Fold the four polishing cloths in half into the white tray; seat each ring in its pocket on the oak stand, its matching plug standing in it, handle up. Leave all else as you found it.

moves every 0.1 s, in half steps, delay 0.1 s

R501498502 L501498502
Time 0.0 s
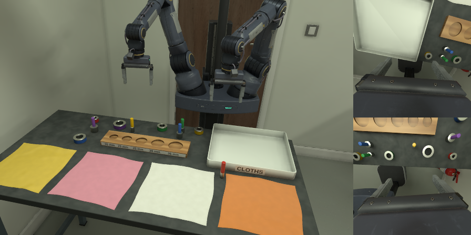C530 R462623537500600500400500507110e486535606 L559625502500600500400500507110e609540557

B503504498
B510515494
B519529489
B525538486
R508498498 B526540485
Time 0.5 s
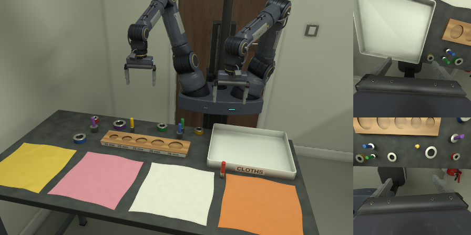C530 R470622533500600500401500510110e496535601 L565625495500600500401500510110e617540548

L503500501 B522533487
B514520492
hold
hold
B499500499
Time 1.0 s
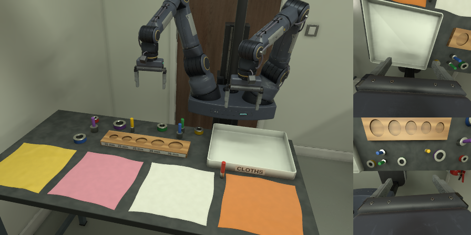C530 R476623528500600500401500513110e504535596 L571625488500600500401500513110e624540540

B501502499
B502504499
B503504499
B503505498
B504505498
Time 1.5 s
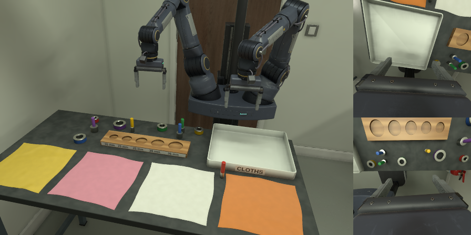C530 R478623527500600500401500513110e506535595 L572625487500600500401500513110e625540538

B504506497
B504507497
B504507497
B505507497
B506508497
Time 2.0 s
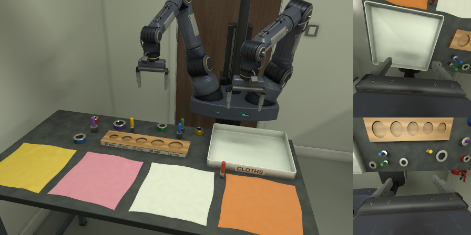C530 R480623526500600500401500514110e509535593 L574625484500600500401500514110e628540535

B506509497
B506509497
B506509497
B506509496
B506509496
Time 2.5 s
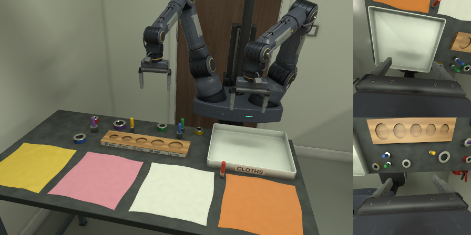C530 R483623523500600500401500515110e513535590 L577625481500600500401500515110e631540531

B506509496
B506510497
B506509497
B506509497
B506509496
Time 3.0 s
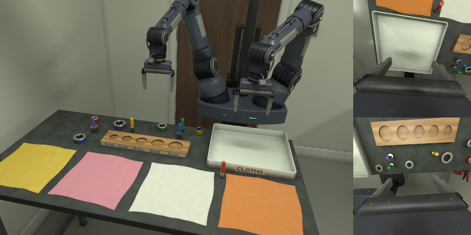C530 R487623521500600500401500517110e517535587 L580625477500600500401500517110e635540526

B505509496
B505508497
B505507497
B505507497
B504507497
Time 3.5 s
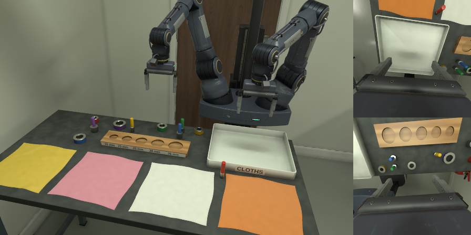C530 R490623519500600500402500518110e520535585 L582625474500600500402500518110e637540523

B504506498
B503505498
B503504498
B502504499
B502503499
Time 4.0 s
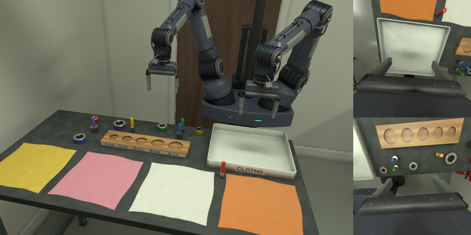C530 R491623518500600500402500519110e523535584 L584625472500600500402500518110e639540521

B502503499
hold
hold
hold
hold
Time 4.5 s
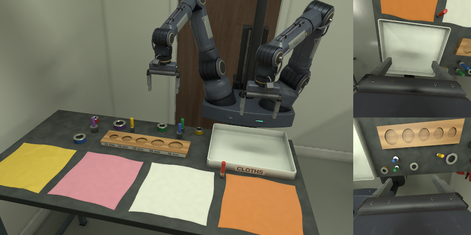C530 R492623517500600500402500519110e524535583 L584625471500600500402500519110e640540519

hold
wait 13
R515498481497492499500 L511498492498508501500
R527498458496484497493 L522498481497516504493
R542500431496476497500 L534500466497524506500
R551500418494472497489 L537502459495528507489
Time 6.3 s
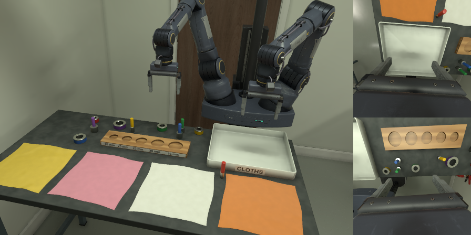C530 R495623511501600499401502511110e522536578 L587625468499600499404499526110e643540518

R554502414493470495500 L538502457495530507500
R554502414491468496495 L538500457495532507495
R553504412491466496500 L534500454494534506500
R555504413491468496496 L532502453494534506496
R553506417493470495500 L528504455495532507500
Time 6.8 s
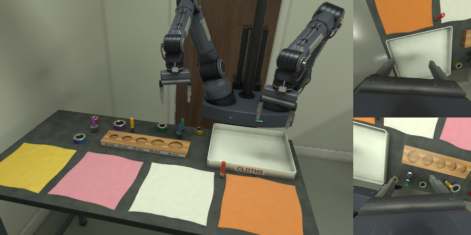C530 R509624488506600494402505482090e517539563 L596626456492600496415495553090e650542514

R552506420493468495495 L527506453495532507495
R551508422493468495500 L523506454495532507500
R553510421491468496496 L521506455495532507496
R549510423491468496500 L518506454495532507500
R550510425491468496495 L515506453494532506495
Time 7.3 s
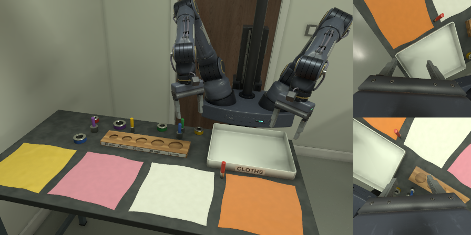C530 R522626466513599490411507455081e515545545 L602628443484599496435493575081e654547507

R550512425493468495500 L513508452494532506500
R549512428494470497495 L509508454495532507496
R549514430492468498500 L505510454495532507500
R550516429491468496496 L502512453495532507496
R547518431493470495500 L499514453495532507500
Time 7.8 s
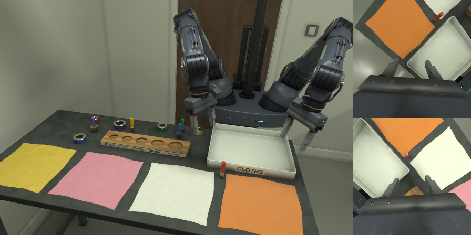C530 R535630446520597489429506430067e516555527 L604631430477597497460493592068e656555497

R549522430493468495497 L497518452495532507496
R548530433491468496500 L495528453494530506500
R547540436491470496496 L494540451494530506496
R546550438493470495500 L494550451495532507500
R545558439493470495496 L491558450495532507497
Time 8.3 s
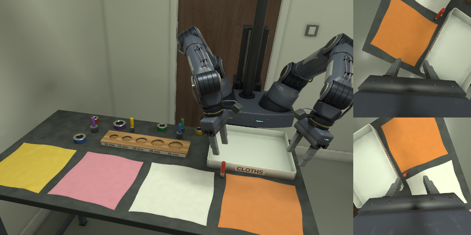C530 R547638428527596489452504413060e522572509 L603638417471596501488496599060e653570485

R545560444493470495500 L491562450495530507500
R540554451494474497500 L490556456494526506500
R528542464495480498500 L492544468496520505500
R520528478495486498500 L493530479497514504500
R510514490 L495514491
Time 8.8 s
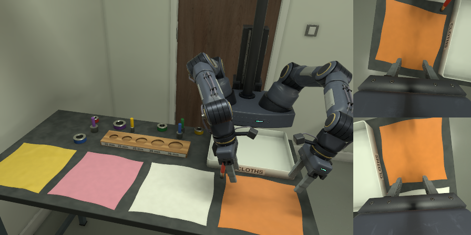C530 R557652414532594492474501404056e532591497 L600653405466594505513499599057e646590476

L497504499498502501497
L500498504497500499497
L502498504
hold
hold
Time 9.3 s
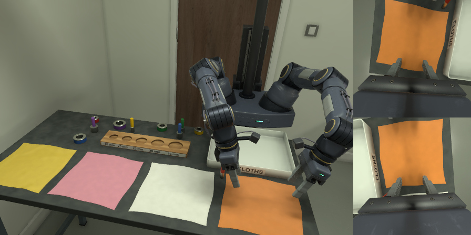C530 R558654413533594492475500403056e533592496 L600654404466594505514500599054e645591476

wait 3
L500498504
R500496504 L501496506
R501496506
hold
hold
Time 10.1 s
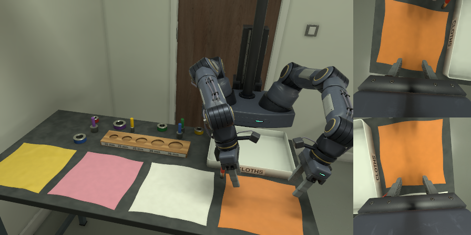C530 R558653413533594491475500403056e532591497 L600654404466594505514500599054e646590476

hold
R498512501 L497510499
R499526498 L496524493
R498542496 L497542490
R500552496500498500500 L497552490
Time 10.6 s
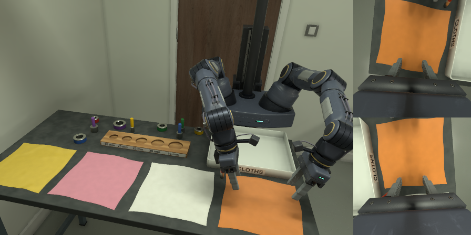C530 R558659412533594492475500403056e533594496 L599659403466594505515500599054e643596475

R499552498 L498552492500500500500
R501548502 L498548496
R500538504 L498538501
R500526504 L499526503
R500512504 L502512504
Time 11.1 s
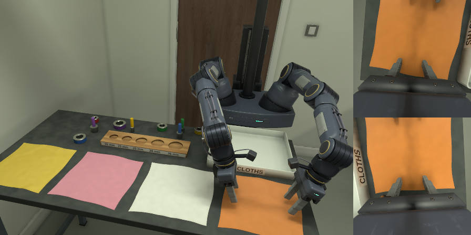C530 R557670412533594492476500403056e533600494 L599670401466594505515500599054e640605473

hold
hold
hold
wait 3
L501498506
hold
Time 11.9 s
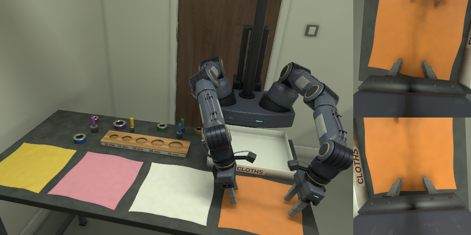C530 R557671412533594492476500403056e533601494 L599671401466594505515500599054e640606473

hold
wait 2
R500502504 L500500504
R500504504 L500504504
R500506504 L500506504
R502504504 L500504504
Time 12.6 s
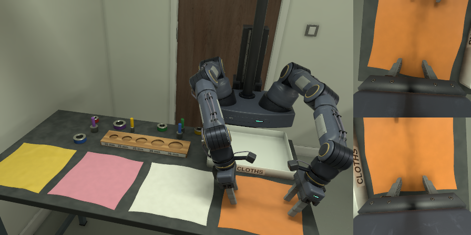C530 R557671412533594492476500403056e533601494 L599671401466594505515500599054e640606473

R502504504 L500504504
R499504503 L501504506
R499506503 L501506506
R500504504 L502504504
R500502504 L500502504
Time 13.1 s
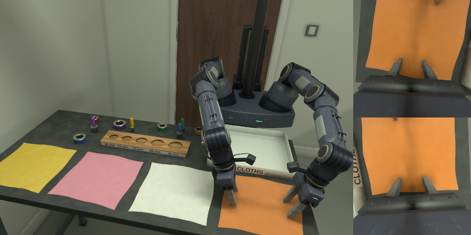C530 R558673412533594492476500403056e533603494 L599673401466594505515500599054e641607473

R500500504500500500497
hold
hold
R500500504500500500496
hold
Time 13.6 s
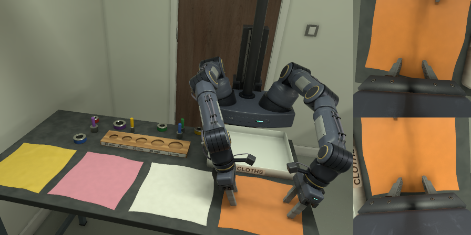C530 R558673412533594492476500403052e533603494 L599673401466594505515500599054e641607473

R501500502500500500503
hold
hold
hold
R499502503498500501497 L500502504
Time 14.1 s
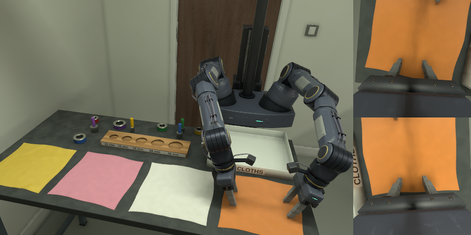C530 R558673412533594492476500403055e534603494 L599673401466594505515500599054e640607473

hold
R500504504 L500504504
hold
hold
L500506504
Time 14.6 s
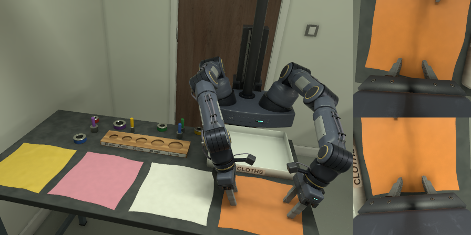C530 R558673412533594492476500403052e533602494 L599673401466594505515500599054e640607473

R501504502500500500500
hold
hold
L500504504
hold
R499504503500500500495 L500506504500500500495
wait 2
L500504504
hold
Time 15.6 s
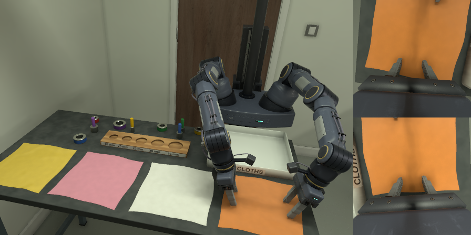C530 R558673412533594492476500403052e533603494 L599673401466594505514500599053e640607473

hold
R501506502500500500495 L500506504502500499494
R501504502
R501504502500500500494 L500504504500500500495
hold
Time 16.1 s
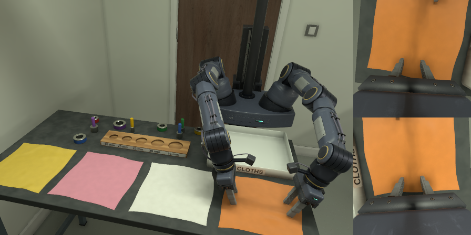C530 R557673412533594492476500403039e534603494 L599673401466594505514500599040e640608473

R500504504498500501495 L501506506500500500494
hold
R500504504500500500495 L501504506502500499495
hold
R501506502500500500494 L500506504500500500494
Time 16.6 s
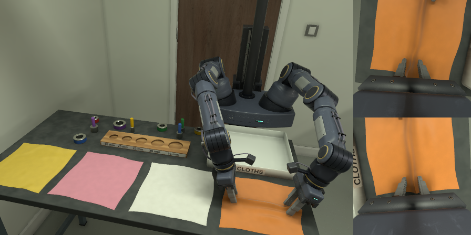C530 R558673412533594492476500403030e533603494 L599673401466594505514500599030e640608473

hold
R499504503500500500495 L501504506502500499494
hold
R499504503500500500494 L501506506500500500495
hold
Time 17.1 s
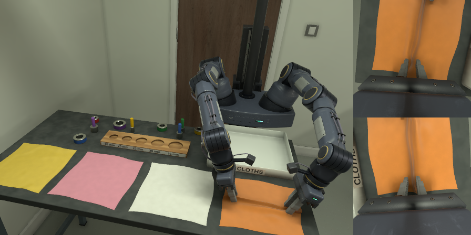C530 R558673412534594492476500403015e533603494 L599673401466594505514500599016e640608473

R499504503498500501495 L501506506502500499494
hold
R499506503501500502497 L502504504500500500497
hold
L502504504500500500495
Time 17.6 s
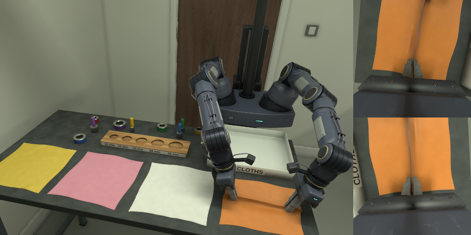C530 R558673412533594492476500403006e533603494 L599673401466594505514500599004e640608473

R500504504 L500506504
hold
R499504503500500500500
L501504506
hold
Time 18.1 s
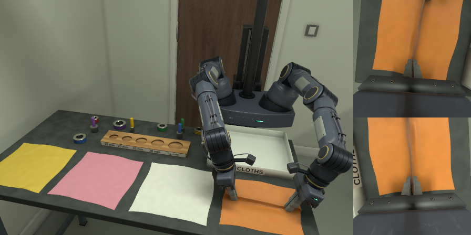C530 R558673412533594492476500403006e533603494 L599673401466594505514500599002e640607473

hold
R500506504500500500495 L501506506
R500504504
hold
hold
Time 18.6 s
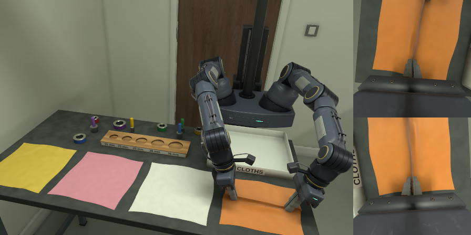C530 R558673412534594491476500403002e533603494 L599673401466594505514500599002e640607473

hold
R500506504
hold
R500504504 L500504504
hold
L501506506
R500506504
hold
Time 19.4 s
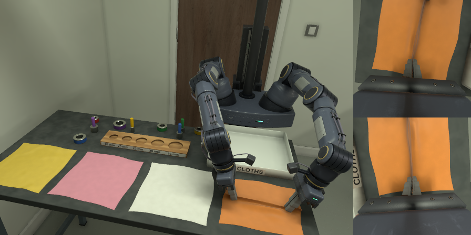C530 R558673412534594492476500403002e533603494 L599673401466594505514500599002e640607473

hold
R503496505 L505496504
R507484505 L507484505502502499500
R511468503 L510466506499504498500
R511456503 L511454508
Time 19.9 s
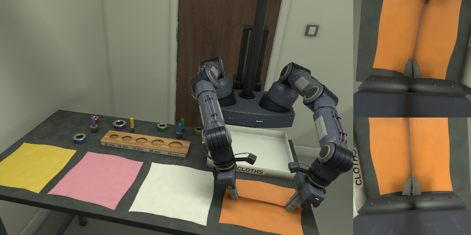C530 R559670412533594492476500403002e534601494 L600670401466594506515499599002e641606473

R510452506 L511452508500502500500
R508452507 L509454509500502500500
R507452505501498502500 L507452510500504500500
R507452505 L509450509
R506452506 L507452510500504500500
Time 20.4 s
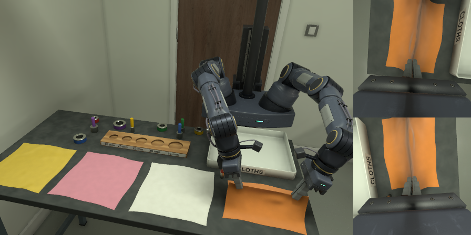C530 R561658412533594493477500403002e536595495 L602658402467594506518500598002e643598474

R504452507 L506452511
R504452507499498498500 L504452512500502500500
R503452510 L504452512500502500500
R501454511 L500454513
R501454511 L500452513500502500500
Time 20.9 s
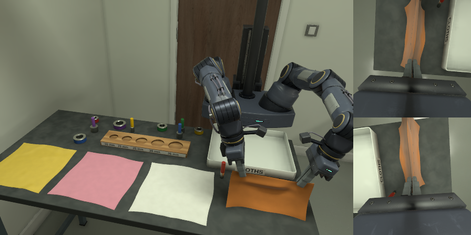C530 R562647413533594493478500403002e536591496 L603647403467594507520500598002e643593475

R501454511500498500500 L501454515
R500454513 L501454515
R501452515 L501454518
R501454518 L500454521
R501456518500498500500 L499456519
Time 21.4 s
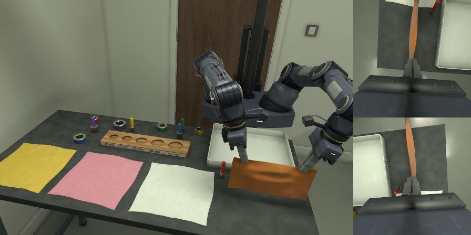C530 R562634416533594493478500402002e536583499 L603634407467594507520499598002e645584478

R500460516 L501460518500502500500
R499470512 L500470513
R499480510 L499478512
R499490507
L501496506
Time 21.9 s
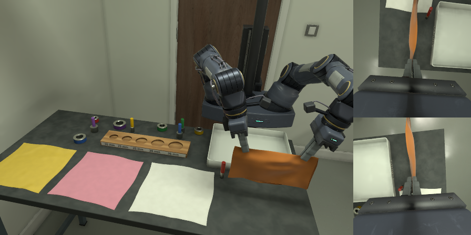C530 R562627418533594493479500402002e536580500 L603627409467594508521499598002e645580480

hold
R500498504
R500498504
hold
hold
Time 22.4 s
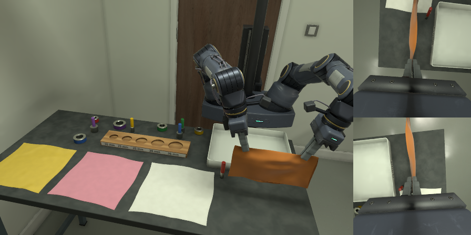C530 R562627418533594493479500402002e536579500 L603627409467594508521499598002e646580480

hold
L499500503
hold
hold
hold
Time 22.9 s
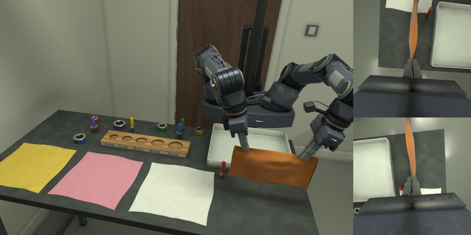C530 R562627418533594493479500402002e536579500 L603627409467594508521499598002e645580480

hold
hold
hold
hold
R499496512498500501500 L502496512
R501496522 L501496522498500501500
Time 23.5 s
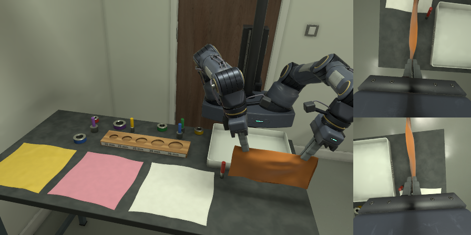C530 R562627418533594493479500402002e535578501 L603627409467594508521499598002e646579480

R500494534496500502500 L502492533496500502500
R500494538 L501494540496500500500
R500494541496500500500 L501494543496500500500
R500498541 L500496541
R499498539497498499500 L500496538496500502500
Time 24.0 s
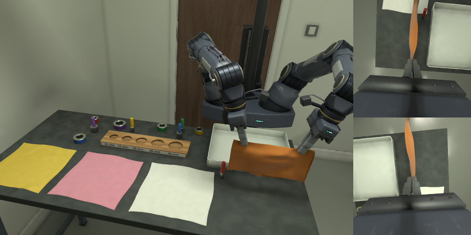C530 R562626427532594490479497402002e527567511 L604626418466594505521502598002e655566488

R498498538497498499500 L500498538
R497498536496500500500 L499498537496500502500
R496498534 L498498535496500500500
R496502534496500502500 L498500533496500500500
R495506532494500501500 L497506531496500500500
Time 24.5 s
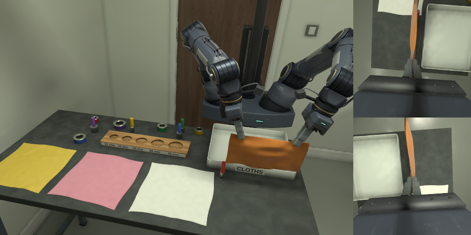C530 R561626436532594488479494402002e522559519 L603626427466594502520506598002e661558495

R492512532494500501500 L495514532494500501500
R492518532496500500500 L492518532494500501500
R491524530496500502500 L491522530496500500500
R490526528495500503500 L490526528496500500500
R492528527494500501500 L492528527494500501500
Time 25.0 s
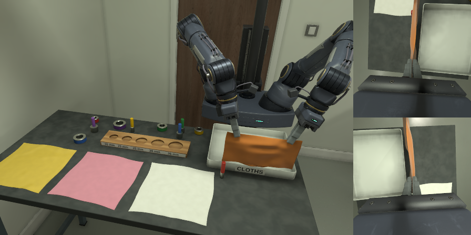C530 R560631443531594484480490403002e518555526 L601631435465594498520510597002e664554500

R494528526494500501500 L495528525495500503500
R496530522494498501500 L497530524494500501500
R497528520494500501500 L497528520492500502500
R497530520494500501500 L498530517492500502500
R498532517492500502500 L500532516494500501500
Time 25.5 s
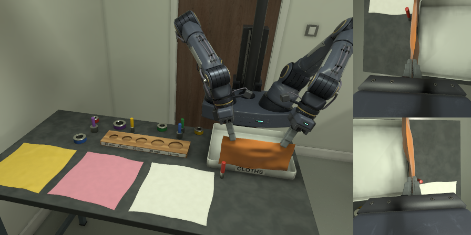C530 R558639449530593478480484403002e516553530 L600639440463593492520516597002e666552502

R499532514492500502500 L500532516494500501500
R499532514492500502500 L500532516492500502500
R501530518492500502500 L502530517492500502500
R503528521492500502500 L503528519491500500500
R502524524490500503500 L503524523489500501500
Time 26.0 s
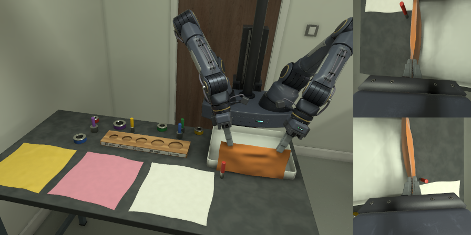C530 R558647452529592473480478404002e515553531 L600647444462592487520522596002e666552502

R503522526489500501500 L504522528489500501500
R506520528489500501500 L507520530490500503500
R506520528490500503500 L506520528490500503500
R506522528490500503500 L508522527489500501500
R506522528490500503500 L506520528489500501500
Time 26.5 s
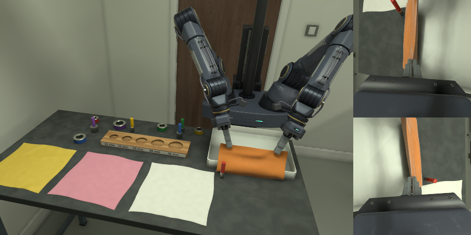C530 R559654459527589464481468407002e517550534 L601654451460589478519531593002e667550506

R505520529489500501500 L506520528489500501500
R506520528489500501500 L506522528492500502500
R505522527492500502500 L505522527492500502500
R505522527492500502500 L506522528491500500500
R505522529492500502500 L505522529491500500500
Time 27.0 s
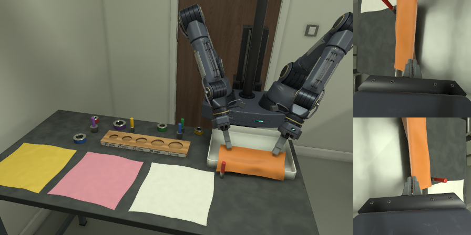C530 R561660466526586456481460410002e523547534 L603660458459586471518539590002e664548507

R505522529492500502500 L505520529492500502500
R506522528495500503500 L506522528494500501500
R505522527495500503500 L506522528496500500500
R504520528 L505522527496500500500
R503518523496500500500 L505518522496500500500
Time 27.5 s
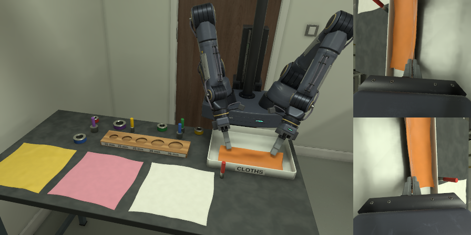C530 R562666473524584451482455413002e535545530 L604666465458584466518545588002e657547507

R502514520496500500500 L503514519496500500500
R501510515 L503510514
hold
L502500504
hold
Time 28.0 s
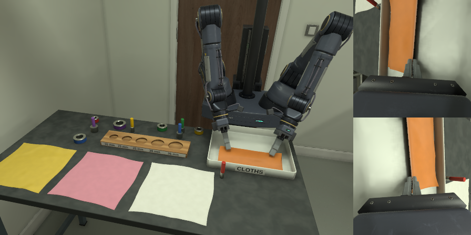C530 R563669477525583450482453414002e538546528 L605669468458583464518547587002e654548506

hold
hold
hold
L500498500
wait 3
R501500502500502500510 L501500502498500501510
R504500503500502500520 L501500502498502501520
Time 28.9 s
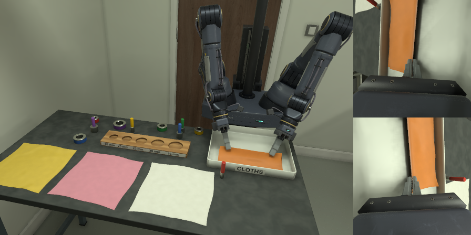C530 R563669477524583450482453414002e538546529 L605669468458583464518547587002e654548506

hold
hold
L499498503
hold
hold
hold
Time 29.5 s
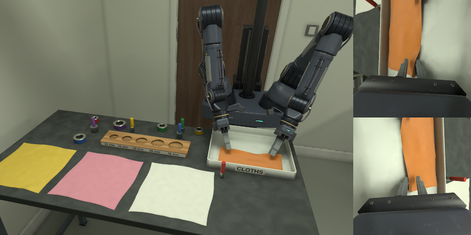C530 R563669477524583450482453414022e539546528 L605669468457583464519547586022e655548506

R502498508 L501498506
R503496514 L503496514
R504494520 L504494520
R503490523 L503492523
R505486527 L505486527
R505480527 L505482529
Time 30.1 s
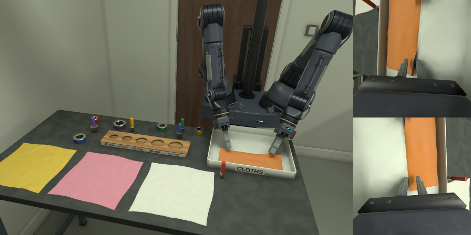C530 R564668481524583450482453414022e541544531 L606668472457583464518547586022e655546509

R506474528 L505472529
R505464527 L505464527
R505454522 L505454522
R502444517 L503446519
R501440511 L502440512
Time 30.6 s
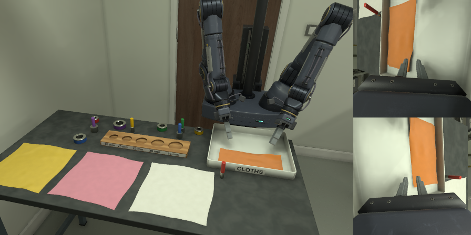C530 R565660487524583450482453414022e539538542 L607660478457583464518547586022e659540518

R502440508 L501440506
R502458504 L499458503
L499484503
hold
hold
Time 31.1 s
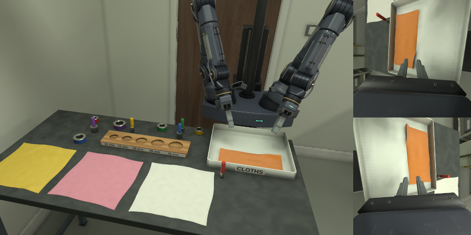C530 R566649488524583450482453414022e533535556 L608649479457583464519547586022e667536530

hold
hold
R498492483504500498503 L498492483504500500503
R492486461508500498509 L492486461508498498509
R485480440512500498500 L490480439512498498500
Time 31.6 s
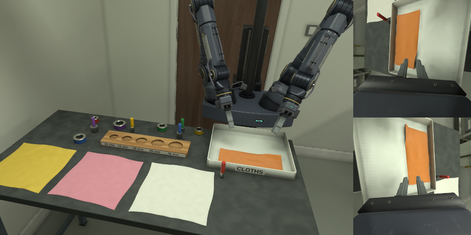C530 R565648484525584452481456412022e529536555 L607648475458584466518545588022e669538528

R484476429514498497515 L484478429517500498515
R484476420516498496500 L484478420519498497500
R485480417519498497506 L484480420519500497506
R485484417519500497500 L483484418517500498500
R484488416519500497503 L484488416517498498503
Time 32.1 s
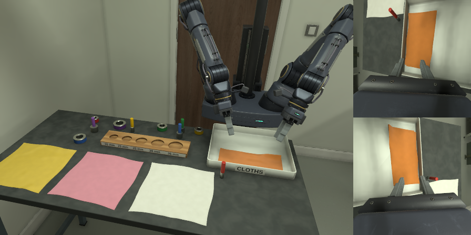C530 R560643463528590466481471406043e520544542 L602643454461590480519529594043e669545513

R485494417516500496500 L485494417516498496500
R484498416514500497503 L485498417516500496503
R482502416514498497500 L483502418514500497500
R484504416514498497503 L483504418514498497500
R483506414514500497500 L484506416514498497500
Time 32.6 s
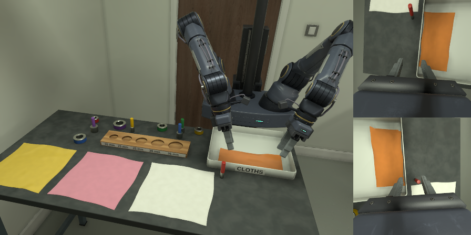C530 R556643441531593481482486403052e520558522 L598643432464593494519514597049e660557496

R483508414512500498500 L483510414515498499505
R483512418512500498500 L486512419512498498500
R484514424512500498503 L487514425511498499500
R488512440509500500500 L491512441508500498500
R491508457506500499500 L492508456506500499500
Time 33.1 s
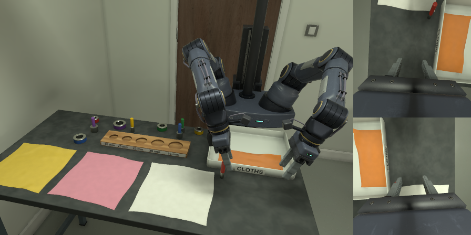C530 R552647420533594492482498402055e527580503 L594647412466594505519501598054e646579480

R496502480 L496502480
L500500496500498500500
hold
hold
hold
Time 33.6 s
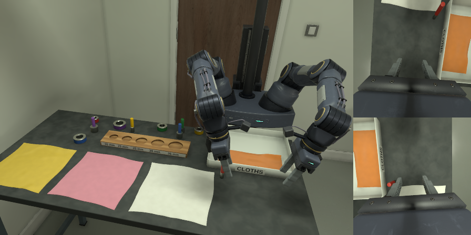C530 R551647417534594494482500402055e530585500 L593647409466594506518500598054e643585478

B500494500
B500483499
B499468498
B499456497
B499446497
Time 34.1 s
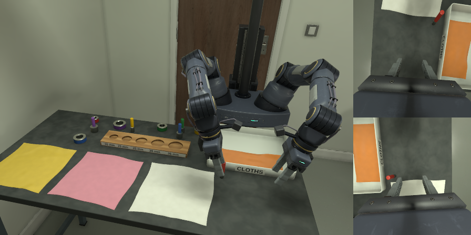C530 R539647420534594493481500402055e518585502 L581648411466594506518500598054e631585481

B499440497
B499435497
B498435496
R499498503 L499498503 B498438496
B499443496
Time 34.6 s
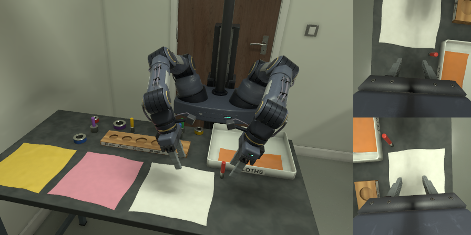C530 R505647428534594493480500402055e485585510 L547648419466594507520500598054e598585487

B499451497
B499463498
B500476499
B500489499
hold
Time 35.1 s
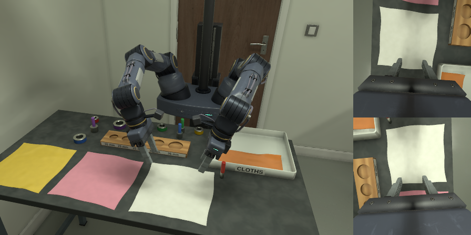C530 R486647432534594492479500402055e468585515 L528647423467594507520500598054e580585491

hold
hold
hold
hold
hold
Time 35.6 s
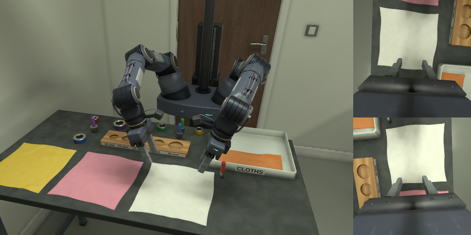C530 R487647432534594493479500402055e468585515 L529648423466594507520500598054e580585491

hold
R502510499 L502508499
R501522493 L501520493
R502536487 L502536487
R503542485 L502544487
R502546487 L502546487
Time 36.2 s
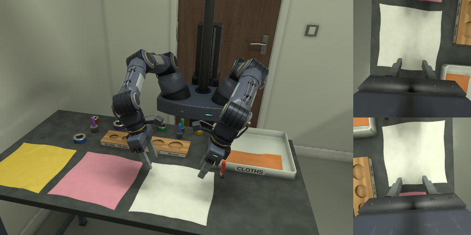C530 R487654429534594493479500402055e470592512 L529654420466594507520500598054e578591489

R501546490 L502546487
R501548493 L501546493500502500500
R500550496 L500548496
R498546496 L499546498
R499542498 L500542500
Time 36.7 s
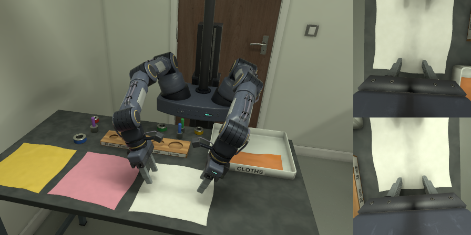C530 R487667426534594493479500402055e473603509 L529667417467594508521500598054e574603487

R501532502 L500532500
R502522504 L501522502
R500510504 L500512504
hold
hold
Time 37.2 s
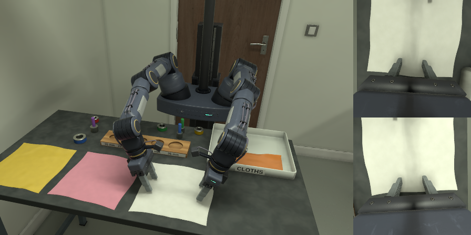C530 R487673425534594493479500402055e474608508 L529673416467594508521500598054e573608486

hold
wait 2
L502496508
R501498506
L502496508
R501498506
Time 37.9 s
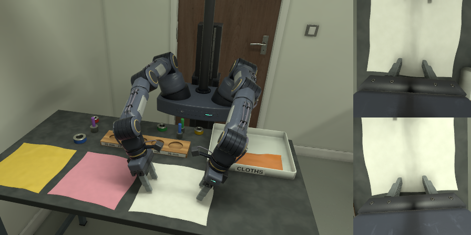C530 R487672426534594493479500402055e473607508 L529672417467594508521500598054e574606486

hold
hold
R500500504 L500502504
R500502504 L500504504
R500504504 L500506504
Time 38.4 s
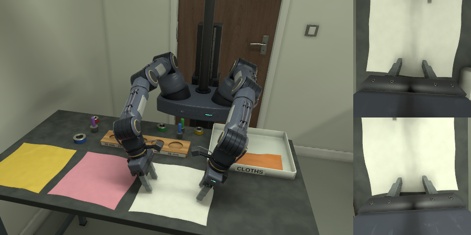C530 R487673426534594493479500402055e473607508 L529673417467594508521500598054e574606486

R503506505 L502506504
R503506505 L503506505
L503506505
R503508505
hold
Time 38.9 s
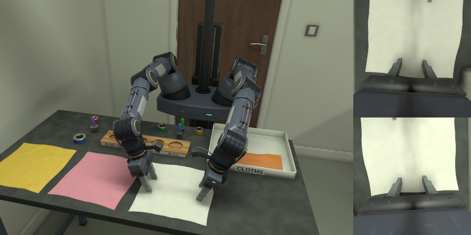C530 R487673426534594492479499402055e473608508 L529673417466594507521500598054e574607486

R503506505
R503506505501500502495 L502506504500500500496
hold
hold
hold
L503504505
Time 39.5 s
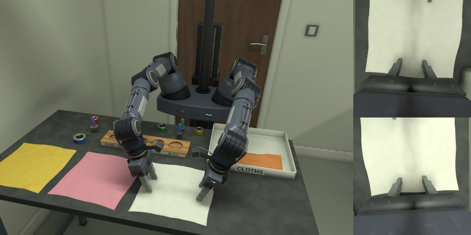C530 R487673426533594493479500402051e474608508 L529673417466594507521500598051e574607486

R501506502
R501506502500500500494 L502506504499500498494
hold
R502504504500500500494 L502506504499500498494
hold
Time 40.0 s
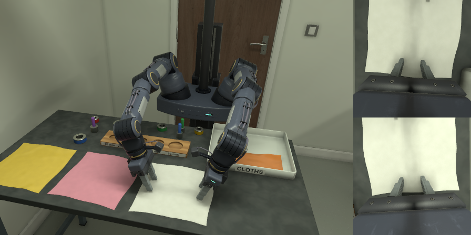C530 R487673426533594493479500402040e474609508 L529673417466594507521500598040e574606486

R502506504500500500495 L501504502500500500495
hold
R500504504500500500494 L501506502500500500494
hold
R500506504500500500494 L502506504499500498494
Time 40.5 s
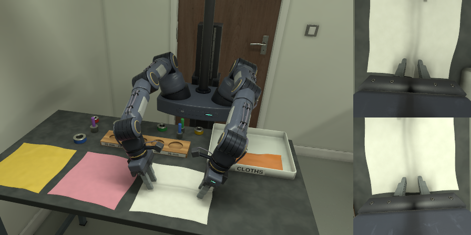C530 R487673426533594493479500402030e474609508 L529673417466594508521500598030e574607486

hold
R500504504500500500495 L500504504500500500494
hold
R500506504500500500494 L502506504500500500494
hold
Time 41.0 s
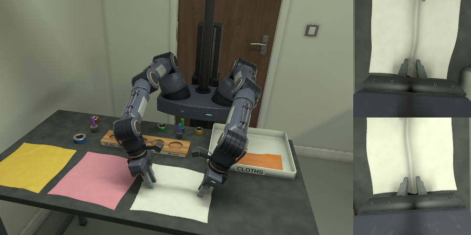C530 R487673426534594493479500402016e474609508 L529673417466594507521500598015e574607486

R500504504500500500494 L502504504500500500495
hold
R500506504498500501497 L502506504499500498496
hold
R500504504501500502495
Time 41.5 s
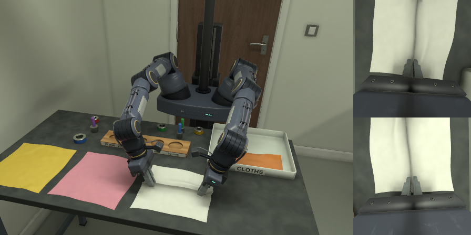C530 R487673426534594492479499402005e473607508 L529673417466594507521500598005e574607486

hold
R500506504
hold
L502504504
hold
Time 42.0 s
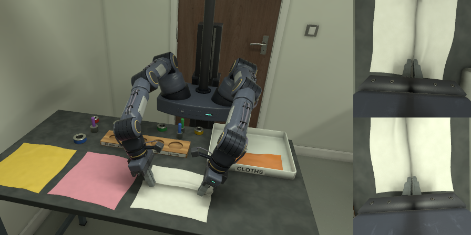C530 R487673426533594493479500402002e474608508 L529673417466594507521500598005e574607486

L502506504
L502506504500500500500
hold
hold
hold
hold
R500504504
hold
R500506504 L502504504
hold
L502506504
hold
hold
hold
hold
hold
hold
hold
hold
hold
L502504504
hold
L502506504
R500504504
hold
R500506504
hold
hold
hold
hold
hold
hold
hold
hold
hold
hold
L502504504
hold
L502506504
hold
R500504504
hold
R500506504
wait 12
L502498504500500500500
hold
L501500502500500500495
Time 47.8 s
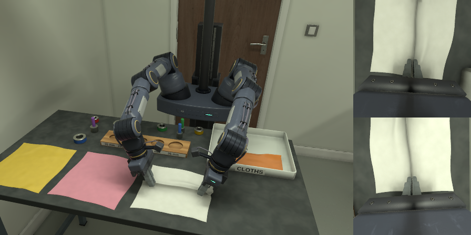C530 R487673426533594493479500402002e474608508 L529673417466594507521500598004e574607486

hold
hold
hold
L500500504500500500508
hold
hold
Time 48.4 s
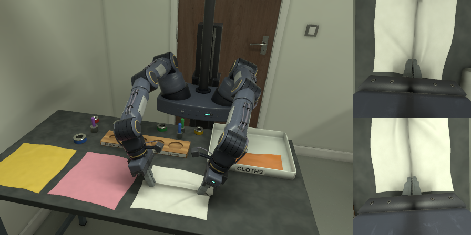C530 R487673426533594493479500402002e474608508 L529673417466594507521500598002e574607486

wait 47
L502500504500500500495
L502500504500500500495
L502500504500500500495
hold
hold
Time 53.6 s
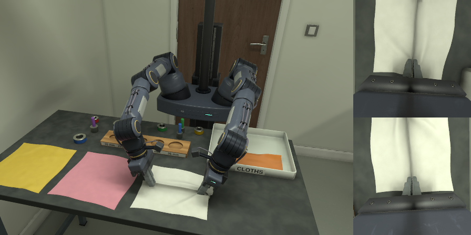C530 R487673426533594493479500402002e474608508 L529673417466594508521500598002e574608486

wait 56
R500496504 L501492506499500498500
R500484504 L501482506
R501466506 L499466507499500498500
R500456509 L500458509499498498500
R499450510 L500450509
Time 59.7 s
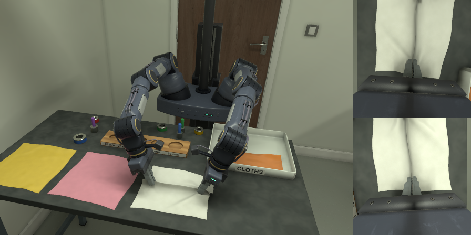C530 R487670426533594493479500402002e473606508 L529670417467594507521500598002e575604487

R499452507 L499452510
R499452507 L499452510
R500452509 L500452509
R501452511 L500452509
R501452511 L501452511
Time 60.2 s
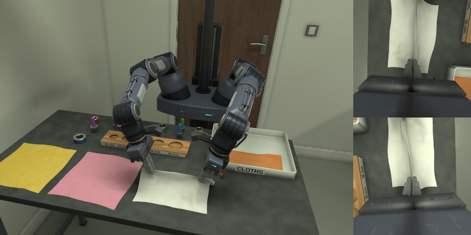C530 R487657427533594493479500402002e472596510 L528657419467594507520500598002e576594488

R501454511 L501452511
R500454513 L499454512
R500454513 L499454512
R502454512 L501454515
R505454513 L505454513
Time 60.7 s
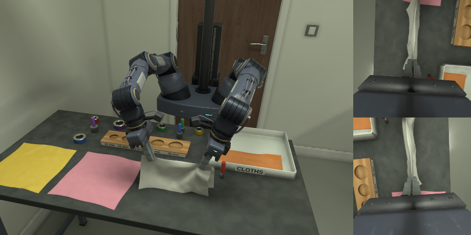C530 R487646429533594493479500402002e472590512 L528646420467594507520500598002e576588490

R505454518 L506456515
R505454518 L504454516
R507454517 L505454518
R507458517 L505458518
R507462517 L507462517
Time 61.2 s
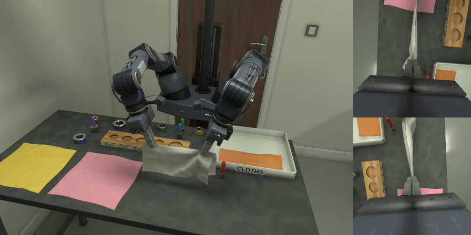C530 R488633432533594493479500402002e472581515 L529633424467594507520500598002e579579493

R504470516 L506470515
R504480512 L504478512
R502490508
hold
hold
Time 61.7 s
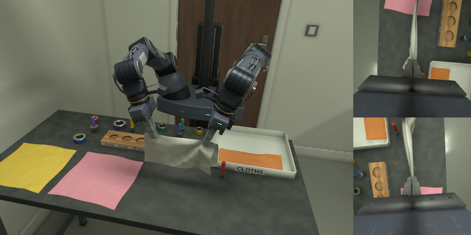C530 R489627434533594493479500402002e471578517 L530627426467594507520500598002e580576495

L502498504
hold
hold
R501498502 L501500502
hold
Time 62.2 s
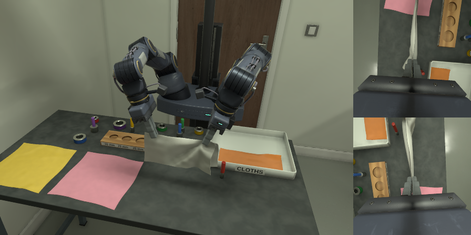C530 R489627434533594493479500402002e471578517 L530627426467594507520500598002e580576495

R499500503
hold
hold
hold
hold
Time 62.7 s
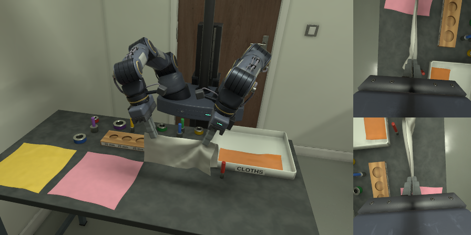C530 R489627434533594493479500402002e471578517 L530627426467594507520500598002e580576494

hold
hold
hold
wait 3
R508492511 L508490511
R516482521 L516482521497500499500
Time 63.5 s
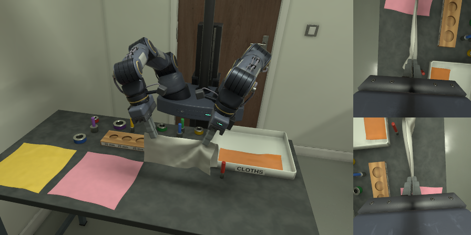C530 R489627434533594493479500402002e471577517 L530627426467594507520500598002e581575495

R524472532497500499500 L525472530
R532468537 L530470534496500502500
R534470538496500500500 L534472534496502502500
R536476533 L538476532
R538484527 L538482527498500501500
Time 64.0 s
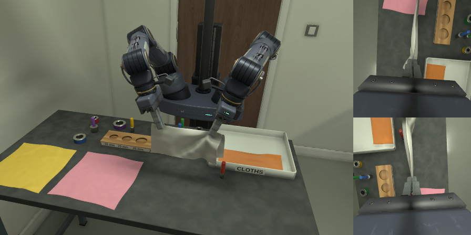C530 R496621442533594490479497402002e469564526 L538621433467594504521503598002e592563502

R540490524498498501500 L540490524498500501500
R544496522 L544496519497500499500
R544496519497500499500 L546496518497500499500
R547498515497500499500 L548498517
R551498514496500500500 L550498516498500501500
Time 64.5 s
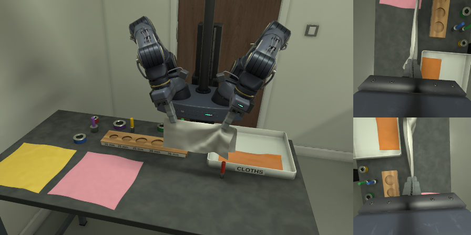C530 R507619447533594489480496402002e472559530 L549619438466594502521505598002e601557509

R553500514 L552498513
R553498514498500501500 L554498512496500500500
R552498513498500501500 L554498512
R554498512497500499500 L554498512
R553498510497500499500 L553498510498500501500
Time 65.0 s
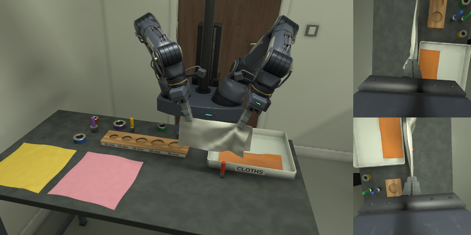C530 R522619449532594487480493402002e477556531 L563619441466594500520507598002e609553515

R552500508497500499500 L552498508
R552500508496500502500 L552498508497500499500
R550500509496500502500 L552500508496500500500
R551504506496500500500 L551504506496500500500
R553510505496500500500 L553510505496500500500
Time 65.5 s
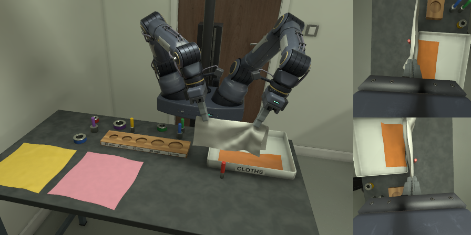C530 R536620451532594485480491403002e484556530 L577619442465594498520510597002e616552519

R552516504496500500500 L552516504
R553520505496500500500 L552522504496500500500
R549524506496500500500 L549524506496500500500
R544528506496500500500 L547526506496500500500
R538530507496500500500 L540530506496500500500
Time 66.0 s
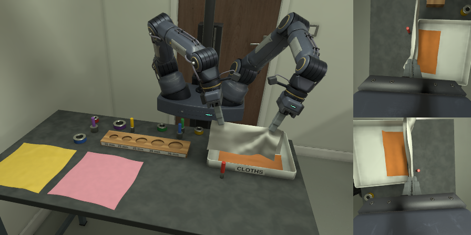C530 R550625451531593481480487403002e491557529 L591625442464593495520513597002e621552522

R531532506494500501500 L531532506496500500500
R523534508494500501500 L522534506494500501500
R516540509494500501500 L518540508494500501500
R512546509494500501500 L514546508494500501500
R512550509494500501500 L512550509494500501500
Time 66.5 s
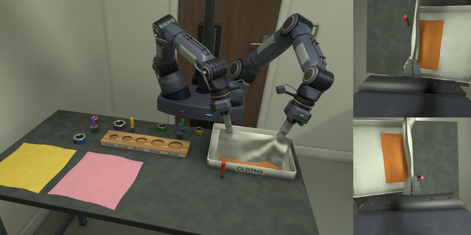C530 R557635453530592477480482404002e495558528 L598635444463593490520518596002e625553523

R510550510494500501500 L510550510494500501500
R508548514492500502500 L508548514493500499500
R505542522489500501500 L507542521489500501500
R505536529488500502500 L506534528488500502500
R507530537486500503500 L507530537486500503500
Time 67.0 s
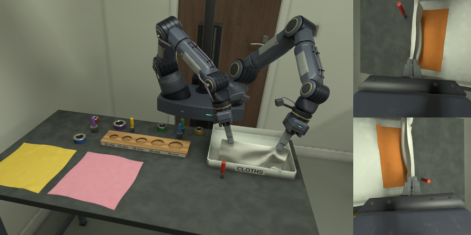C530 R559648456529591470480475405002e499558529 L601648447462591484520525595002e629554525

R506530540486500503500 L506530540485500501500
R506530540486500503500 L507530542485500501500
R506532540486500503500 L506530540486500503500
R505530538488500502500 L507530537488500502500
R506532540488500502500 L508532539488500502500
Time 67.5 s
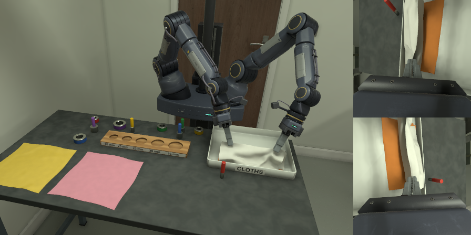C530 R562656466526587459481463409002e509553536 L603656457460587472519538591002e634553532

R505530538489500501500 L507530537489500501500
R506532540490500503500 L508530539492500502500
R507530537492500502500 L505530538492500502500
R505526534494500501500 L505526534494500501500
R503520526496500500500 L504520528496500500500
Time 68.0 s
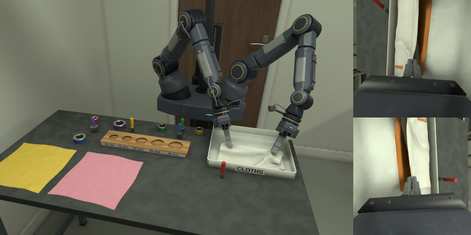C530 R564665475525584452482455413002e526553545 L605665466458584465518545587002e641556537

R501514518496500502500 L501514518
R499508512 L499508512498500501500
hold
hold
hold
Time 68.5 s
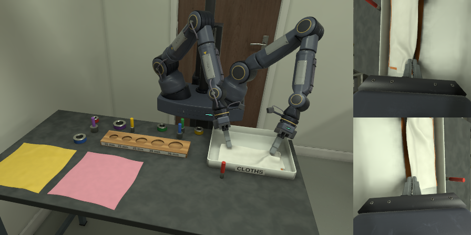C530 R564668479524583450482453413002e531554547 L605668469458583464518547586002e644558538

hold
hold
R497496499 L497498499
hold
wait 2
R496490493 L496488493502500499500
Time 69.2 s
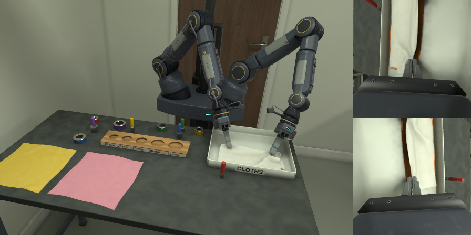C530 R564667478525583450482453413002e530554547 L605668469458583464518547586002e644558538

R492480481504502498500 L495478482
R488468470505502497500 L491466471506502499500
R489460463508500498500 L488460465508502498500
R490458460510500497500 L488456461510500497500
R489456458510500497500 L490454460511500499500
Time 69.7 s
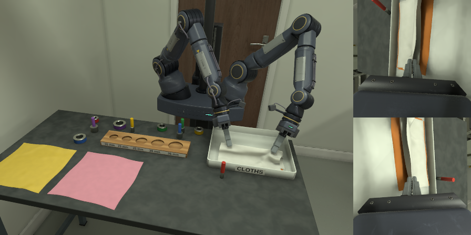C530 R562660470525585455481459411002e514552539 L603660461459586469519542589002e636554534

R490454460512500496500 L491454462512500498500
R492452464514500497500 L493454465514500497500
R491450471512500498500 L493450470512500498500
R492446477510500497500 L494446476510500497500
R496442484510500497500 L496444484510500497500
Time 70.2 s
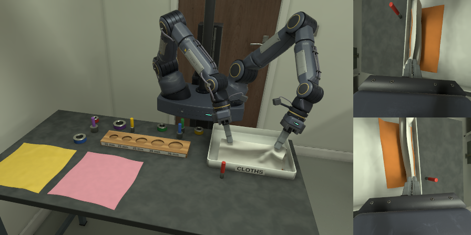C530 R560647461528589464480469407002e499554532 L602647452460589479520531593002e630552530

R495440487511500499500 L494440485510500497500
R493442488510500497500 L492440486508500498500
R491438487508500498500 L491436487508500498500
R483436489 L484436491506500499500
R476438490504500500500 L476438490
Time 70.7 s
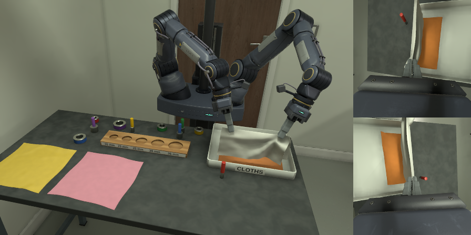C530 R558632457529591471480476405002e494553532 L599631448462591486521523595002e626550530

R467442490 L467442490502500499500
R463452491504500498500 L461452491504500500500
R459466491 L459468491
R454478491 L456478490
R447486490 L449484489
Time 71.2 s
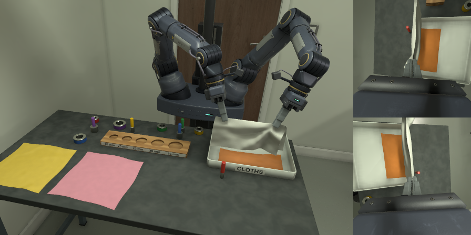C530 R548621454530592473479479404002e488552534 L590621445462592488521521596002e622549528

R441486489 L441486491
R435490490 L435488490
R433490491 L433490489
R433492491 L433492489
R433494489501500502500 L433494489
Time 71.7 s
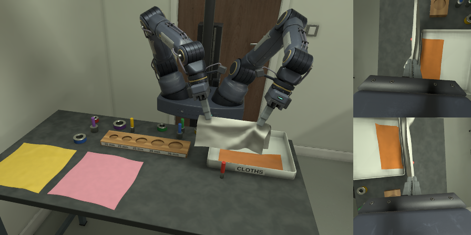C530 R532618450530592473479479404002e479552536 L574618442462592488521521596002e617549523

R433496486 L434496488
R435498485498500501500 L438496486497500499500
R436500482 L437498484
R436500482496500500500 L436500482496500502500
R436502482 L435500481496500502500
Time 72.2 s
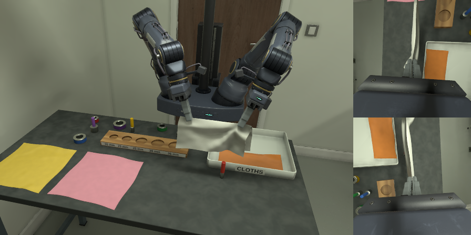C530 R515618446530591472480477405002e472553536 L557618437462592487521522595002e609552516

R436502482496500502500 L435500481
R435502481 L435502481496500500500
R437502477496500502500 L438504479
R442502477 L442502477496500502500
R444504476496500500500 L444504476496500502500
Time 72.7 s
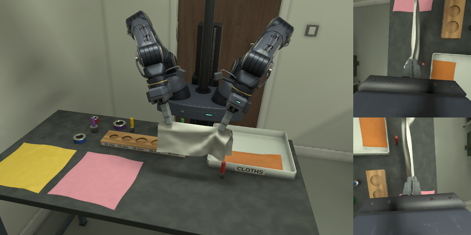C530 R498619440529591470480475405002e466557534 L540619431462591484521525595002e600556509

R447506474 L450504475496498500500
R452506471496500500500 L453504473496500500500
R460506472496500502500 L460506472496500500500
R466510471495502503500 L468512470494500501500
R468518467492502502500 L468518467492500502500
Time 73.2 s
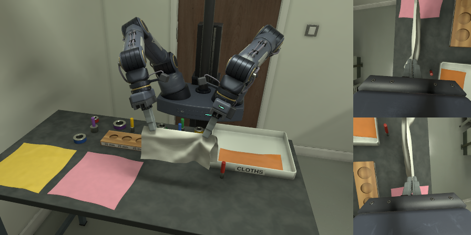C530 R486621432528590467480471406002e463563530 L528621423461590481520529594002e590562503

R471528463492500502500 L471526463492500502500
R475536461492500502500 L475536461492500502500
R476540461492500502500 L478542460492500502500
R481542460492500502500 L481544460492500502500
R484542463494500501500 L484540463494500501500
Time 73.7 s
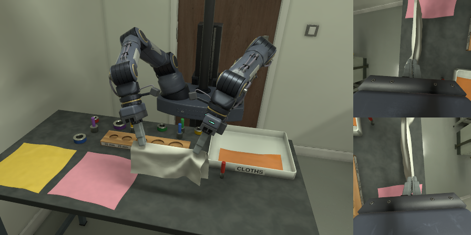C530 R480631421527588461481465408002e462573523 L521631413460588475520535591002e583573496

R488534470494502501500 L489534472496498500500
R492524481 L494524481496498500500
R496510493 L498510492
L502502499498500501500
hold
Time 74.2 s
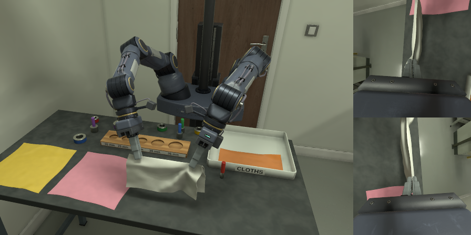C530 R478637416526587458480463409002e463579520 L519637408459587472519538591002e580578493

hold
hold
hold
hold
L502498504
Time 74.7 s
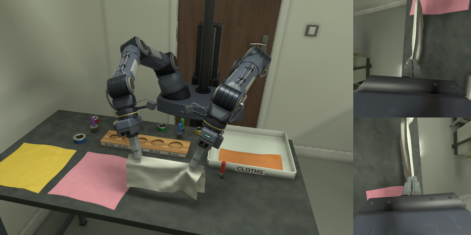C530 R478637416526587458480463409002e463579520 L519637408459587472519538591002e580578493

hold
hold
hold
R502506499 L502506499
R502516495500498500500 L501516497
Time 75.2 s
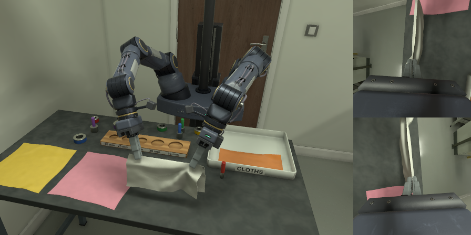C530 R478637416526587458480463409002e463579519 L519637407459587472519538591002e580579493

R502526495 L502528495
R503530496 L503530496
R504530498498500501500 L502532499
R503530501 L503530501
R504528507 L504528507
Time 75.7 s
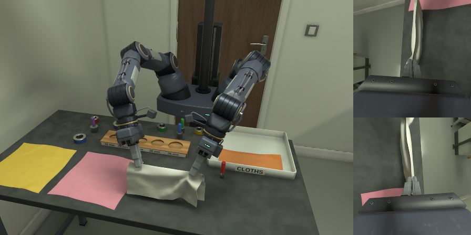C530 R478645415526587458481462409002e463583517 L520645406459587472519538591002e580583491

R505526513 L503526514
R505524522 L506524524
R505522529 L506520528
R505522534 L506522533
R506522533 L506522533
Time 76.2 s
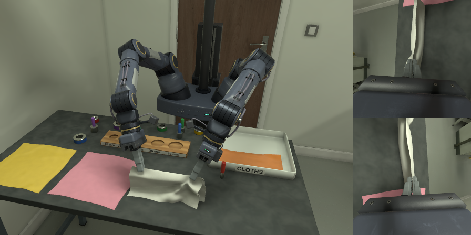C530 R479652420526587458481462409002e459580520 L521652411459587472519538591002e584579493

R506522531 L507524530
R505522527 L505522527
R504522525 L505524527
R505524527 L505522527
R506524528 L505522527
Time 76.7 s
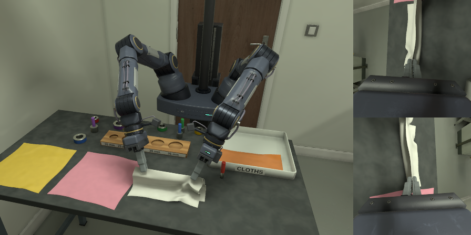C530 R481658426526587458481462409002e457577523 L522658418459587472519538591002e587576494

R505524527 L505522527
R505522527 L507524526
R505522527 L507524526
R505522527 L505522527
R505524527 L505522529
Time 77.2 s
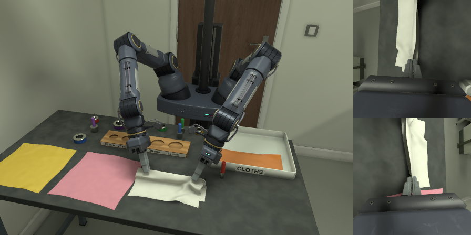C530 R482665433526587458481462409002e455575525 L524665424459587472519538591002e589575495

R504520525 L505520527
R506518524 L505518522
R503514519 L503514519
R503510514 L503510514
R502504508 L502504508
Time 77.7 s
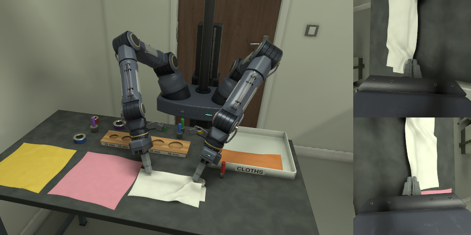C530 R483670438526587458481462409002e454574526 L525670430459587472519538591002e590574495

L502500504
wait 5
R501500502
hold
R501498502
hold
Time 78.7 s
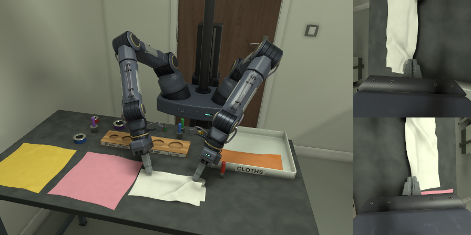C530 R483670438526587458481462409002e454575526 L525670430459587472519538591002e590573495

L501498502500500500510
hold
L498500501500500500520
hold
hold
hold
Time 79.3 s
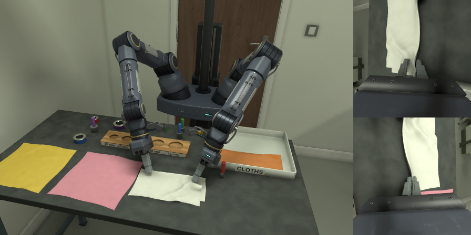C530 R483670438526587458481462409002e454574526 L525670430459587473519538591022e590574495

L501498502
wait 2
L502498508
L503496514
L504494520
L503490523
L505486527
L505480527502500499500
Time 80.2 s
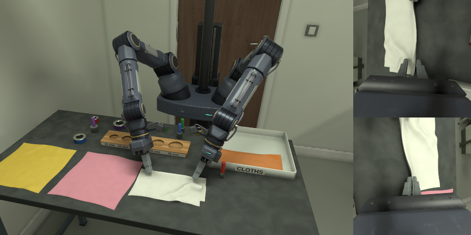C530 R483670438526587458481462409002e454574526 L525669434459587472519538591022e591570498

L505474522508500498500
L503468514517500498503
L501464502523500497500
L499464494527500495500
L497470486527500495500
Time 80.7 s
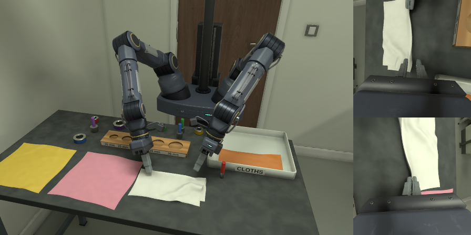C530 R483670438526587458481462409002e454574526 L526662437462591484520525595025e592569498

L497478481525500496500
L499488489517500498500
L499496498
hold
hold
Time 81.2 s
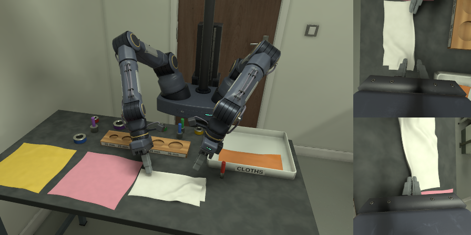C530 R483670438526587458481462409002e454574526 L525658434464593498520510597025e588573495

L500510500504500498503
L498522496508500498506
L497534495512500498500
L498540496512500498500
L497542499510500497500
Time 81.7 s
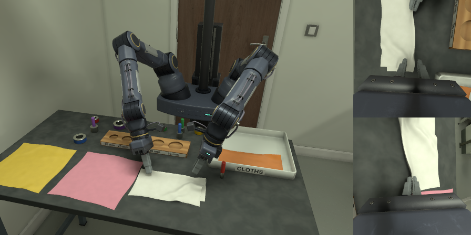C530 R483670438526587458481462409002e454574526 L525663433466594504520503598031e585581492

L498540501
L500532500
L501522502
L501510502
L501502502
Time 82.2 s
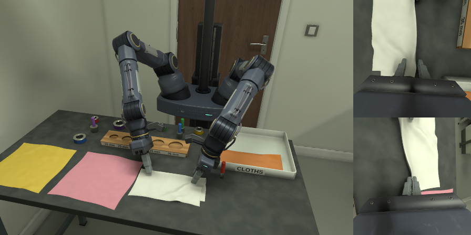C530 R483670438526587458481462409002e454574526 L524672433467594507520500598031e583586490

hold
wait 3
L501500502
hold
L501502502
hold
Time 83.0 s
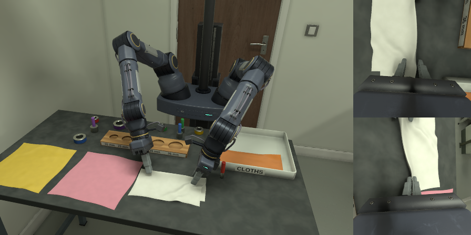C530 R483670438526587458481462409002e454574526 L524673432467594507520500598031e583586490

hold
L501500502
hold
hold
L501500502
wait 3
L500500504500500500496
L501500506
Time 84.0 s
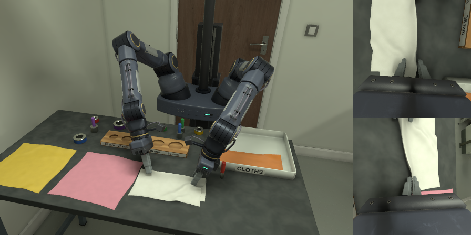C530 R483670438526587458481462409002e454574526 L524673432467594507520500598031e583587490

L502498508500500500491
L502498508
L501500506500500500496
L501500506
L502498508
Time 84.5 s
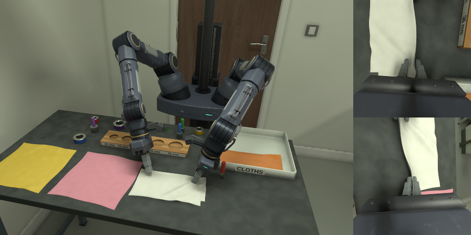C530 R483670438526587458481462409002e454574526 L525673434467594507520500598019e584586490

L502500508
L501500506
hold
hold
L502500504
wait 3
L500500504
L502500508
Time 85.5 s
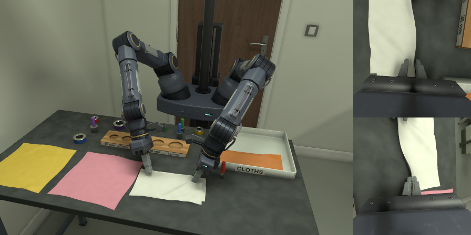C530 R483670438526587458481462409002e454574526 L525673435467594507520500598019e584585490

L503498510
L503498510
L502500508
L500500509
L500498509
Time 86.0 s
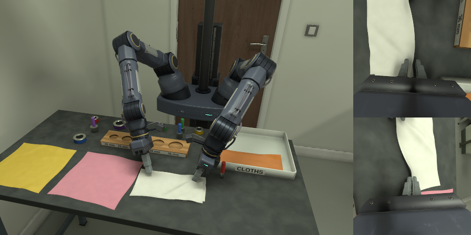C530 R483670438526587458481462409002e454574526 L525673436467594507520500598019e585583491

L502498508
L503500505500500500481
hold
hold
hold
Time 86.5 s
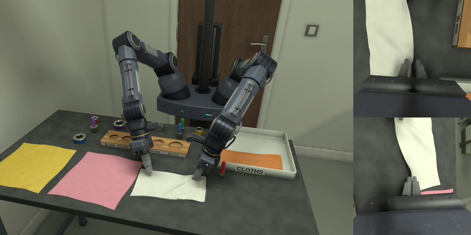C530 R483670438526587458481462409002e454574526 L525673437467594507520500598014e586583491

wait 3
L499500503
hold
hold
R501492502506496499500 L500490500496498502500
R501484502512494498500 L500478496490496503500
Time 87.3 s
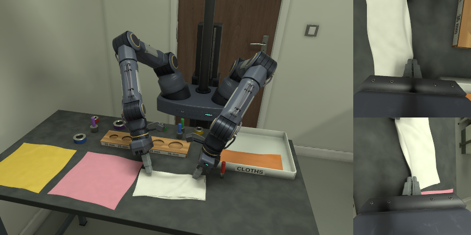C530 R483670438527588460482464409002e454575526 L525673437466594506520501598002e586582491

R501476502520492498500 L499464489484492504500
R501468502524492498500 L498454488481490506500
R501464502522492499500 L499452485482492505500
R503462501518494499500 L499452485486494503500
R501460497511498499500 L498454488494498501500
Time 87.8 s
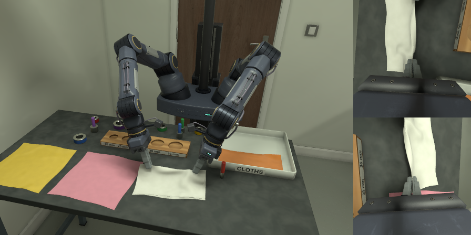C530 R483662438530593478488481403002e456577523 L525662433463592491513515598002e589573496

R500456496506502499500 L498454488498502501500
R500456496504504498500 L497454486502506499500
R500454496502506499500 L498456488
R498454496502506499500 L498456488502504499500
R499454498502504499500 L500456491502504499500
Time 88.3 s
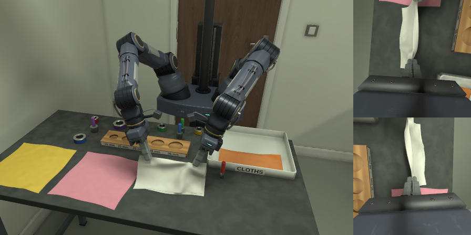C530 R483651437531593480484485403002e459574524 L524651430463593492516515598002e587572497

R500454500504504498500 L499454494502506499500
R501452502 L499454498502504499500
R502452504502502499500 L502452504502502499500
R504450507504502498500 L504450507504502498500
R506448511 L507448508
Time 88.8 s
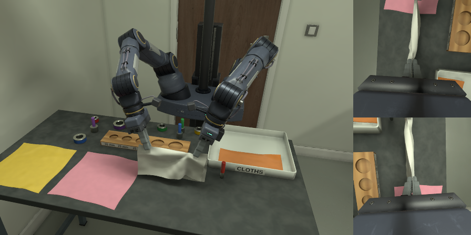C530 R483640436531593481481487403002e460572525 L524640429464593495519513597002e586570497

R508450511504500500500 L507450508504502500500
R508452511504500500500 L509452509
R511458512504502500500 L510458510504500498500
R512462514 L513462511504500498500
R514466513502502499500 L514466513
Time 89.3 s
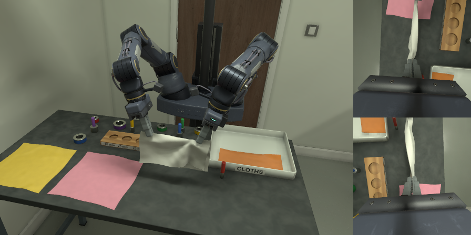C530 R486627439532594485480491402002e463567527 L526627431465594499520509598002e586567500

R518472513502500499500 L520472512502502499500
R528474514 L527474513
R535478515502500499500 L534480513503500501500
R540480515 L542480514
R544484515502500499500 L544484515
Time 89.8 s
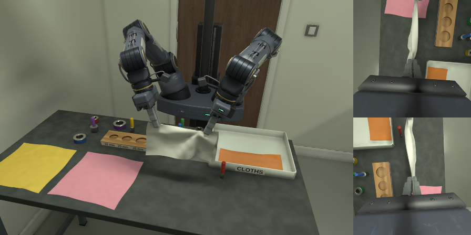C530 R492621442532594486480492402002e465564529 L533622433465594500521507598002e590563502

R544488515 L543486516
R536492512 L536492512
R524494510 L525496509502500499500
R512498505 L515498506
hold
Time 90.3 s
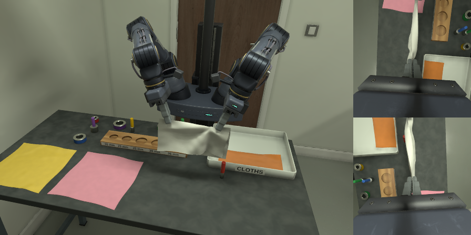C530 R501619444532594486480493402002e468561530 L542620436465594501521506598002e597559506

hold
R500498504
hold
hold
hold
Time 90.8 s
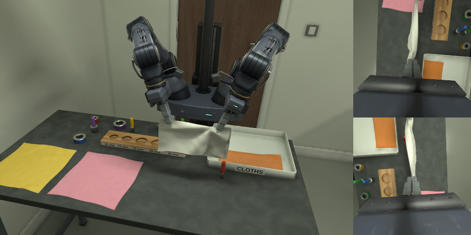C530 R501619444533594486480493402002e468560530 L542619436465594501521506598002e597559506

hold
hold
hold
hold
hold
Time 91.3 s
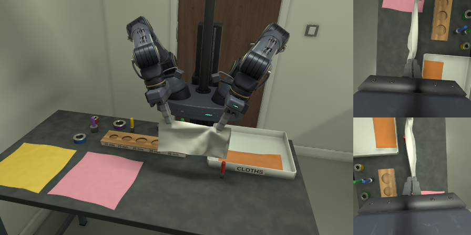C530 R501619444533594486480493402002e468560530 L542619436465594501521506598002e597559506

hold
hold
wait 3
R509498504 L509498504
R520498507 L520498507498500501500
R533498510 L533498511
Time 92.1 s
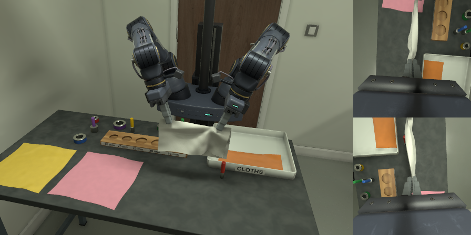C530 R502619445533594486480493402002e469560530 L543619436465594501521506598002e599559507

R539498513 L539498513497500499500
R542498514 L542498514
R541498512498500501500 L541498512
R541498512 L542498511498500501500
R540498510 L542498511
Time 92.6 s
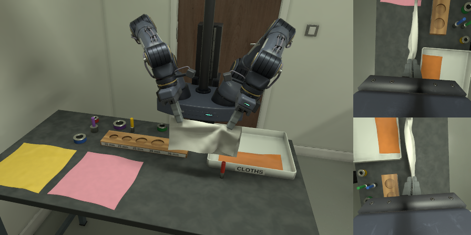C530 R513619447532594486480492402002e472558531 L553619438465594500521508598002e605555511

R540498510 L542498511
R540500510498500501500 L540498510
R540498510 L540498510497500499500
R540498510 L540498510
R540498510 L540498510
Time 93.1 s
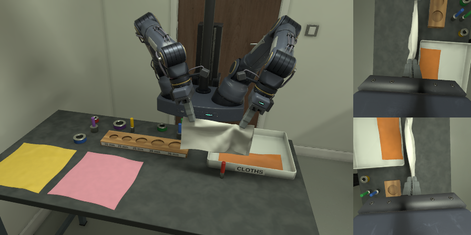C530 R523619449531594485480491402002e477556531 L564619440465594498521510597002e611553516

R537500509 L539500509
R538498507497502499500 L538498507497500499500
R538498507 L538498507
R538500507498500501500 L538500507498500501500
R540504506 L540502506498500501500
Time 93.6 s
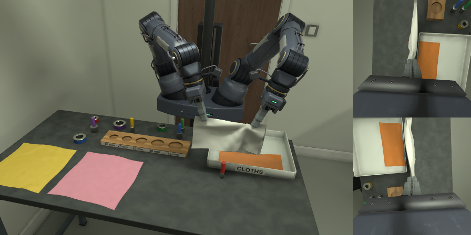C530 R534619450531594483479490403002e482556531 L575619442465594497521511597002e616552519

R541508505497500499500 L541508505496500500500
R541510505496500500500 L543512504
R541514505 L543514504
R541518505498500501500 L542516502497500499500
R539522504497500499500 L539520504
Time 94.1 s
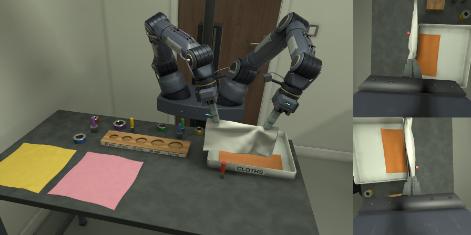C530 R544622451531593482480488403002e487557529 L585622442464593495521513597002e619552521

R537522505 L537522505496500502500
R531522506498500501500 L531522506496500502500
R525522505496500502500 L525522505
R514514504 L515514503
R504504503 L504504503499500498500
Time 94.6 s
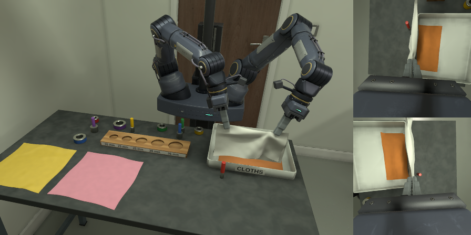C530 R554629451530593480480485403002e493558527 L595629443463593493520515597002e624553522

hold
hold
hold
L499498503
hold
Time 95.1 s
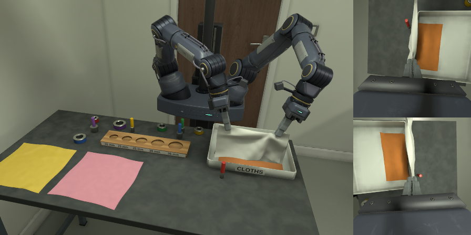C530 R554629451530593480480485403002e493558527 L595629443464593493520515597002e623553522

R497496504
hold
hold
hold
hold
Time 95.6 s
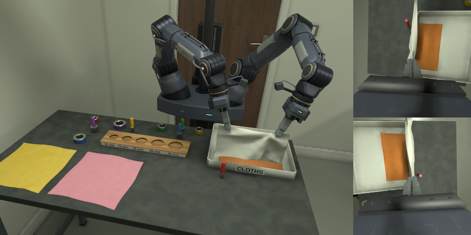C530 R554629451530593480480485403002e493558528 L595629443464593493520515597002e623553522

R505510504497500499500 L505508504498500501500
R511522508 L510520506496500502500
R514532508496500500500 L513530507496500502500
R513536507494500501500 L511534508496500500500
R508540507494500501500 L508538507494500501500
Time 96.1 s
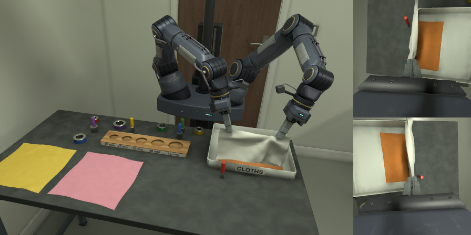C530 R556634452530593477480483404002e494559527 L597634443463592491520517596002e625554523

R507542508496500500500 L507540508494500501500
R507542508496500500500 L507542508494500501500
R507538510494500501500 L507540510494500501500
R505534513491500500500 L507536512494500501500
R504530516491500500500 L505530518491500500500
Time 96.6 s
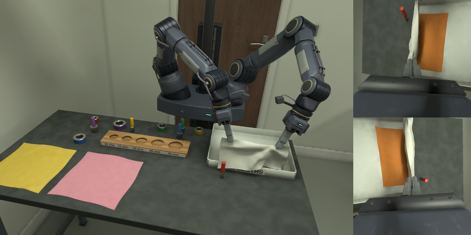C530 R558644453529592473480479404002e496560526 L599644445462591487520522595002e628555523

R503526523491500500500 L503526523489500501500
R504524532490502503500 L505522529489500501500
R505522534488502504500 L505522534489500501500
R505522534488500502500 L505522534488500502500
R504524532489500501500 L505524534488500502500
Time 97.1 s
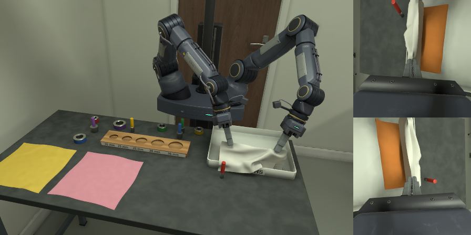C530 R560652460527589464480469407002e502556531 L601652451461589478520531593002e632554529

R504524532489500501500 L504524532489500501500
R504524532490500503500 L503524530490500503500
R504524532490500503500 L505524529490500503500
R506524531490500503500 L506522531492500502500
R506526531490500503500 L504524532491500500500
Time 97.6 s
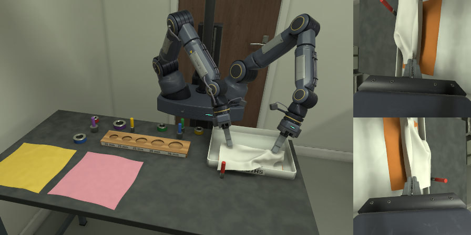C530 R562659468526586456481460410002e513553537 L603659459458586470519540590002e637555533

R506524531492500502500 L504524532491500500500
R504524532494500501500 L504524532494500501500
R503522530496500500500 L505522529496500502500
R503520526496500500500 L504520528496500500500
R503516521496500500500 L503516521496500500500
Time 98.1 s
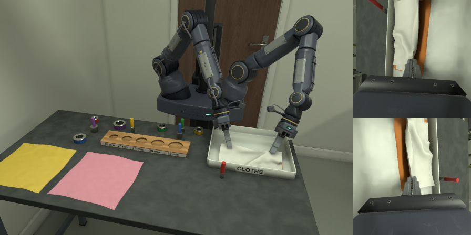C530 R563666476525584451482455413002e526553545 L604666467458584465518545587002e643557537

R501510515 L501510515
R499504510498500501500 L500504509498500501500
hold
R499498503
hold
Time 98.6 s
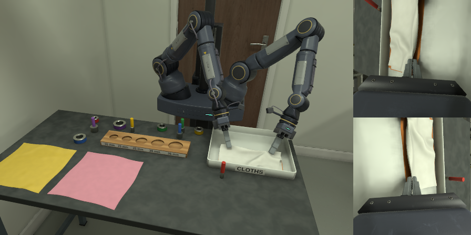C530 R564668478525583450482453414002e530554547 L605668469457583464518547586002e645559538

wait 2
R499500507 L501500506
R500502509 L501502511
R501504511 L502502512
R500502509500500500520 L501500511500500500520
hold
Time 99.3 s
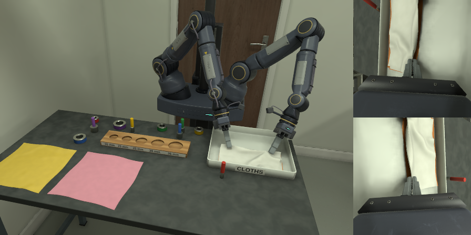C530 R564668479525583450482453414002e532554548 L605668471457583464518547586002e645559539

hold
hold
hold
hold
hold
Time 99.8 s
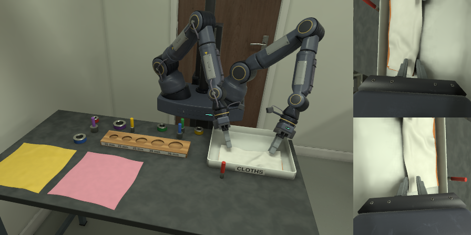C530 R564669480524583450482453414022e532554548 L605668471457583464518547586022e645559539

hold
R499498503 L499498503
R500498509 L500498509
R501496515 L501496515
R502494520 L502494520
R502492524 L503490523
R504486528 L504486528
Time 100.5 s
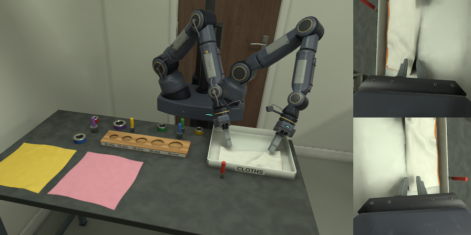C530 R565668483525583450482453414022e534553551 L606668475457583464518547586022e646557543

R505480529 L504480528
R504472528 L504472528
R503464526 L503464526
R503454521 L503454521
R502444517 L501444518
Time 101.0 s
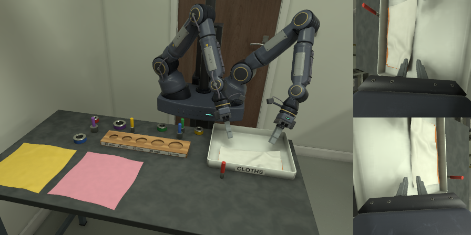C530 R566660489525583450482453414022e531547559 L607660481457583464518547586022e641550551

R499440512 L499438512
R500438509 L500438509
R498460505 L498460505
hold
hold
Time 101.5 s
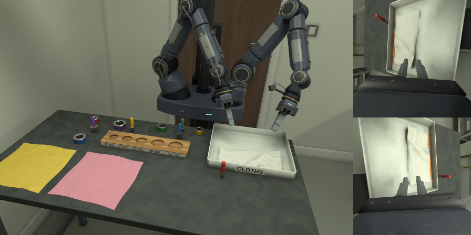C530 R566648491524583450482453414022e522541563 L607648483457583464518547586022e632543558

hold
R498498501
hold
hold
L498498501
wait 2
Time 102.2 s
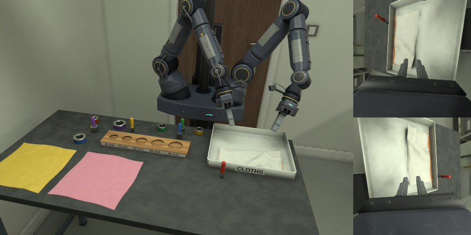C530 R567649491524583450482453414022e522541563 L607649482457583464518547586022e632543557

hold
R481490490502500499503 L481488490504500498503
R462480475506500499507 L462478475507500496507
R440470457512500496500 L439470458512502496500
R428466448514500497512 L429468450514500497512
R422466444514500497500 L424468443514500497500
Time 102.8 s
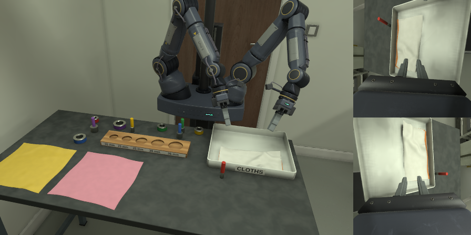C530 R560645486525585454481457412029e510540556 L601645477458585468519543588023e631543554

R423470446514500497504 L425472445514500497504
R422476444514500497500 L423476446514500497500
R422480444514500497505 L422480444514498497505
R422486444514500497500 L422484444515498499500
R422492444514500497503 L422488444513500500503
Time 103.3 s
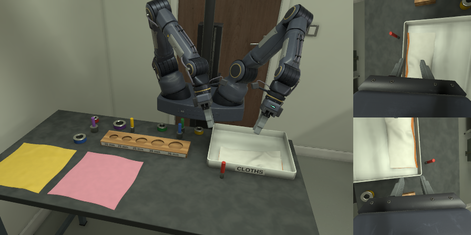C530 R538638469528590466480471406043e481545544 L579638461462590481520528594043e628549533

R422496444514500497500 L423494446512500498500
R422498444512500498500 L422498444512500496500
R423504446512500498500 L423504446512500498500
R422508444512500498504 L422508444512500498504
R424512443510502497500 L425512445510500497500
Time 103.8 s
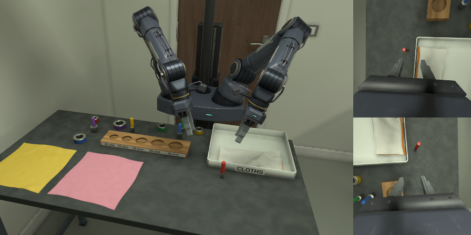C530 R517638454530593478480484403050e471556534 L558638446464593493521516596050e617559512

R422514444510502497500 L422514444510500497500
R423520446511500499500 L425520445511500499500
R422524444512500498504 L424524443512500498504
R428526448511500499500 L429526445511498499500
R433526452508500498500 L432526450508498498500
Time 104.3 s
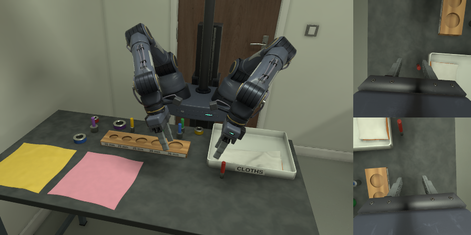C530 R497643439533594488479495402054e467573521 L538643430466594503522504598054e596576494

R449522461506500499500 L450520463506500499500
R463516474506500499500 L466516475504500500500
R483506489 L484506488
hold
R501498502 L501496502
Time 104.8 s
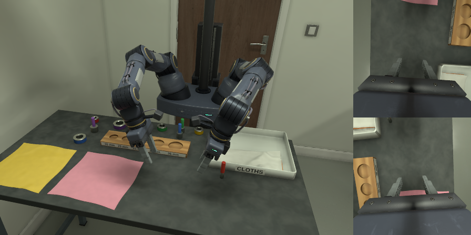C530 R486648432534594493480500402054e468586514 L528648423467594508521499598054e582588489

hold
hold
hold
hold
R502498504 L502498504
R503498505 L505498504
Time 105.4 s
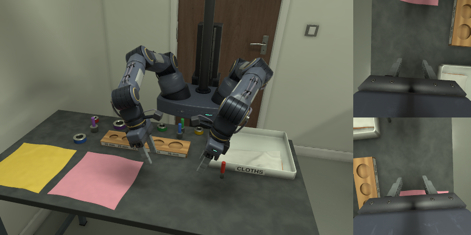C530 R486648431534594493480500402054e468586514 L528648423467594507521500598054e582588489

hold
R502498504
hold
L499500503
B500497500
B500488500
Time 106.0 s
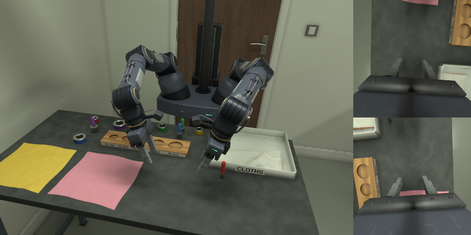C530 R487648432534594493479500402054e468586514 L528648423467594507521500598054e582588489

B500476499
B501463499
B501452499
B501444499
B501439498
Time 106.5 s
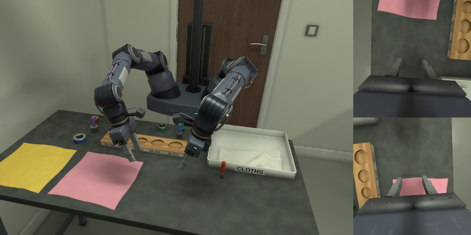C530 R466648436534594493479500402054e448586519 L508648427467594507521500598054e562588493

B501434498
B500434498
B500436498
B501442498
B501450498
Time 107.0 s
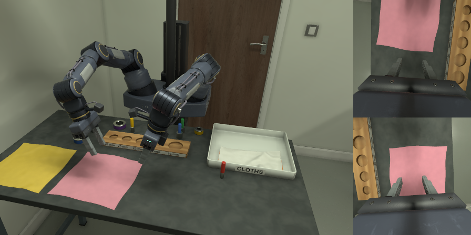C530 R432648443534594493478500402054e415585526 L473648434467594508522500598054e529588500

B501459499
L505498502500500500500 B500471499
B500484499
hold
L506500503
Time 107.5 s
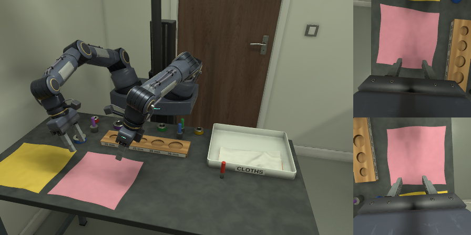C530 R418648446534594492478500402054e401585529 L460648437467594508522500597054e515588502

hold
hold
hold
hold
hold
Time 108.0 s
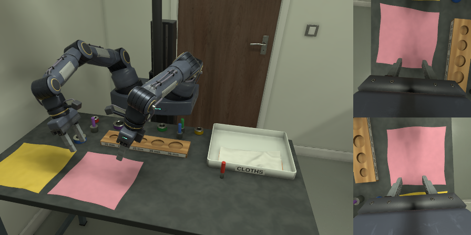C530 R419648446534594493478500402054e402586529 L460648437467594508522500597054e515588502

R500510500 L499508498
R496522497 L496520493
R494536494 L493534488
R493540492 L492542486500498500500
R494546494500502500500 L493546488
R494546494 L494544489498498501500
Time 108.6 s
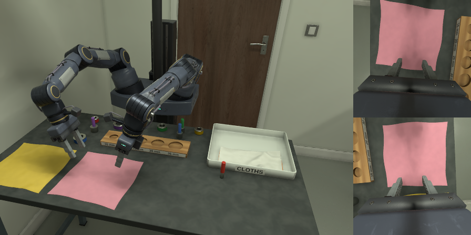C530 R418656444534594493478500402054e402593527 L459656433467594508522499598054e510597501

R497546495 L496546493
R500548496 L500548496
R499546498 L501546497
R500540500 L501538497
R501530502 L501530502
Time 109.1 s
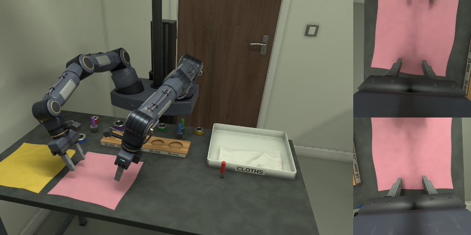C530 R417668442534594492477500403054e403602524 L458668431467594507521500598054e506607500

R501522502 L500522504
R499510503
hold
L502498504
hold
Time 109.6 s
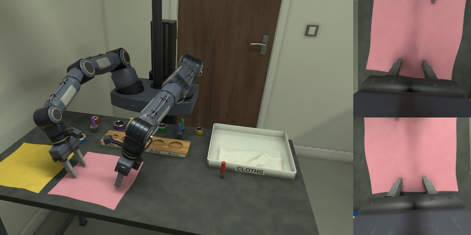C530 R417672442534594492477500403054e403604524 L458672430467594507521500598054e506609500

hold
hold
R502500504 L501500506
R502504504 L501504506
R500506504 L503504505
R500504504 L503504505
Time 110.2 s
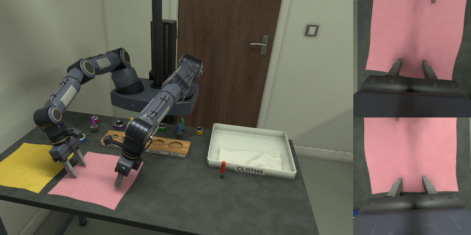C530 R417673442534594492477500403054e404604524 L458673430467594507521500598054e506610500

R500504504 L503506505
R500506504
L503508505
hold
hold
R500504504501500502496 L502506504500500500496
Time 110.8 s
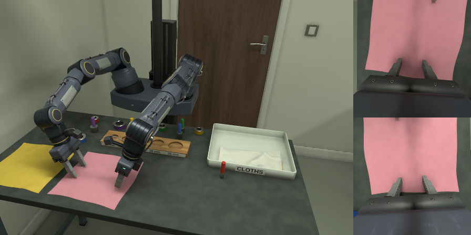C530 R417673442534594492477500403054e404605524 L458673430466594507521500598054e506610500

hold
R500506504
hold
R500504504 L502504504
hold
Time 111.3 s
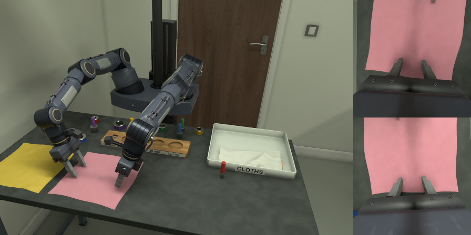C530 R417673442533594492477500403051e404605524 L458673431466594507521500598051e505610500

R500506504500500500494 L502506504499500498494
hold
R500504504500500500494 L502504504500500500494
hold
R499504503500500500494 L501506502500500500494
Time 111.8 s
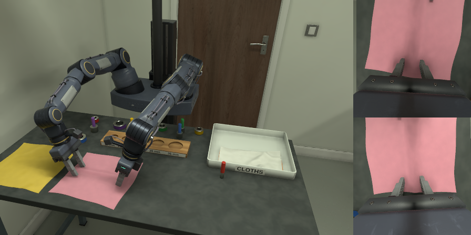C530 R417673442534594492477500403041e404605524 L458673431466594507521500598040e505610500

hold
R499504503498500501494 L500504504499500498495
hold
R499506503499500503495 L500506504500500500494
hold
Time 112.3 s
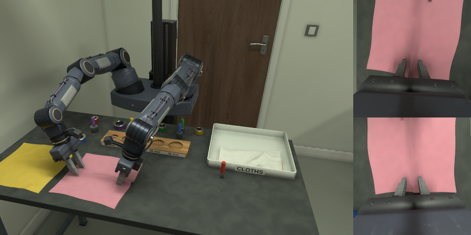C530 R417673442534594492477500403026e403604524 L458673431467594507521500598025e505611500

R498504501500500500494 L502506504500500500495
hold
R498504501498502501494 L502506504500500500494
hold
R498504501498500501492 L502506504499500498492
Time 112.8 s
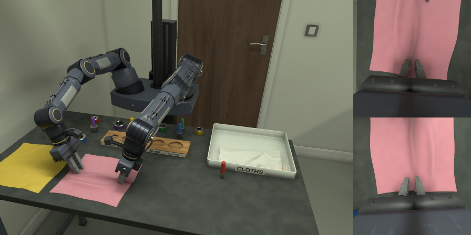C530 R417673442534594492477500403016e403603524 L458673431466594507521500598016e505611500

R498504501500500500492 L502506504499500498492
R499506503501500502495
hold
hold
R499504503500500500500 L500504504
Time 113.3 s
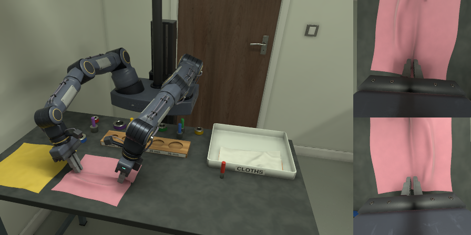C530 R417673442533594492477500403004e404604524 L458673430466594507521500598007e505610500

hold
hold
R501506506 L503506505
hold
hold
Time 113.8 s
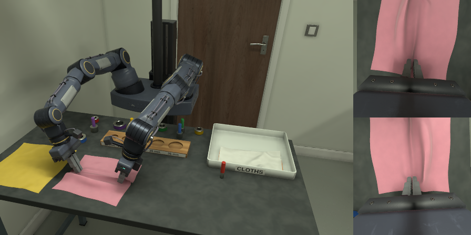C530 R417673442533594492477500403003e403604524 L458673430466594507521500598006e506610500

hold
hold
L500504504
hold
L501506506
R500504504 L501506506500500500495
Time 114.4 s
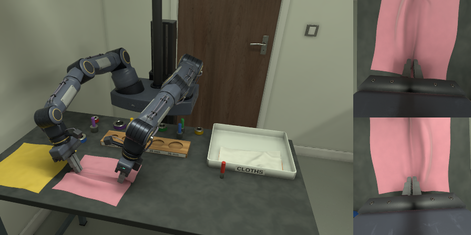C530 R417673442533594492477499403003e403604524 L458673430467594507521500598006e506610500

hold
R500506504
hold
R501506506
hold
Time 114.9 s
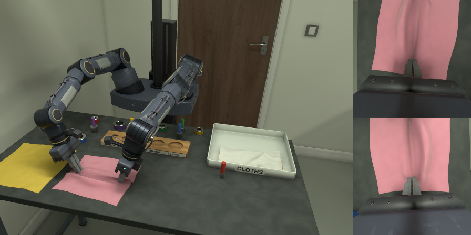C530 R417673442533594492477500403002e403604524 L458673430466594506521501598002e506610500

hold
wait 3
R501492506 L502492508
R502476508501502502500 L503476510502502499500
R503454510501504502500 L504452512
R502440512500504500500 L503438514502502499500
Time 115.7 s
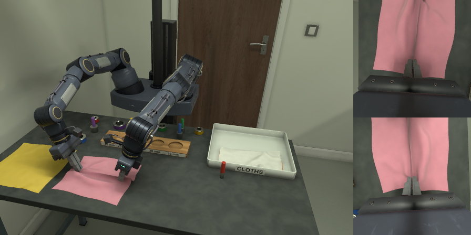C530 R417670442533594492476500403002e403602524 L458671431467594508521500598002e506608500

R504434512 L503432514500502500500
R503434510 L502434512500504500500
R504436507500498500500 L504434512
R504436507 L505436513
R505434509500498500500 L506436515500502500500
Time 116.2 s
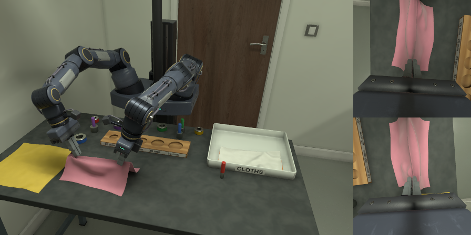C530 R418652444533594492475500403002e403590527 L459652433467594508523500597002e509595501

R505434513 L507436517
R507432517500498500500 L508432519
R507430521 L508430523
R507432526500498500500 L508432527500498500500
R508436527 L509436529
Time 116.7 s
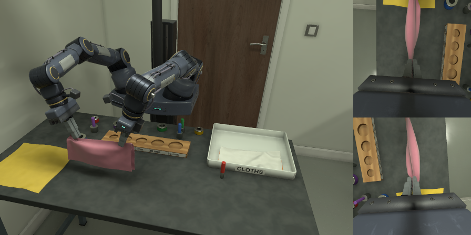C530 R419636447533594492477500403002e403582530 L460636437467594508524500597002e511586503

R511444528500498500500 L511444533
R511454533 L512454535
R513466536 L515466535
R517474539502500499500 L518474538502500499500
R521478543 L524478544
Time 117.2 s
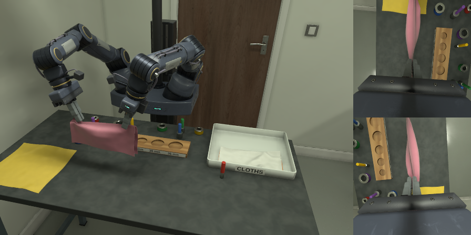C530 R423623456533594493478501403002e401568539 L464624446467594509523499597002e521571510

R525480546503500501500 L526478547503500501500
R530482552503500501500 L531480554503500501500
R534484554 L535482556
R537484560502500499500 L537484560502500499500
R538484561504500498500 L537484560504500498500
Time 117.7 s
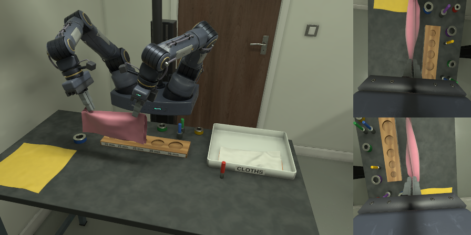C530 R431619468533594494477502403002e400556549 L472619459467594510523498597002e534559519

R539486563 L540486560
R539488563 L541488562
R539490563503498501500 L538490561503500501500e542474543
R539492563 L541492562
R537496560503500501500 L540496560504500498500
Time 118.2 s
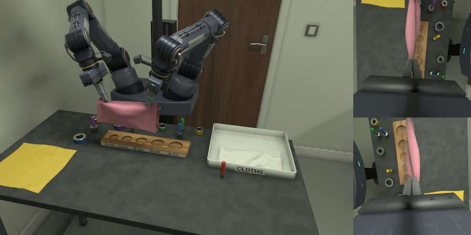C530 R441617484534594497478504403002e400547561 L482616475467594512522496597002e546550532

R532496560504500498500 L535496561
R532498560 L532496560
R531498558502500499500 L531496556503502501500
R531498558503500501500 L533498557504502500500
R530498559 L531500558
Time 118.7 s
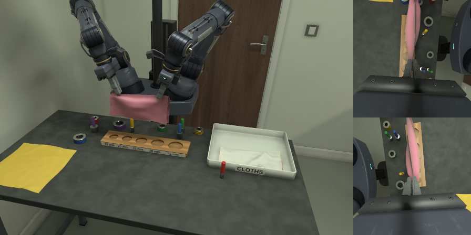C530 R450616499534594498478506403002e400542570 L491616490468594514523493597002e552544546

R529500557502500499500 L531500556502500499500
R530500559504500498500 L530498559502500499500
R530500559 L531498558504500498500
R530500559 L531500558
R530500559503500501500 L530502559
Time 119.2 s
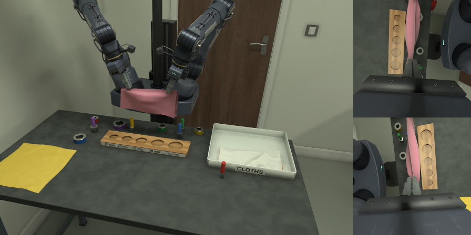C530 R457617513535594500478508403002e400539577 L499616503468594516523491597002e553540558

R529500557 L530502559502500499500
R526502556502500499500 L529502557504500498500
R524502553502500499500 L526500552
R517502541 L519500540
R514502529502500499500 L513502527502500499500
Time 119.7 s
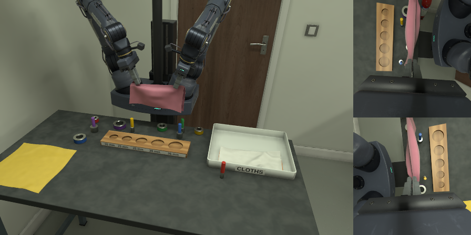C530 R465617527535594501478510403002e401536586 L506617518469594517522490597002e552535576

R507500517 L506500515
L504500507
hold
hold
hold
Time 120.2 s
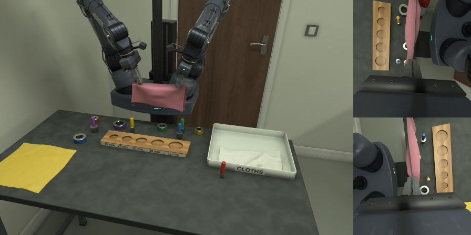C530 R466617529535593502478511403002e401536587 L507617519469593518522489597002e551535578

hold
R498500501 L498498501
L500498500
hold
hold
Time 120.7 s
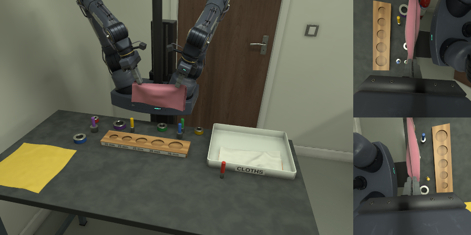C530 R466618529535593502478510403002e401536587 L507617519469593518522489597002e551535578

hold
hold
hold
hold
hold
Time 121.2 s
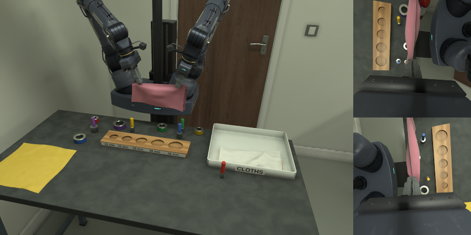C530 R466618529535593502478510403002e401536587 L507617519469593518522489597002e551535578

hold
hold
hold
hold
hold
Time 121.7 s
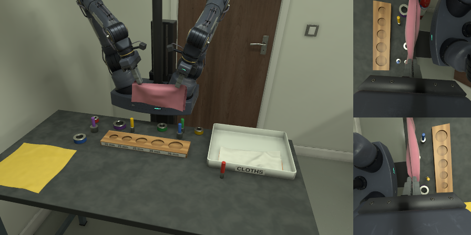C530 R466618529535593502478510403002e401536587 L507617519469593518522489597002e551535578

B500503500
B500509500
B500519500
R503498501501500502500 B499529500
B499538499
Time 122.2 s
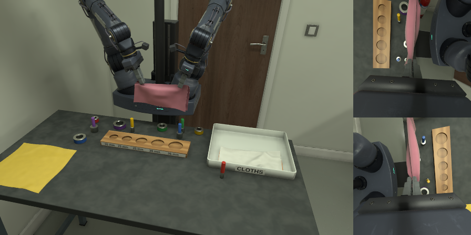C530 R472617527536593502478511403002e408536585 L514617518469594518522489597002e558535576

B499545499
B499553500
R501500502 B499560500
B499565500
B498569499
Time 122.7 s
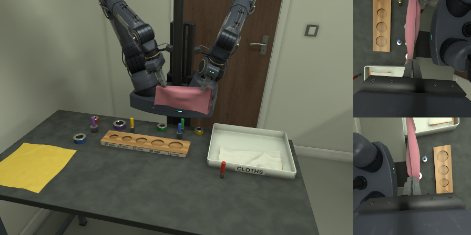C530 R500617521535594502478511403002e436536579 L542617512469593518522489597002e586535570

B498570500
B498571500
B499571500
B499568499
B499568499
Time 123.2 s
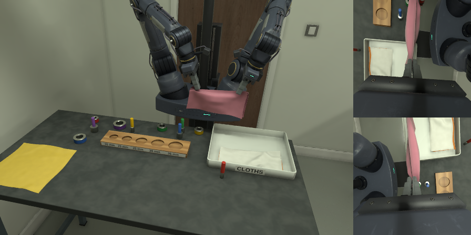C530 R536618514535594502477511403002e472536572 L578617504469593518523489597002e622535562

B498563500
B499558500
L497498504 B499550500
B499542499
B499533500
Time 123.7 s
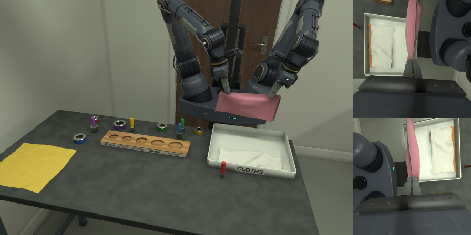C530 R565618508535594502477511403002e500536566 L606617498469593518523489597002e650535556

B500525500
B500515500
hold
hold
hold
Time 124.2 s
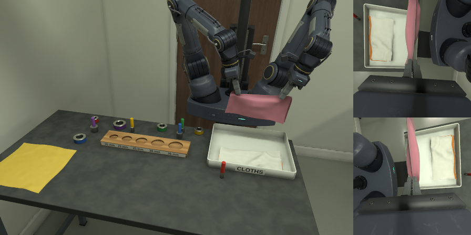C530 R571617506535594502477511403002e507536565 L613617496469593518523489597002e657535555

hold
hold
hold
hold
hold
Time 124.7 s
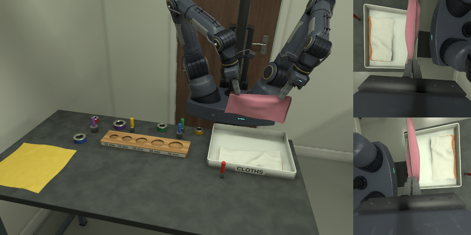C530 R571617506535594502477511403002e507536564 L613617496469593518523489597002e657535555

hold
hold
hold
hold
R499506503 L497506504502500499500
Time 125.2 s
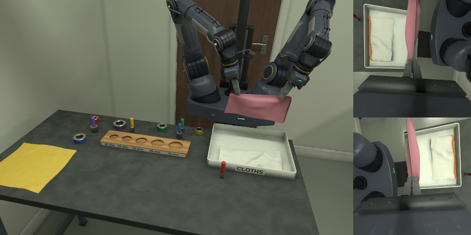C530 R571617506535594502477511403002e507536564 L613617496469593518523489597002e657535555

R497514504502500499500 L497514506
R497522506504498500500 L496522509504498498500
R495524507506498499500 L496526509506498499500
R495528507506498499500 L496530509506498499500
R495528507505500497500 L496530509504498500500
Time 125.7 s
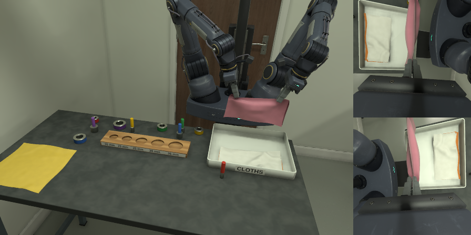C530 R571623507536593506479515403002e507537561 L612623498470593521521485596002e658536551

R496528509505500497500 L497528511504500500500
R499528510506498499500 L498528513506500499500
R499530510506498499500 L499530512505498497500
R499528507506498499500 L501528511505498497500
R499528510506498499500 L499528512506498499500
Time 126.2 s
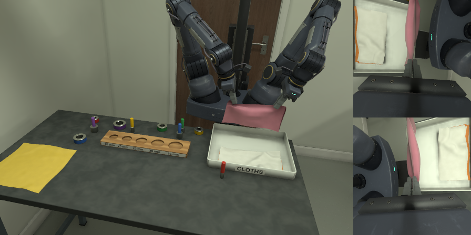C530 R570631509537592512480520404002e506539556 L612631500471592526520480596002e659537546

R501528511506498499500 L499528512506498499500
R500528509505500497500 L502528512506498499500
R501528511505498497500 L503528514506498499500
R501528511506498499500 L503528514505498497500
R502530512506498499500 L503530514507500496500
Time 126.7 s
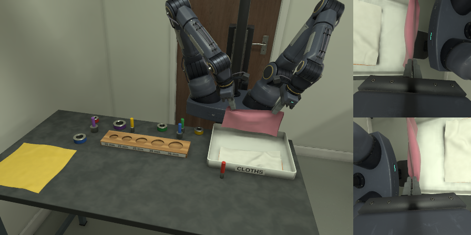C530 R571639511539591517482526405002e506541550 L612639503471591530518474595002e660539540

R501530515508500498500 L503530514508500498500
R502528512508500498500 L502528512506500499500
R499524503 L499524503504500500500
R497522490504500500500 L497520490504500498500
R494516481504500500500 L496516480504500498500
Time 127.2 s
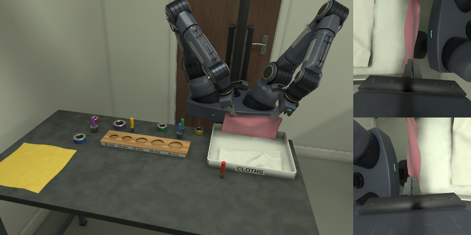C530 R571646512540589523482532407002e507544543 L612646504473589536518468593002e661542532

R494516476504500500500 L494516476504500500500
R494516476504500500500 L494516476504500500500
R495514478 L494514476504500498500
R495514478504502498500 L494514476504500498500
R495514478504502500500 L495514478504502500500
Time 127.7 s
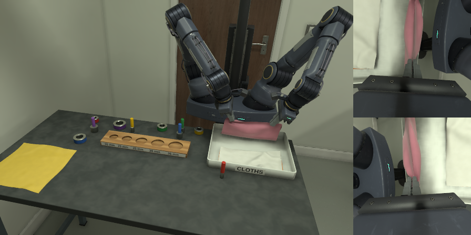C530 R570650506540588525482535408002e507548537 L611650498473588539518465592002e661546523

R495516478504502500500 L496516475504502500500
R496516480504500500500 L497516477504500500500
R493518479506500499500 L495516478504500500500
R494518481506500499500 L494516481506500499500
R494518481 L494518481
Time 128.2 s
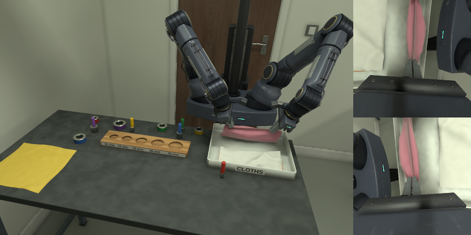C530 R568655499541586530482540410002e507554529 L610655491474586544518460590002e661552512

R494518481504502500500 L496520480504500498500
R496518480506502499500 L496518480504500500500
R496520480 L496518480506502499500
R496520480504500498500 L495518478
R494518481 L495518478504500498500
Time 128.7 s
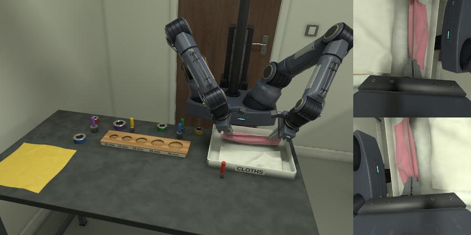C530 R567661493542584533482544412002e507561523 L608661485475584548519456588002e659559503

R494518481503500501500 L495520478
R496518480503500501500 L494520481502500499500
R497518481 L495518482502500499500
R495518482502500499500 L496516484
R495514487502500499500 L497512486
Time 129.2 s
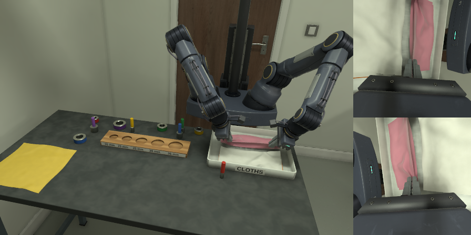C530 R566665488542584535482546413002e508565518 L607665479476583549518454587002e657564498

R495510491 L497508490502500499500
R498502496
hold
hold
hold
R499498503502500499520 L501498502501500502520
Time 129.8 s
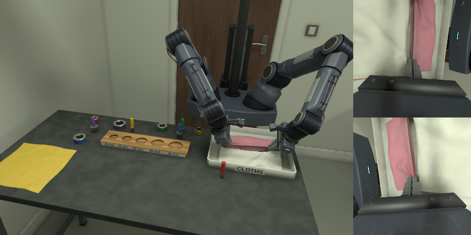C530 R565667486542583536482546413002e508568516 L607667477476583550518453586002e656566496

R499496503 L501496502
R499494503 L501494502
R498492501 L499492503
L498494501
R499496498 L499496498
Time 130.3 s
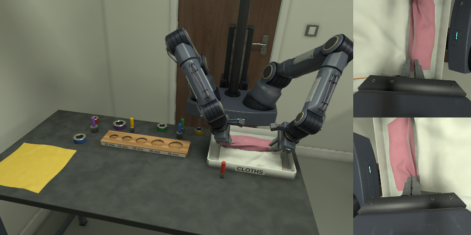C530 R565666486543583536482547414002e508568516 L607666477475583550518453586022e657566496

R499496494 L499496494
R497494490 L497494490
R497494486 L495492487
R497492481 L494490481
R495486478 L494486476498500501500
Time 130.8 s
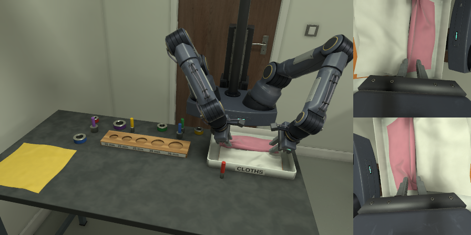C530 R565665483543583536482547414022e508569516 L606665474475583551518453586022e656567495

R493480474 L494482476
R494472476 L494472476
R495464478 L494464476
R495454478 L495452478
R495446478 L496446480
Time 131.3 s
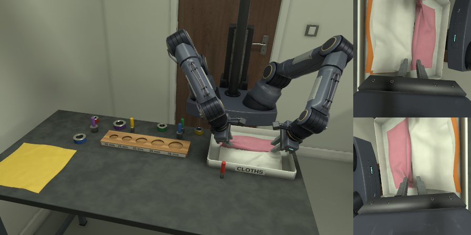C530 R563658476543583536482547414022e509568516 L605658467475583550518453586022e654566495

R495440478 L496438480
R496440480 L495440482
R497462490 L497462490
R499486498
hold
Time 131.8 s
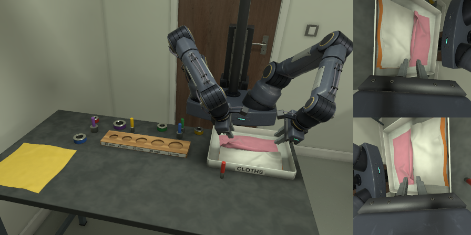C530 R562646471543583536482547414022e510566517 L604646463475583550518453587022e652564496

hold
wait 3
L496500502
hold
L499498503
hold
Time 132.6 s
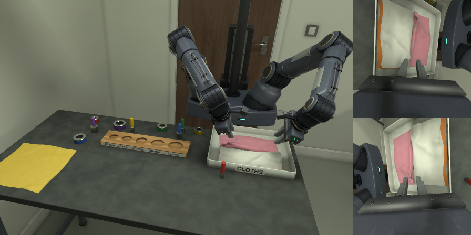C530 R562646471543583536482547414022e510566517 L604646463475583550518453587022e652564496

hold
R502500512 L494500515
R504502525 L487502527
R508506536 L483506541
R509510541 L480508547
R509512543 L480512547
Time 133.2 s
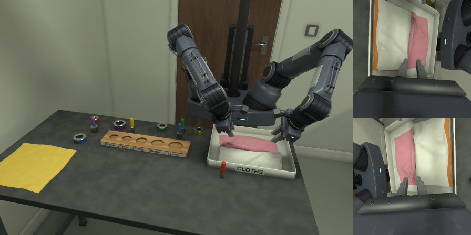C530 R564647477543583536482547414022e509563520 L601647469475583550518453587022e653561499

R509516541 L481516544
R508518539 L483520544
R507522537 L482522542
R506524533 L483522539501500497500
R506526531 L485524535
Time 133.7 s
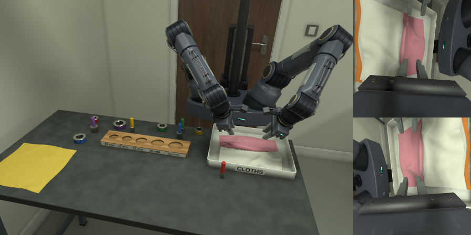C530 R566652486543583536482547414022e507561522 L597652480475583550518453587022e652559500

R505526529499500503500 L486526533
R501526527 L487528530
R502530524500500500500 L487530527
R501536522 L490534524
R501538518 L491538521
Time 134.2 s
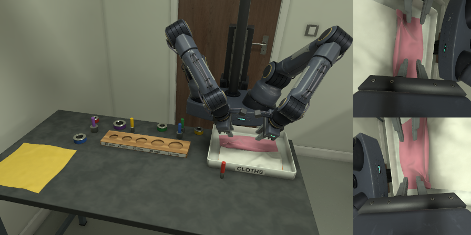C530 R567660493542583536482547414022e507562521 L593660488476583550518453586022e651561498

R501536515 L493536517
R500530513 L494532515
R500522509e507508492 L496522509
L498510505
R499502503 L499502503
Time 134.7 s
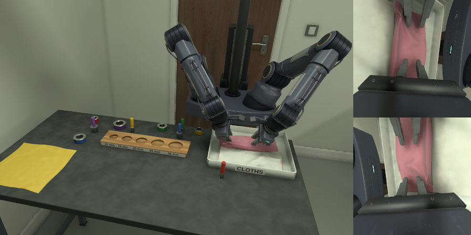C530 R567668496542583536482547414022e508565519 L592668491476583551518453586022e650564495

hold
hold
hold
R499500494 L499498494
R498500488 L497498486
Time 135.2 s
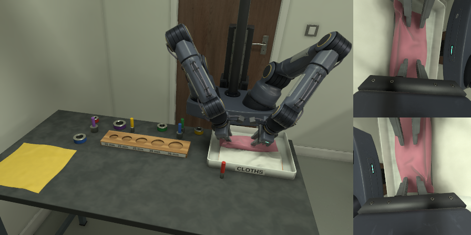C530 R567668496542583536482547414022e508565519 L592668491476583550518453586022e650564495

R496498480 L495498478
R495498473 L495498473498500501500
R493498470 L494498472
R494498472 L493496470
R494494472 L493494470
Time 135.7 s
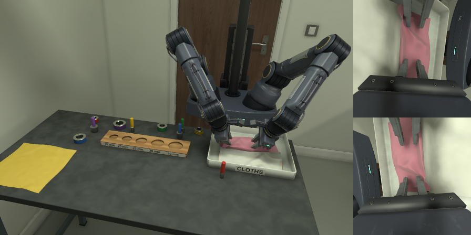C530 R566668488542583536482547414022e508568517 L590668483476583550518453587022e648567493

R494492469 L493494470
R494492472 L494492472
R495490473 L495490473
R494486476497500499500 L497486477498500501500
R494482476496500500500 L497482477496500502500
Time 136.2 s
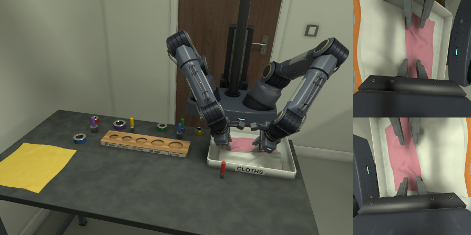C530 R564666480542583536482547414022e509570515 L589666475476583550518454587022e646569491

R495480478496500500500 L499478478
R496476480496500502500 L499476478496500500500
R496476480496500500500 L499476478496500500500
R494474481496500500500 L500476479496500500500
R494476481496500500500 L500476479496498502500
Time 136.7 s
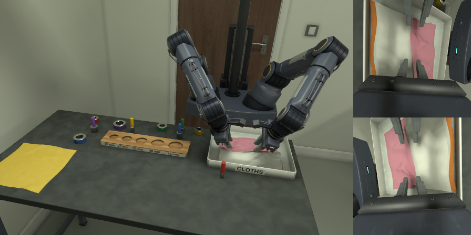C530 R563660474542585533482544412022e509569515 L588660469475585547519457588022e646567492

R497476481496500502500 L503476480496498502500
R497476481496500502500 L505476479496500500500
R495476482494500501500 L506476481496500500500
R493476483 L505476479496500500500
R496476484496500500500 L506476481496500500500
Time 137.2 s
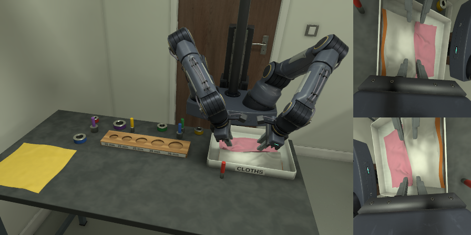C530 R561654469541586530481540410022e510567516 L590654463474586544518460590022e646566493

R497476481496500500500 L507476480496500500500
R496476484496500500500 L508476482496500502500
R494476485496500500500 L510476481496500502500
R494476485496500502500 L511476483494500501500
R495476487496500502500 L509476484
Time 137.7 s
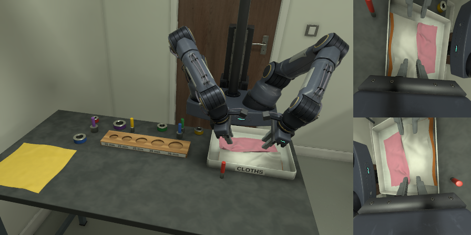C530 R560648464540588527481536409022e511566517 L592648457473588540519464591022e647564494

R496478488496500500500 L508478486496500500500
R497482490496500500500 L508484489
R497488495 L506488494
R499494498 L504492498
hold
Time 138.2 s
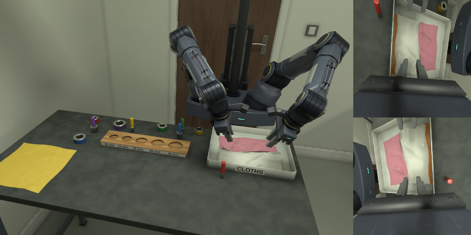C530 R559644461540588524481534408022e511565517 L594644454473588539519466592022e648564495

hold
hold
R500500521496500500500
R501500540492500502500
R503500560488500502500
R503504569486500503500
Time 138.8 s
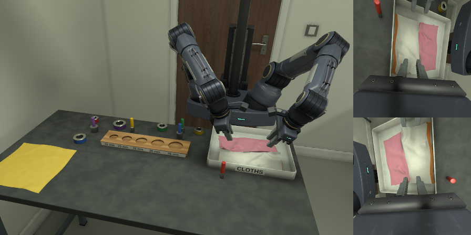C530 R560645466539590521480531407022e509560523 L594644454473588539519466592022e648564495

R502508572486500503500
R502510567486500503500
R504512562486500503500
R504514557486500503500
R504516553486500503500
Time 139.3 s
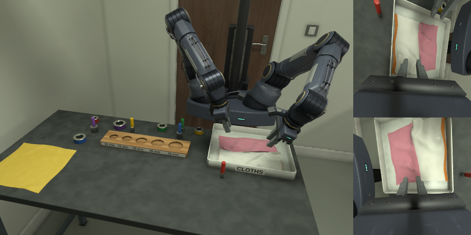C530 R561647484537593509480517404022e506549536 L594644454473588539519466592022e647564495

R502518549485500501500
R501520545485498501500
R501522540486500503500
R501526536484500504500
R500530530484500504500
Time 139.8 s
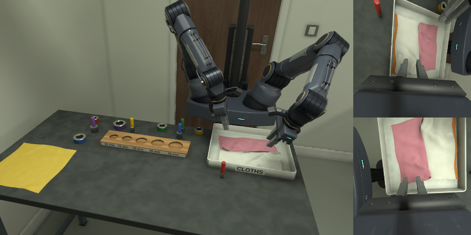C530 R562653495534594496479503402022e507544543 L594644454473588539519466592022e647564495

R500540525481500503500
R503550521481500503500
R501554515484500504500
R499550507488500502500
R499538503494500501500
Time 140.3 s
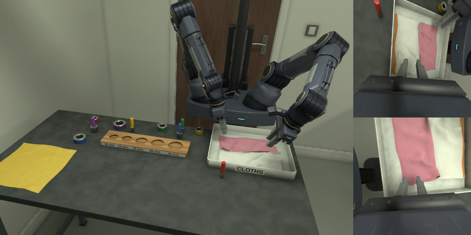C530 R562665500531593482480488403022e514545539 L594644454473588539519466592022e647564495

R499528503
R499514503
hold
hold
hold
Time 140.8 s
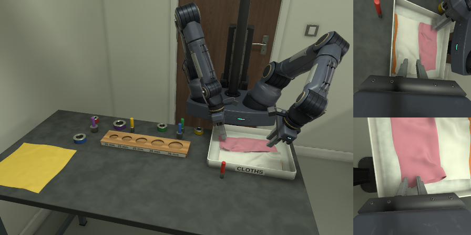C530 R562670500531593480480486403022e516546536 L594644454473588539519466592022e647564495

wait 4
R499500503
hold
hold
hold
R500500504
R500500509
R502500512
R502498512
R502498512
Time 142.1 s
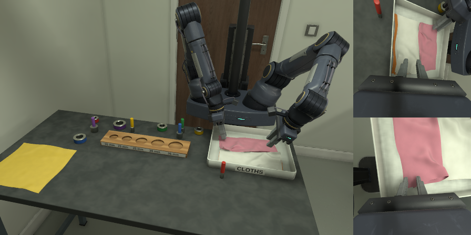C530 R562671502531593480480486403022e517546536 L594644454473588539519466592022e647564495

R500500513
R501500515
R501498515
R500498513
R500500513
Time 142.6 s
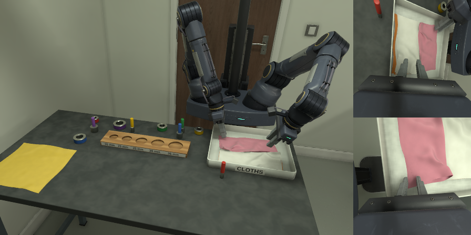C530 R563671505531593480480486403022e518545537 L594644454473588539519466592022e647564495

R500500513
R502500512
R501500511
hold
hold
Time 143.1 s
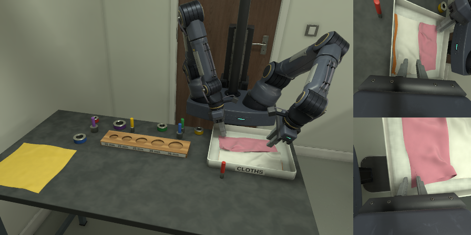C530 R563671507531593480480486403022e520544538 L594644454473588539519466592022e647564495

hold
R500494496
R499492489
R498492483
R497494479
R497498479
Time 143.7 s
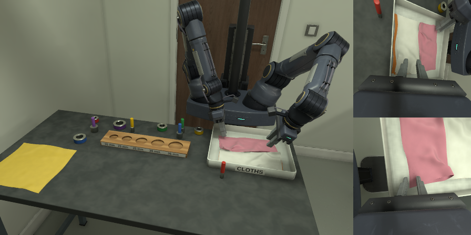C530 R563670504531593480480486403022e517545538 L594644454473588539519466592022e647564495

R497504481
R497506486
R499504489
hold
R500500500
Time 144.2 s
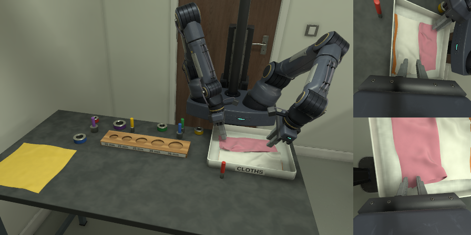C530 R562671500531593480480486403022e516546536 L594644454473588539519466592022e647564495

hold
hold
hold
R499500503
hold
R499502503
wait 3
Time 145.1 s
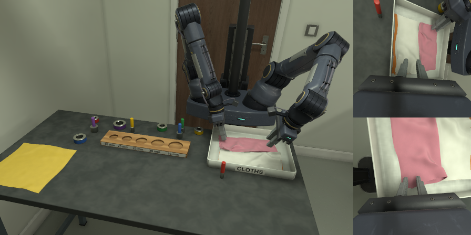C530 R562671500531593480480486403022e517547535 L594644454473588539519466592022e647564495

hold
R499500503
hold
hold
R500500500
R500502500
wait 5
R500500504
R500500509
R502500512
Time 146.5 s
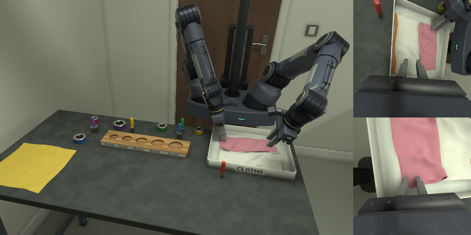C530 R562671500531593480480486403022e517547535 L594644454473588539519466592022e647564495

R500500513
R500500513
R502500512
R503500514
R502500512
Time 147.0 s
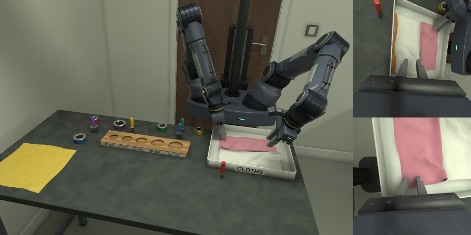C530 R563671503531593480480486403022e518546536 L594644454473588539519466592022e647564495

R502500512
R502500512
R501500515
R500500513
R501500511
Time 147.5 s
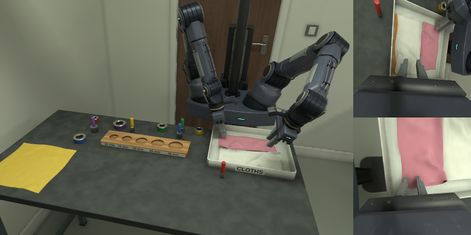C530 R563671506531593480480486403022e520545537 L594644454473588539519466592022e647564495

hold
hold
hold
R498494501
R497488499
R498486492
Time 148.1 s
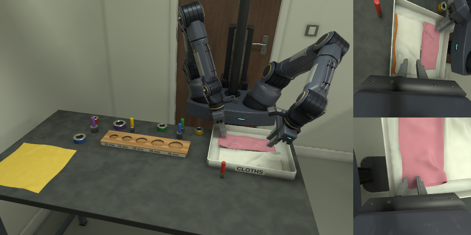C530 R563671507531593480480486403022e519544538 L594644454473588539519466592022e647564495

R499490485
R497494479
R497496477
R497502477
R497508481
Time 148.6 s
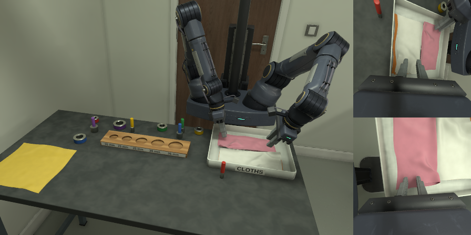C530 R563669502531593480480486403022e516546537 L594644454473588539519466592022e647564495

R500508487
R501506493
R500504496
hold
hold
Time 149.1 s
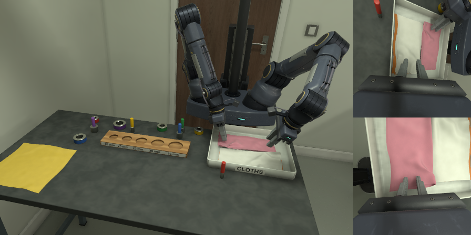C530 R562671498531593480480486403022e516547534 L594644454473588539519466592022e647564495

hold
hold
R499500503
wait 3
R499500503
hold
hold
R501502502
hold
R499500503
hold
R500500504
R500500509
R501500511
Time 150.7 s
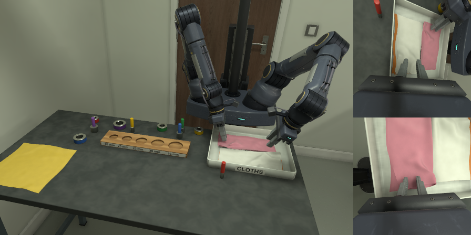C530 R562671499531593480480486403022e516547534 L594644454473588539519466592022e647564495

R502500512
R500500513
R500500513
R499500512
R501500511
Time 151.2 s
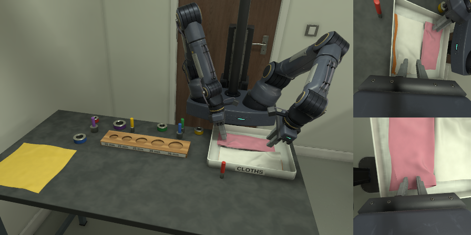C530 R563671502531593480480486403022e518546535 L594644454473588539519466592022e647564495

R502500512
R500500513
R499500512
hold
hold
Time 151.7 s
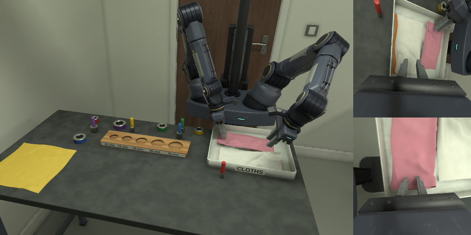C530 R563671504531593480480486403022e518546536 L594644454473588539519466592022e647564495

hold
R500488500
R501472497
R500456491503502501500
R498448488508502498500
R495444482510500497500
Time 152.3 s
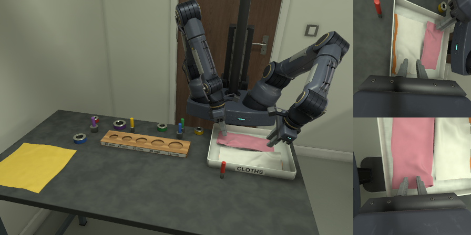C530 R563665503530593481479487403022e513543542 L594644454473588539519466592022e647564495

R493446479512500496500
R491452475512500498500
R490458473511500499500
R492466477508500498500
R493476483505500497500
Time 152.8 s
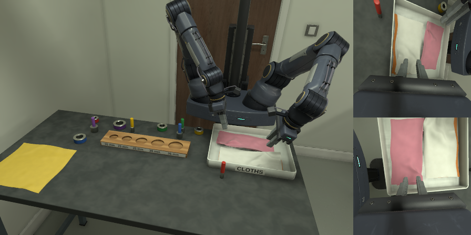C530 R561653497532594490479497402022e506543546 L594644454473588539519466592022e647564495

R496488493
hold
hold
hold
hold
R487492484501500502503 L489492492496500502503
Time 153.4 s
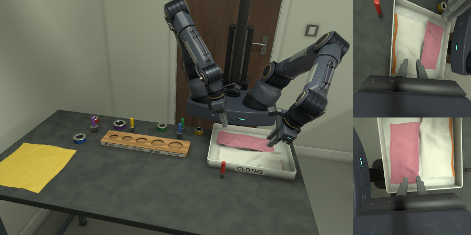C530 R560650495534594492479500402022e505543546 L594644454473588539519466592022e647564495

R471482463501500502507 L476484481492500502507
R455474442 L461480471489500501500
R446468429500498500512 L452478462488500502512
R440470423 L449480460488500502500
R442474422500500500504 L449482460486500503504
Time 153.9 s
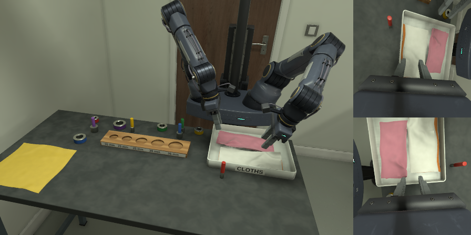C530 R548644479533594494480500402034e501547543 L584640446471591530520474595034e641565492

R442480422 L449486461486500503500
R440486423498500501503 L450490459486500503503
R439492421 L450496459488500502500
R439498421 L449500460488500502500
R442502422500500500500 L449506460488500502500
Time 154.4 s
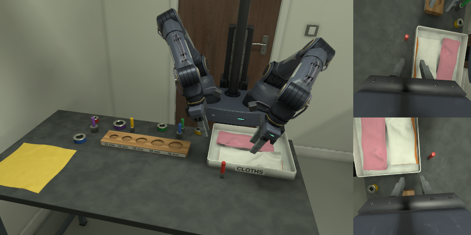C530 R532641458533594493480500402041e498555533 L570638435469593520520486597041e631570488

R442504422500500500504 L450510459488500502504
R442508422 L451514460488500504500
R439512421 L451518460488498504500
R444516426 L454524461489498501500
R449516432498500501503 L456524465489500501503
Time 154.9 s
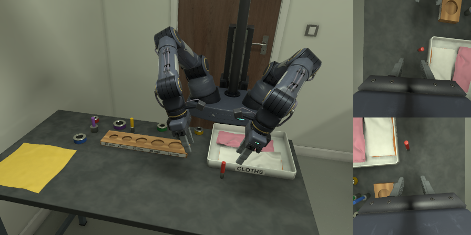C530 R516644437533594494480501402045e497572518 L557643424467594510520496598045e619579484

R461514449 L468520474492500502500
R474510464 L477514483
R488504482 L489506492
L497502499498500501500
hold
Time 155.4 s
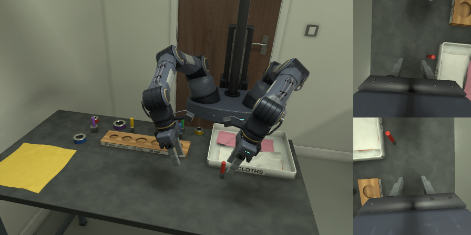C530 R510647429533594494480500402048e500584511 L551646419466594507520500598048e612586482

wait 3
L502498504
R502498504
hold
L502498504
hold
hold
B500498500
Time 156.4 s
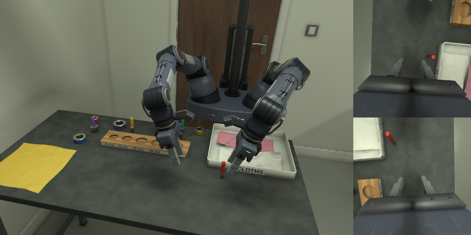C530 R510646429533594493480500402048e500584511 L551646419466594507520500598048e613585482

B500494500
B500487500
B501479500
B501471500
B501465501
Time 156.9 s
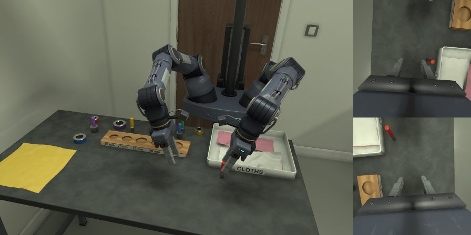C530 R502646430533594493480500402048e491584512 L544646421466594507520500598048e605585484

B501460501
B501454500
B501447500
L497498504 B501442500
B501439500
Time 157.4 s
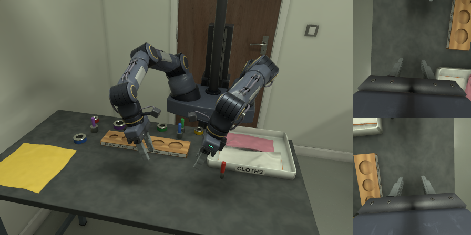C530 R478647436533594493480500402048e467584518 L519646426466594507520500598048e580585489

B501434501
B502432501
R502498504 B502429500
B502428500
B502426501
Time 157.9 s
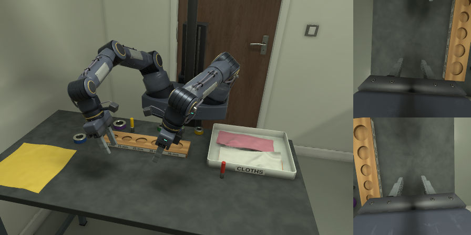C530 R442647443533594494480500402048e432584525 L483646433466594507520500598048e545585497

B502424501
B501424500
B501426500
B502428501
B502432501
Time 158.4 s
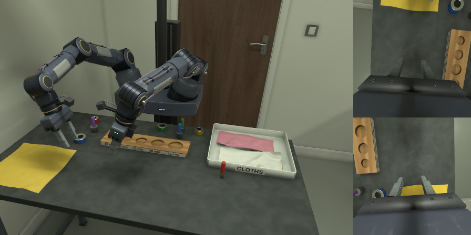C530 R404646451533594494481500402048e393584533 L445646441466594506520500598048e507585505

B501433500
B501437500
B501442500
B502446501
B501452500
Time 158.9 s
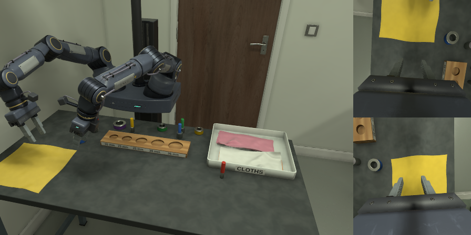C530 R372647457533594494481500402048e362584539 L414646448466594506519500598048e475585511

B501456500
B501463500
B501470501
B501477500
B500484500
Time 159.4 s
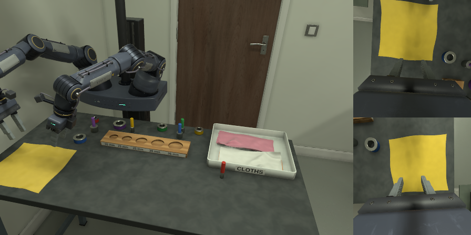C530 R355647461533594494481500402048e344584543 L396646451466594506519500598048e457585515

B500491500
hold
hold
hold
hold
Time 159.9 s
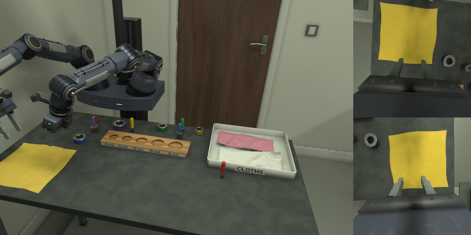C530 R353646461533594494481500402048e342584543 L394646452466594506519500598048e455585515

hold
R495508498 L496510500
R489520492500502500500 L490522494
R482536487 L484536491
R479544486500502500500 L483544489500498500500
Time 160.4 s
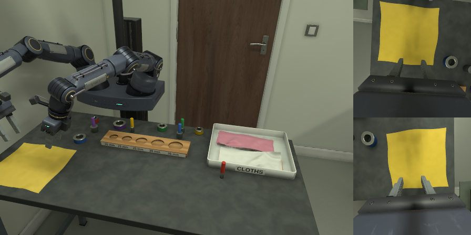C530 R351651459533594494480500402048e342589541 L392650450466594507519500598048e452590514

R482548487500504500500 L484548491
R485548490 L488550491
R491548491499502498500 L492550493
R496550493497502499500 L497552495500498500500
R500548496 L500548496
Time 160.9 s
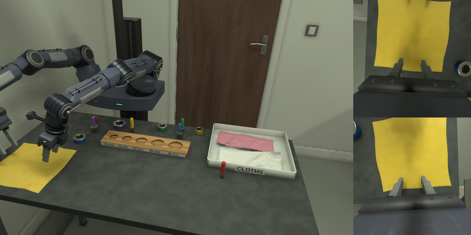C530 R347664456534594492478500402048e343601537 L389664447466594506518500598048e446602513

R500544500 L502544499
R501536502 L503536501
R501524502 L504524503
R502510504 L502512504
hold
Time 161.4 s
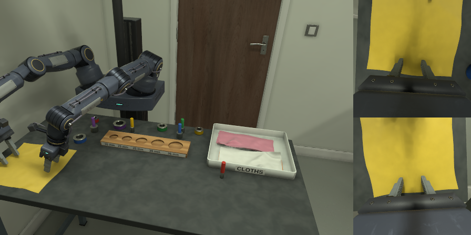C530 R347672455533594492478500403048e344607536 L389672446466594506518500598048e443609513

hold
hold
R502498504
hold
L504498507
hold
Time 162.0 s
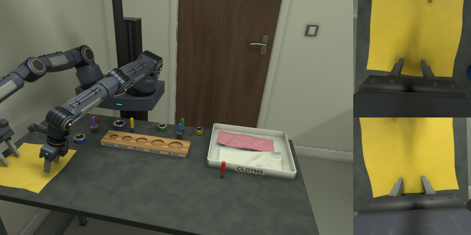C530 R347672455533594492478500403048e344607536 L389672446466594506518500598048e444609513

hold
hold
hold
R503502505 L501502506
R503504505 L503504505
R500504504 L503506505
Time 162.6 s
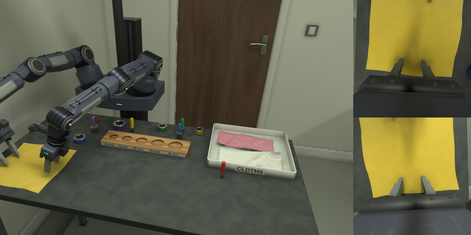C530 R347673455533594492477500403048e344607536 L389673447466594506518500598048e444609513

R500504504 L502508504
R501506506 L503508505
R500508504 L503510505
hold
hold
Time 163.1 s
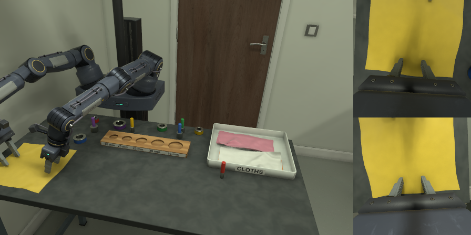C530 R347673455534594492477499403048e344608536 L389673447466594506518500598048e444609513

L502508504
R500508504501500502500
hold
hold
hold
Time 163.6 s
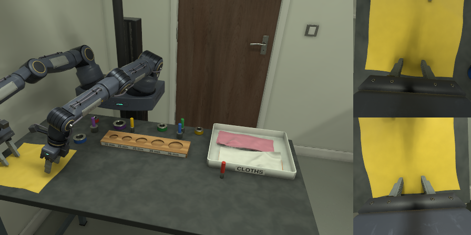C530 R347673455533594492477500403048e345609536 L389673447466594506518500598048e444610513

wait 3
L503506505
R500506504503500501500
hold
R500508504 L502508504
hold
R500508504500500500500
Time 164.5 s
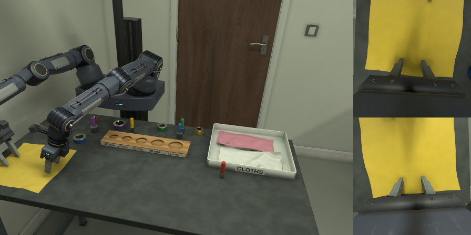C530 R347673455534594493477501403048e346612535 L389673447466594506518500598048e444610513

hold
hold
R500506504501500502495 L503508505499500498495
hold
hold
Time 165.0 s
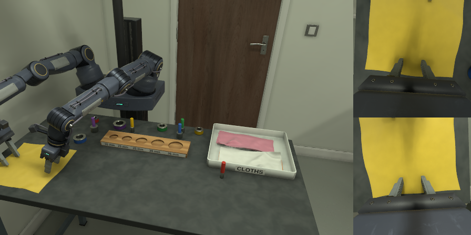C530 R347673455534594493478501403048e346612535 L389673447466594506518500598046e445609513

L501506502
hold
R501508506
R501508506500500500495 L501508502500500500495
R501506506
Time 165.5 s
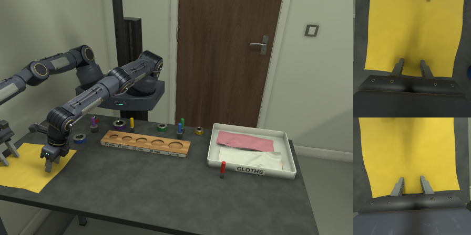C530 R347673455533594493477500403040e346611535 L389673447466594506518500598039e444609513

L502506504
hold
R503508505500500500495 L502506504500500500495
hold
R502506504 L502508504
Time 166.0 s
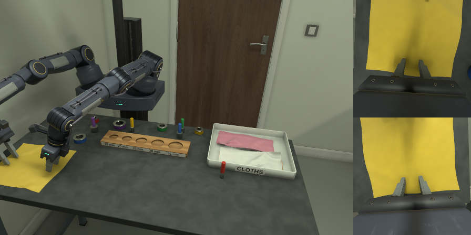C530 R347673455534594492477500403035e345609536 L389673447466594506518500598035e444609513

hold
R502506504501500502495 L502508504499500498495
hold
hold
L502506504
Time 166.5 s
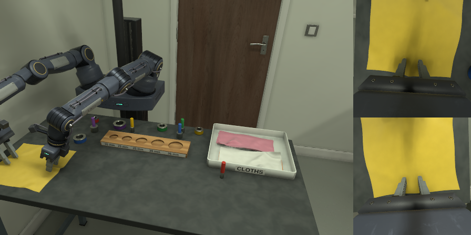C530 R347673455533594493477500403031e346610535 L389673447466594506518500598031e444609513

R502508504500500500494 L502506504500500500494
hold
hold
R501506506 L502508504
R501506506500500500494 L503508505500500500494
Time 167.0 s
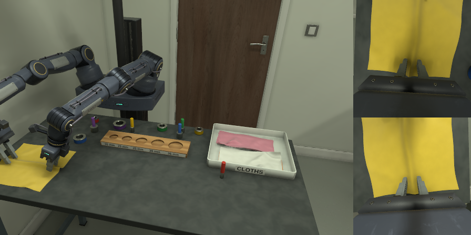C530 R347673455533594492477500403025e345610535 L389673447466594506517500598026e444609513

hold
R502508504
L502506504
R502506504501500502495 L502508504501502497494
hold
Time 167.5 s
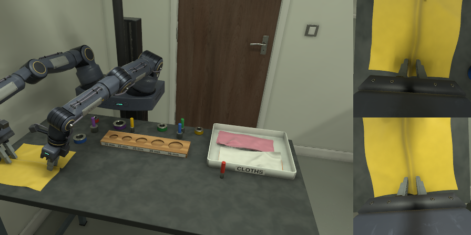C530 R347673455534594492477500403016e345610535 L389673447466594506517500598015e444610513

R502506504500500500500
L503508505500500500500
R502508504500500500492 L503508505500500500492
R502508504500500500492 L502508504500500500492
hold
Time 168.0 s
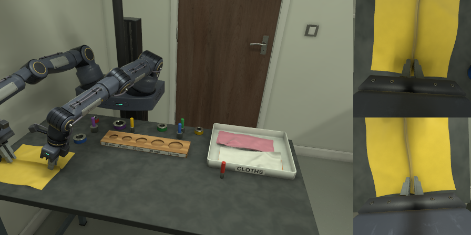C530 R347673455534594492477500403007e345610535 L389673447466594506518500598006e444610513

R502506504
R502506504501500502495
hold
R502506504500500500500
L501506506
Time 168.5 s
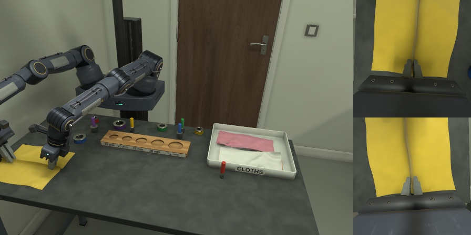C530 R347673455533594493477500403006e346610535 L389673447466594506518500598005e444610513

hold
R500508504
L503508505
R500506504
hold
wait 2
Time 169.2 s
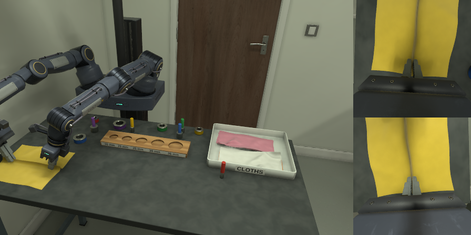C530 R347673455534594493477500403002e345610535 L389673447466594506518501598005e444609513

hold
hold
hold
L501506506
hold
R500508504 L501508506
hold
R500506504
hold
hold
hold
hold
hold
hold
R500508504
hold
R500506504
hold
hold
hold
hold
L501506506
R500508504
L501508506
R500506504
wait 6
R500508504
hold
R500506504
hold
hold
hold
hold
hold
L501504506
hold
L501502506
L501500506
L502500504500500500495
hold
hold
hold
hold
hold
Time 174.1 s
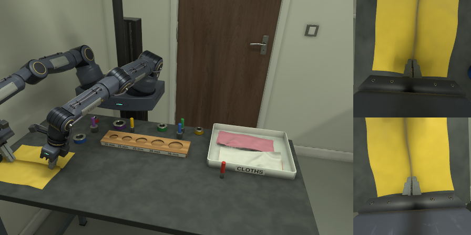C530 R347673455534594493477500403002e345610535 L389673447466594506518500598002e444609513

hold
R501494506 L501488506
R501480506501498502500 L502474508502502499500
R505460509500496500500 L502454508
R506450511498496501500 L503446510500502500500
R507442512 L506440511500502500500
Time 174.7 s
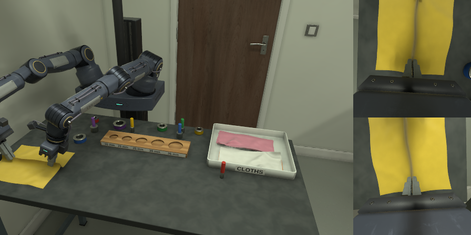C530 R347668455534594493479501402002e344604536 L389667447467594507519500598002e445604513

R508442511 L508444511500502500500
R510442510 L508444511
R510444510 L510444510
R511444512 L511444512
R512446514 L512446514
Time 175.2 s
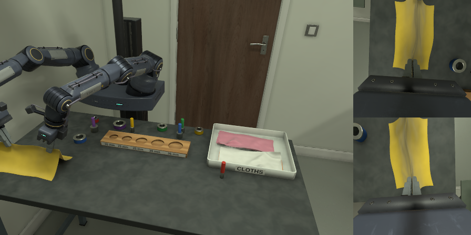C530 R349655457533594493480500402002e343595539 L390654449467594507520500598002e447596514

R512446514 L513446516
R516444516502500499500 L516444516
R519444519 L518444517
R522446520 L523444517502500499500
R525446521 L525446521
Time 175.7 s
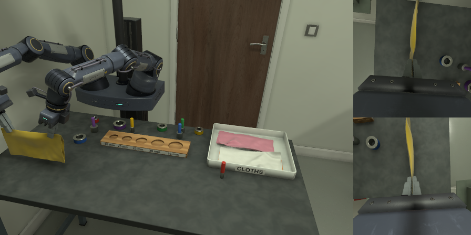C530 R353639460533594494480501402002e344582543 L394638452467594507520500598002e453583517

R529446523 L527448524
R529448525502500499500 L529450525503502501500
R530454527 L532454526
R532466526 L532466526
R533472528 L533470528
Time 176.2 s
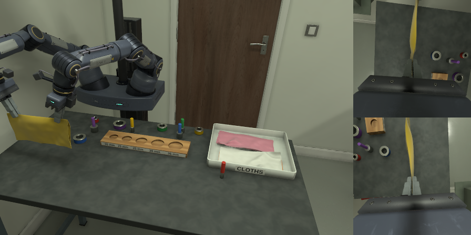C530 R359628465534594494479502402002e344573547 L401627457467594509521498598002e460574520

R533478528503500501500 L531478528
R532484530 L533484528502500499500
R535488531 L534486529
R536486533502500499500 L536486533502500499500
R539486534 L540486535502500499500
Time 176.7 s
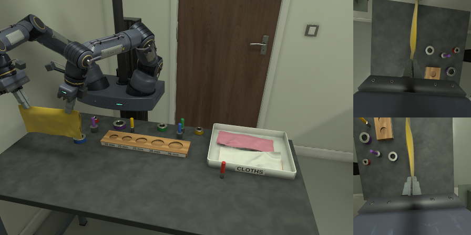C530 R369622473533594496479503402002e345563555 L410621464467594510520497598002e472563526

R540488535502500499500 L540488535
R541488537502500499500 L541488537503500501500
R542488539 L542490539
R542490539502500499500 L544490540504500498500
R544492540 L544490540
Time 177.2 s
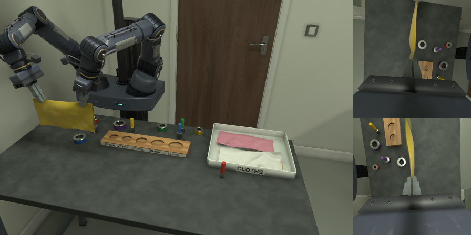C530 R379619482534594497479504402002e346555562 L421618473467594511520495598002e482555534

R546494543504500500500 L545492541
R547494545 L546494543502500499500
R545496541 L545496541
R542496539 L542496539
R533496532502500499500 L534496534503502501500
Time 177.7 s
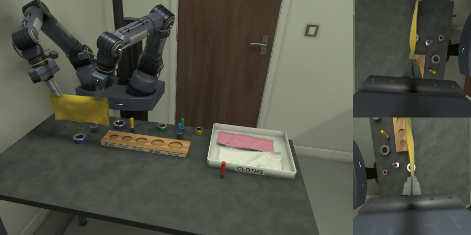C530 R391618492534594499479506402002e349550568 L433617483468594513520494598002e491549544

R524498523 L524498523
R511500512 L511500512502500499500
hold
L499498503
hold
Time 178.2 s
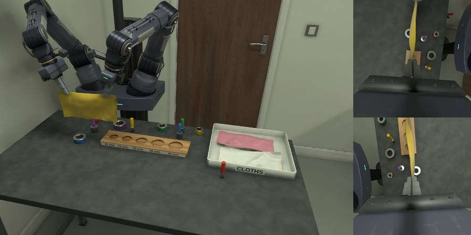C530 R396618496534594500479507402002e349548569 L437617487468594514520492598002e493548547

hold
hold
L498498501
hold
L498500501
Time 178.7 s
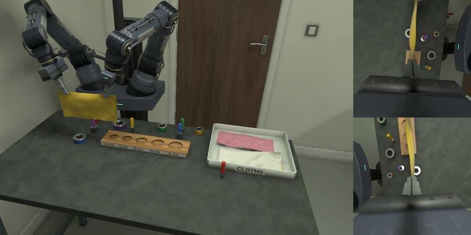C530 R396618496534594500479507402002e349548569 L437617487468594514520492598002e493548547

hold
hold
hold
hold
hold
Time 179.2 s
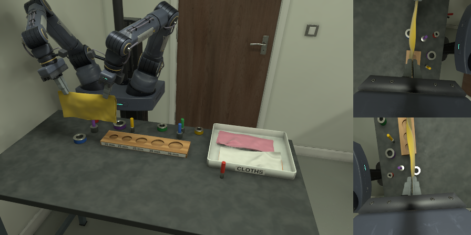C530 R396618496534594500479507402002e349548569 L437617487468594514520492598002e493548547

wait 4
B500502500
B500507500
L501498502 B500514500
R503498501 B499521500
B499528500
B499534499
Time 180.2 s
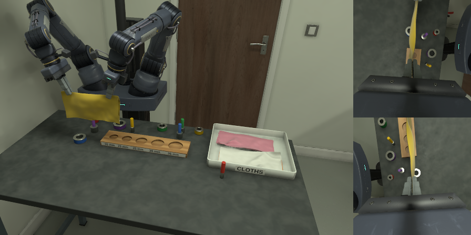C530 R400618495535594500479507402002e354548568 L442617486468594514520492598002e498548546

B499540499
B498546499
B498553500
B498556500
B498561500
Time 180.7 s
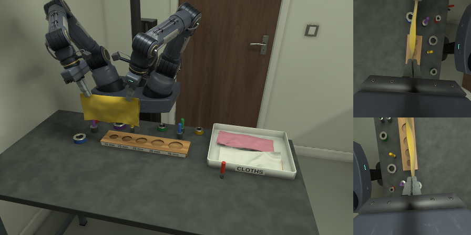C530 R425618490534594500479507402002e382548563 L466617481468594514521492598002e525548540

B498566499
B498568499
B498571499
B498574499
B497573499
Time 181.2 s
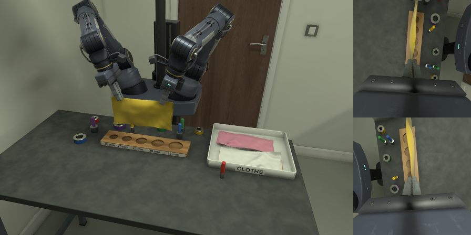C530 R460618483534594499479507403002e418548556 L501617474468594514521492597002e561548533

B497574500
B498574500
B498574499
B498573499
B497571499
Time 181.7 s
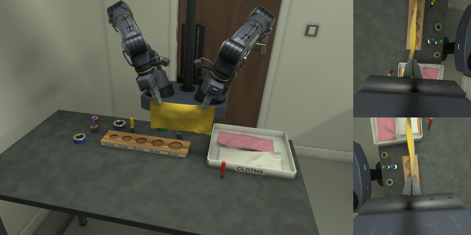C530 R494618476534594499478507403002e448548550 L535617467468594514521492597002e592548526

B498569499
B498566499
B498561500
B498557500
B498552500
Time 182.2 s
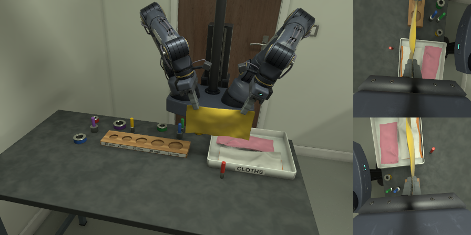C530 R529618469534594499478507403002e483548543 L570617460468594514521492597002e626548519

B498546499
B499541499
B499534500
B499528500
B499521500
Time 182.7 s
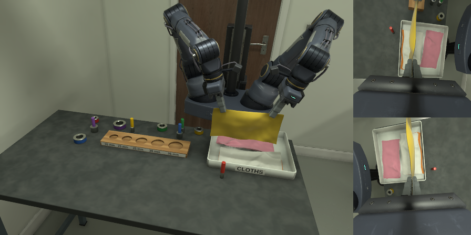C530 R553618464534594499478507403002e509548538 L594617455468594515521492597002e652548514

B500514500
hold
hold
hold
hold
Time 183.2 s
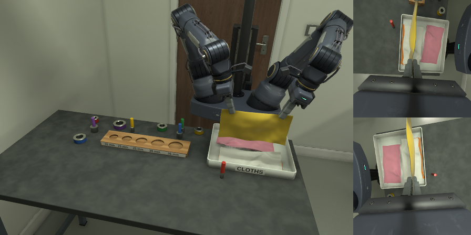C530 R558618463534594499478507403002e512548537 L599617454468594515521492597002e656548513

hold
hold
hold
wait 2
R502504495497500499500 L502504495498500501500
R501510486494500501500 L502512487494500501500
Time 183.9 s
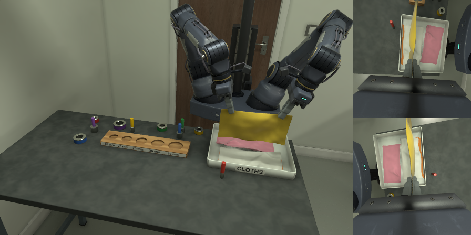C530 R558618463534594499478507403002e512549537 L599617454468594514521492597002e656548513

R501518477490500503500 L504522478489500501500
R503522471488498502500 L505526475488500502500
R504526473488498502500 L505528475488498502500
R501526477488500502500 L502528478486498503500
R502526483488500502500 L502530483486500503500
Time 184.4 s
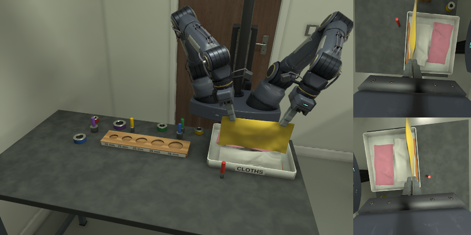C530 R558623457533594492479499402002e513550534 L600623448467594507521501598002e656549512

R501528486488498502500 L502530487488500502500
R501530493488498502500 L501532493488500502500
R498532496489500501500 L501534497490498503500
R498534501489500501500 L500534500490498503500
R498538501491500500500 L498536501492500502500
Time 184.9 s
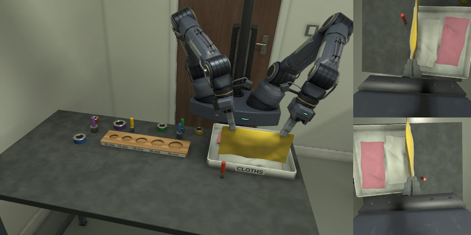C530 R558632453531593481480487403002e512551533 L600632445464593496520512597002e658550511

R499538503492500502500 L499536503491500500500
R499536503492500502500 L501536502491500500500
R500534504490500503500 L502536504490500503500
R500534504492500502500 L500534504492500502500
R501530506491500500500 L499530507491500500500
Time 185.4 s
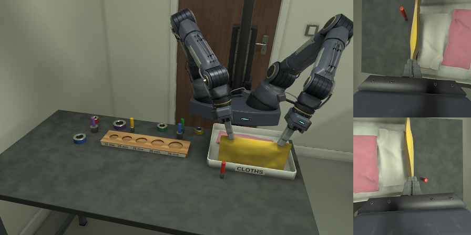C530 R558642454529592474480480404002e512552532 L600642445462592488520520596002e660551510

R500526509489500501500 L501526511489500501500
R502522520488500502500 L503522519488500502500
R506520528490500503500 L504520528490500503500
R505520534490500503500 L506520533490500503500
R506520533489500501500 L506520533489500501500
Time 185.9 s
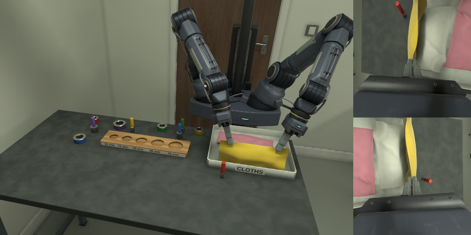C530 R559649458528590466481471406002e514550534 L601649449461590481519529594002e662550513

R506520531489500501500 L506518531489500501500
R505522529492500502500 L503520530492500502500
R504522528492500502500 L504522528492500502500
R505520527492500502500 L505522527491500500500
R504520528490500503500 L506520528489500501500
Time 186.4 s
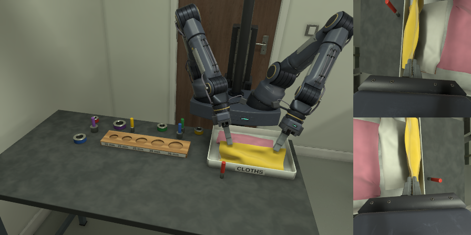C530 R561655465527587459481463409002e518547536 L602655456459587473519537591002e663549515

R505522529490500503500 L506520528492500502500
R505522529492500502500 L506522528492500502500
R506522528494500501500 L505524529494500501500
R504522528496500500500 L504522528494500501500
R504522528496500500500 L504520528496500500500
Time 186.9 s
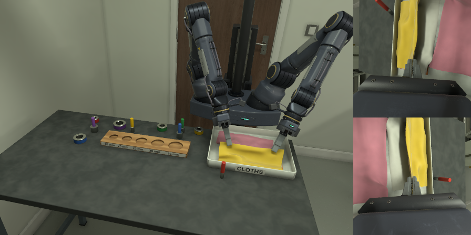C530 R562661472525585453482456412002e529545537 L604661463458585467518544588002e663549515

R505520527496500500500 L505520527496500500500
R504520525496500502500 L504518525496500500500
R502514520496502502500 L504514520
R500510513 L501510515498500501500
R500504509
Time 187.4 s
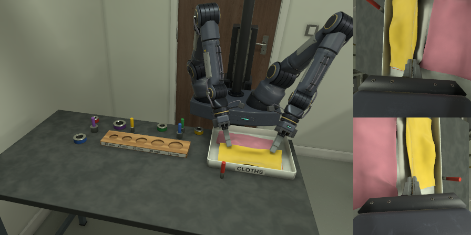C530 R563666477524583450482454413002e537545536 L605666469458583464518546587002e662549514

hold
hold
L499498503
R498498501497498499520 L499498503500500500520
hold
L498498501499500498500
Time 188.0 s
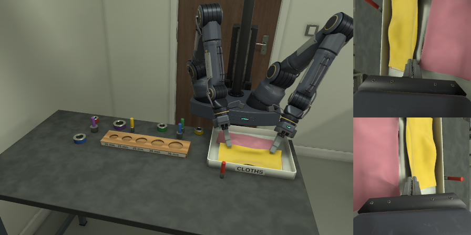C530 R563666478525583449482453414003e538545535 L605666470457583464518547587002e662550514

R501498502 L498496501
R501496502
R500496504 L502496504
R500496504 L501496506
R500496509 L500496509
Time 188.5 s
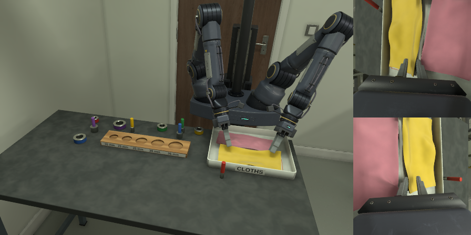C530 R564666478525583449482453414022e538545536 L605666470458583464518547586022e661549514

R500494513 L500494513
R502492520 L503492519
R504490525 L504488525
R506486528 L505484527
R505478527 L505480527
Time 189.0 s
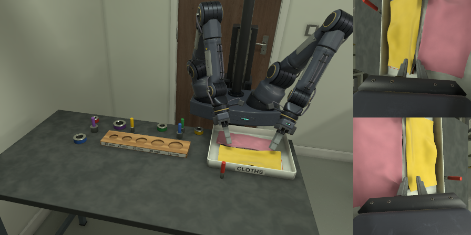C530 R564665482525583449482452414022e539543539 L606664473458583464518547586022e662547517

R504470528 L504472528
R502464524 L502462524
R503454521 L503452521
R502446517 L502446517
R502440512 L502440512
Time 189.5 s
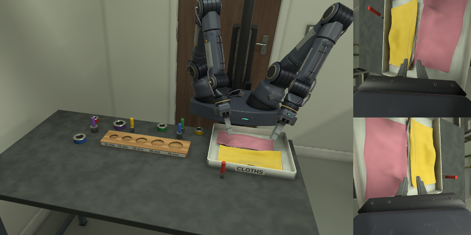C530 R566655488525583449482452414022e536536553 L607655480458583464518547586022e666541533

R500440509 L500440509
R500460504 L500462504
L496486502
L497498499
hold
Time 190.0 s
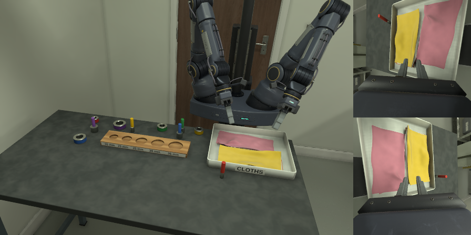C530 R566645490525583449482453414022e531534561 L608645481458583464518547586022e667539542

hold
B500499500
B500490500
B500476500
B500460500
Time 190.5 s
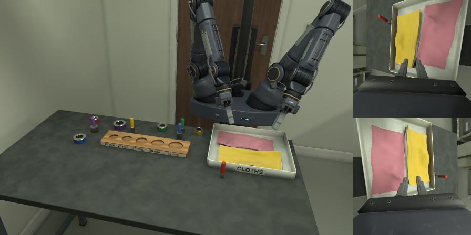C530 R564645490524583449483453414022e526534562 L606646481458583464518547587022e663539543

B500453500
B499453500
B499464500
B500479500
hold
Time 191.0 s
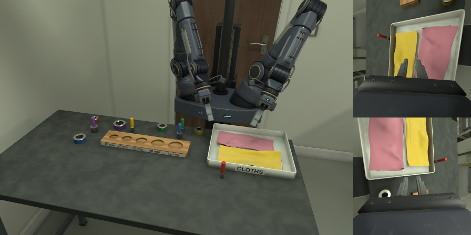C530 R542645496525582449482452414022e507534567 L583645487458583464518547586022e644539548

hold
hold
hold
hold
hold
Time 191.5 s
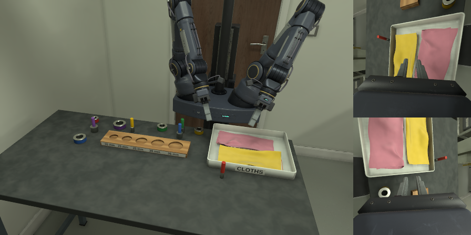C530 R542645495525583449482452414022e507534567 L584645487458583464518547586022e644539548

hold
R500498504500500500505 L501498502
R495500512506502503500 L508492502503500496500
R492502523513502507513 L517486502507498492500
R489504533521502509500 L530478500511498487500
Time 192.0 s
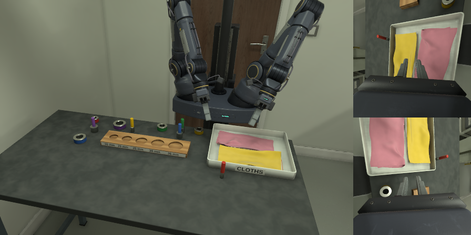C530 R541646497522585453483456412022e507533568 L586644486460585466519544588022e643538550

R485506540526504511522 L540474499515498485500
R483508541527506513500 L549470498516496484500
R485510540527506513508 L552470499516496482500
R488512536529504512500 L556470499516496482500
R487514534529504512506 L560470497516496482500
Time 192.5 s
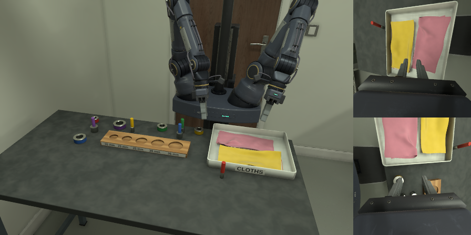C530 R538648507511596475482477404052e506534568 L599637485474594477522529593022e640536557

R488514529526504511500 L563470498516496482500
R488518529525504512500 L567470498516496482500
R490522524518504508500 L571468496517496482500
R493528520513502507500 L575468496517498482500
R493532517510502506500 L575472496516498484500
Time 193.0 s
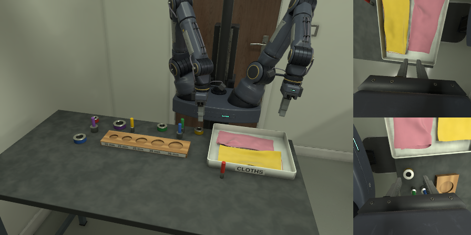C530 R535654513503600494480494402058e510535561 L617629484490599491522511597022e640536557

R494534515509502504500 L571474496515496485500
R496528509508502502500 L557480496511496487500
R497520506505500502500 L543484499506498490500
R498510505 L522490502504500495500
hold
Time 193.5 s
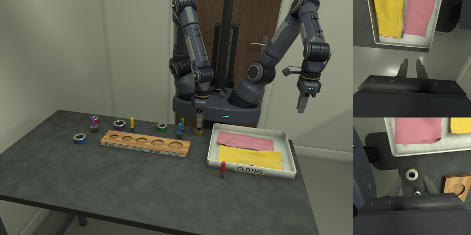C530 R535660516500600500480500402058e513538555 L630624483500600500520500598022e641537555

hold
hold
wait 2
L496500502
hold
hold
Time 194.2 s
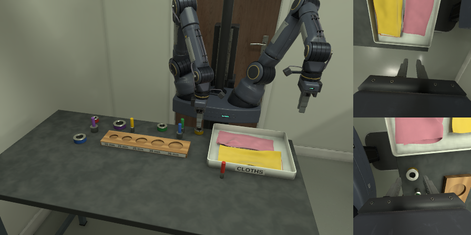C530 R535661516500600500480500402058e513538555 L630624483500600500520500598022e641537555

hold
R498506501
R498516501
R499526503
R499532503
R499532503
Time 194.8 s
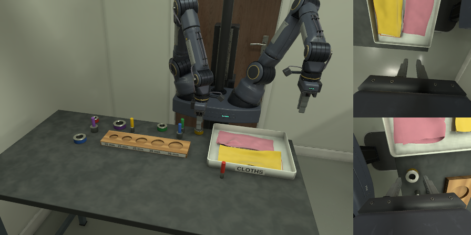C530 R534666515500600500480500402058e515540551 L630624483500600500520500598022e641537555

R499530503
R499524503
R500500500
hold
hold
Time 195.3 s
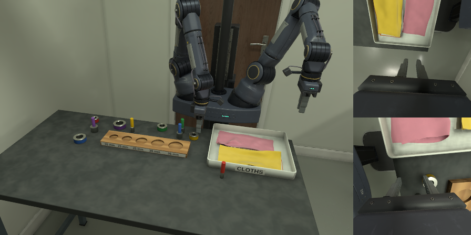C530 R535668515500600500480500402058e516541548 L630624483500600500520500598022e641537555

hold
hold
R498488501500496500500
R496476497500494500500
R496468493500490500500
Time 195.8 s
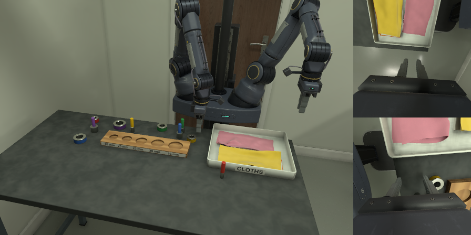C530 R534666515500600500482500402058e515540550 L630624483500600500520500598022e641537555

R495468487500486500500
R490474481500482500500
R482482476500478500500
R475488470500478500500
R473490467500478500500
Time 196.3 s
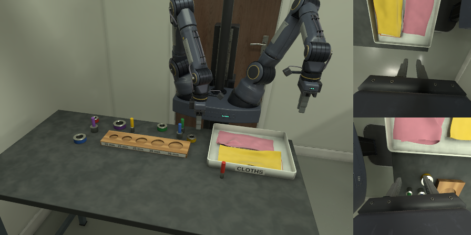C530 R531660509500600500499500400058e509539551 L630624483500600500520500598022e641537555

R473494467500480500500
R476498468498480501500
R483508473498484501500
R488518477500488500500
R490520482500490500500
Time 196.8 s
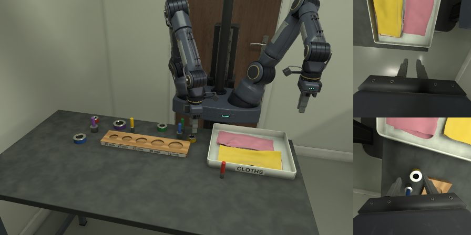C530 R526661501500600500514500401058e505542546 L630624483500600500520500598022e641537555

R492516489
R495508496
R498502501499498498500
hold
R501500502500500500500
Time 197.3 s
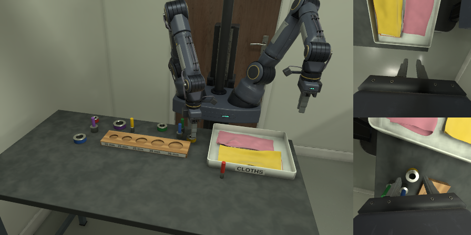C530 R525664499500600500518500402058e504544544 L630624483500600500520500598022e641537555

hold
hold
hold
R499502503
R499508503
R498512501
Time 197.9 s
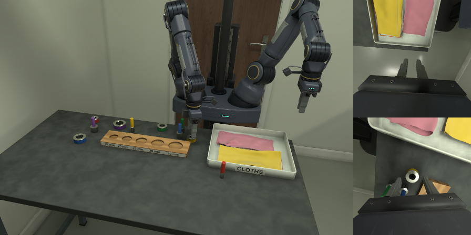C530 R525665499500600500518500402058e505544543 L630624483500600500520500598022e641537555

R498512501
R498510501
R499510503
R499510503
R499510503
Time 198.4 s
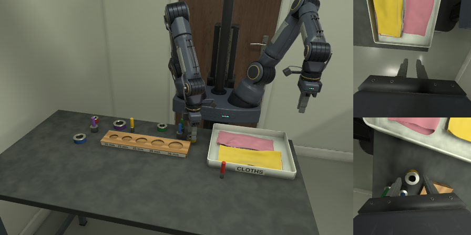C530 R525668499500600500518500402058e505546541 L630624483500600500520500598022e641537555

R499510503
R498510501
R498510501
R498510501
R499506503
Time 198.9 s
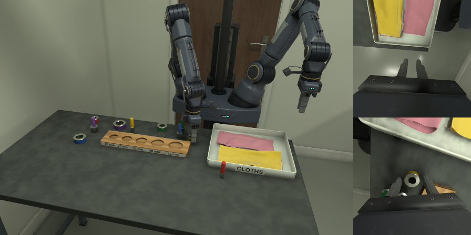C530 R525671499500600500518500402058e506547539 L630624483500600500520500598022e641537555

hold
R499498503498500501500
hold
hold
R500500500500500500460
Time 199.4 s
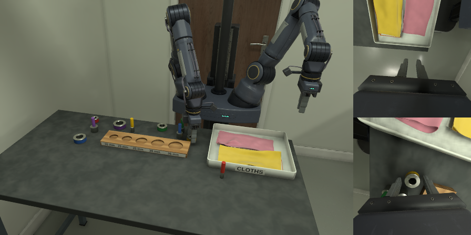C530 R525671499500600500518500402058e507547539 L630624483500600500520500598022e641537555

R500500500500500500460
R499498503500500500460
R499498503
R499498503499500498460
R499500503500500500460
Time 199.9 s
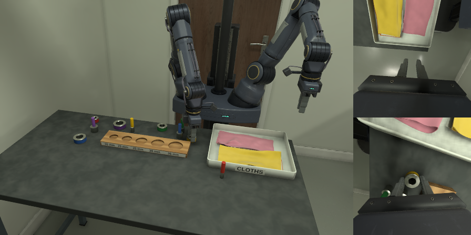C530 R525671499500600500518500402041e506547539 L630624483500600500520500598022e641537555

R499500503500500500500
hold
hold
hold
R500478500500502500500
R502456499500504500500
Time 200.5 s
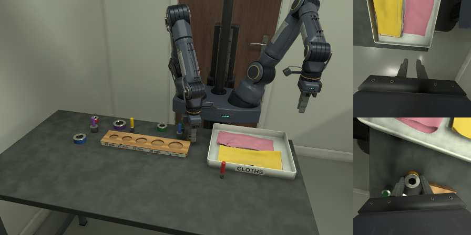C530 R525671499500600500518500402041e506547540 L630624483500600500520500598022e641537555

R502438492499506498500
R497434486499508498500
R479438470502510499500
R462448455500510500500e484496509
R442462447500512500500e483504498
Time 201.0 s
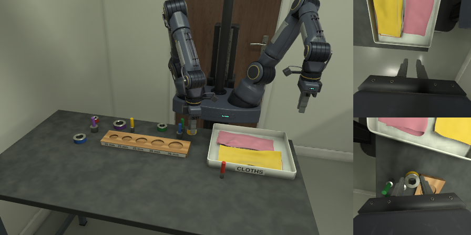C530 R522656494500600500511500401041e502543546 L630624483500600500520500598022e641537555

R430472454500512500500
R427484474500512500500
R428494493498512501500
R426500506498512501500
R421502509500510500500
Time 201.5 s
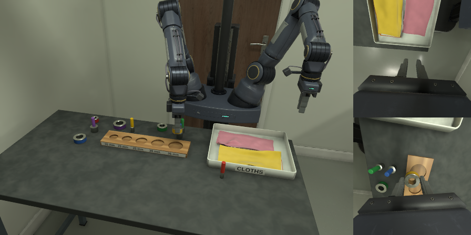C530 R504652486500600500500500400041e495544547 L630624483500600500520500598022e641537555

R418502508500510500500
R415502507500510500500
R415504507500510500500
R413506507500512500500
R413506507498512501500
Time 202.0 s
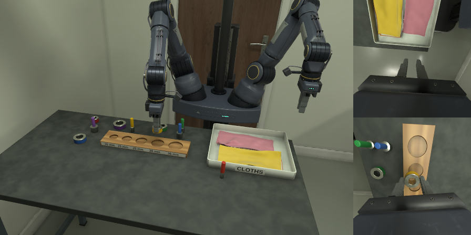C530 R483653488501600500491500400041e486546549 L630624483500600500520500598022e641537555

R418508508498510501500
R421512509500510500500
R428516510500508500500
R435526510500506500500
R445532512500506500500e482520483
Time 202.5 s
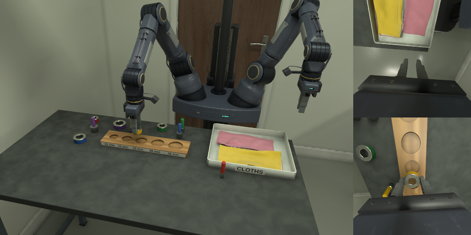C530 R462657490501600500482500402041e478549548 L630624483500600500520500598022e641537555

R456532510
R471522509499502503500
R487510505
hold
hold
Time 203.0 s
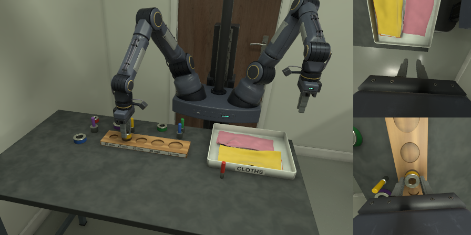C530 R453663491500600500479500402041e476552546 L630624483500600500520500598022e641537555

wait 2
R499498503
R501502502
R503506501
R503510501
R500510500
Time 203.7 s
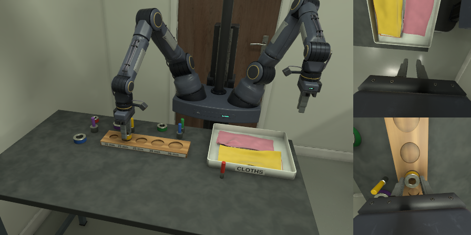C530 R454664491500600500479500402041e476553545 L630624483500600500520500598022e641537555

R500510500
R501508502
R501508502
R501508502
R501498502
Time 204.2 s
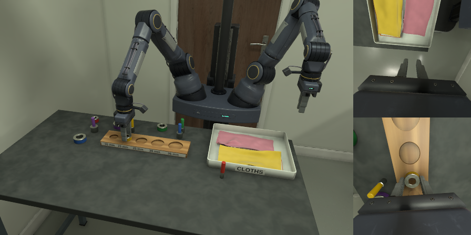C530 R453667491500600500479500402041e475554544 L630624483500600500520500598022e641537555

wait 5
R501498502500500500510
hold
hold
hold
hold
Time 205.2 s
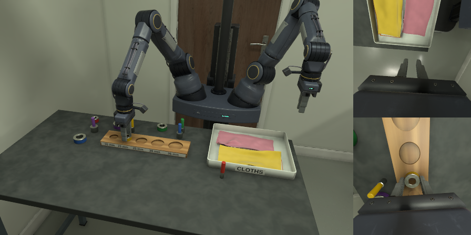C530 R454667491500600500479500402051e475554544 L630624483500600500520500598022e641537555

hold
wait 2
R499480503
R497458504499500498500
R492440507
R485438515
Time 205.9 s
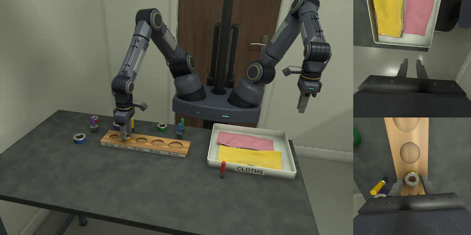C530 R453663491500600500479500402051e476552546 L630624483500600500520500598022e641537555

R467444532
R450456550
R444476556
R444490556
R444498556
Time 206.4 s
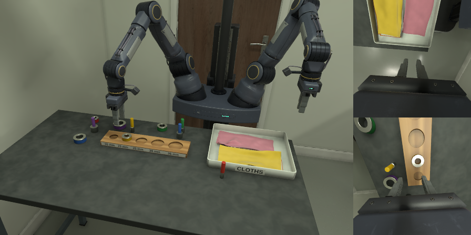C530 R444651500501600499479500402051e474547557 L630624483500600500520500598022e641537555

R442500557
R437500559
R437500559
R438498558
R441498559
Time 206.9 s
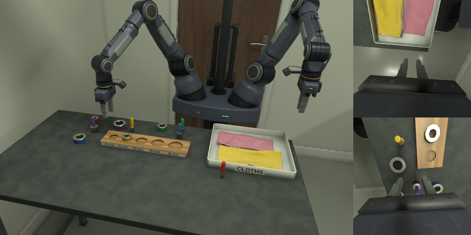C530 R427651517501600500479500402051e469547565 L630624483500600500520500598022e641537555

R445500557
R444502556
R443512554
R446528552
R458544543
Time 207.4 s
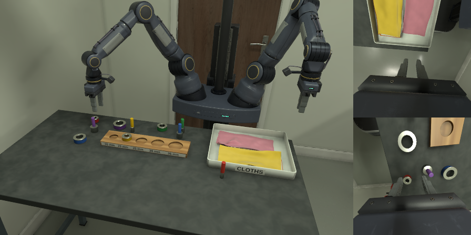C530 R411653531501600500479500402051e463550568 L630624483500600500520500598022e641537555

R472550529
R487546514
R497536506e489516483
R502518504
R501504502
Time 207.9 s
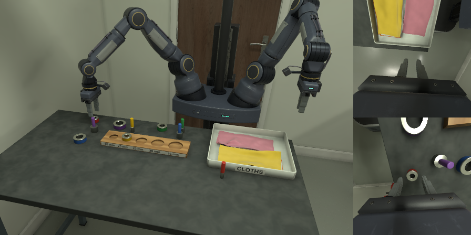C530 R406664536501600500479500402051e458555566 L630624483500600500520500598022e641537555

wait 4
R503498501
hold
R503498501
hold
hold
hold
R501502502
R501506502
R501510502
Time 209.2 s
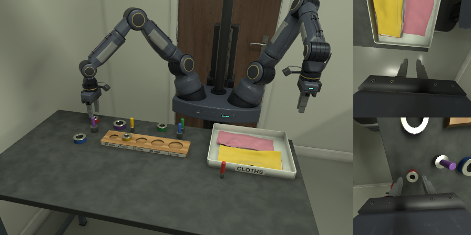C530 R406665536501600500479500402051e458555565 L630624483500600500520500598022e641537555

R503510501
R503512501501500502500
R501512502
R501510502
R501510502
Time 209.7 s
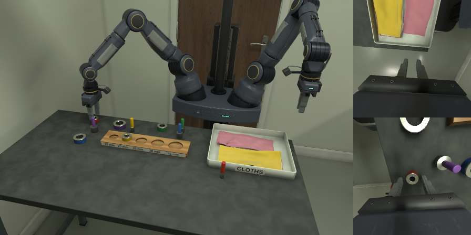C530 R406668536500600500479500402051e457557564 L630624483500600500520500598022e641537555

R501510502
R501510502
R501510502
R503506501
hold
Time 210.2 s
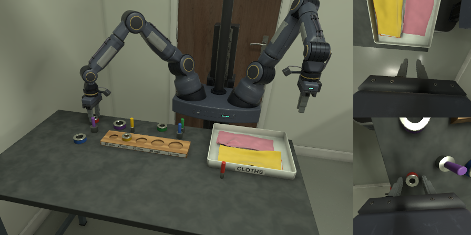C530 R406671536500600500479500402051e456558564 L630624483500600500520500598022e641537555

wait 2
R501498502500500500460
R501500502500500500460
R501500502500500500460
hold
R501498502500500500460
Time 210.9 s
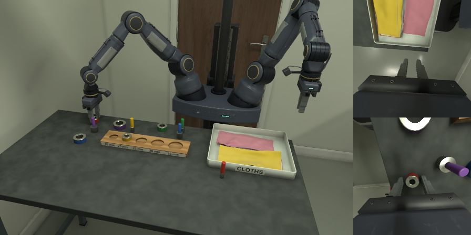C530 R407671536500600500479500402042e456558563 L630624483500600500520500598022e641537555

R501498502500500500490
R501498502500500500490
R501498502500500500490
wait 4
R501478502
R501456502
R504432498
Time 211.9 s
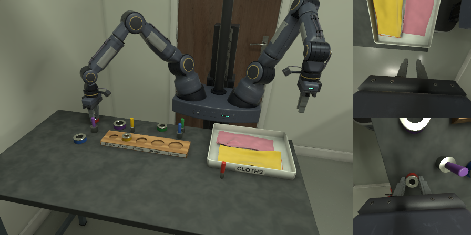C530 R406669536500600500479500402036e457556565 L630624483500600500520500598022e641537555

R508420493
R516416482
R527428470
R539450454
R546474443
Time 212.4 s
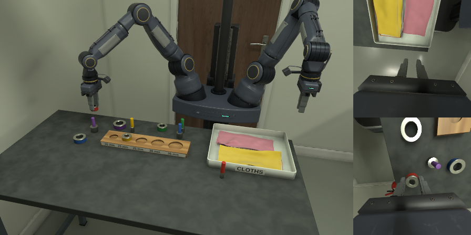C530 R409652532500600500479500402036e464549568 L630624483500600500520500598022e641537555

R552490437
R555496434
R555498434498500501500
R557498433
R557498433
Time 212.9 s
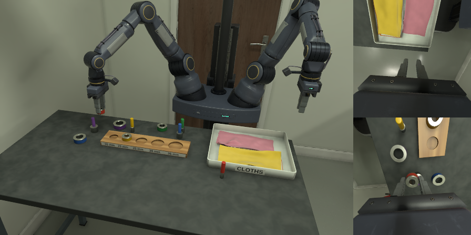C530 R424648514500600500479500402036e469548562 L630624483500600500520500598022e641537555

R553500435
R552510436
R548526442e514516451
R536542458
R524550473
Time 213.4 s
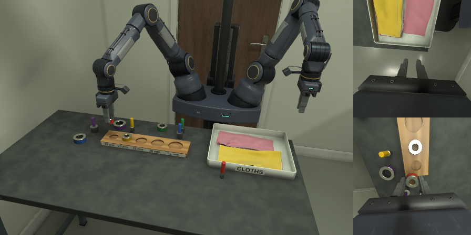C530 R437652497500600500480500402036e472551551 L630624483500600500520500598022e641537555

R509548488
R504536498
R501520502
hold
R501498502
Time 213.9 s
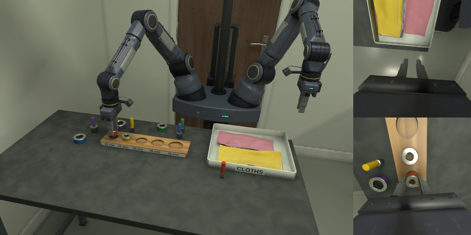C530 R439662494500600500479500402035e471555547 L630624483500600500520500598022e641537555

hold
R501498502
R501502502
R501506502
R501510502
R501510502
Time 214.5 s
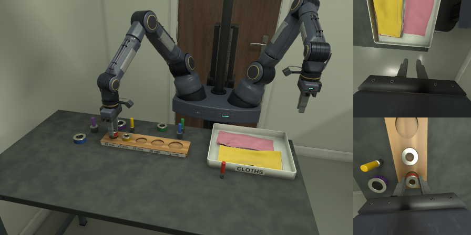C530 R439663494500600500479500402035e471555547 L630624483500600500520500598022e641537555

R501510502
R501508502
R501508502
R501508502
R499510503
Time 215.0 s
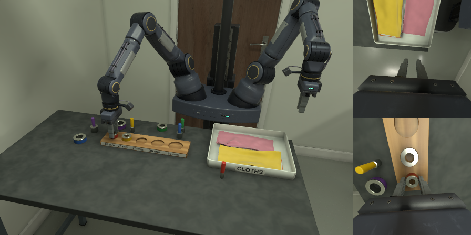C530 R439667494500600500479500402035e470557545 L630624483500600500520500598022e641537555

R499508503
R501498502
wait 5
R501498502500500500510
hold
hold
hold
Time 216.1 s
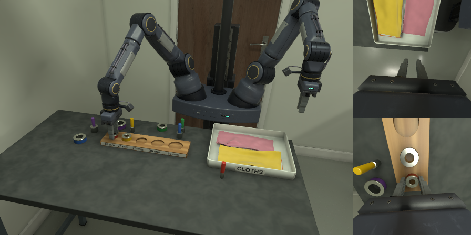C530 R439667494500600500479500402035e470557545 L630624483500600500520500598022e641537555

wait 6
R499500503
hold
hold
R501494502
R501476502
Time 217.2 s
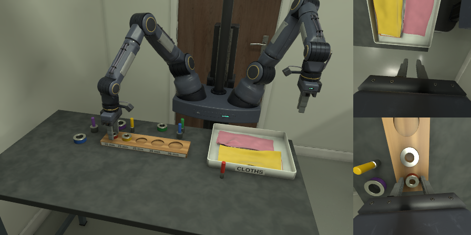C530 R439667494500600500479500402046e470557545 L630624483500600500520500598022e641537555

R500456500500500500505
R491444500
R476446502500500500513
R447460499
R422472499500500500516
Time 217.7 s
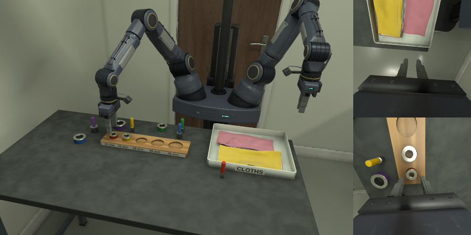C530 R435656494500600500480500402057e470554549 L630624483500600500520500598022e641537555

R409486499
R411496500500500500503
R418504499
R427510499
R434526500
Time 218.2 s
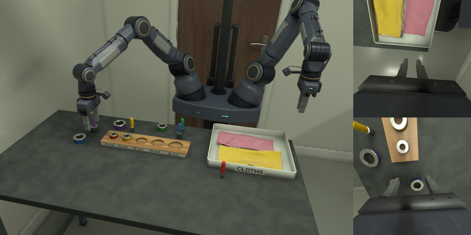C530 R413654494500600500479500402070e460565546 L630624483500600500520500598022e641537555

R444540501
R460544501
R475532500
R488516499
hold
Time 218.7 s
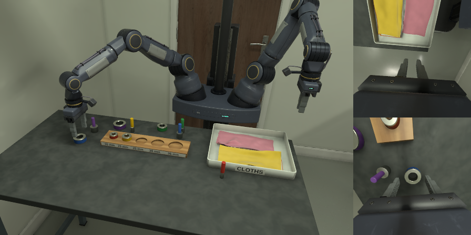C530 R401664493500600500479500402070e454575543 L630624483500600500520500598022e641537555

hold
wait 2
R501500502
R501504502
R501508502
R503510501
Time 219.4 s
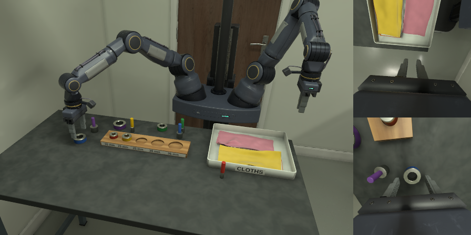C530 R401664493500600500479500402070e454576543 L630624483500600500520500598022e641537555

R504510503
R502510504
R501510502
R501510502
R501510502
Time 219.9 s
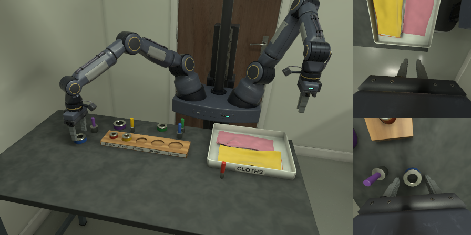C530 R401667493500600500479500402070e453577543 L630624483500600500520500598022e641537555

R501510502
R501510502
R501510502
R501508502
hold
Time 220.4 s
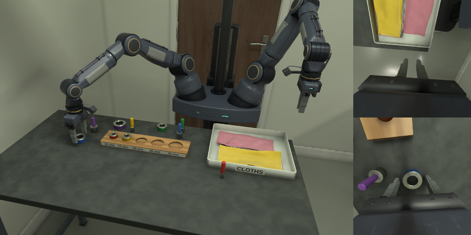C530 R401670493500600500479500402070e453578542 L630624483500600500520500598022e641537555

R501500502
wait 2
R503498501498500501460
R503498501498500501460
R501498502500500500460
hold
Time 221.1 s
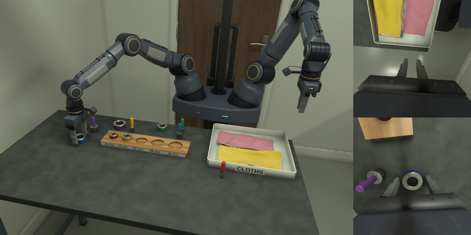C530 R402671493500600499479499402069e453578542 L630624483500600500520500598022e641537555

R501498502500500500460
R502498504500500500490
R502498504500500500490
R502498504500500500490
R501498502
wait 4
R501478502
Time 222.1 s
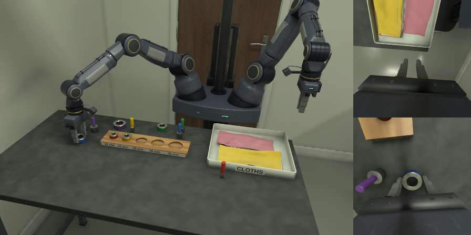C530 R402671493500600500479500402054e453578542 L630624483500600500520500598022e641537555

R503458501
R512436501
R525428500
R548436497e533448507
R567452493e540448506
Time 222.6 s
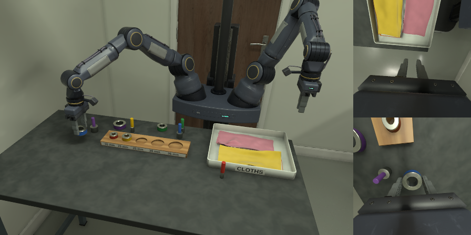C530 R406658493500600500479500402054e458569545 L630624483500600500520500598022e641537555

R576474493e539454504
R573488497
R575496496
R579498494
R581498495
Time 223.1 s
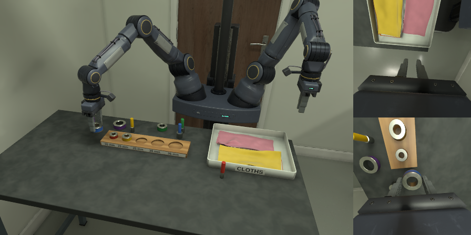C530 R426655491500600500479500402054e467558546 L630624483500600500520500598022e641537555

R583496494
R585496493
R587496492
R587496493
R587496493
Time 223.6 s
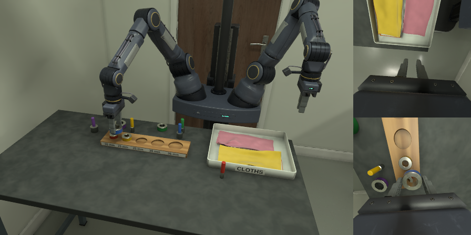C530 R448655488500600500479500402054e475552547 L630624483500600500520500598022e641537555

R586496494
R586498494
R583496494
R579496494
R577498495e535492490
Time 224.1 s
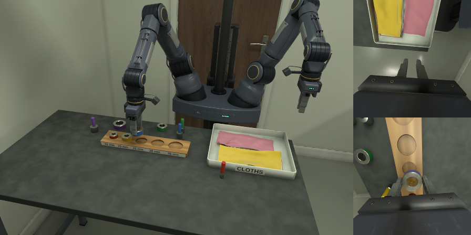C530 R470655486499600500479500402054e483548547 L630624483500600500520500598022e641537555

R572502495
R565516494
R559530495
R542530498
R530524500
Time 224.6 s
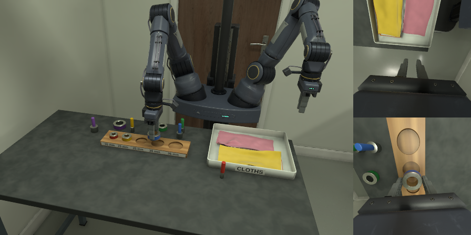C530 R486660484500600500479500402054e491548542 L630624482500600500520500598022e641537555

R514510501
hold
hold
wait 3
R500500500
R500506500
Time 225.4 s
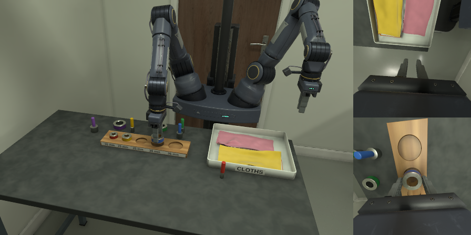C530 R488662484500600500480500402054e491549541 L630624483500600500520500598022e641537555

R498508501
R498508501
R499508503
R499510503
R499510503
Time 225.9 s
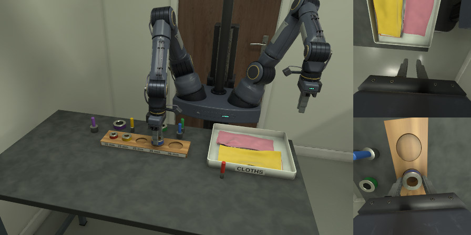C530 R488665484500600500479500402054e491550539 L630624483500600500520500598022e641537555

R501508502
R501508502
R499508503
R499506503
R499496503
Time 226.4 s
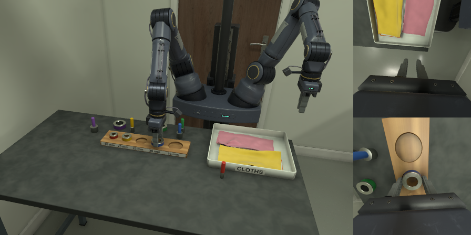C530 R488667484500600500480500402054e491551538 L630624483500600500520500598022e641537555

hold
hold
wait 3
R499500503500500500510
hold
hold
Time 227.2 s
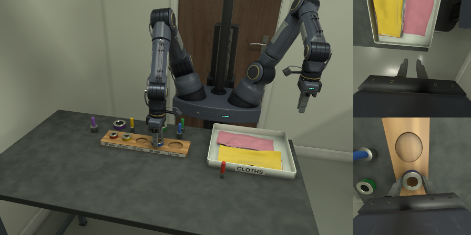C530 R488667484500600500480500402059e491551538 L630624483500600500520500598022e641537555

hold
hold
R501498502
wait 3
R498476501
R499456503
R499448512
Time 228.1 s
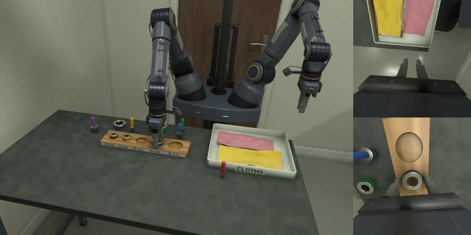C530 R488664484500600500479500402064e491549540 L630624482500600500520500598022e641537555

R500456525
R502470554
R504484579
R507494589
R507498587
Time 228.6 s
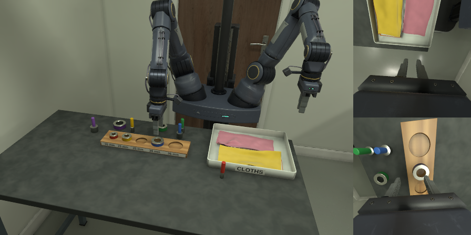C530 R488656494500600500479500402064e490543551 L630624483500600500520500598022e641537555

R504502579502500499500
R504506575
R505518568
R503530560
R501532545
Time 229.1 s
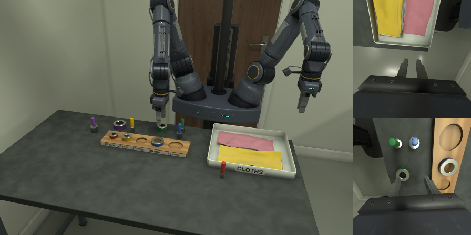C530 R490658514500600500480500402064e489538563 L630624483500600500520500598022e641537555

R501526531
R502514517
hold
hold
hold
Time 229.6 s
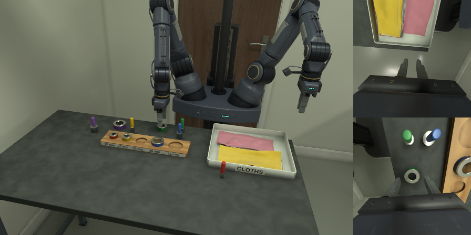C530 R491664521500600500479500402064e488539563 L630624483500600500520500598022e641537555

R499502503
R499506503
R499510503
R499512503
R501512502
R501510502
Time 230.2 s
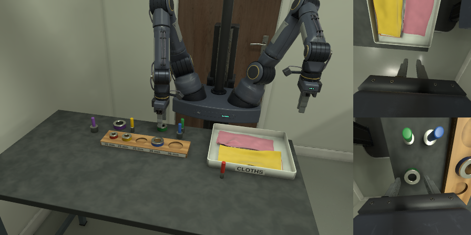C530 R490666522500600500479500402064e488540560 L630624483500600500520500598022e641537555

R501510502
R499510503
R499512503
R501512502
R501510502
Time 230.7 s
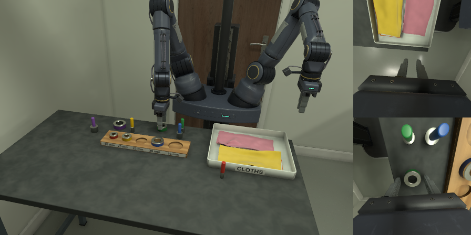C530 R491670522500600500480500402064e488541557 L630624483500600500520500598022e641537555

R499510503
R499508503
hold
hold
hold
R501500502499500498460
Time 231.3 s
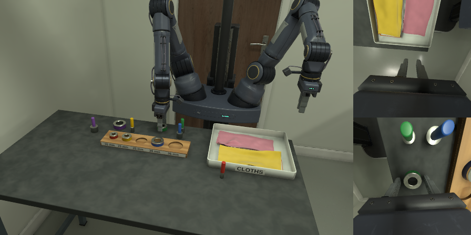C530 R491671522500600500480500402064e488542555 L630624483500600500520500598022e641537555

R501500502499500498460
R499500503500500500460
hold
hold
R501498502500500500460
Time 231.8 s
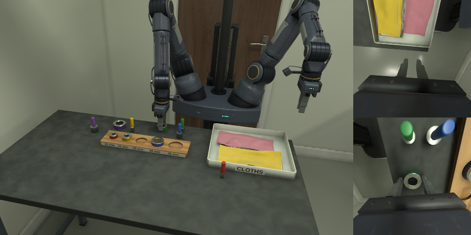C530 R491671522500600500480500402047e488542555 L630624483500600500520500598022e641537555

R501498502500500500490
R501498502500500500490
R499498503500500500490
hold
hold
R500498500
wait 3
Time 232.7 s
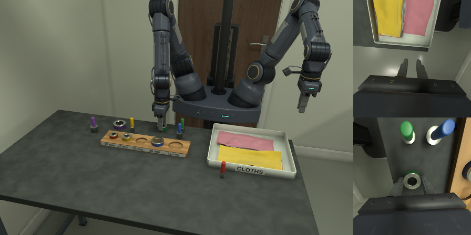C530 R491671522500600500479500402047e488542555 L630624483500600500520500598022e641537555

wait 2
R499480503
R499462503
R498444496e504478553
R492436486
R480440468
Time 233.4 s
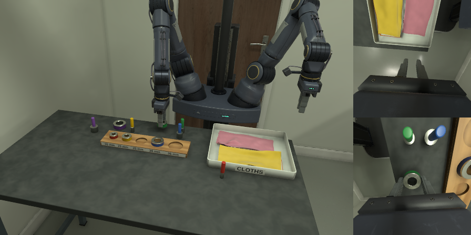C530 R490663521500600500480500402047e488538564 L630624483500600500520500598022e641537555

R470450453
R463472445498500501500
R463488440
R461496437
R460498435
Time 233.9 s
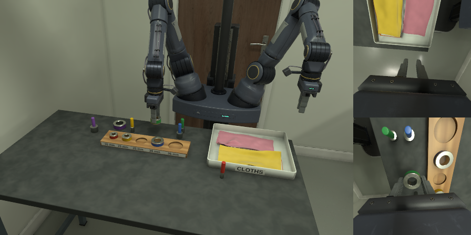C530 R482655507500600500480500402047e486540560 L630624483500600500520500598022e641537555

R460500440
R464504442
R467516447
R472528456
R480530468
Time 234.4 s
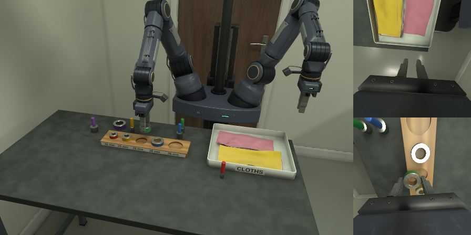C530 R472658492500600500479500402047e483547548 L630624483500600500520500598022e641537555

R486522478
R493512490
hold
hold
hold
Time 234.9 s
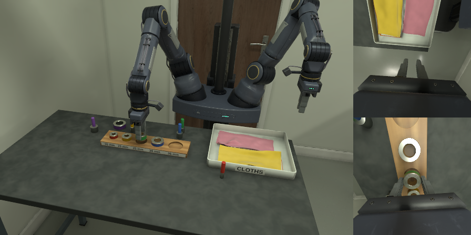C530 R470662488500600500479500402047e482550544 L630624483500600500520500598022e641537555

hold
R501502502
R501506502
R501508502
R499508503
R499508503
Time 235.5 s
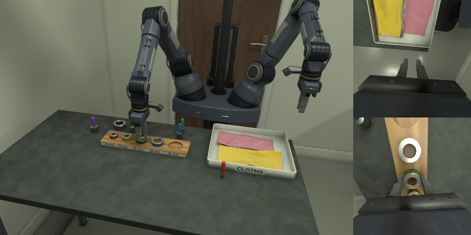C530 R470664488500600500480500402047e482551543 L630624483500600500520500598022e641537555

R498508501
R500510500
R501510502
R501508502
R499508503
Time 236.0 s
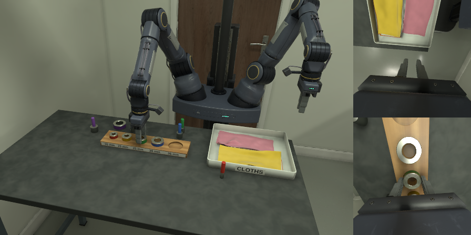C530 R470667488500600500479500402047e482552542 L630624483500600500520500598022e641537555

hold
R501498502
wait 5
R499498503500500500510
hold
hold
hold
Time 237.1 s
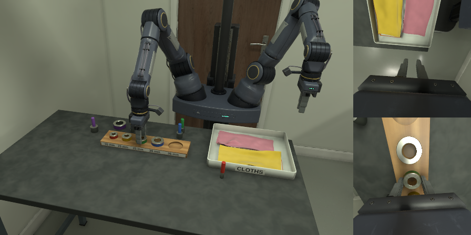C530 R470667488500600500480500402048e482552541 L630624483500600500520500598022e641537555

hold
hold
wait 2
R501480502
R501458502498500501503
R497440506
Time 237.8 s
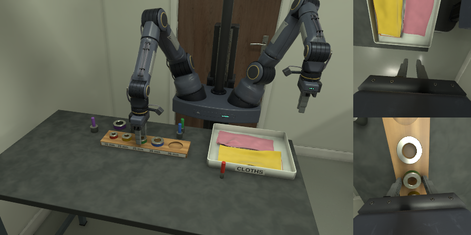C530 R470666488500600500480500402057e482552542 L630624483500600500520500598022e641537555

R487434518500500500509
R472438536
R456450553500500500509
R449472562
R448490563502500499503
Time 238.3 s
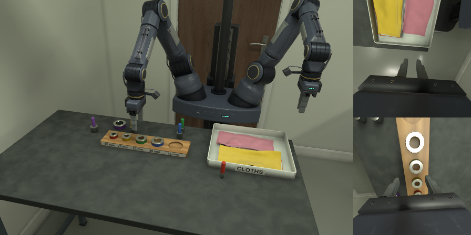C530 R463650496500600499480499402070e480543558 L630624483500600500520500598022e641537555

R447498565
R447500565500500500503
R447500565
R447502565
R448514563
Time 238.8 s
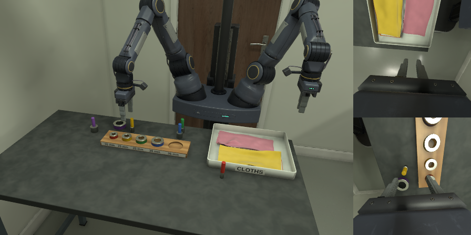C530 R451650511500600499480499402076e477542566 L630624483500600500520500598022e641537555

R452530558
R463546545
R476552531
R489546517
R495536507
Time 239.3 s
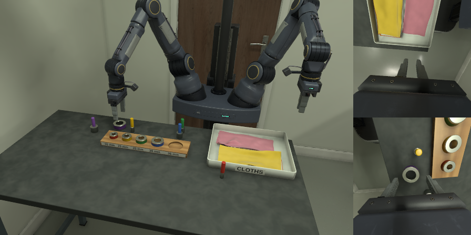C530 R439660525500600499480499402076e471545567 L630624483500600500520500598022e641537555

R499520503
hold
hold
hold
R501500502
R501506502
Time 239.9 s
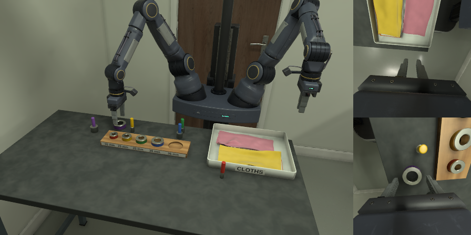C530 R439664525500600499479499402076e470546565 L630624483500600500520500598022e641537555

R501510502
R501510502
R501510502
R501510502
R499512503
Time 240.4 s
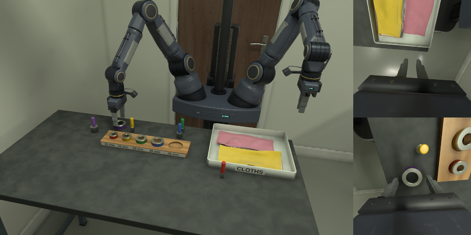C530 R439667525500600499480499402076e469547564 L630624483500600500520500598022e641537555

R499510503
R501510502502500499500
R501510502
R501512502
R501510502
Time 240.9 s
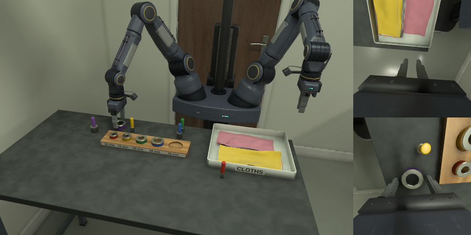C530 R439670525500600500480500402076e468549562 L630624483500600500520500598022e641537555

hold
hold
R501498502500500500460
R501498502500500500460
R501498502500500500460
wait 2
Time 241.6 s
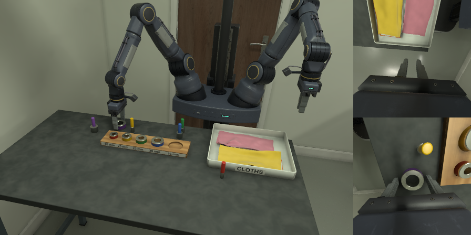C530 R439671525500600500480500402061e468549561 L630624483500600500520500598022e641537555

R501500502500500500460
R499500503500500500490
R499500503500500500490
R499500503500500500490
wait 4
R501482502
R501460502
R504436500e530470529
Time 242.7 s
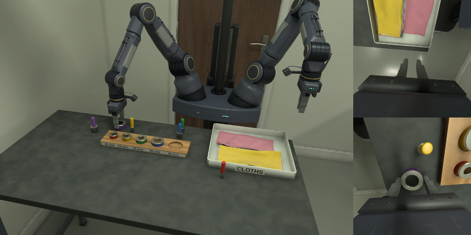C530 R439669525501600500479501402060e469548563 L630624483500600500520500598022e641537555

R508420498
R516416491
R524426485
R540446474
R556464465
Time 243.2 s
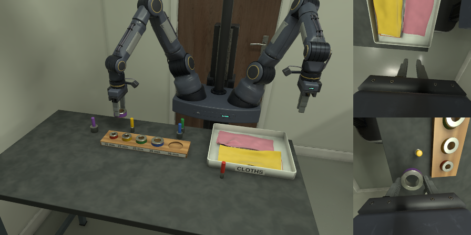C530 R443651523500600500479500402060e477541572 L630624483500600500520500598022e641537555

R567480459
R567492459498500501500
R567498459
R568498458
R570496457500500500500
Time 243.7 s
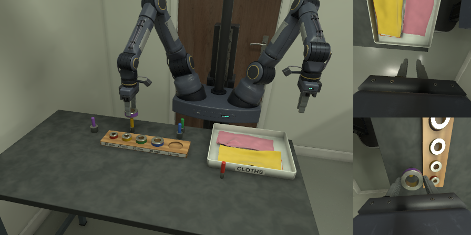C530 R459648512500600500479500402060e480540569 L630624483500600500520500598022e641537555

R574498455
R571498455
R571498455
R571496455
R572496456
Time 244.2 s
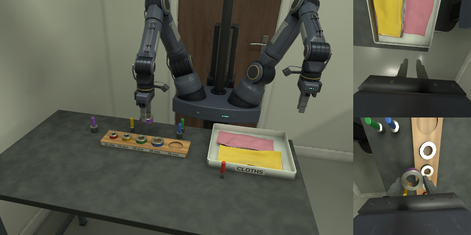C530 R478648499500600500479500402060e485541560 L630624483500600500520500598022e641537555

R568498458
R567498459
R563496461e535508463
R561498462
R560516463
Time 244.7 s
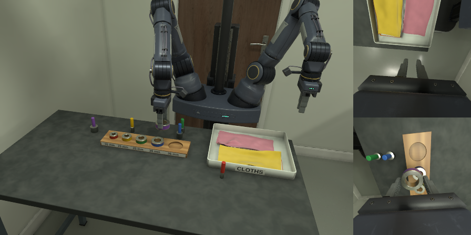C530 R496648488500600500479500402060e493543550 L630624483500600500520500598022e641537555

R556534465
R541548475
R524550485
R511546494
R503534501
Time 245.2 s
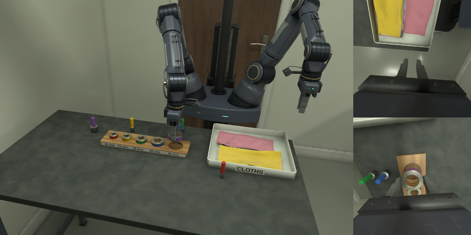C530 R507659480500600500479500402060e498549538 L630624482500600500520500598022e641537555

R499518503
hold
hold
R499496503
hold
R499502503
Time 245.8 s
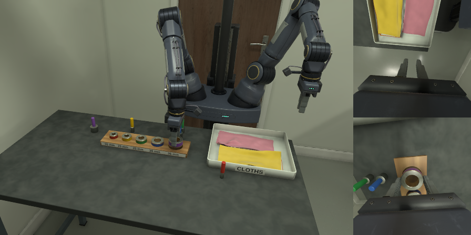C530 R507663480500600500480500402060e498550537 L630624483500600500520500598022e641537555

R498506501
R498510501
R498508501
R499508503
R499508503
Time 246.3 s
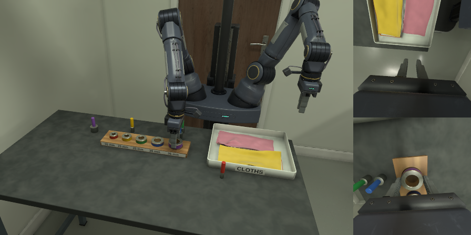C530 R507666480500600500480500402060e498551535 L630624483500600500520500598022e641537555

R499510503
R499508503
R499506503
R499496503
hold
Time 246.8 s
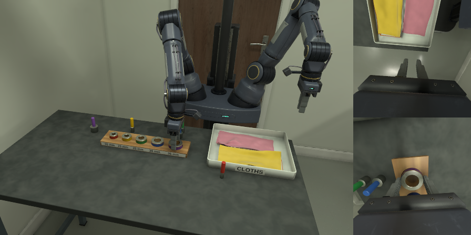C530 R507667480500600500479500402060e498552534 L630624483500600500520500598022e641537555

hold
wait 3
R500498500500500500510
hold
hold
R499498503
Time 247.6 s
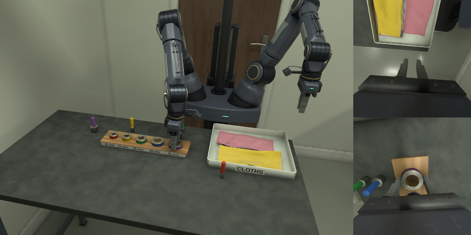C530 R507667480500600500479500402066e498552534 L630624483500600500520500598022e641537555

hold
hold
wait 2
R499480503
R499460503500500500495
R501444506
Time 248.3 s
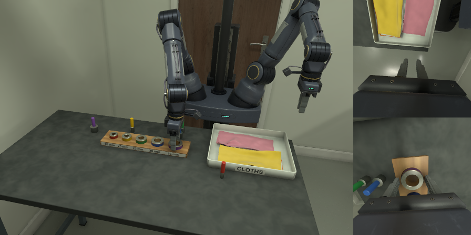C530 R507664480500600500479500402070e498550537 L630624482500600500520500598022e641537555

R502438512500500500481
R506438533
R510450556500500500474
R511470571
R512488573500500500493
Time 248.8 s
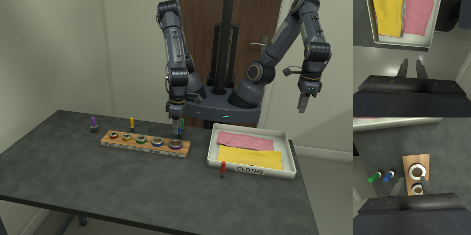C530 R508650488500600500479500402033e497542550 L630624483500600500520500598022e641537555

R512504569
R511512562
R507514551
R505512534
R503508519
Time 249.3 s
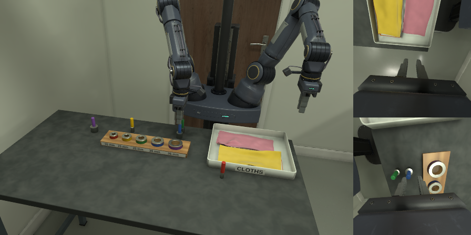C530 R511652503500600500479500402030e496539557 L630624483500600500520500598022e641537555

hold
hold
hold
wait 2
R499504503
R499508503
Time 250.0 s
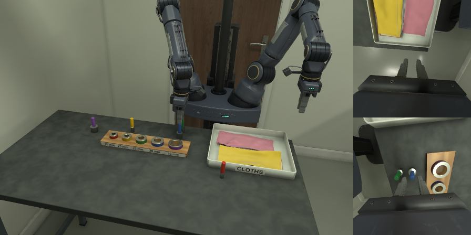C530 R512653505500600500479500402030e496539557 L630624483500600500520500598022e641537555

R499512503
R498512501
R498512501
R499510503
R501510502
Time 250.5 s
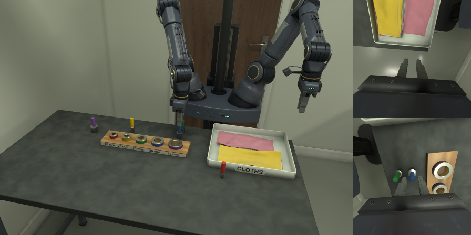C530 R511656505500600500479500402030e496539555 L630624483500600500520500598022e641537555

R501510502
R499510503
R499512503
R498512501
R498510501
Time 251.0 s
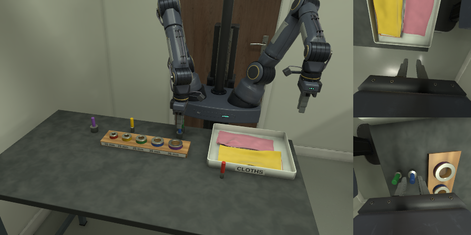C530 R512660505500600500479500402030e497541553 L630624483500600500520500598022e641537555

R499510503
R499512503
R499512503
R499510503
R499508503
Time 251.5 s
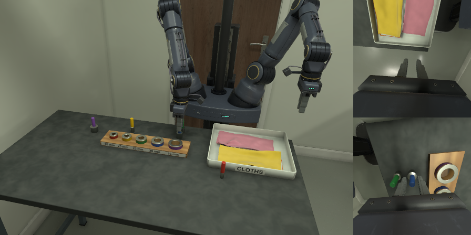C530 R511663505500600500479500402030e497542550 L630624483500600500520500598022e641537555

R500504500499500498500
R500502500
hold
hold
R499498503500500500470
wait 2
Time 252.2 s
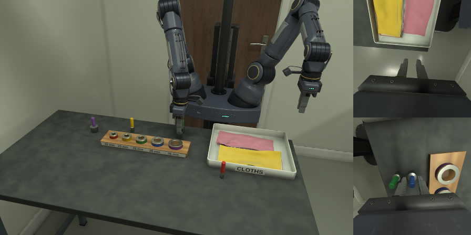C530 R511664505500600500479500402030e497542550 L630624483500600500520500598022e641537555

hold
hold
hold
hold
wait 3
R501482502
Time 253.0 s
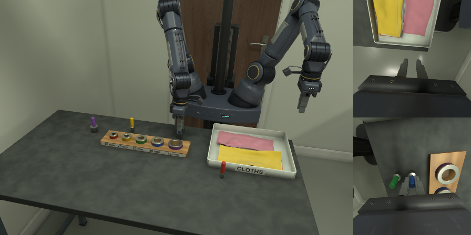C530 R511664505500600500479500402014e497542550 L630624483500600500520500598022e641537555

R498462501
R495444498
R489436492
R475438479
R461446466e492496514
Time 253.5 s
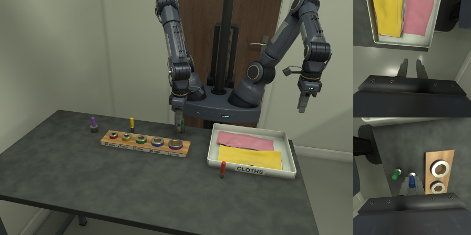C530 R509650503500600500479500402014e494539558 L630624483500600500520500598022e641537555

R450466459
R448486455
R447498456
R446500454
R450510459
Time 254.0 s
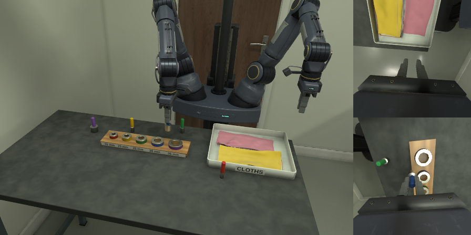C530 R497646492501600500479500402014e492540556 L630624482500600500520500598022e641537555

R458518464
R468520474
R477516483
R489510492
R496502497
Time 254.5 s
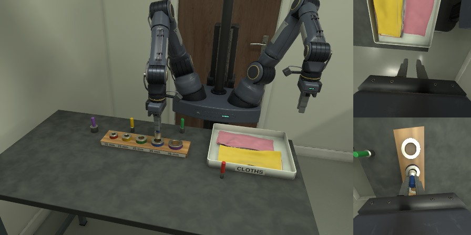C530 R488651484501600500479500402014e489545547 L630624483500600500520500598022e641537555

hold
hold
R499498503
R499502503
R499506503
R499510503
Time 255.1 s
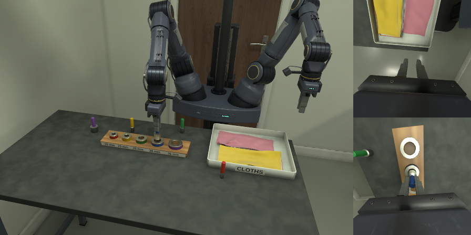C530 R488652484500600500479500402014e489546547 L630624483500600500520500598022e641537555

R499510503
R499510503501500502500
R499510503
R501510502
R499494503
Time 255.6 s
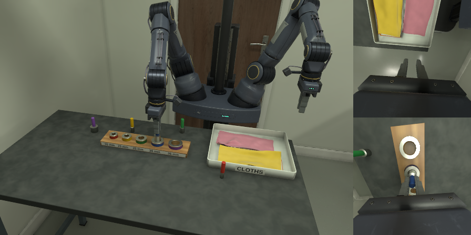C530 R487655484500600500479500402014e489547545 L630624483500600500520500598022e641537555

hold
hold
hold
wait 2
R501500502
R500502500
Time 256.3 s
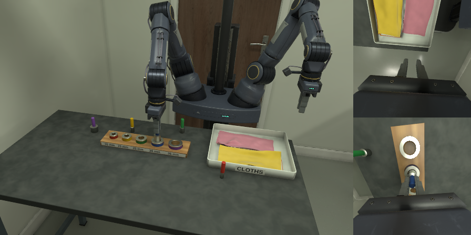C530 R487654484500600500479500402014e489546545 L630624483500600500520500598022e641537555

R502502499
R500502500
R500502500
R501502502
R501502502
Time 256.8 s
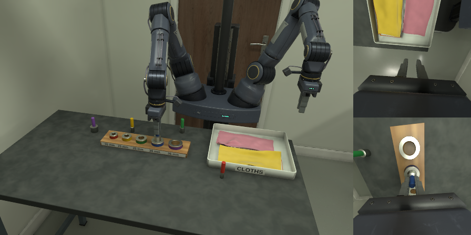C530 R488655484500600501479500402014e489547545 L630624483500600500520500598022e641537555

R501504502
R498504501
R498502501
R498502501
R501502502
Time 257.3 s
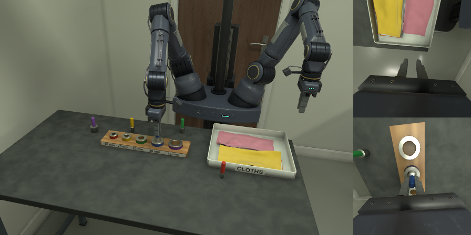C530 R488656484500600501479501402014e489547544 L630624483500600500520500598022e641537555

R501504502
hold
R498502501
R498502501
R498502501
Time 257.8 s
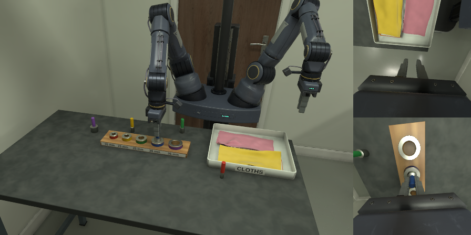C530 R488657484500600501479501402014e489548543 L630624483500600500520500598022e641537555

R501502502
R501504502
hold
R498502501
hold
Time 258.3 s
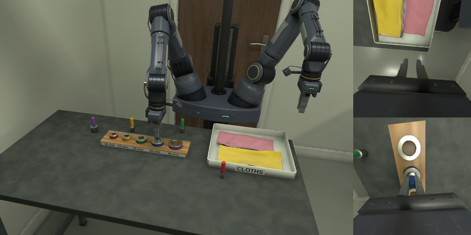C530 R488659484500600500479500402014e489548543 L630624483500600500520500598022e641537555

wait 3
R501498502
R501500502
R500502500
R498502501
R498502501
hold
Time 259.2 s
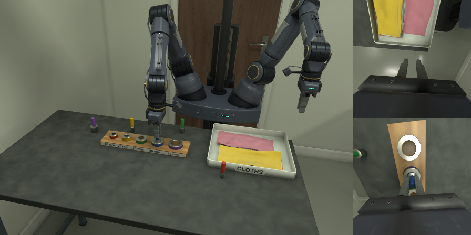C530 R488660484500600501479500402014e489549542 L630624483500600500520500598022e641537555

hold
R499498503
hold
hold
hold
R499500503500500500516
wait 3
R500498500
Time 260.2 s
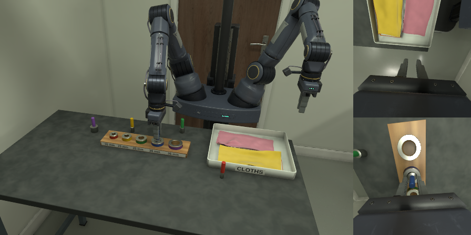C530 R487660484500600500479500402031e489549542 L630624483500600500520500598022e641537555

hold
R501498502
hold
hold
R499496503
R499480503
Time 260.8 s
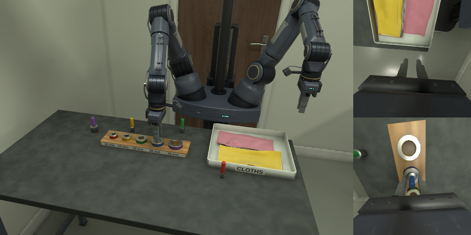C530 R488659484500600500479500402030e489549542 L630624483500600500520500598022e641537555

R499460503
R502448504
R508452511
R524466532
R541478555
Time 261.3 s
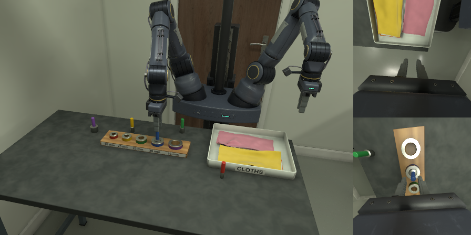C530 R490649486500600500479500402030e490544550 L630624483500600500520500598022e641537555

R551488565
R550496564
R548500563499500498500
R546500559
R547500561
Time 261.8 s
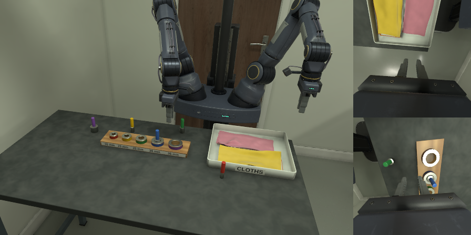C530 R503648502500600499479500402030e492538561 L630624483500600500520500598022e641537555

R545504558
R542514552
R536522546
R527522538
R519518526
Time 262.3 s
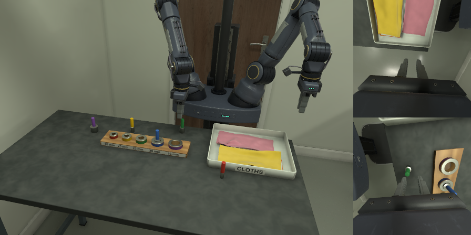C530 R512651514500600500479500402030e494536565 L630624483500600500520500598022e641537555

R509510513
hold
hold
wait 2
R501500502
R501504502
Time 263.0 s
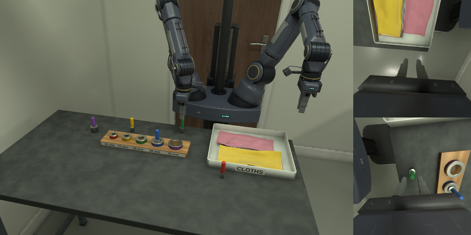C530 R514653516500600500479500402030e494536565 L630624483500600500520500598022e641537555

R499508503
R499512503
R499512503
R498510501
R498510501
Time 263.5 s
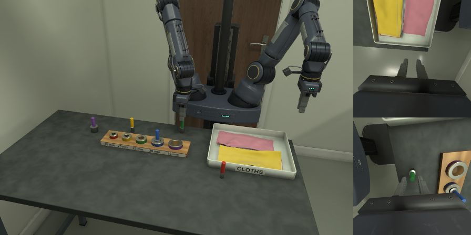C530 R514656516500600500479500402030e495537563 L630624483500600500520500598022e641537555

R501510502
R501512502
R499512503
R499510503
R499510503
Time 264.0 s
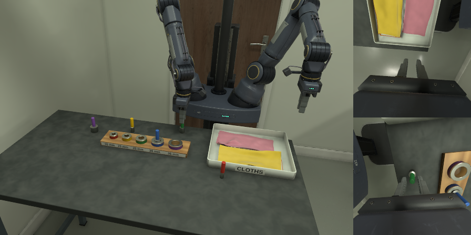C530 R514659516500600500480500402030e496538559 L630624483500600500520500598022e641537555

R499510503
R499512503
R500512500
R500510500
R498510501
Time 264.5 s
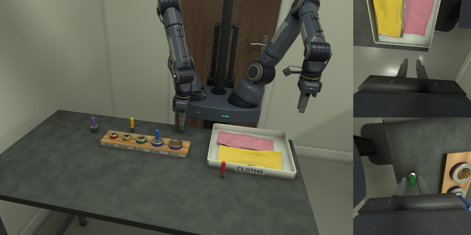C530 R515662516500600500480500402030e497539556 L630624483500600500520500598022e641537555

R499508503
hold
hold
R499498503500500500470
hold
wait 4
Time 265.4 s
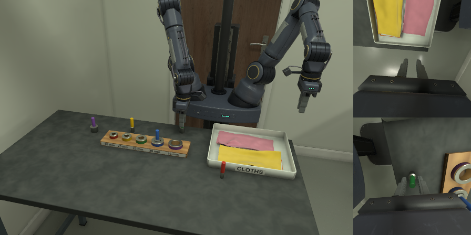C530 R514664516500600500479500402030e497539555 L630624483500600500520500598022e641537555

hold
hold
hold
hold
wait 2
R500482500
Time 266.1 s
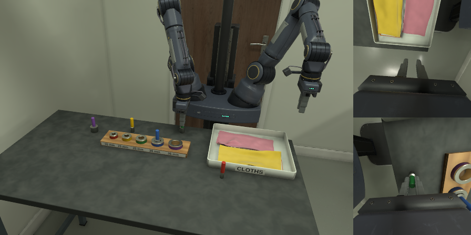C530 R514664516500600500479500402014e497539555 L630624483500600500520500598022e641537555

R500464500
R495446498
R488438495
R474438485
R456446474
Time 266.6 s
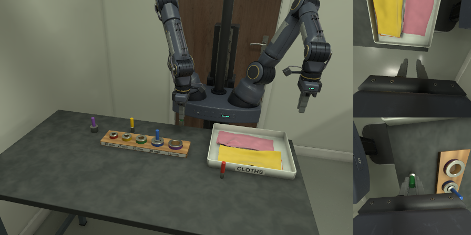C530 R512651514500600500480500402014e493536566 L630624483500600500520500598022e641537555

R446466468501500502500
R445484466e496504493
R445496466e498506483
R442498463
R439498463
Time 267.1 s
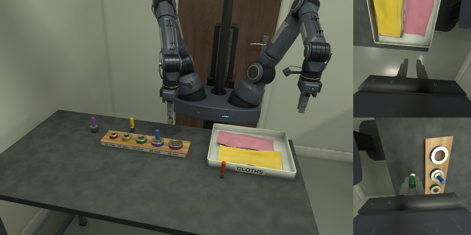C530 R497646505500600501480500402014e490537565 L630624483500600500520500598022e641537555

R438498461
R438498461
R436498462498500501500
R440500464
R442502465
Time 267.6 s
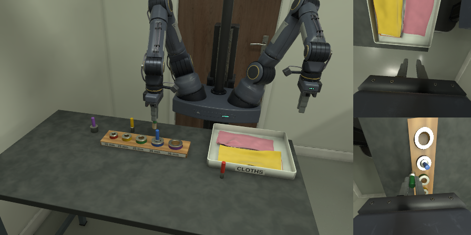C530 R481646495500600500480500402014e486541558 L630624483500600500520500598022e641537555

R449514469
R455524472
R466526480
R477520487
R490508494
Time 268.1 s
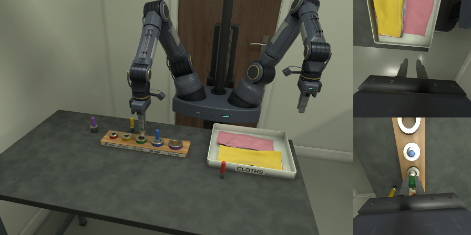C530 R471651488500600500480500402014e483546551 L630624482500600500520500598022e641537555

hold
hold
hold
R499500503
hold
R500502504
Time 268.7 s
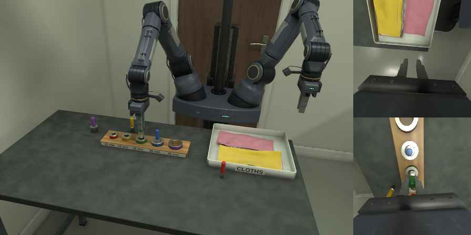C530 R470652488499600500480500402014e483547549 L630624483500600500520500598022e641537555

R500502504
R499504503
R501504502
R501504502
R501502502
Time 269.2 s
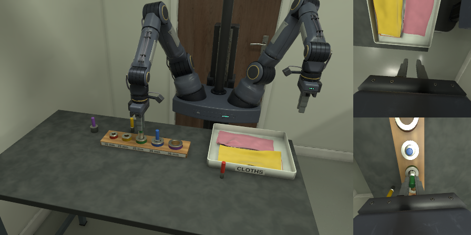C530 R470654488499600500480500402014e482547549 L630624483500600500520500598022e641537555

R499502503
R501504502
R501504502
R501504502
R499502503
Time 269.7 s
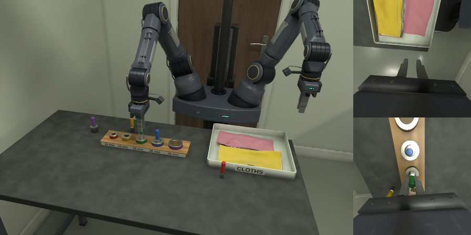C530 R470655488499600500480500402014e482548548 L630624483500600500520500598022e641537555

R499502503
R501502502
R501504502
hold
R498502501
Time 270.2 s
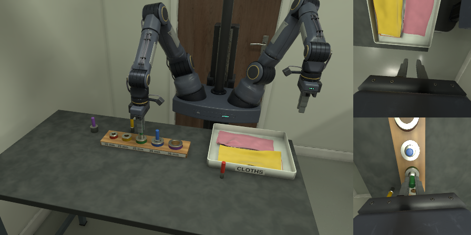C530 R470656488499600500480500402014e482548548 L630624483500600500520500598022e641537555

R498502501
R501504502
R501504502
hold
R499502503
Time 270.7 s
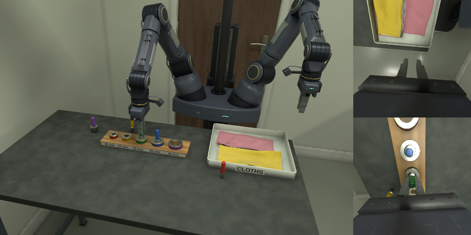C530 R470658488499600500480500402014e482549547 L630624483500600500520500598022e641537555

R499504503
R499504503
R501502502
R501502502
R501504502
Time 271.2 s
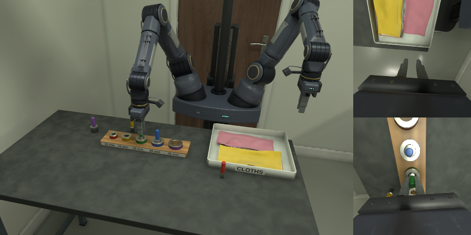C530 R470659488499600500480500402014e482549547 L630624483500600500520500598022e641537555

R499504503
R499504503
hold
R501504502
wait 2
R501502502
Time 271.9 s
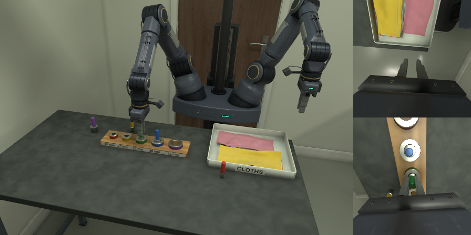C530 R470660488499600500480500402014e482549546 L630624483500600500520500598022e641537555

hold
hold
R501498502
hold
hold
hold
R499498503500500500516
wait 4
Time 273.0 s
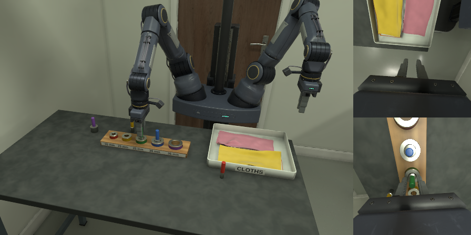C530 R470659488499600500480500402030e482549546 L630624483500600500520500598022e641537555

hold
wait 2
R501478502
R499456503
R497446506
R492452518
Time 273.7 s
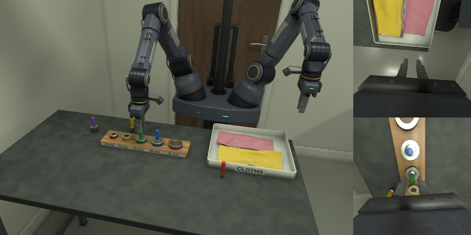C530 R469652488499600500480500402030e482547550 L630624483500600500520500598022e641537555

R477468546
R464482572
R458492582499500498500
R461500578
R465512569
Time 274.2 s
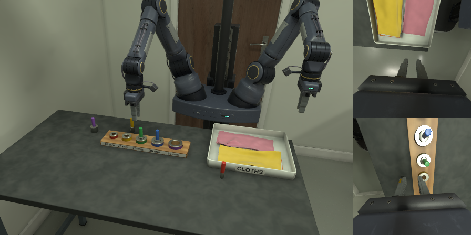C530 R461648504500600499480499402030e480541564 L630624483500600500520500598022e641537555

R471522559
R478524544
R483522532
R491512516
R498504505
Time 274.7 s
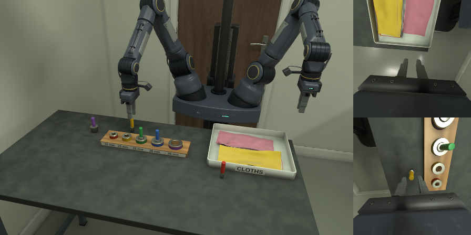C530 R456653515500600499480500402030e478541568 L630624483500600500520500598022e641537555

hold
hold
hold
R501504502
R501508502
R499510503
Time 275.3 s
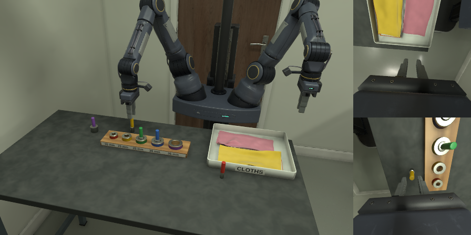C530 R456654515500600500480500402030e478541568 L630624483500600500520500598022e641537555

R499510503
R501512502
R501512502
R501510502
R501510502
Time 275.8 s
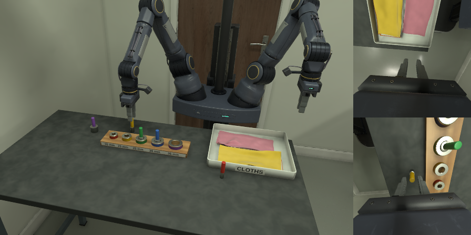C530 R456657515500600500480500402030e477542565 L630624483500600500520500598022e641537555

R501510502
R501510502
R501510502
R501512502
R499512503
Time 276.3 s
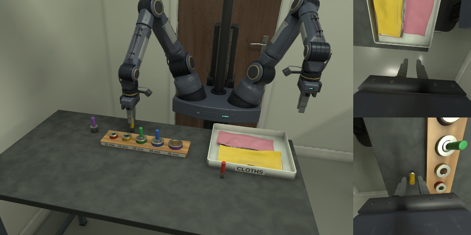C530 R456660515500600500480500402030e476544563 L630624483500600500520500598022e641537555

R499510503
R501510502
R501510502
R501506502
hold
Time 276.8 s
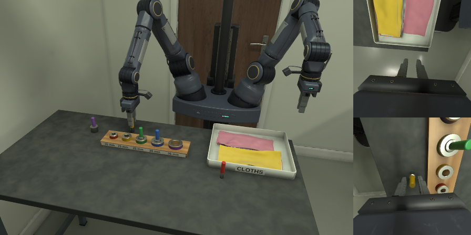C530 R456663515500600500480500402030e475545562 L630624483500600500520500598022e641537555

hold
R501498502500500500470
hold
hold
hold
hold
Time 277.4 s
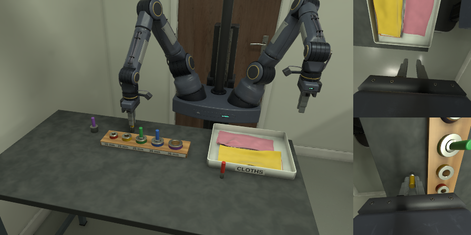C530 R456663515500600500480500402014e475545562 L630624483500600500520500598022e641537555

hold
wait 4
R499482503
R501464502
R500444496
R500434487
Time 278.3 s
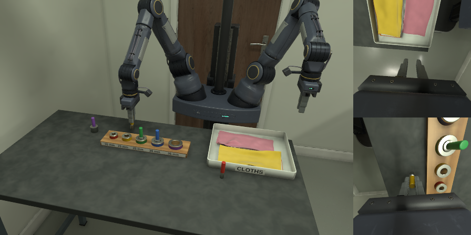C530 R456657515500600500480500402014e477542566 L630624483500600500520500598022e641537555

R496440468
R494456451
R492476436
R494492430
R495508437
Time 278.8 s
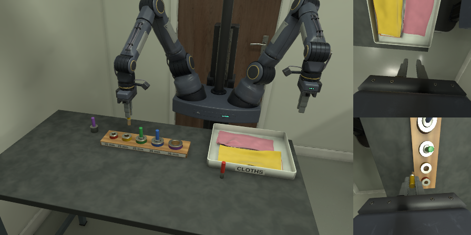C530 R455647501500600500480500402014e477544561 L630624482500600500520500598022e641537555

R494518447500502500500
R495522462e502522453
R497520474
R499512489
hold
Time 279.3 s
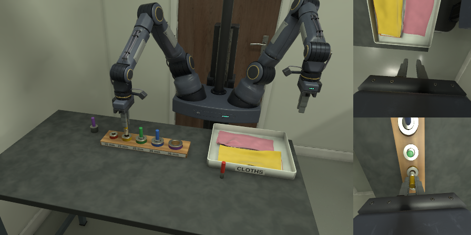C530 R453652491500600501479501402014e477548552 L630624482500600500520500598022e641537555

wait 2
R501498502
R503500501
R503502501
R500504500
R498504501
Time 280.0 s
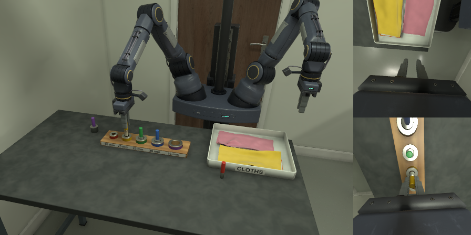C530 R454653491500600500479500402014e477549551 L630624483500600500520500598022e641537555

R501504502
R501504502
hold
R499502503
R499502503
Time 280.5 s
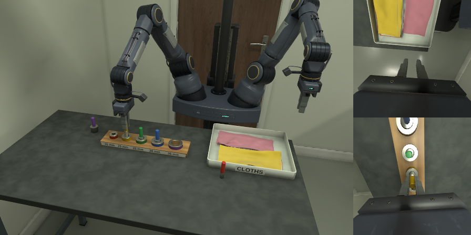C530 R454654491500600500479500402014e476549550 L630624483500600500520500598022e641537555

R501504502
R501504502
hold
R499502503
R499504503
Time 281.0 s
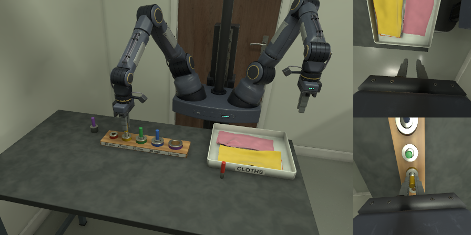C530 R453656491500600500479500402014e476550550 L630624483500600500520500598022e641537555

R501504502
R501502502
R501502502
R501504502
R501504502
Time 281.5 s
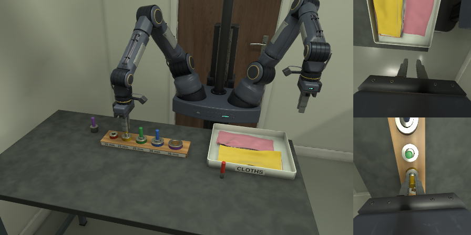C530 R454657491500600500479500402014e476550549 L630624483500600500520500598022e641537555

R501504502
R499502503
R499502503
R501502502
R501504502
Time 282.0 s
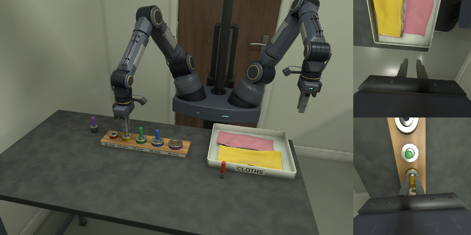C530 R453658491500600500479500402014e476551548 L630624483500600500520500598022e641537555

R501504502
R501504502
R501502502
R501502502
R501504502
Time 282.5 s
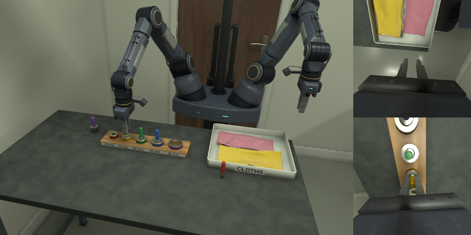C530 R454659491500600500479500402014e476551548 L630624483500600500520500598022e641537555

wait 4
R501498502
hold
hold
hold
R499498503500500500516
hold
hold
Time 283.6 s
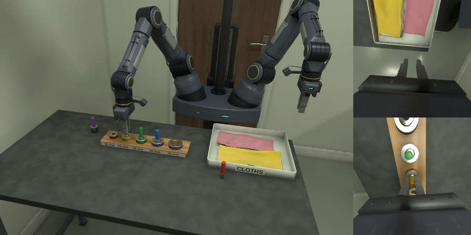C530 R454659491500600500479500402014e476551548 L630624483500600500520500598022e641537555

hold
hold
hold
R501500502
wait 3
R501478502
R499458503
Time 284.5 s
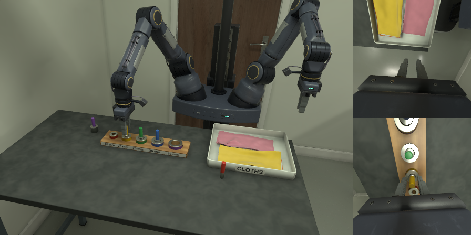C530 R454659491500600501479501402030e476551548 L630624483500600500520500598022e641537555

R496446505
R484452509
R456466524
R431482540
R420490546498500501500
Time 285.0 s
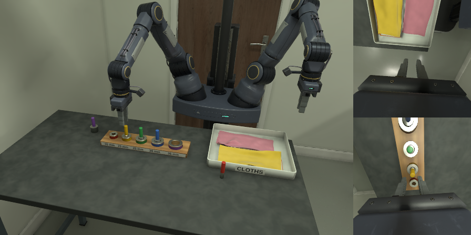C530 R447649494500600500479500402030e474548555 L630624483500600500520500598022e641537555

R423496542498498501500
R426498540
R426500540
R427500542
R429502541
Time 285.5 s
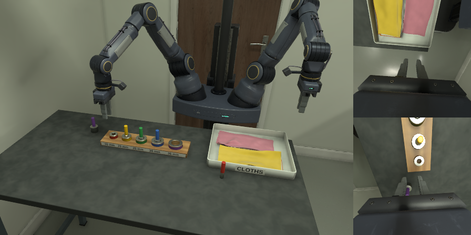C530 R429648504500600500480500402030e469549559 L630624483500600500520500598022e641537555

R438512536
R443522533
R456524524
R470520516
R487510509
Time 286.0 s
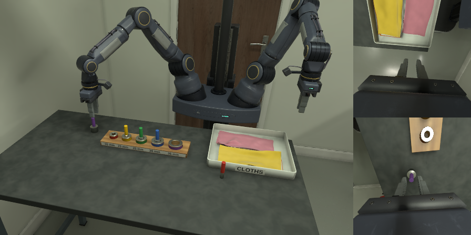C530 R413652513500600500480500402030e462554560 L630624483500600500520500598022e641537555

hold
hold
hold
R501500502
R501504502
R501508502
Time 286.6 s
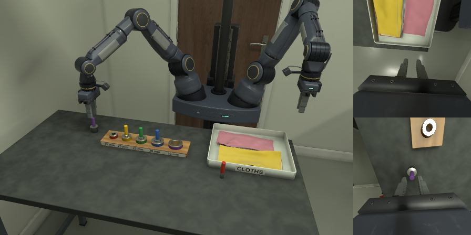C530 R411653514500600500480500402030e461555560 L630624483500600500520500598022e641537555

R501510502
R501510502
R501510502
R501510502
R504512503
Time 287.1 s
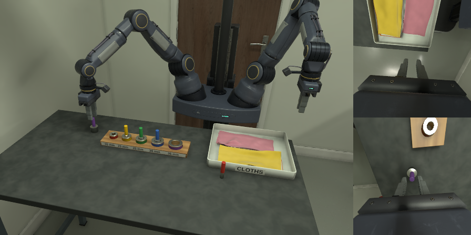C530 R411656514500600500480500402030e461556559 L630624483500600500520500598022e641537555

R504512503
R501510502
R501510502
R501510502
R501510502
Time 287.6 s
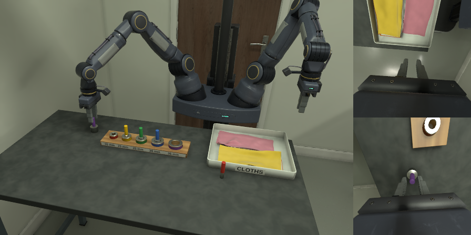C530 R412660514500600500480500402030e460557558 L630624483500600500520500598022e641537555

R501508502
R501510502
R501510502
R501510502
R501506502
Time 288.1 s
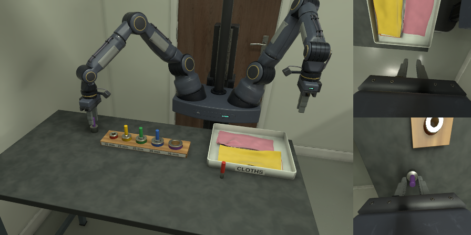C530 R412663514500600500480500402030e459559557 L630624483500600500520500598022e641537555

hold
hold
R501498502500500500470
hold
hold
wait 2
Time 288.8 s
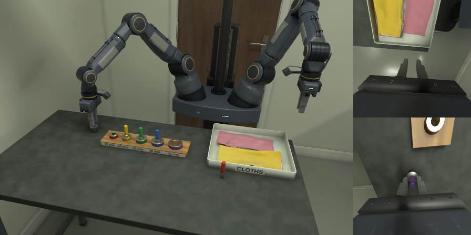C530 R412664514500600500480500402015e459559557 L630624483500600500520500598022e641537555

hold
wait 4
R501480502
R501462502
R502438499e521476509
R504426500
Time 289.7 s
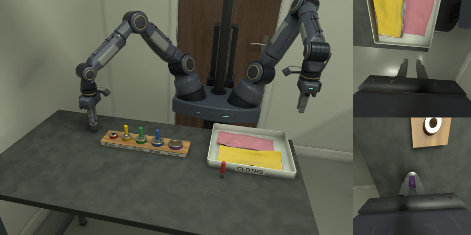C530 R412657514500600500480500402015e461556559 L630624483500600500520500598022e641537555

R508420498
R512422498
R527430492
R542442486
R555462484
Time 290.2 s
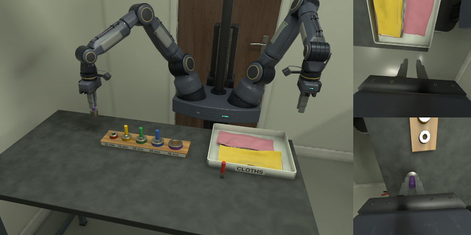C530 R417639512500600500480500402015e467549563 L630624483500600500520500598022e641537555

R562480480
R568492479
R568496479
R570498478
R572498477
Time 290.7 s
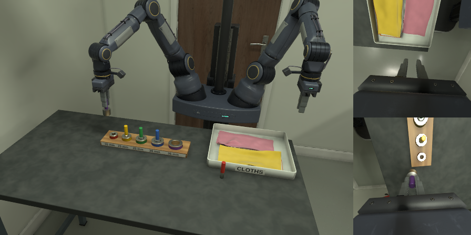C530 R434637506500600500480500402015e473544565 L630624483500600500520500598022e641537555

R572498477
R573498476
R575496475
R575496475
R575498475
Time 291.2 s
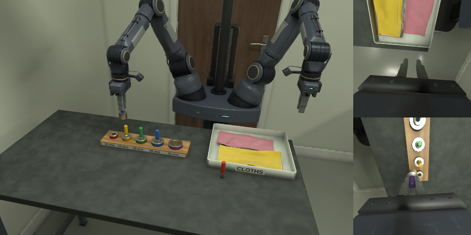C530 R453637499500600500480500402015e478542564 L630624483500600500520500598022e641537555

R575498475502502499500
R574498478
R576498477500500500500
R573498476
R573498476
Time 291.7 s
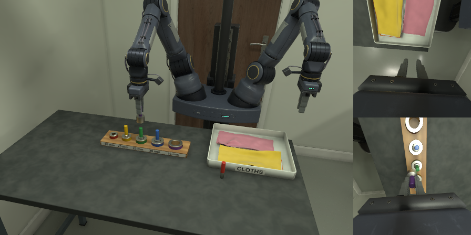C530 R473637492500600500479500402015e483541560 L630624483500600500520500598022e641537555

R573498476
R572498477e528500476
R568498479
R564498479
R562498480
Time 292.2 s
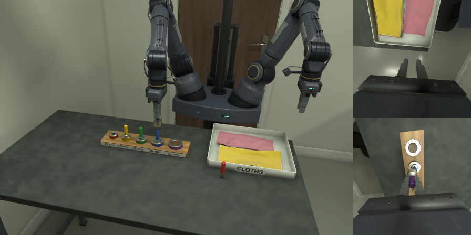C530 R490637486500600500479500402015e488541556 L630624483500600500520500598022e641537555

R560502481
R560520481
R557542483
R539554488
R524554494
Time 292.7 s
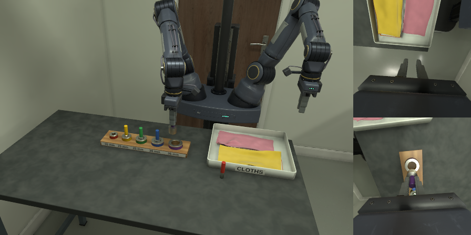C530 R506645480500600501479500402015e495545546 L630624482500600500520500598022e641537555

R509542500
R503532501
R499516503
hold
hold
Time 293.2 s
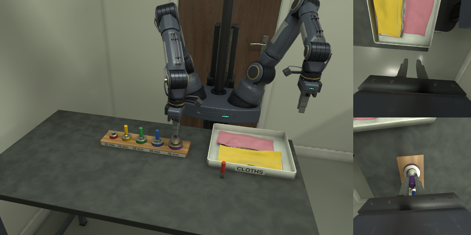C530 R507653480500600500479500402015e495547542 L630624483500600500520500598022e641537555

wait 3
R499500503
hold
R497502504
R499502503
R499504503
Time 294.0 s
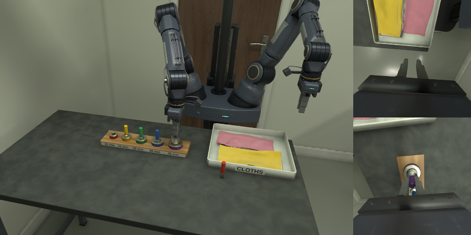C530 R507653480500600500479500402015e495547542 L630624483500600500520500598022e641537555

hold
R499502503
R499502503
R499504503
R498502501
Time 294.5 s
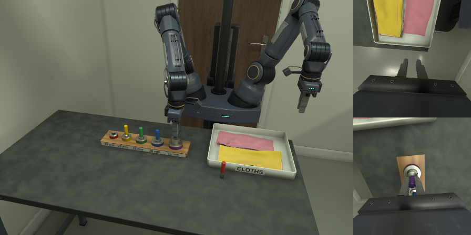C530 R507655480500600500479500402015e495548541 L630624483500600500520500598022e641537555

R498502501
R501502502
R501502502
R499502503
R499502503
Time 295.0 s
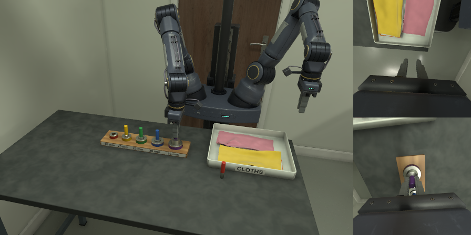C530 R507656480500600500479500402015e496548540 L630624483500600500520500598022e641537555

R499502503
R498502501
R498502501
R499502503
R501502502
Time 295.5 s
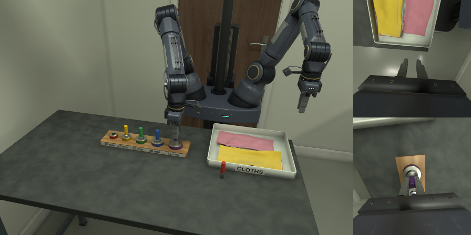C530 R507657480500600500479500402015e495549540 L630624483500600500520500598022e641537555

R501502502
R499502503
R499502503
R499504503
hold
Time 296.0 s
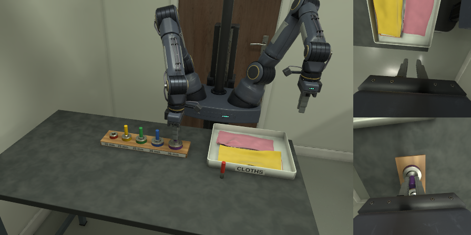C530 R507659480500600500479500402015e496549539 L630624483500600500520500598022e641537555

R499502503
R499502503
R499504503
R498502501
R498502501
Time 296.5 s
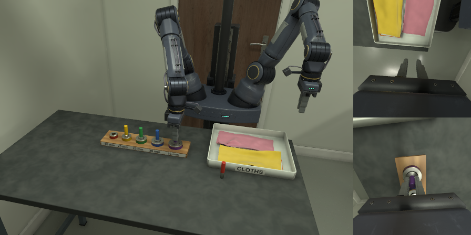C530 R507660480500600500479500402015e496550538 L630624483500600500520500598022e641537555

hold
hold
hold
R499498503
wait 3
R498500501500500500516
hold
hold
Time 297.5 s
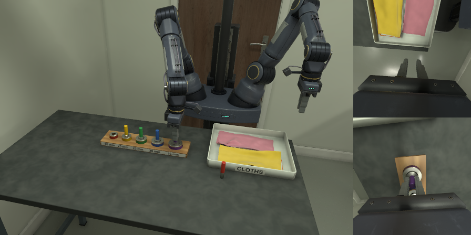C530 R507660480500600500479500402015e495550538 L630624483500600500520500598022e641537555

hold
R501498502
hold
hold
R499498503
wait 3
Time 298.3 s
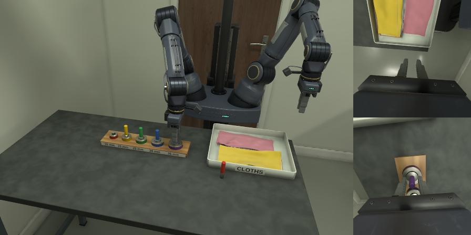C530 R507660480500600500479500402031e496550538 L630624483500600500520500598022e641537555

R499480503
R501460502
R504448500
R510452493
R530464472
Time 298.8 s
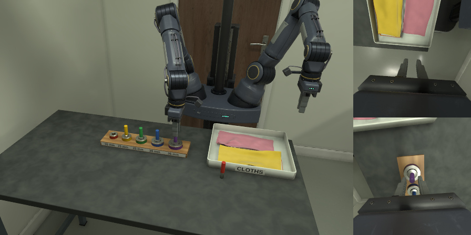C530 R507652480500600500479500402031e495547541 L630624483500600500520500598022e641537555

R552478454
R562490446
R559496445
R558500448
R556500449
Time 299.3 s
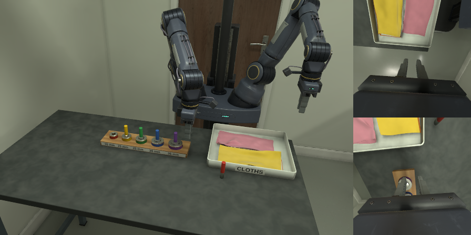C530 R522648465500600501479501402031e504553532 L630624482500600500520500598022e641537555

R558498448
R556498449
R556500449
R555500450
R555500450
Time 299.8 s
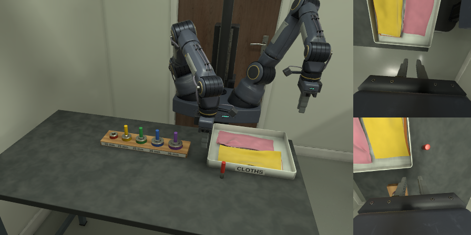C530 R537648451500600501479501402031e515564522 L630624483500600500520500598022e641537555

R551502452
R547514456
R543524461
R532524471
R522518481
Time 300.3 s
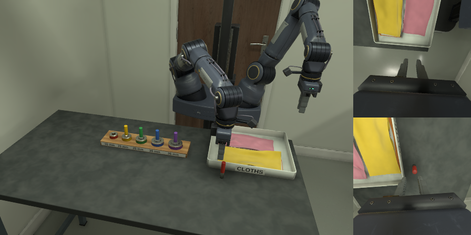C530 R549652440500600501479501402031e525580513 L630624482500600500520500598022e641537555

R510508493
R502502499
R498498501
hold
hold
hold
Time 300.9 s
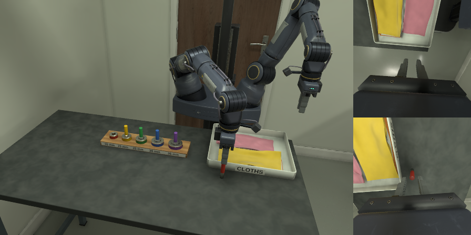C530 R551654438500600501479500402031e526583512 L630624483500600500520500598022e641537555

hold
R497498504
R496498505
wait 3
R499500503
R499506503
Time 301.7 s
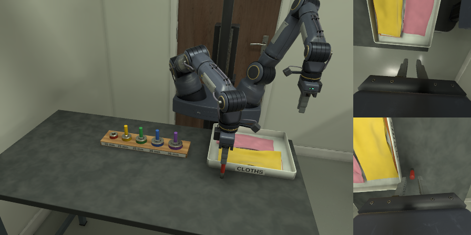C530 R550654438500600500479500402031e526582512 L630624483500600500520500598022e641537555

R499510503
R499510503
R499510503
R499510503
R496510502
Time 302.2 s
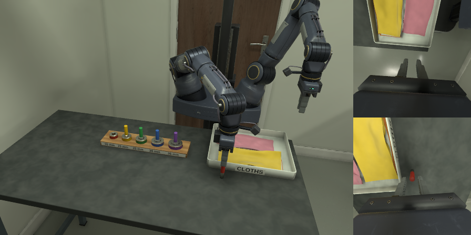C530 R551657438500600501479501402031e526584512 L630624483500600500520500598022e641537555

R498510501497500499500
R499510503
R499508503
R499510503
R499510503
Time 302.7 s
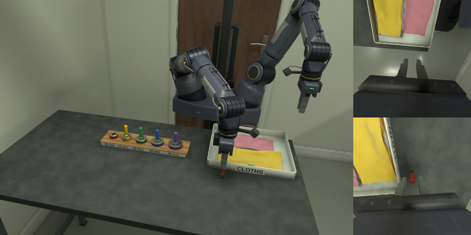C530 R551660438500600499479500402031e526584511 L630624483500600500520500598022e641537555

R499510503
R499510503
R498510501
R498510501
R499508503
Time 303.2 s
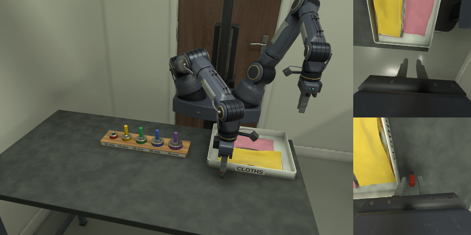C530 R551663438500600500479500402031e526585511 L630624483500600500520500598022e641537555

hold
hold
hold
R499498503500498500470
hold
hold
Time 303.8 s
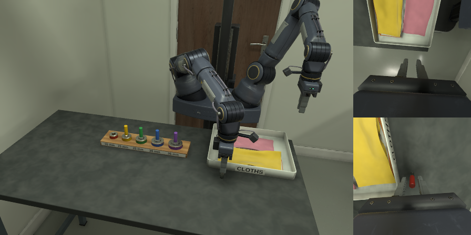C530 R551664438500600500480500402031e526585511 L630624483500600500520500598022e641537555

hold
hold
hold
hold
hold
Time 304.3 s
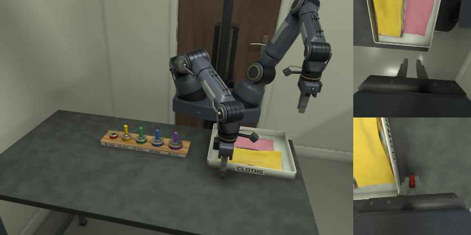C530 R551664438500600500480500402014e526586511 L630624483500600500520500598022e641537555

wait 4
R496480502
R496460502
R497436504
R497424506
R492418507
R484424509
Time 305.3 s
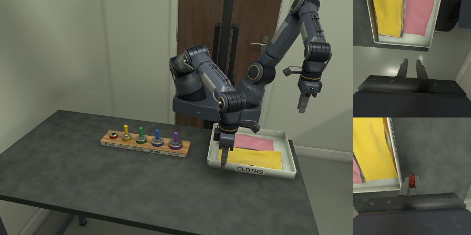C530 R550650439500600499480499402014e526580513 L630624483500600500520500598022e641537555

R467432518
R451444527
R438466532
R434488534502502499500
R432498534
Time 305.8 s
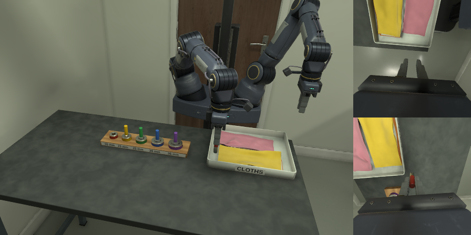C530 R539637444500600499480499402014e516567520 L630624483500600500520500598022e641537555

R431498537500500500500
R430498538
R427498537
R427498537
R427498537e464472531
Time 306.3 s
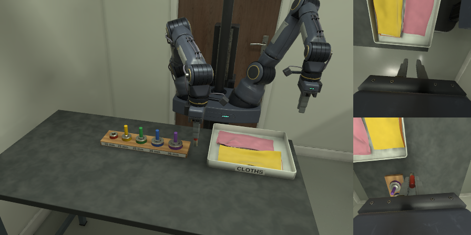C530 R523637452500600500480500402014e506558527 L630624483500600500520500598022e641537555

R423498539
R423498539
R423498539
R425498538
R426498540
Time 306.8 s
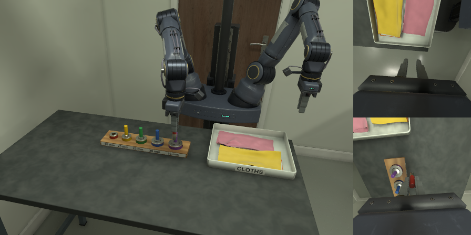C530 R502637463500600500480500402014e494551537 L630624483500600500520500598022e641537555

R423500539
R425500538
R423498539
R426498540
R427498537
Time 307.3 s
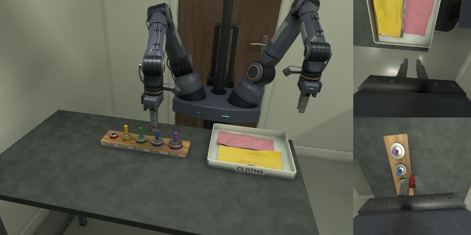C530 R482637473500600500480500402014e485548546 L630624483500600500520500598022e641537555

R427498537
R427498537
R431500537
R433498536
R433498536
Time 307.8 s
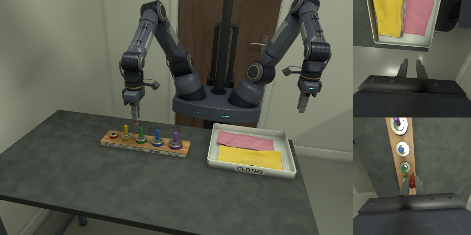C530 R465637481501600500480500402014e479547552 L630624483500600500520500598022e641537555

R434498534
R438500532
R439502531
R440520532
R444540531
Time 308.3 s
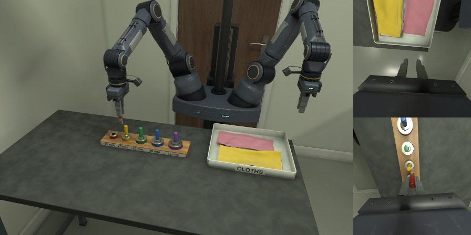C530 R446638491500600500480500402014e473547557 L630624483500600500520500598022e641537555

R458554523
R475554513
R490548507
R497534504
R500518504
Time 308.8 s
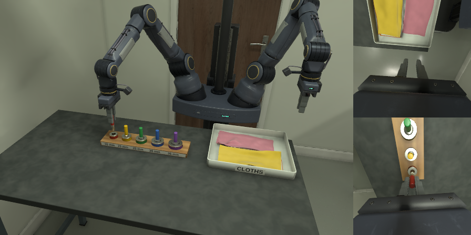C530 R438651495500600500480500402014e469552554 L630624483500600500520500598022e641537555

hold
R501498502
hold
hold
hold
R503498501
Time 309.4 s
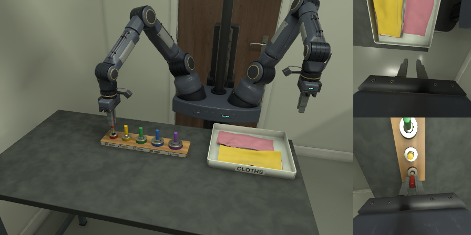C530 R438653495500600500480500402014e469552554 L630624483500600500520500598022e641537555

hold
R503498501
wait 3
R501500502
R502502499
R502504499
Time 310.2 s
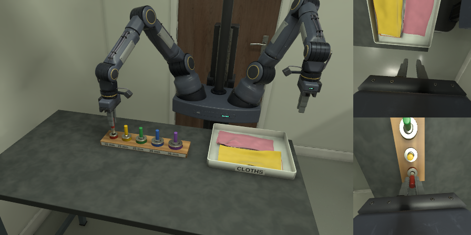C530 R439653495500600500480500402014e469552554 L630624483500600500520500598022e641537555

R502504499
R501504502
R501504502
R501502502
R501502502
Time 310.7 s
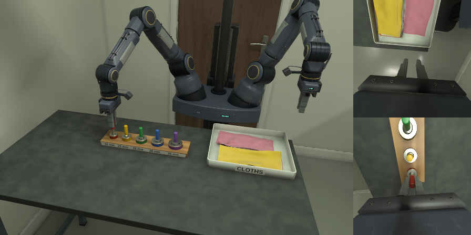C530 R439654494500600500480500402014e468553553 L630624483500600500520500598022e641537555

R501504502
R501504502
R501504502
R501502502
R501502502
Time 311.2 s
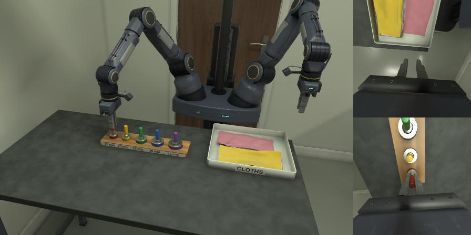C530 R439656494500600500480500402014e468553552 L630624483500600500520500598022e641537555

R501502502
R501504502
R501504502
R501502502
R501502502
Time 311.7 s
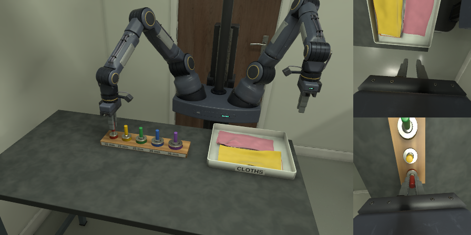C530 R439657494500600500480500402014e468554552 L630624483500600500520500598022e641537555

R501504502
R501504502
R501504502
hold
R501502502
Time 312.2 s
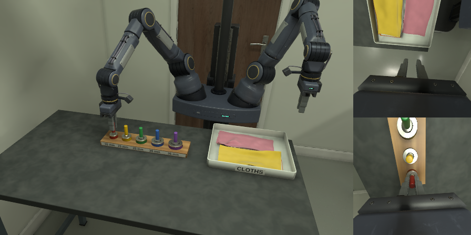C530 R439658494500600500480500402014e468554552 L630624483500600500520500598022e641537555

R501504502
R501504502
R501504502
R501504502
hold
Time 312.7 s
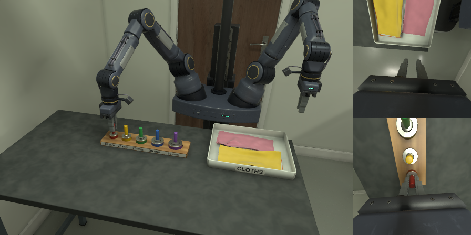C530 R439659494500600500480500402014e467555551 L630624483500600500520500598022e641537555

R501504502
hold
hold
hold
R499502503
hold
hold
R501498502
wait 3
R501498502500500500518
hold
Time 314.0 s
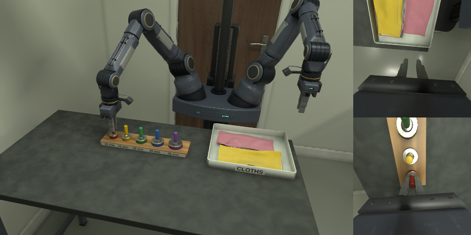C530 R439660494500600500480500402014e467555551 L630624483500600500520500598022e641537555

hold
hold
hold
hold
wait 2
R499482503 L501498502500500500507
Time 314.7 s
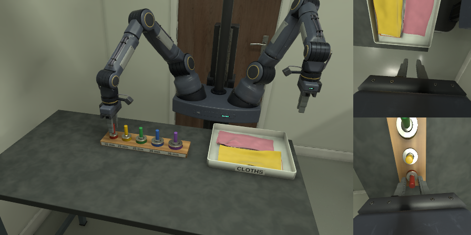C530 R439659494500600500480500402032e467555551 L630624483500600500520500598022e641537555

R499464503500502500508 L501498502500500500522
R501442502
R500430504500500500528 L501500502500500500540
R501424518
R499424532500500500538 L501500502500500500540
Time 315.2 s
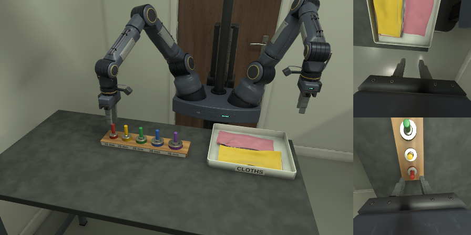C530 R439645495500600500479500402055e470549557 L630624482500600501520499598050e641537554

R501430545 L499498503500500500527
R503444551500500500519 L499498503500500500523
R503454555 L501498502
R503460560500500500510 L501500502498500501510
R503464569
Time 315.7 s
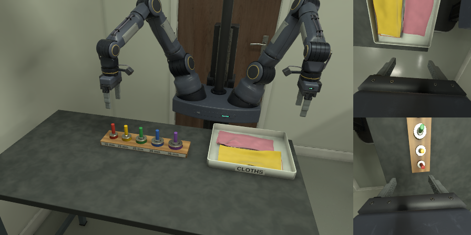C530 R439632507500600499479499402094e474543569 L630624483500600501520499598094e641537554

R505468577500500500508 L502498504500500500508
R505476577
R504482575502500499504 L501500502500500500504
R506490561
R504496546
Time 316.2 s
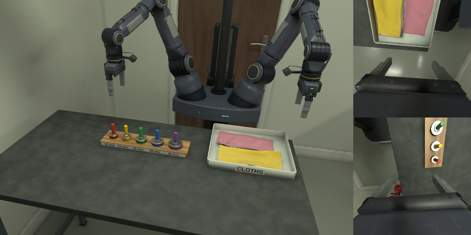C530 R441625527500600500479500402110e481537588 L630624483500600501520499598110e641537554

R503498526
hold
hold
L501498502
hold
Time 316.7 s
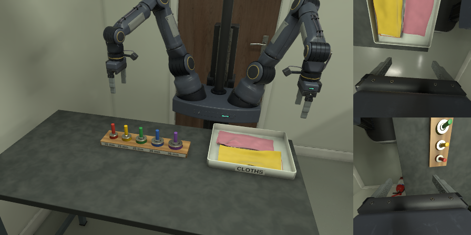C530 R441625530500600500479500402110e482536590 L630624483500600501520500598110e641537554

hold
hold
L504498503
hold
hold
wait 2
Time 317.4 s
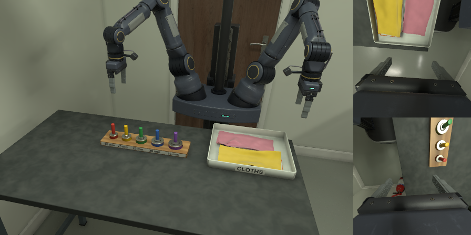C530 R441625530500600500479500402110e482536590 L630624483500600500520500598110e641537555

hold
hold
hold
hold
hold
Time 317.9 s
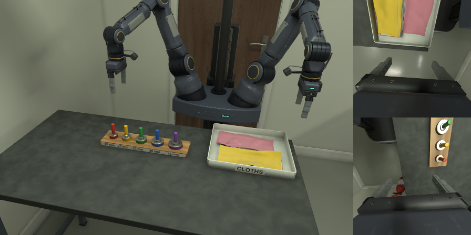C530 R441625530500600500479500402110e482536590 L630624483500600501520500598110e641537555

done
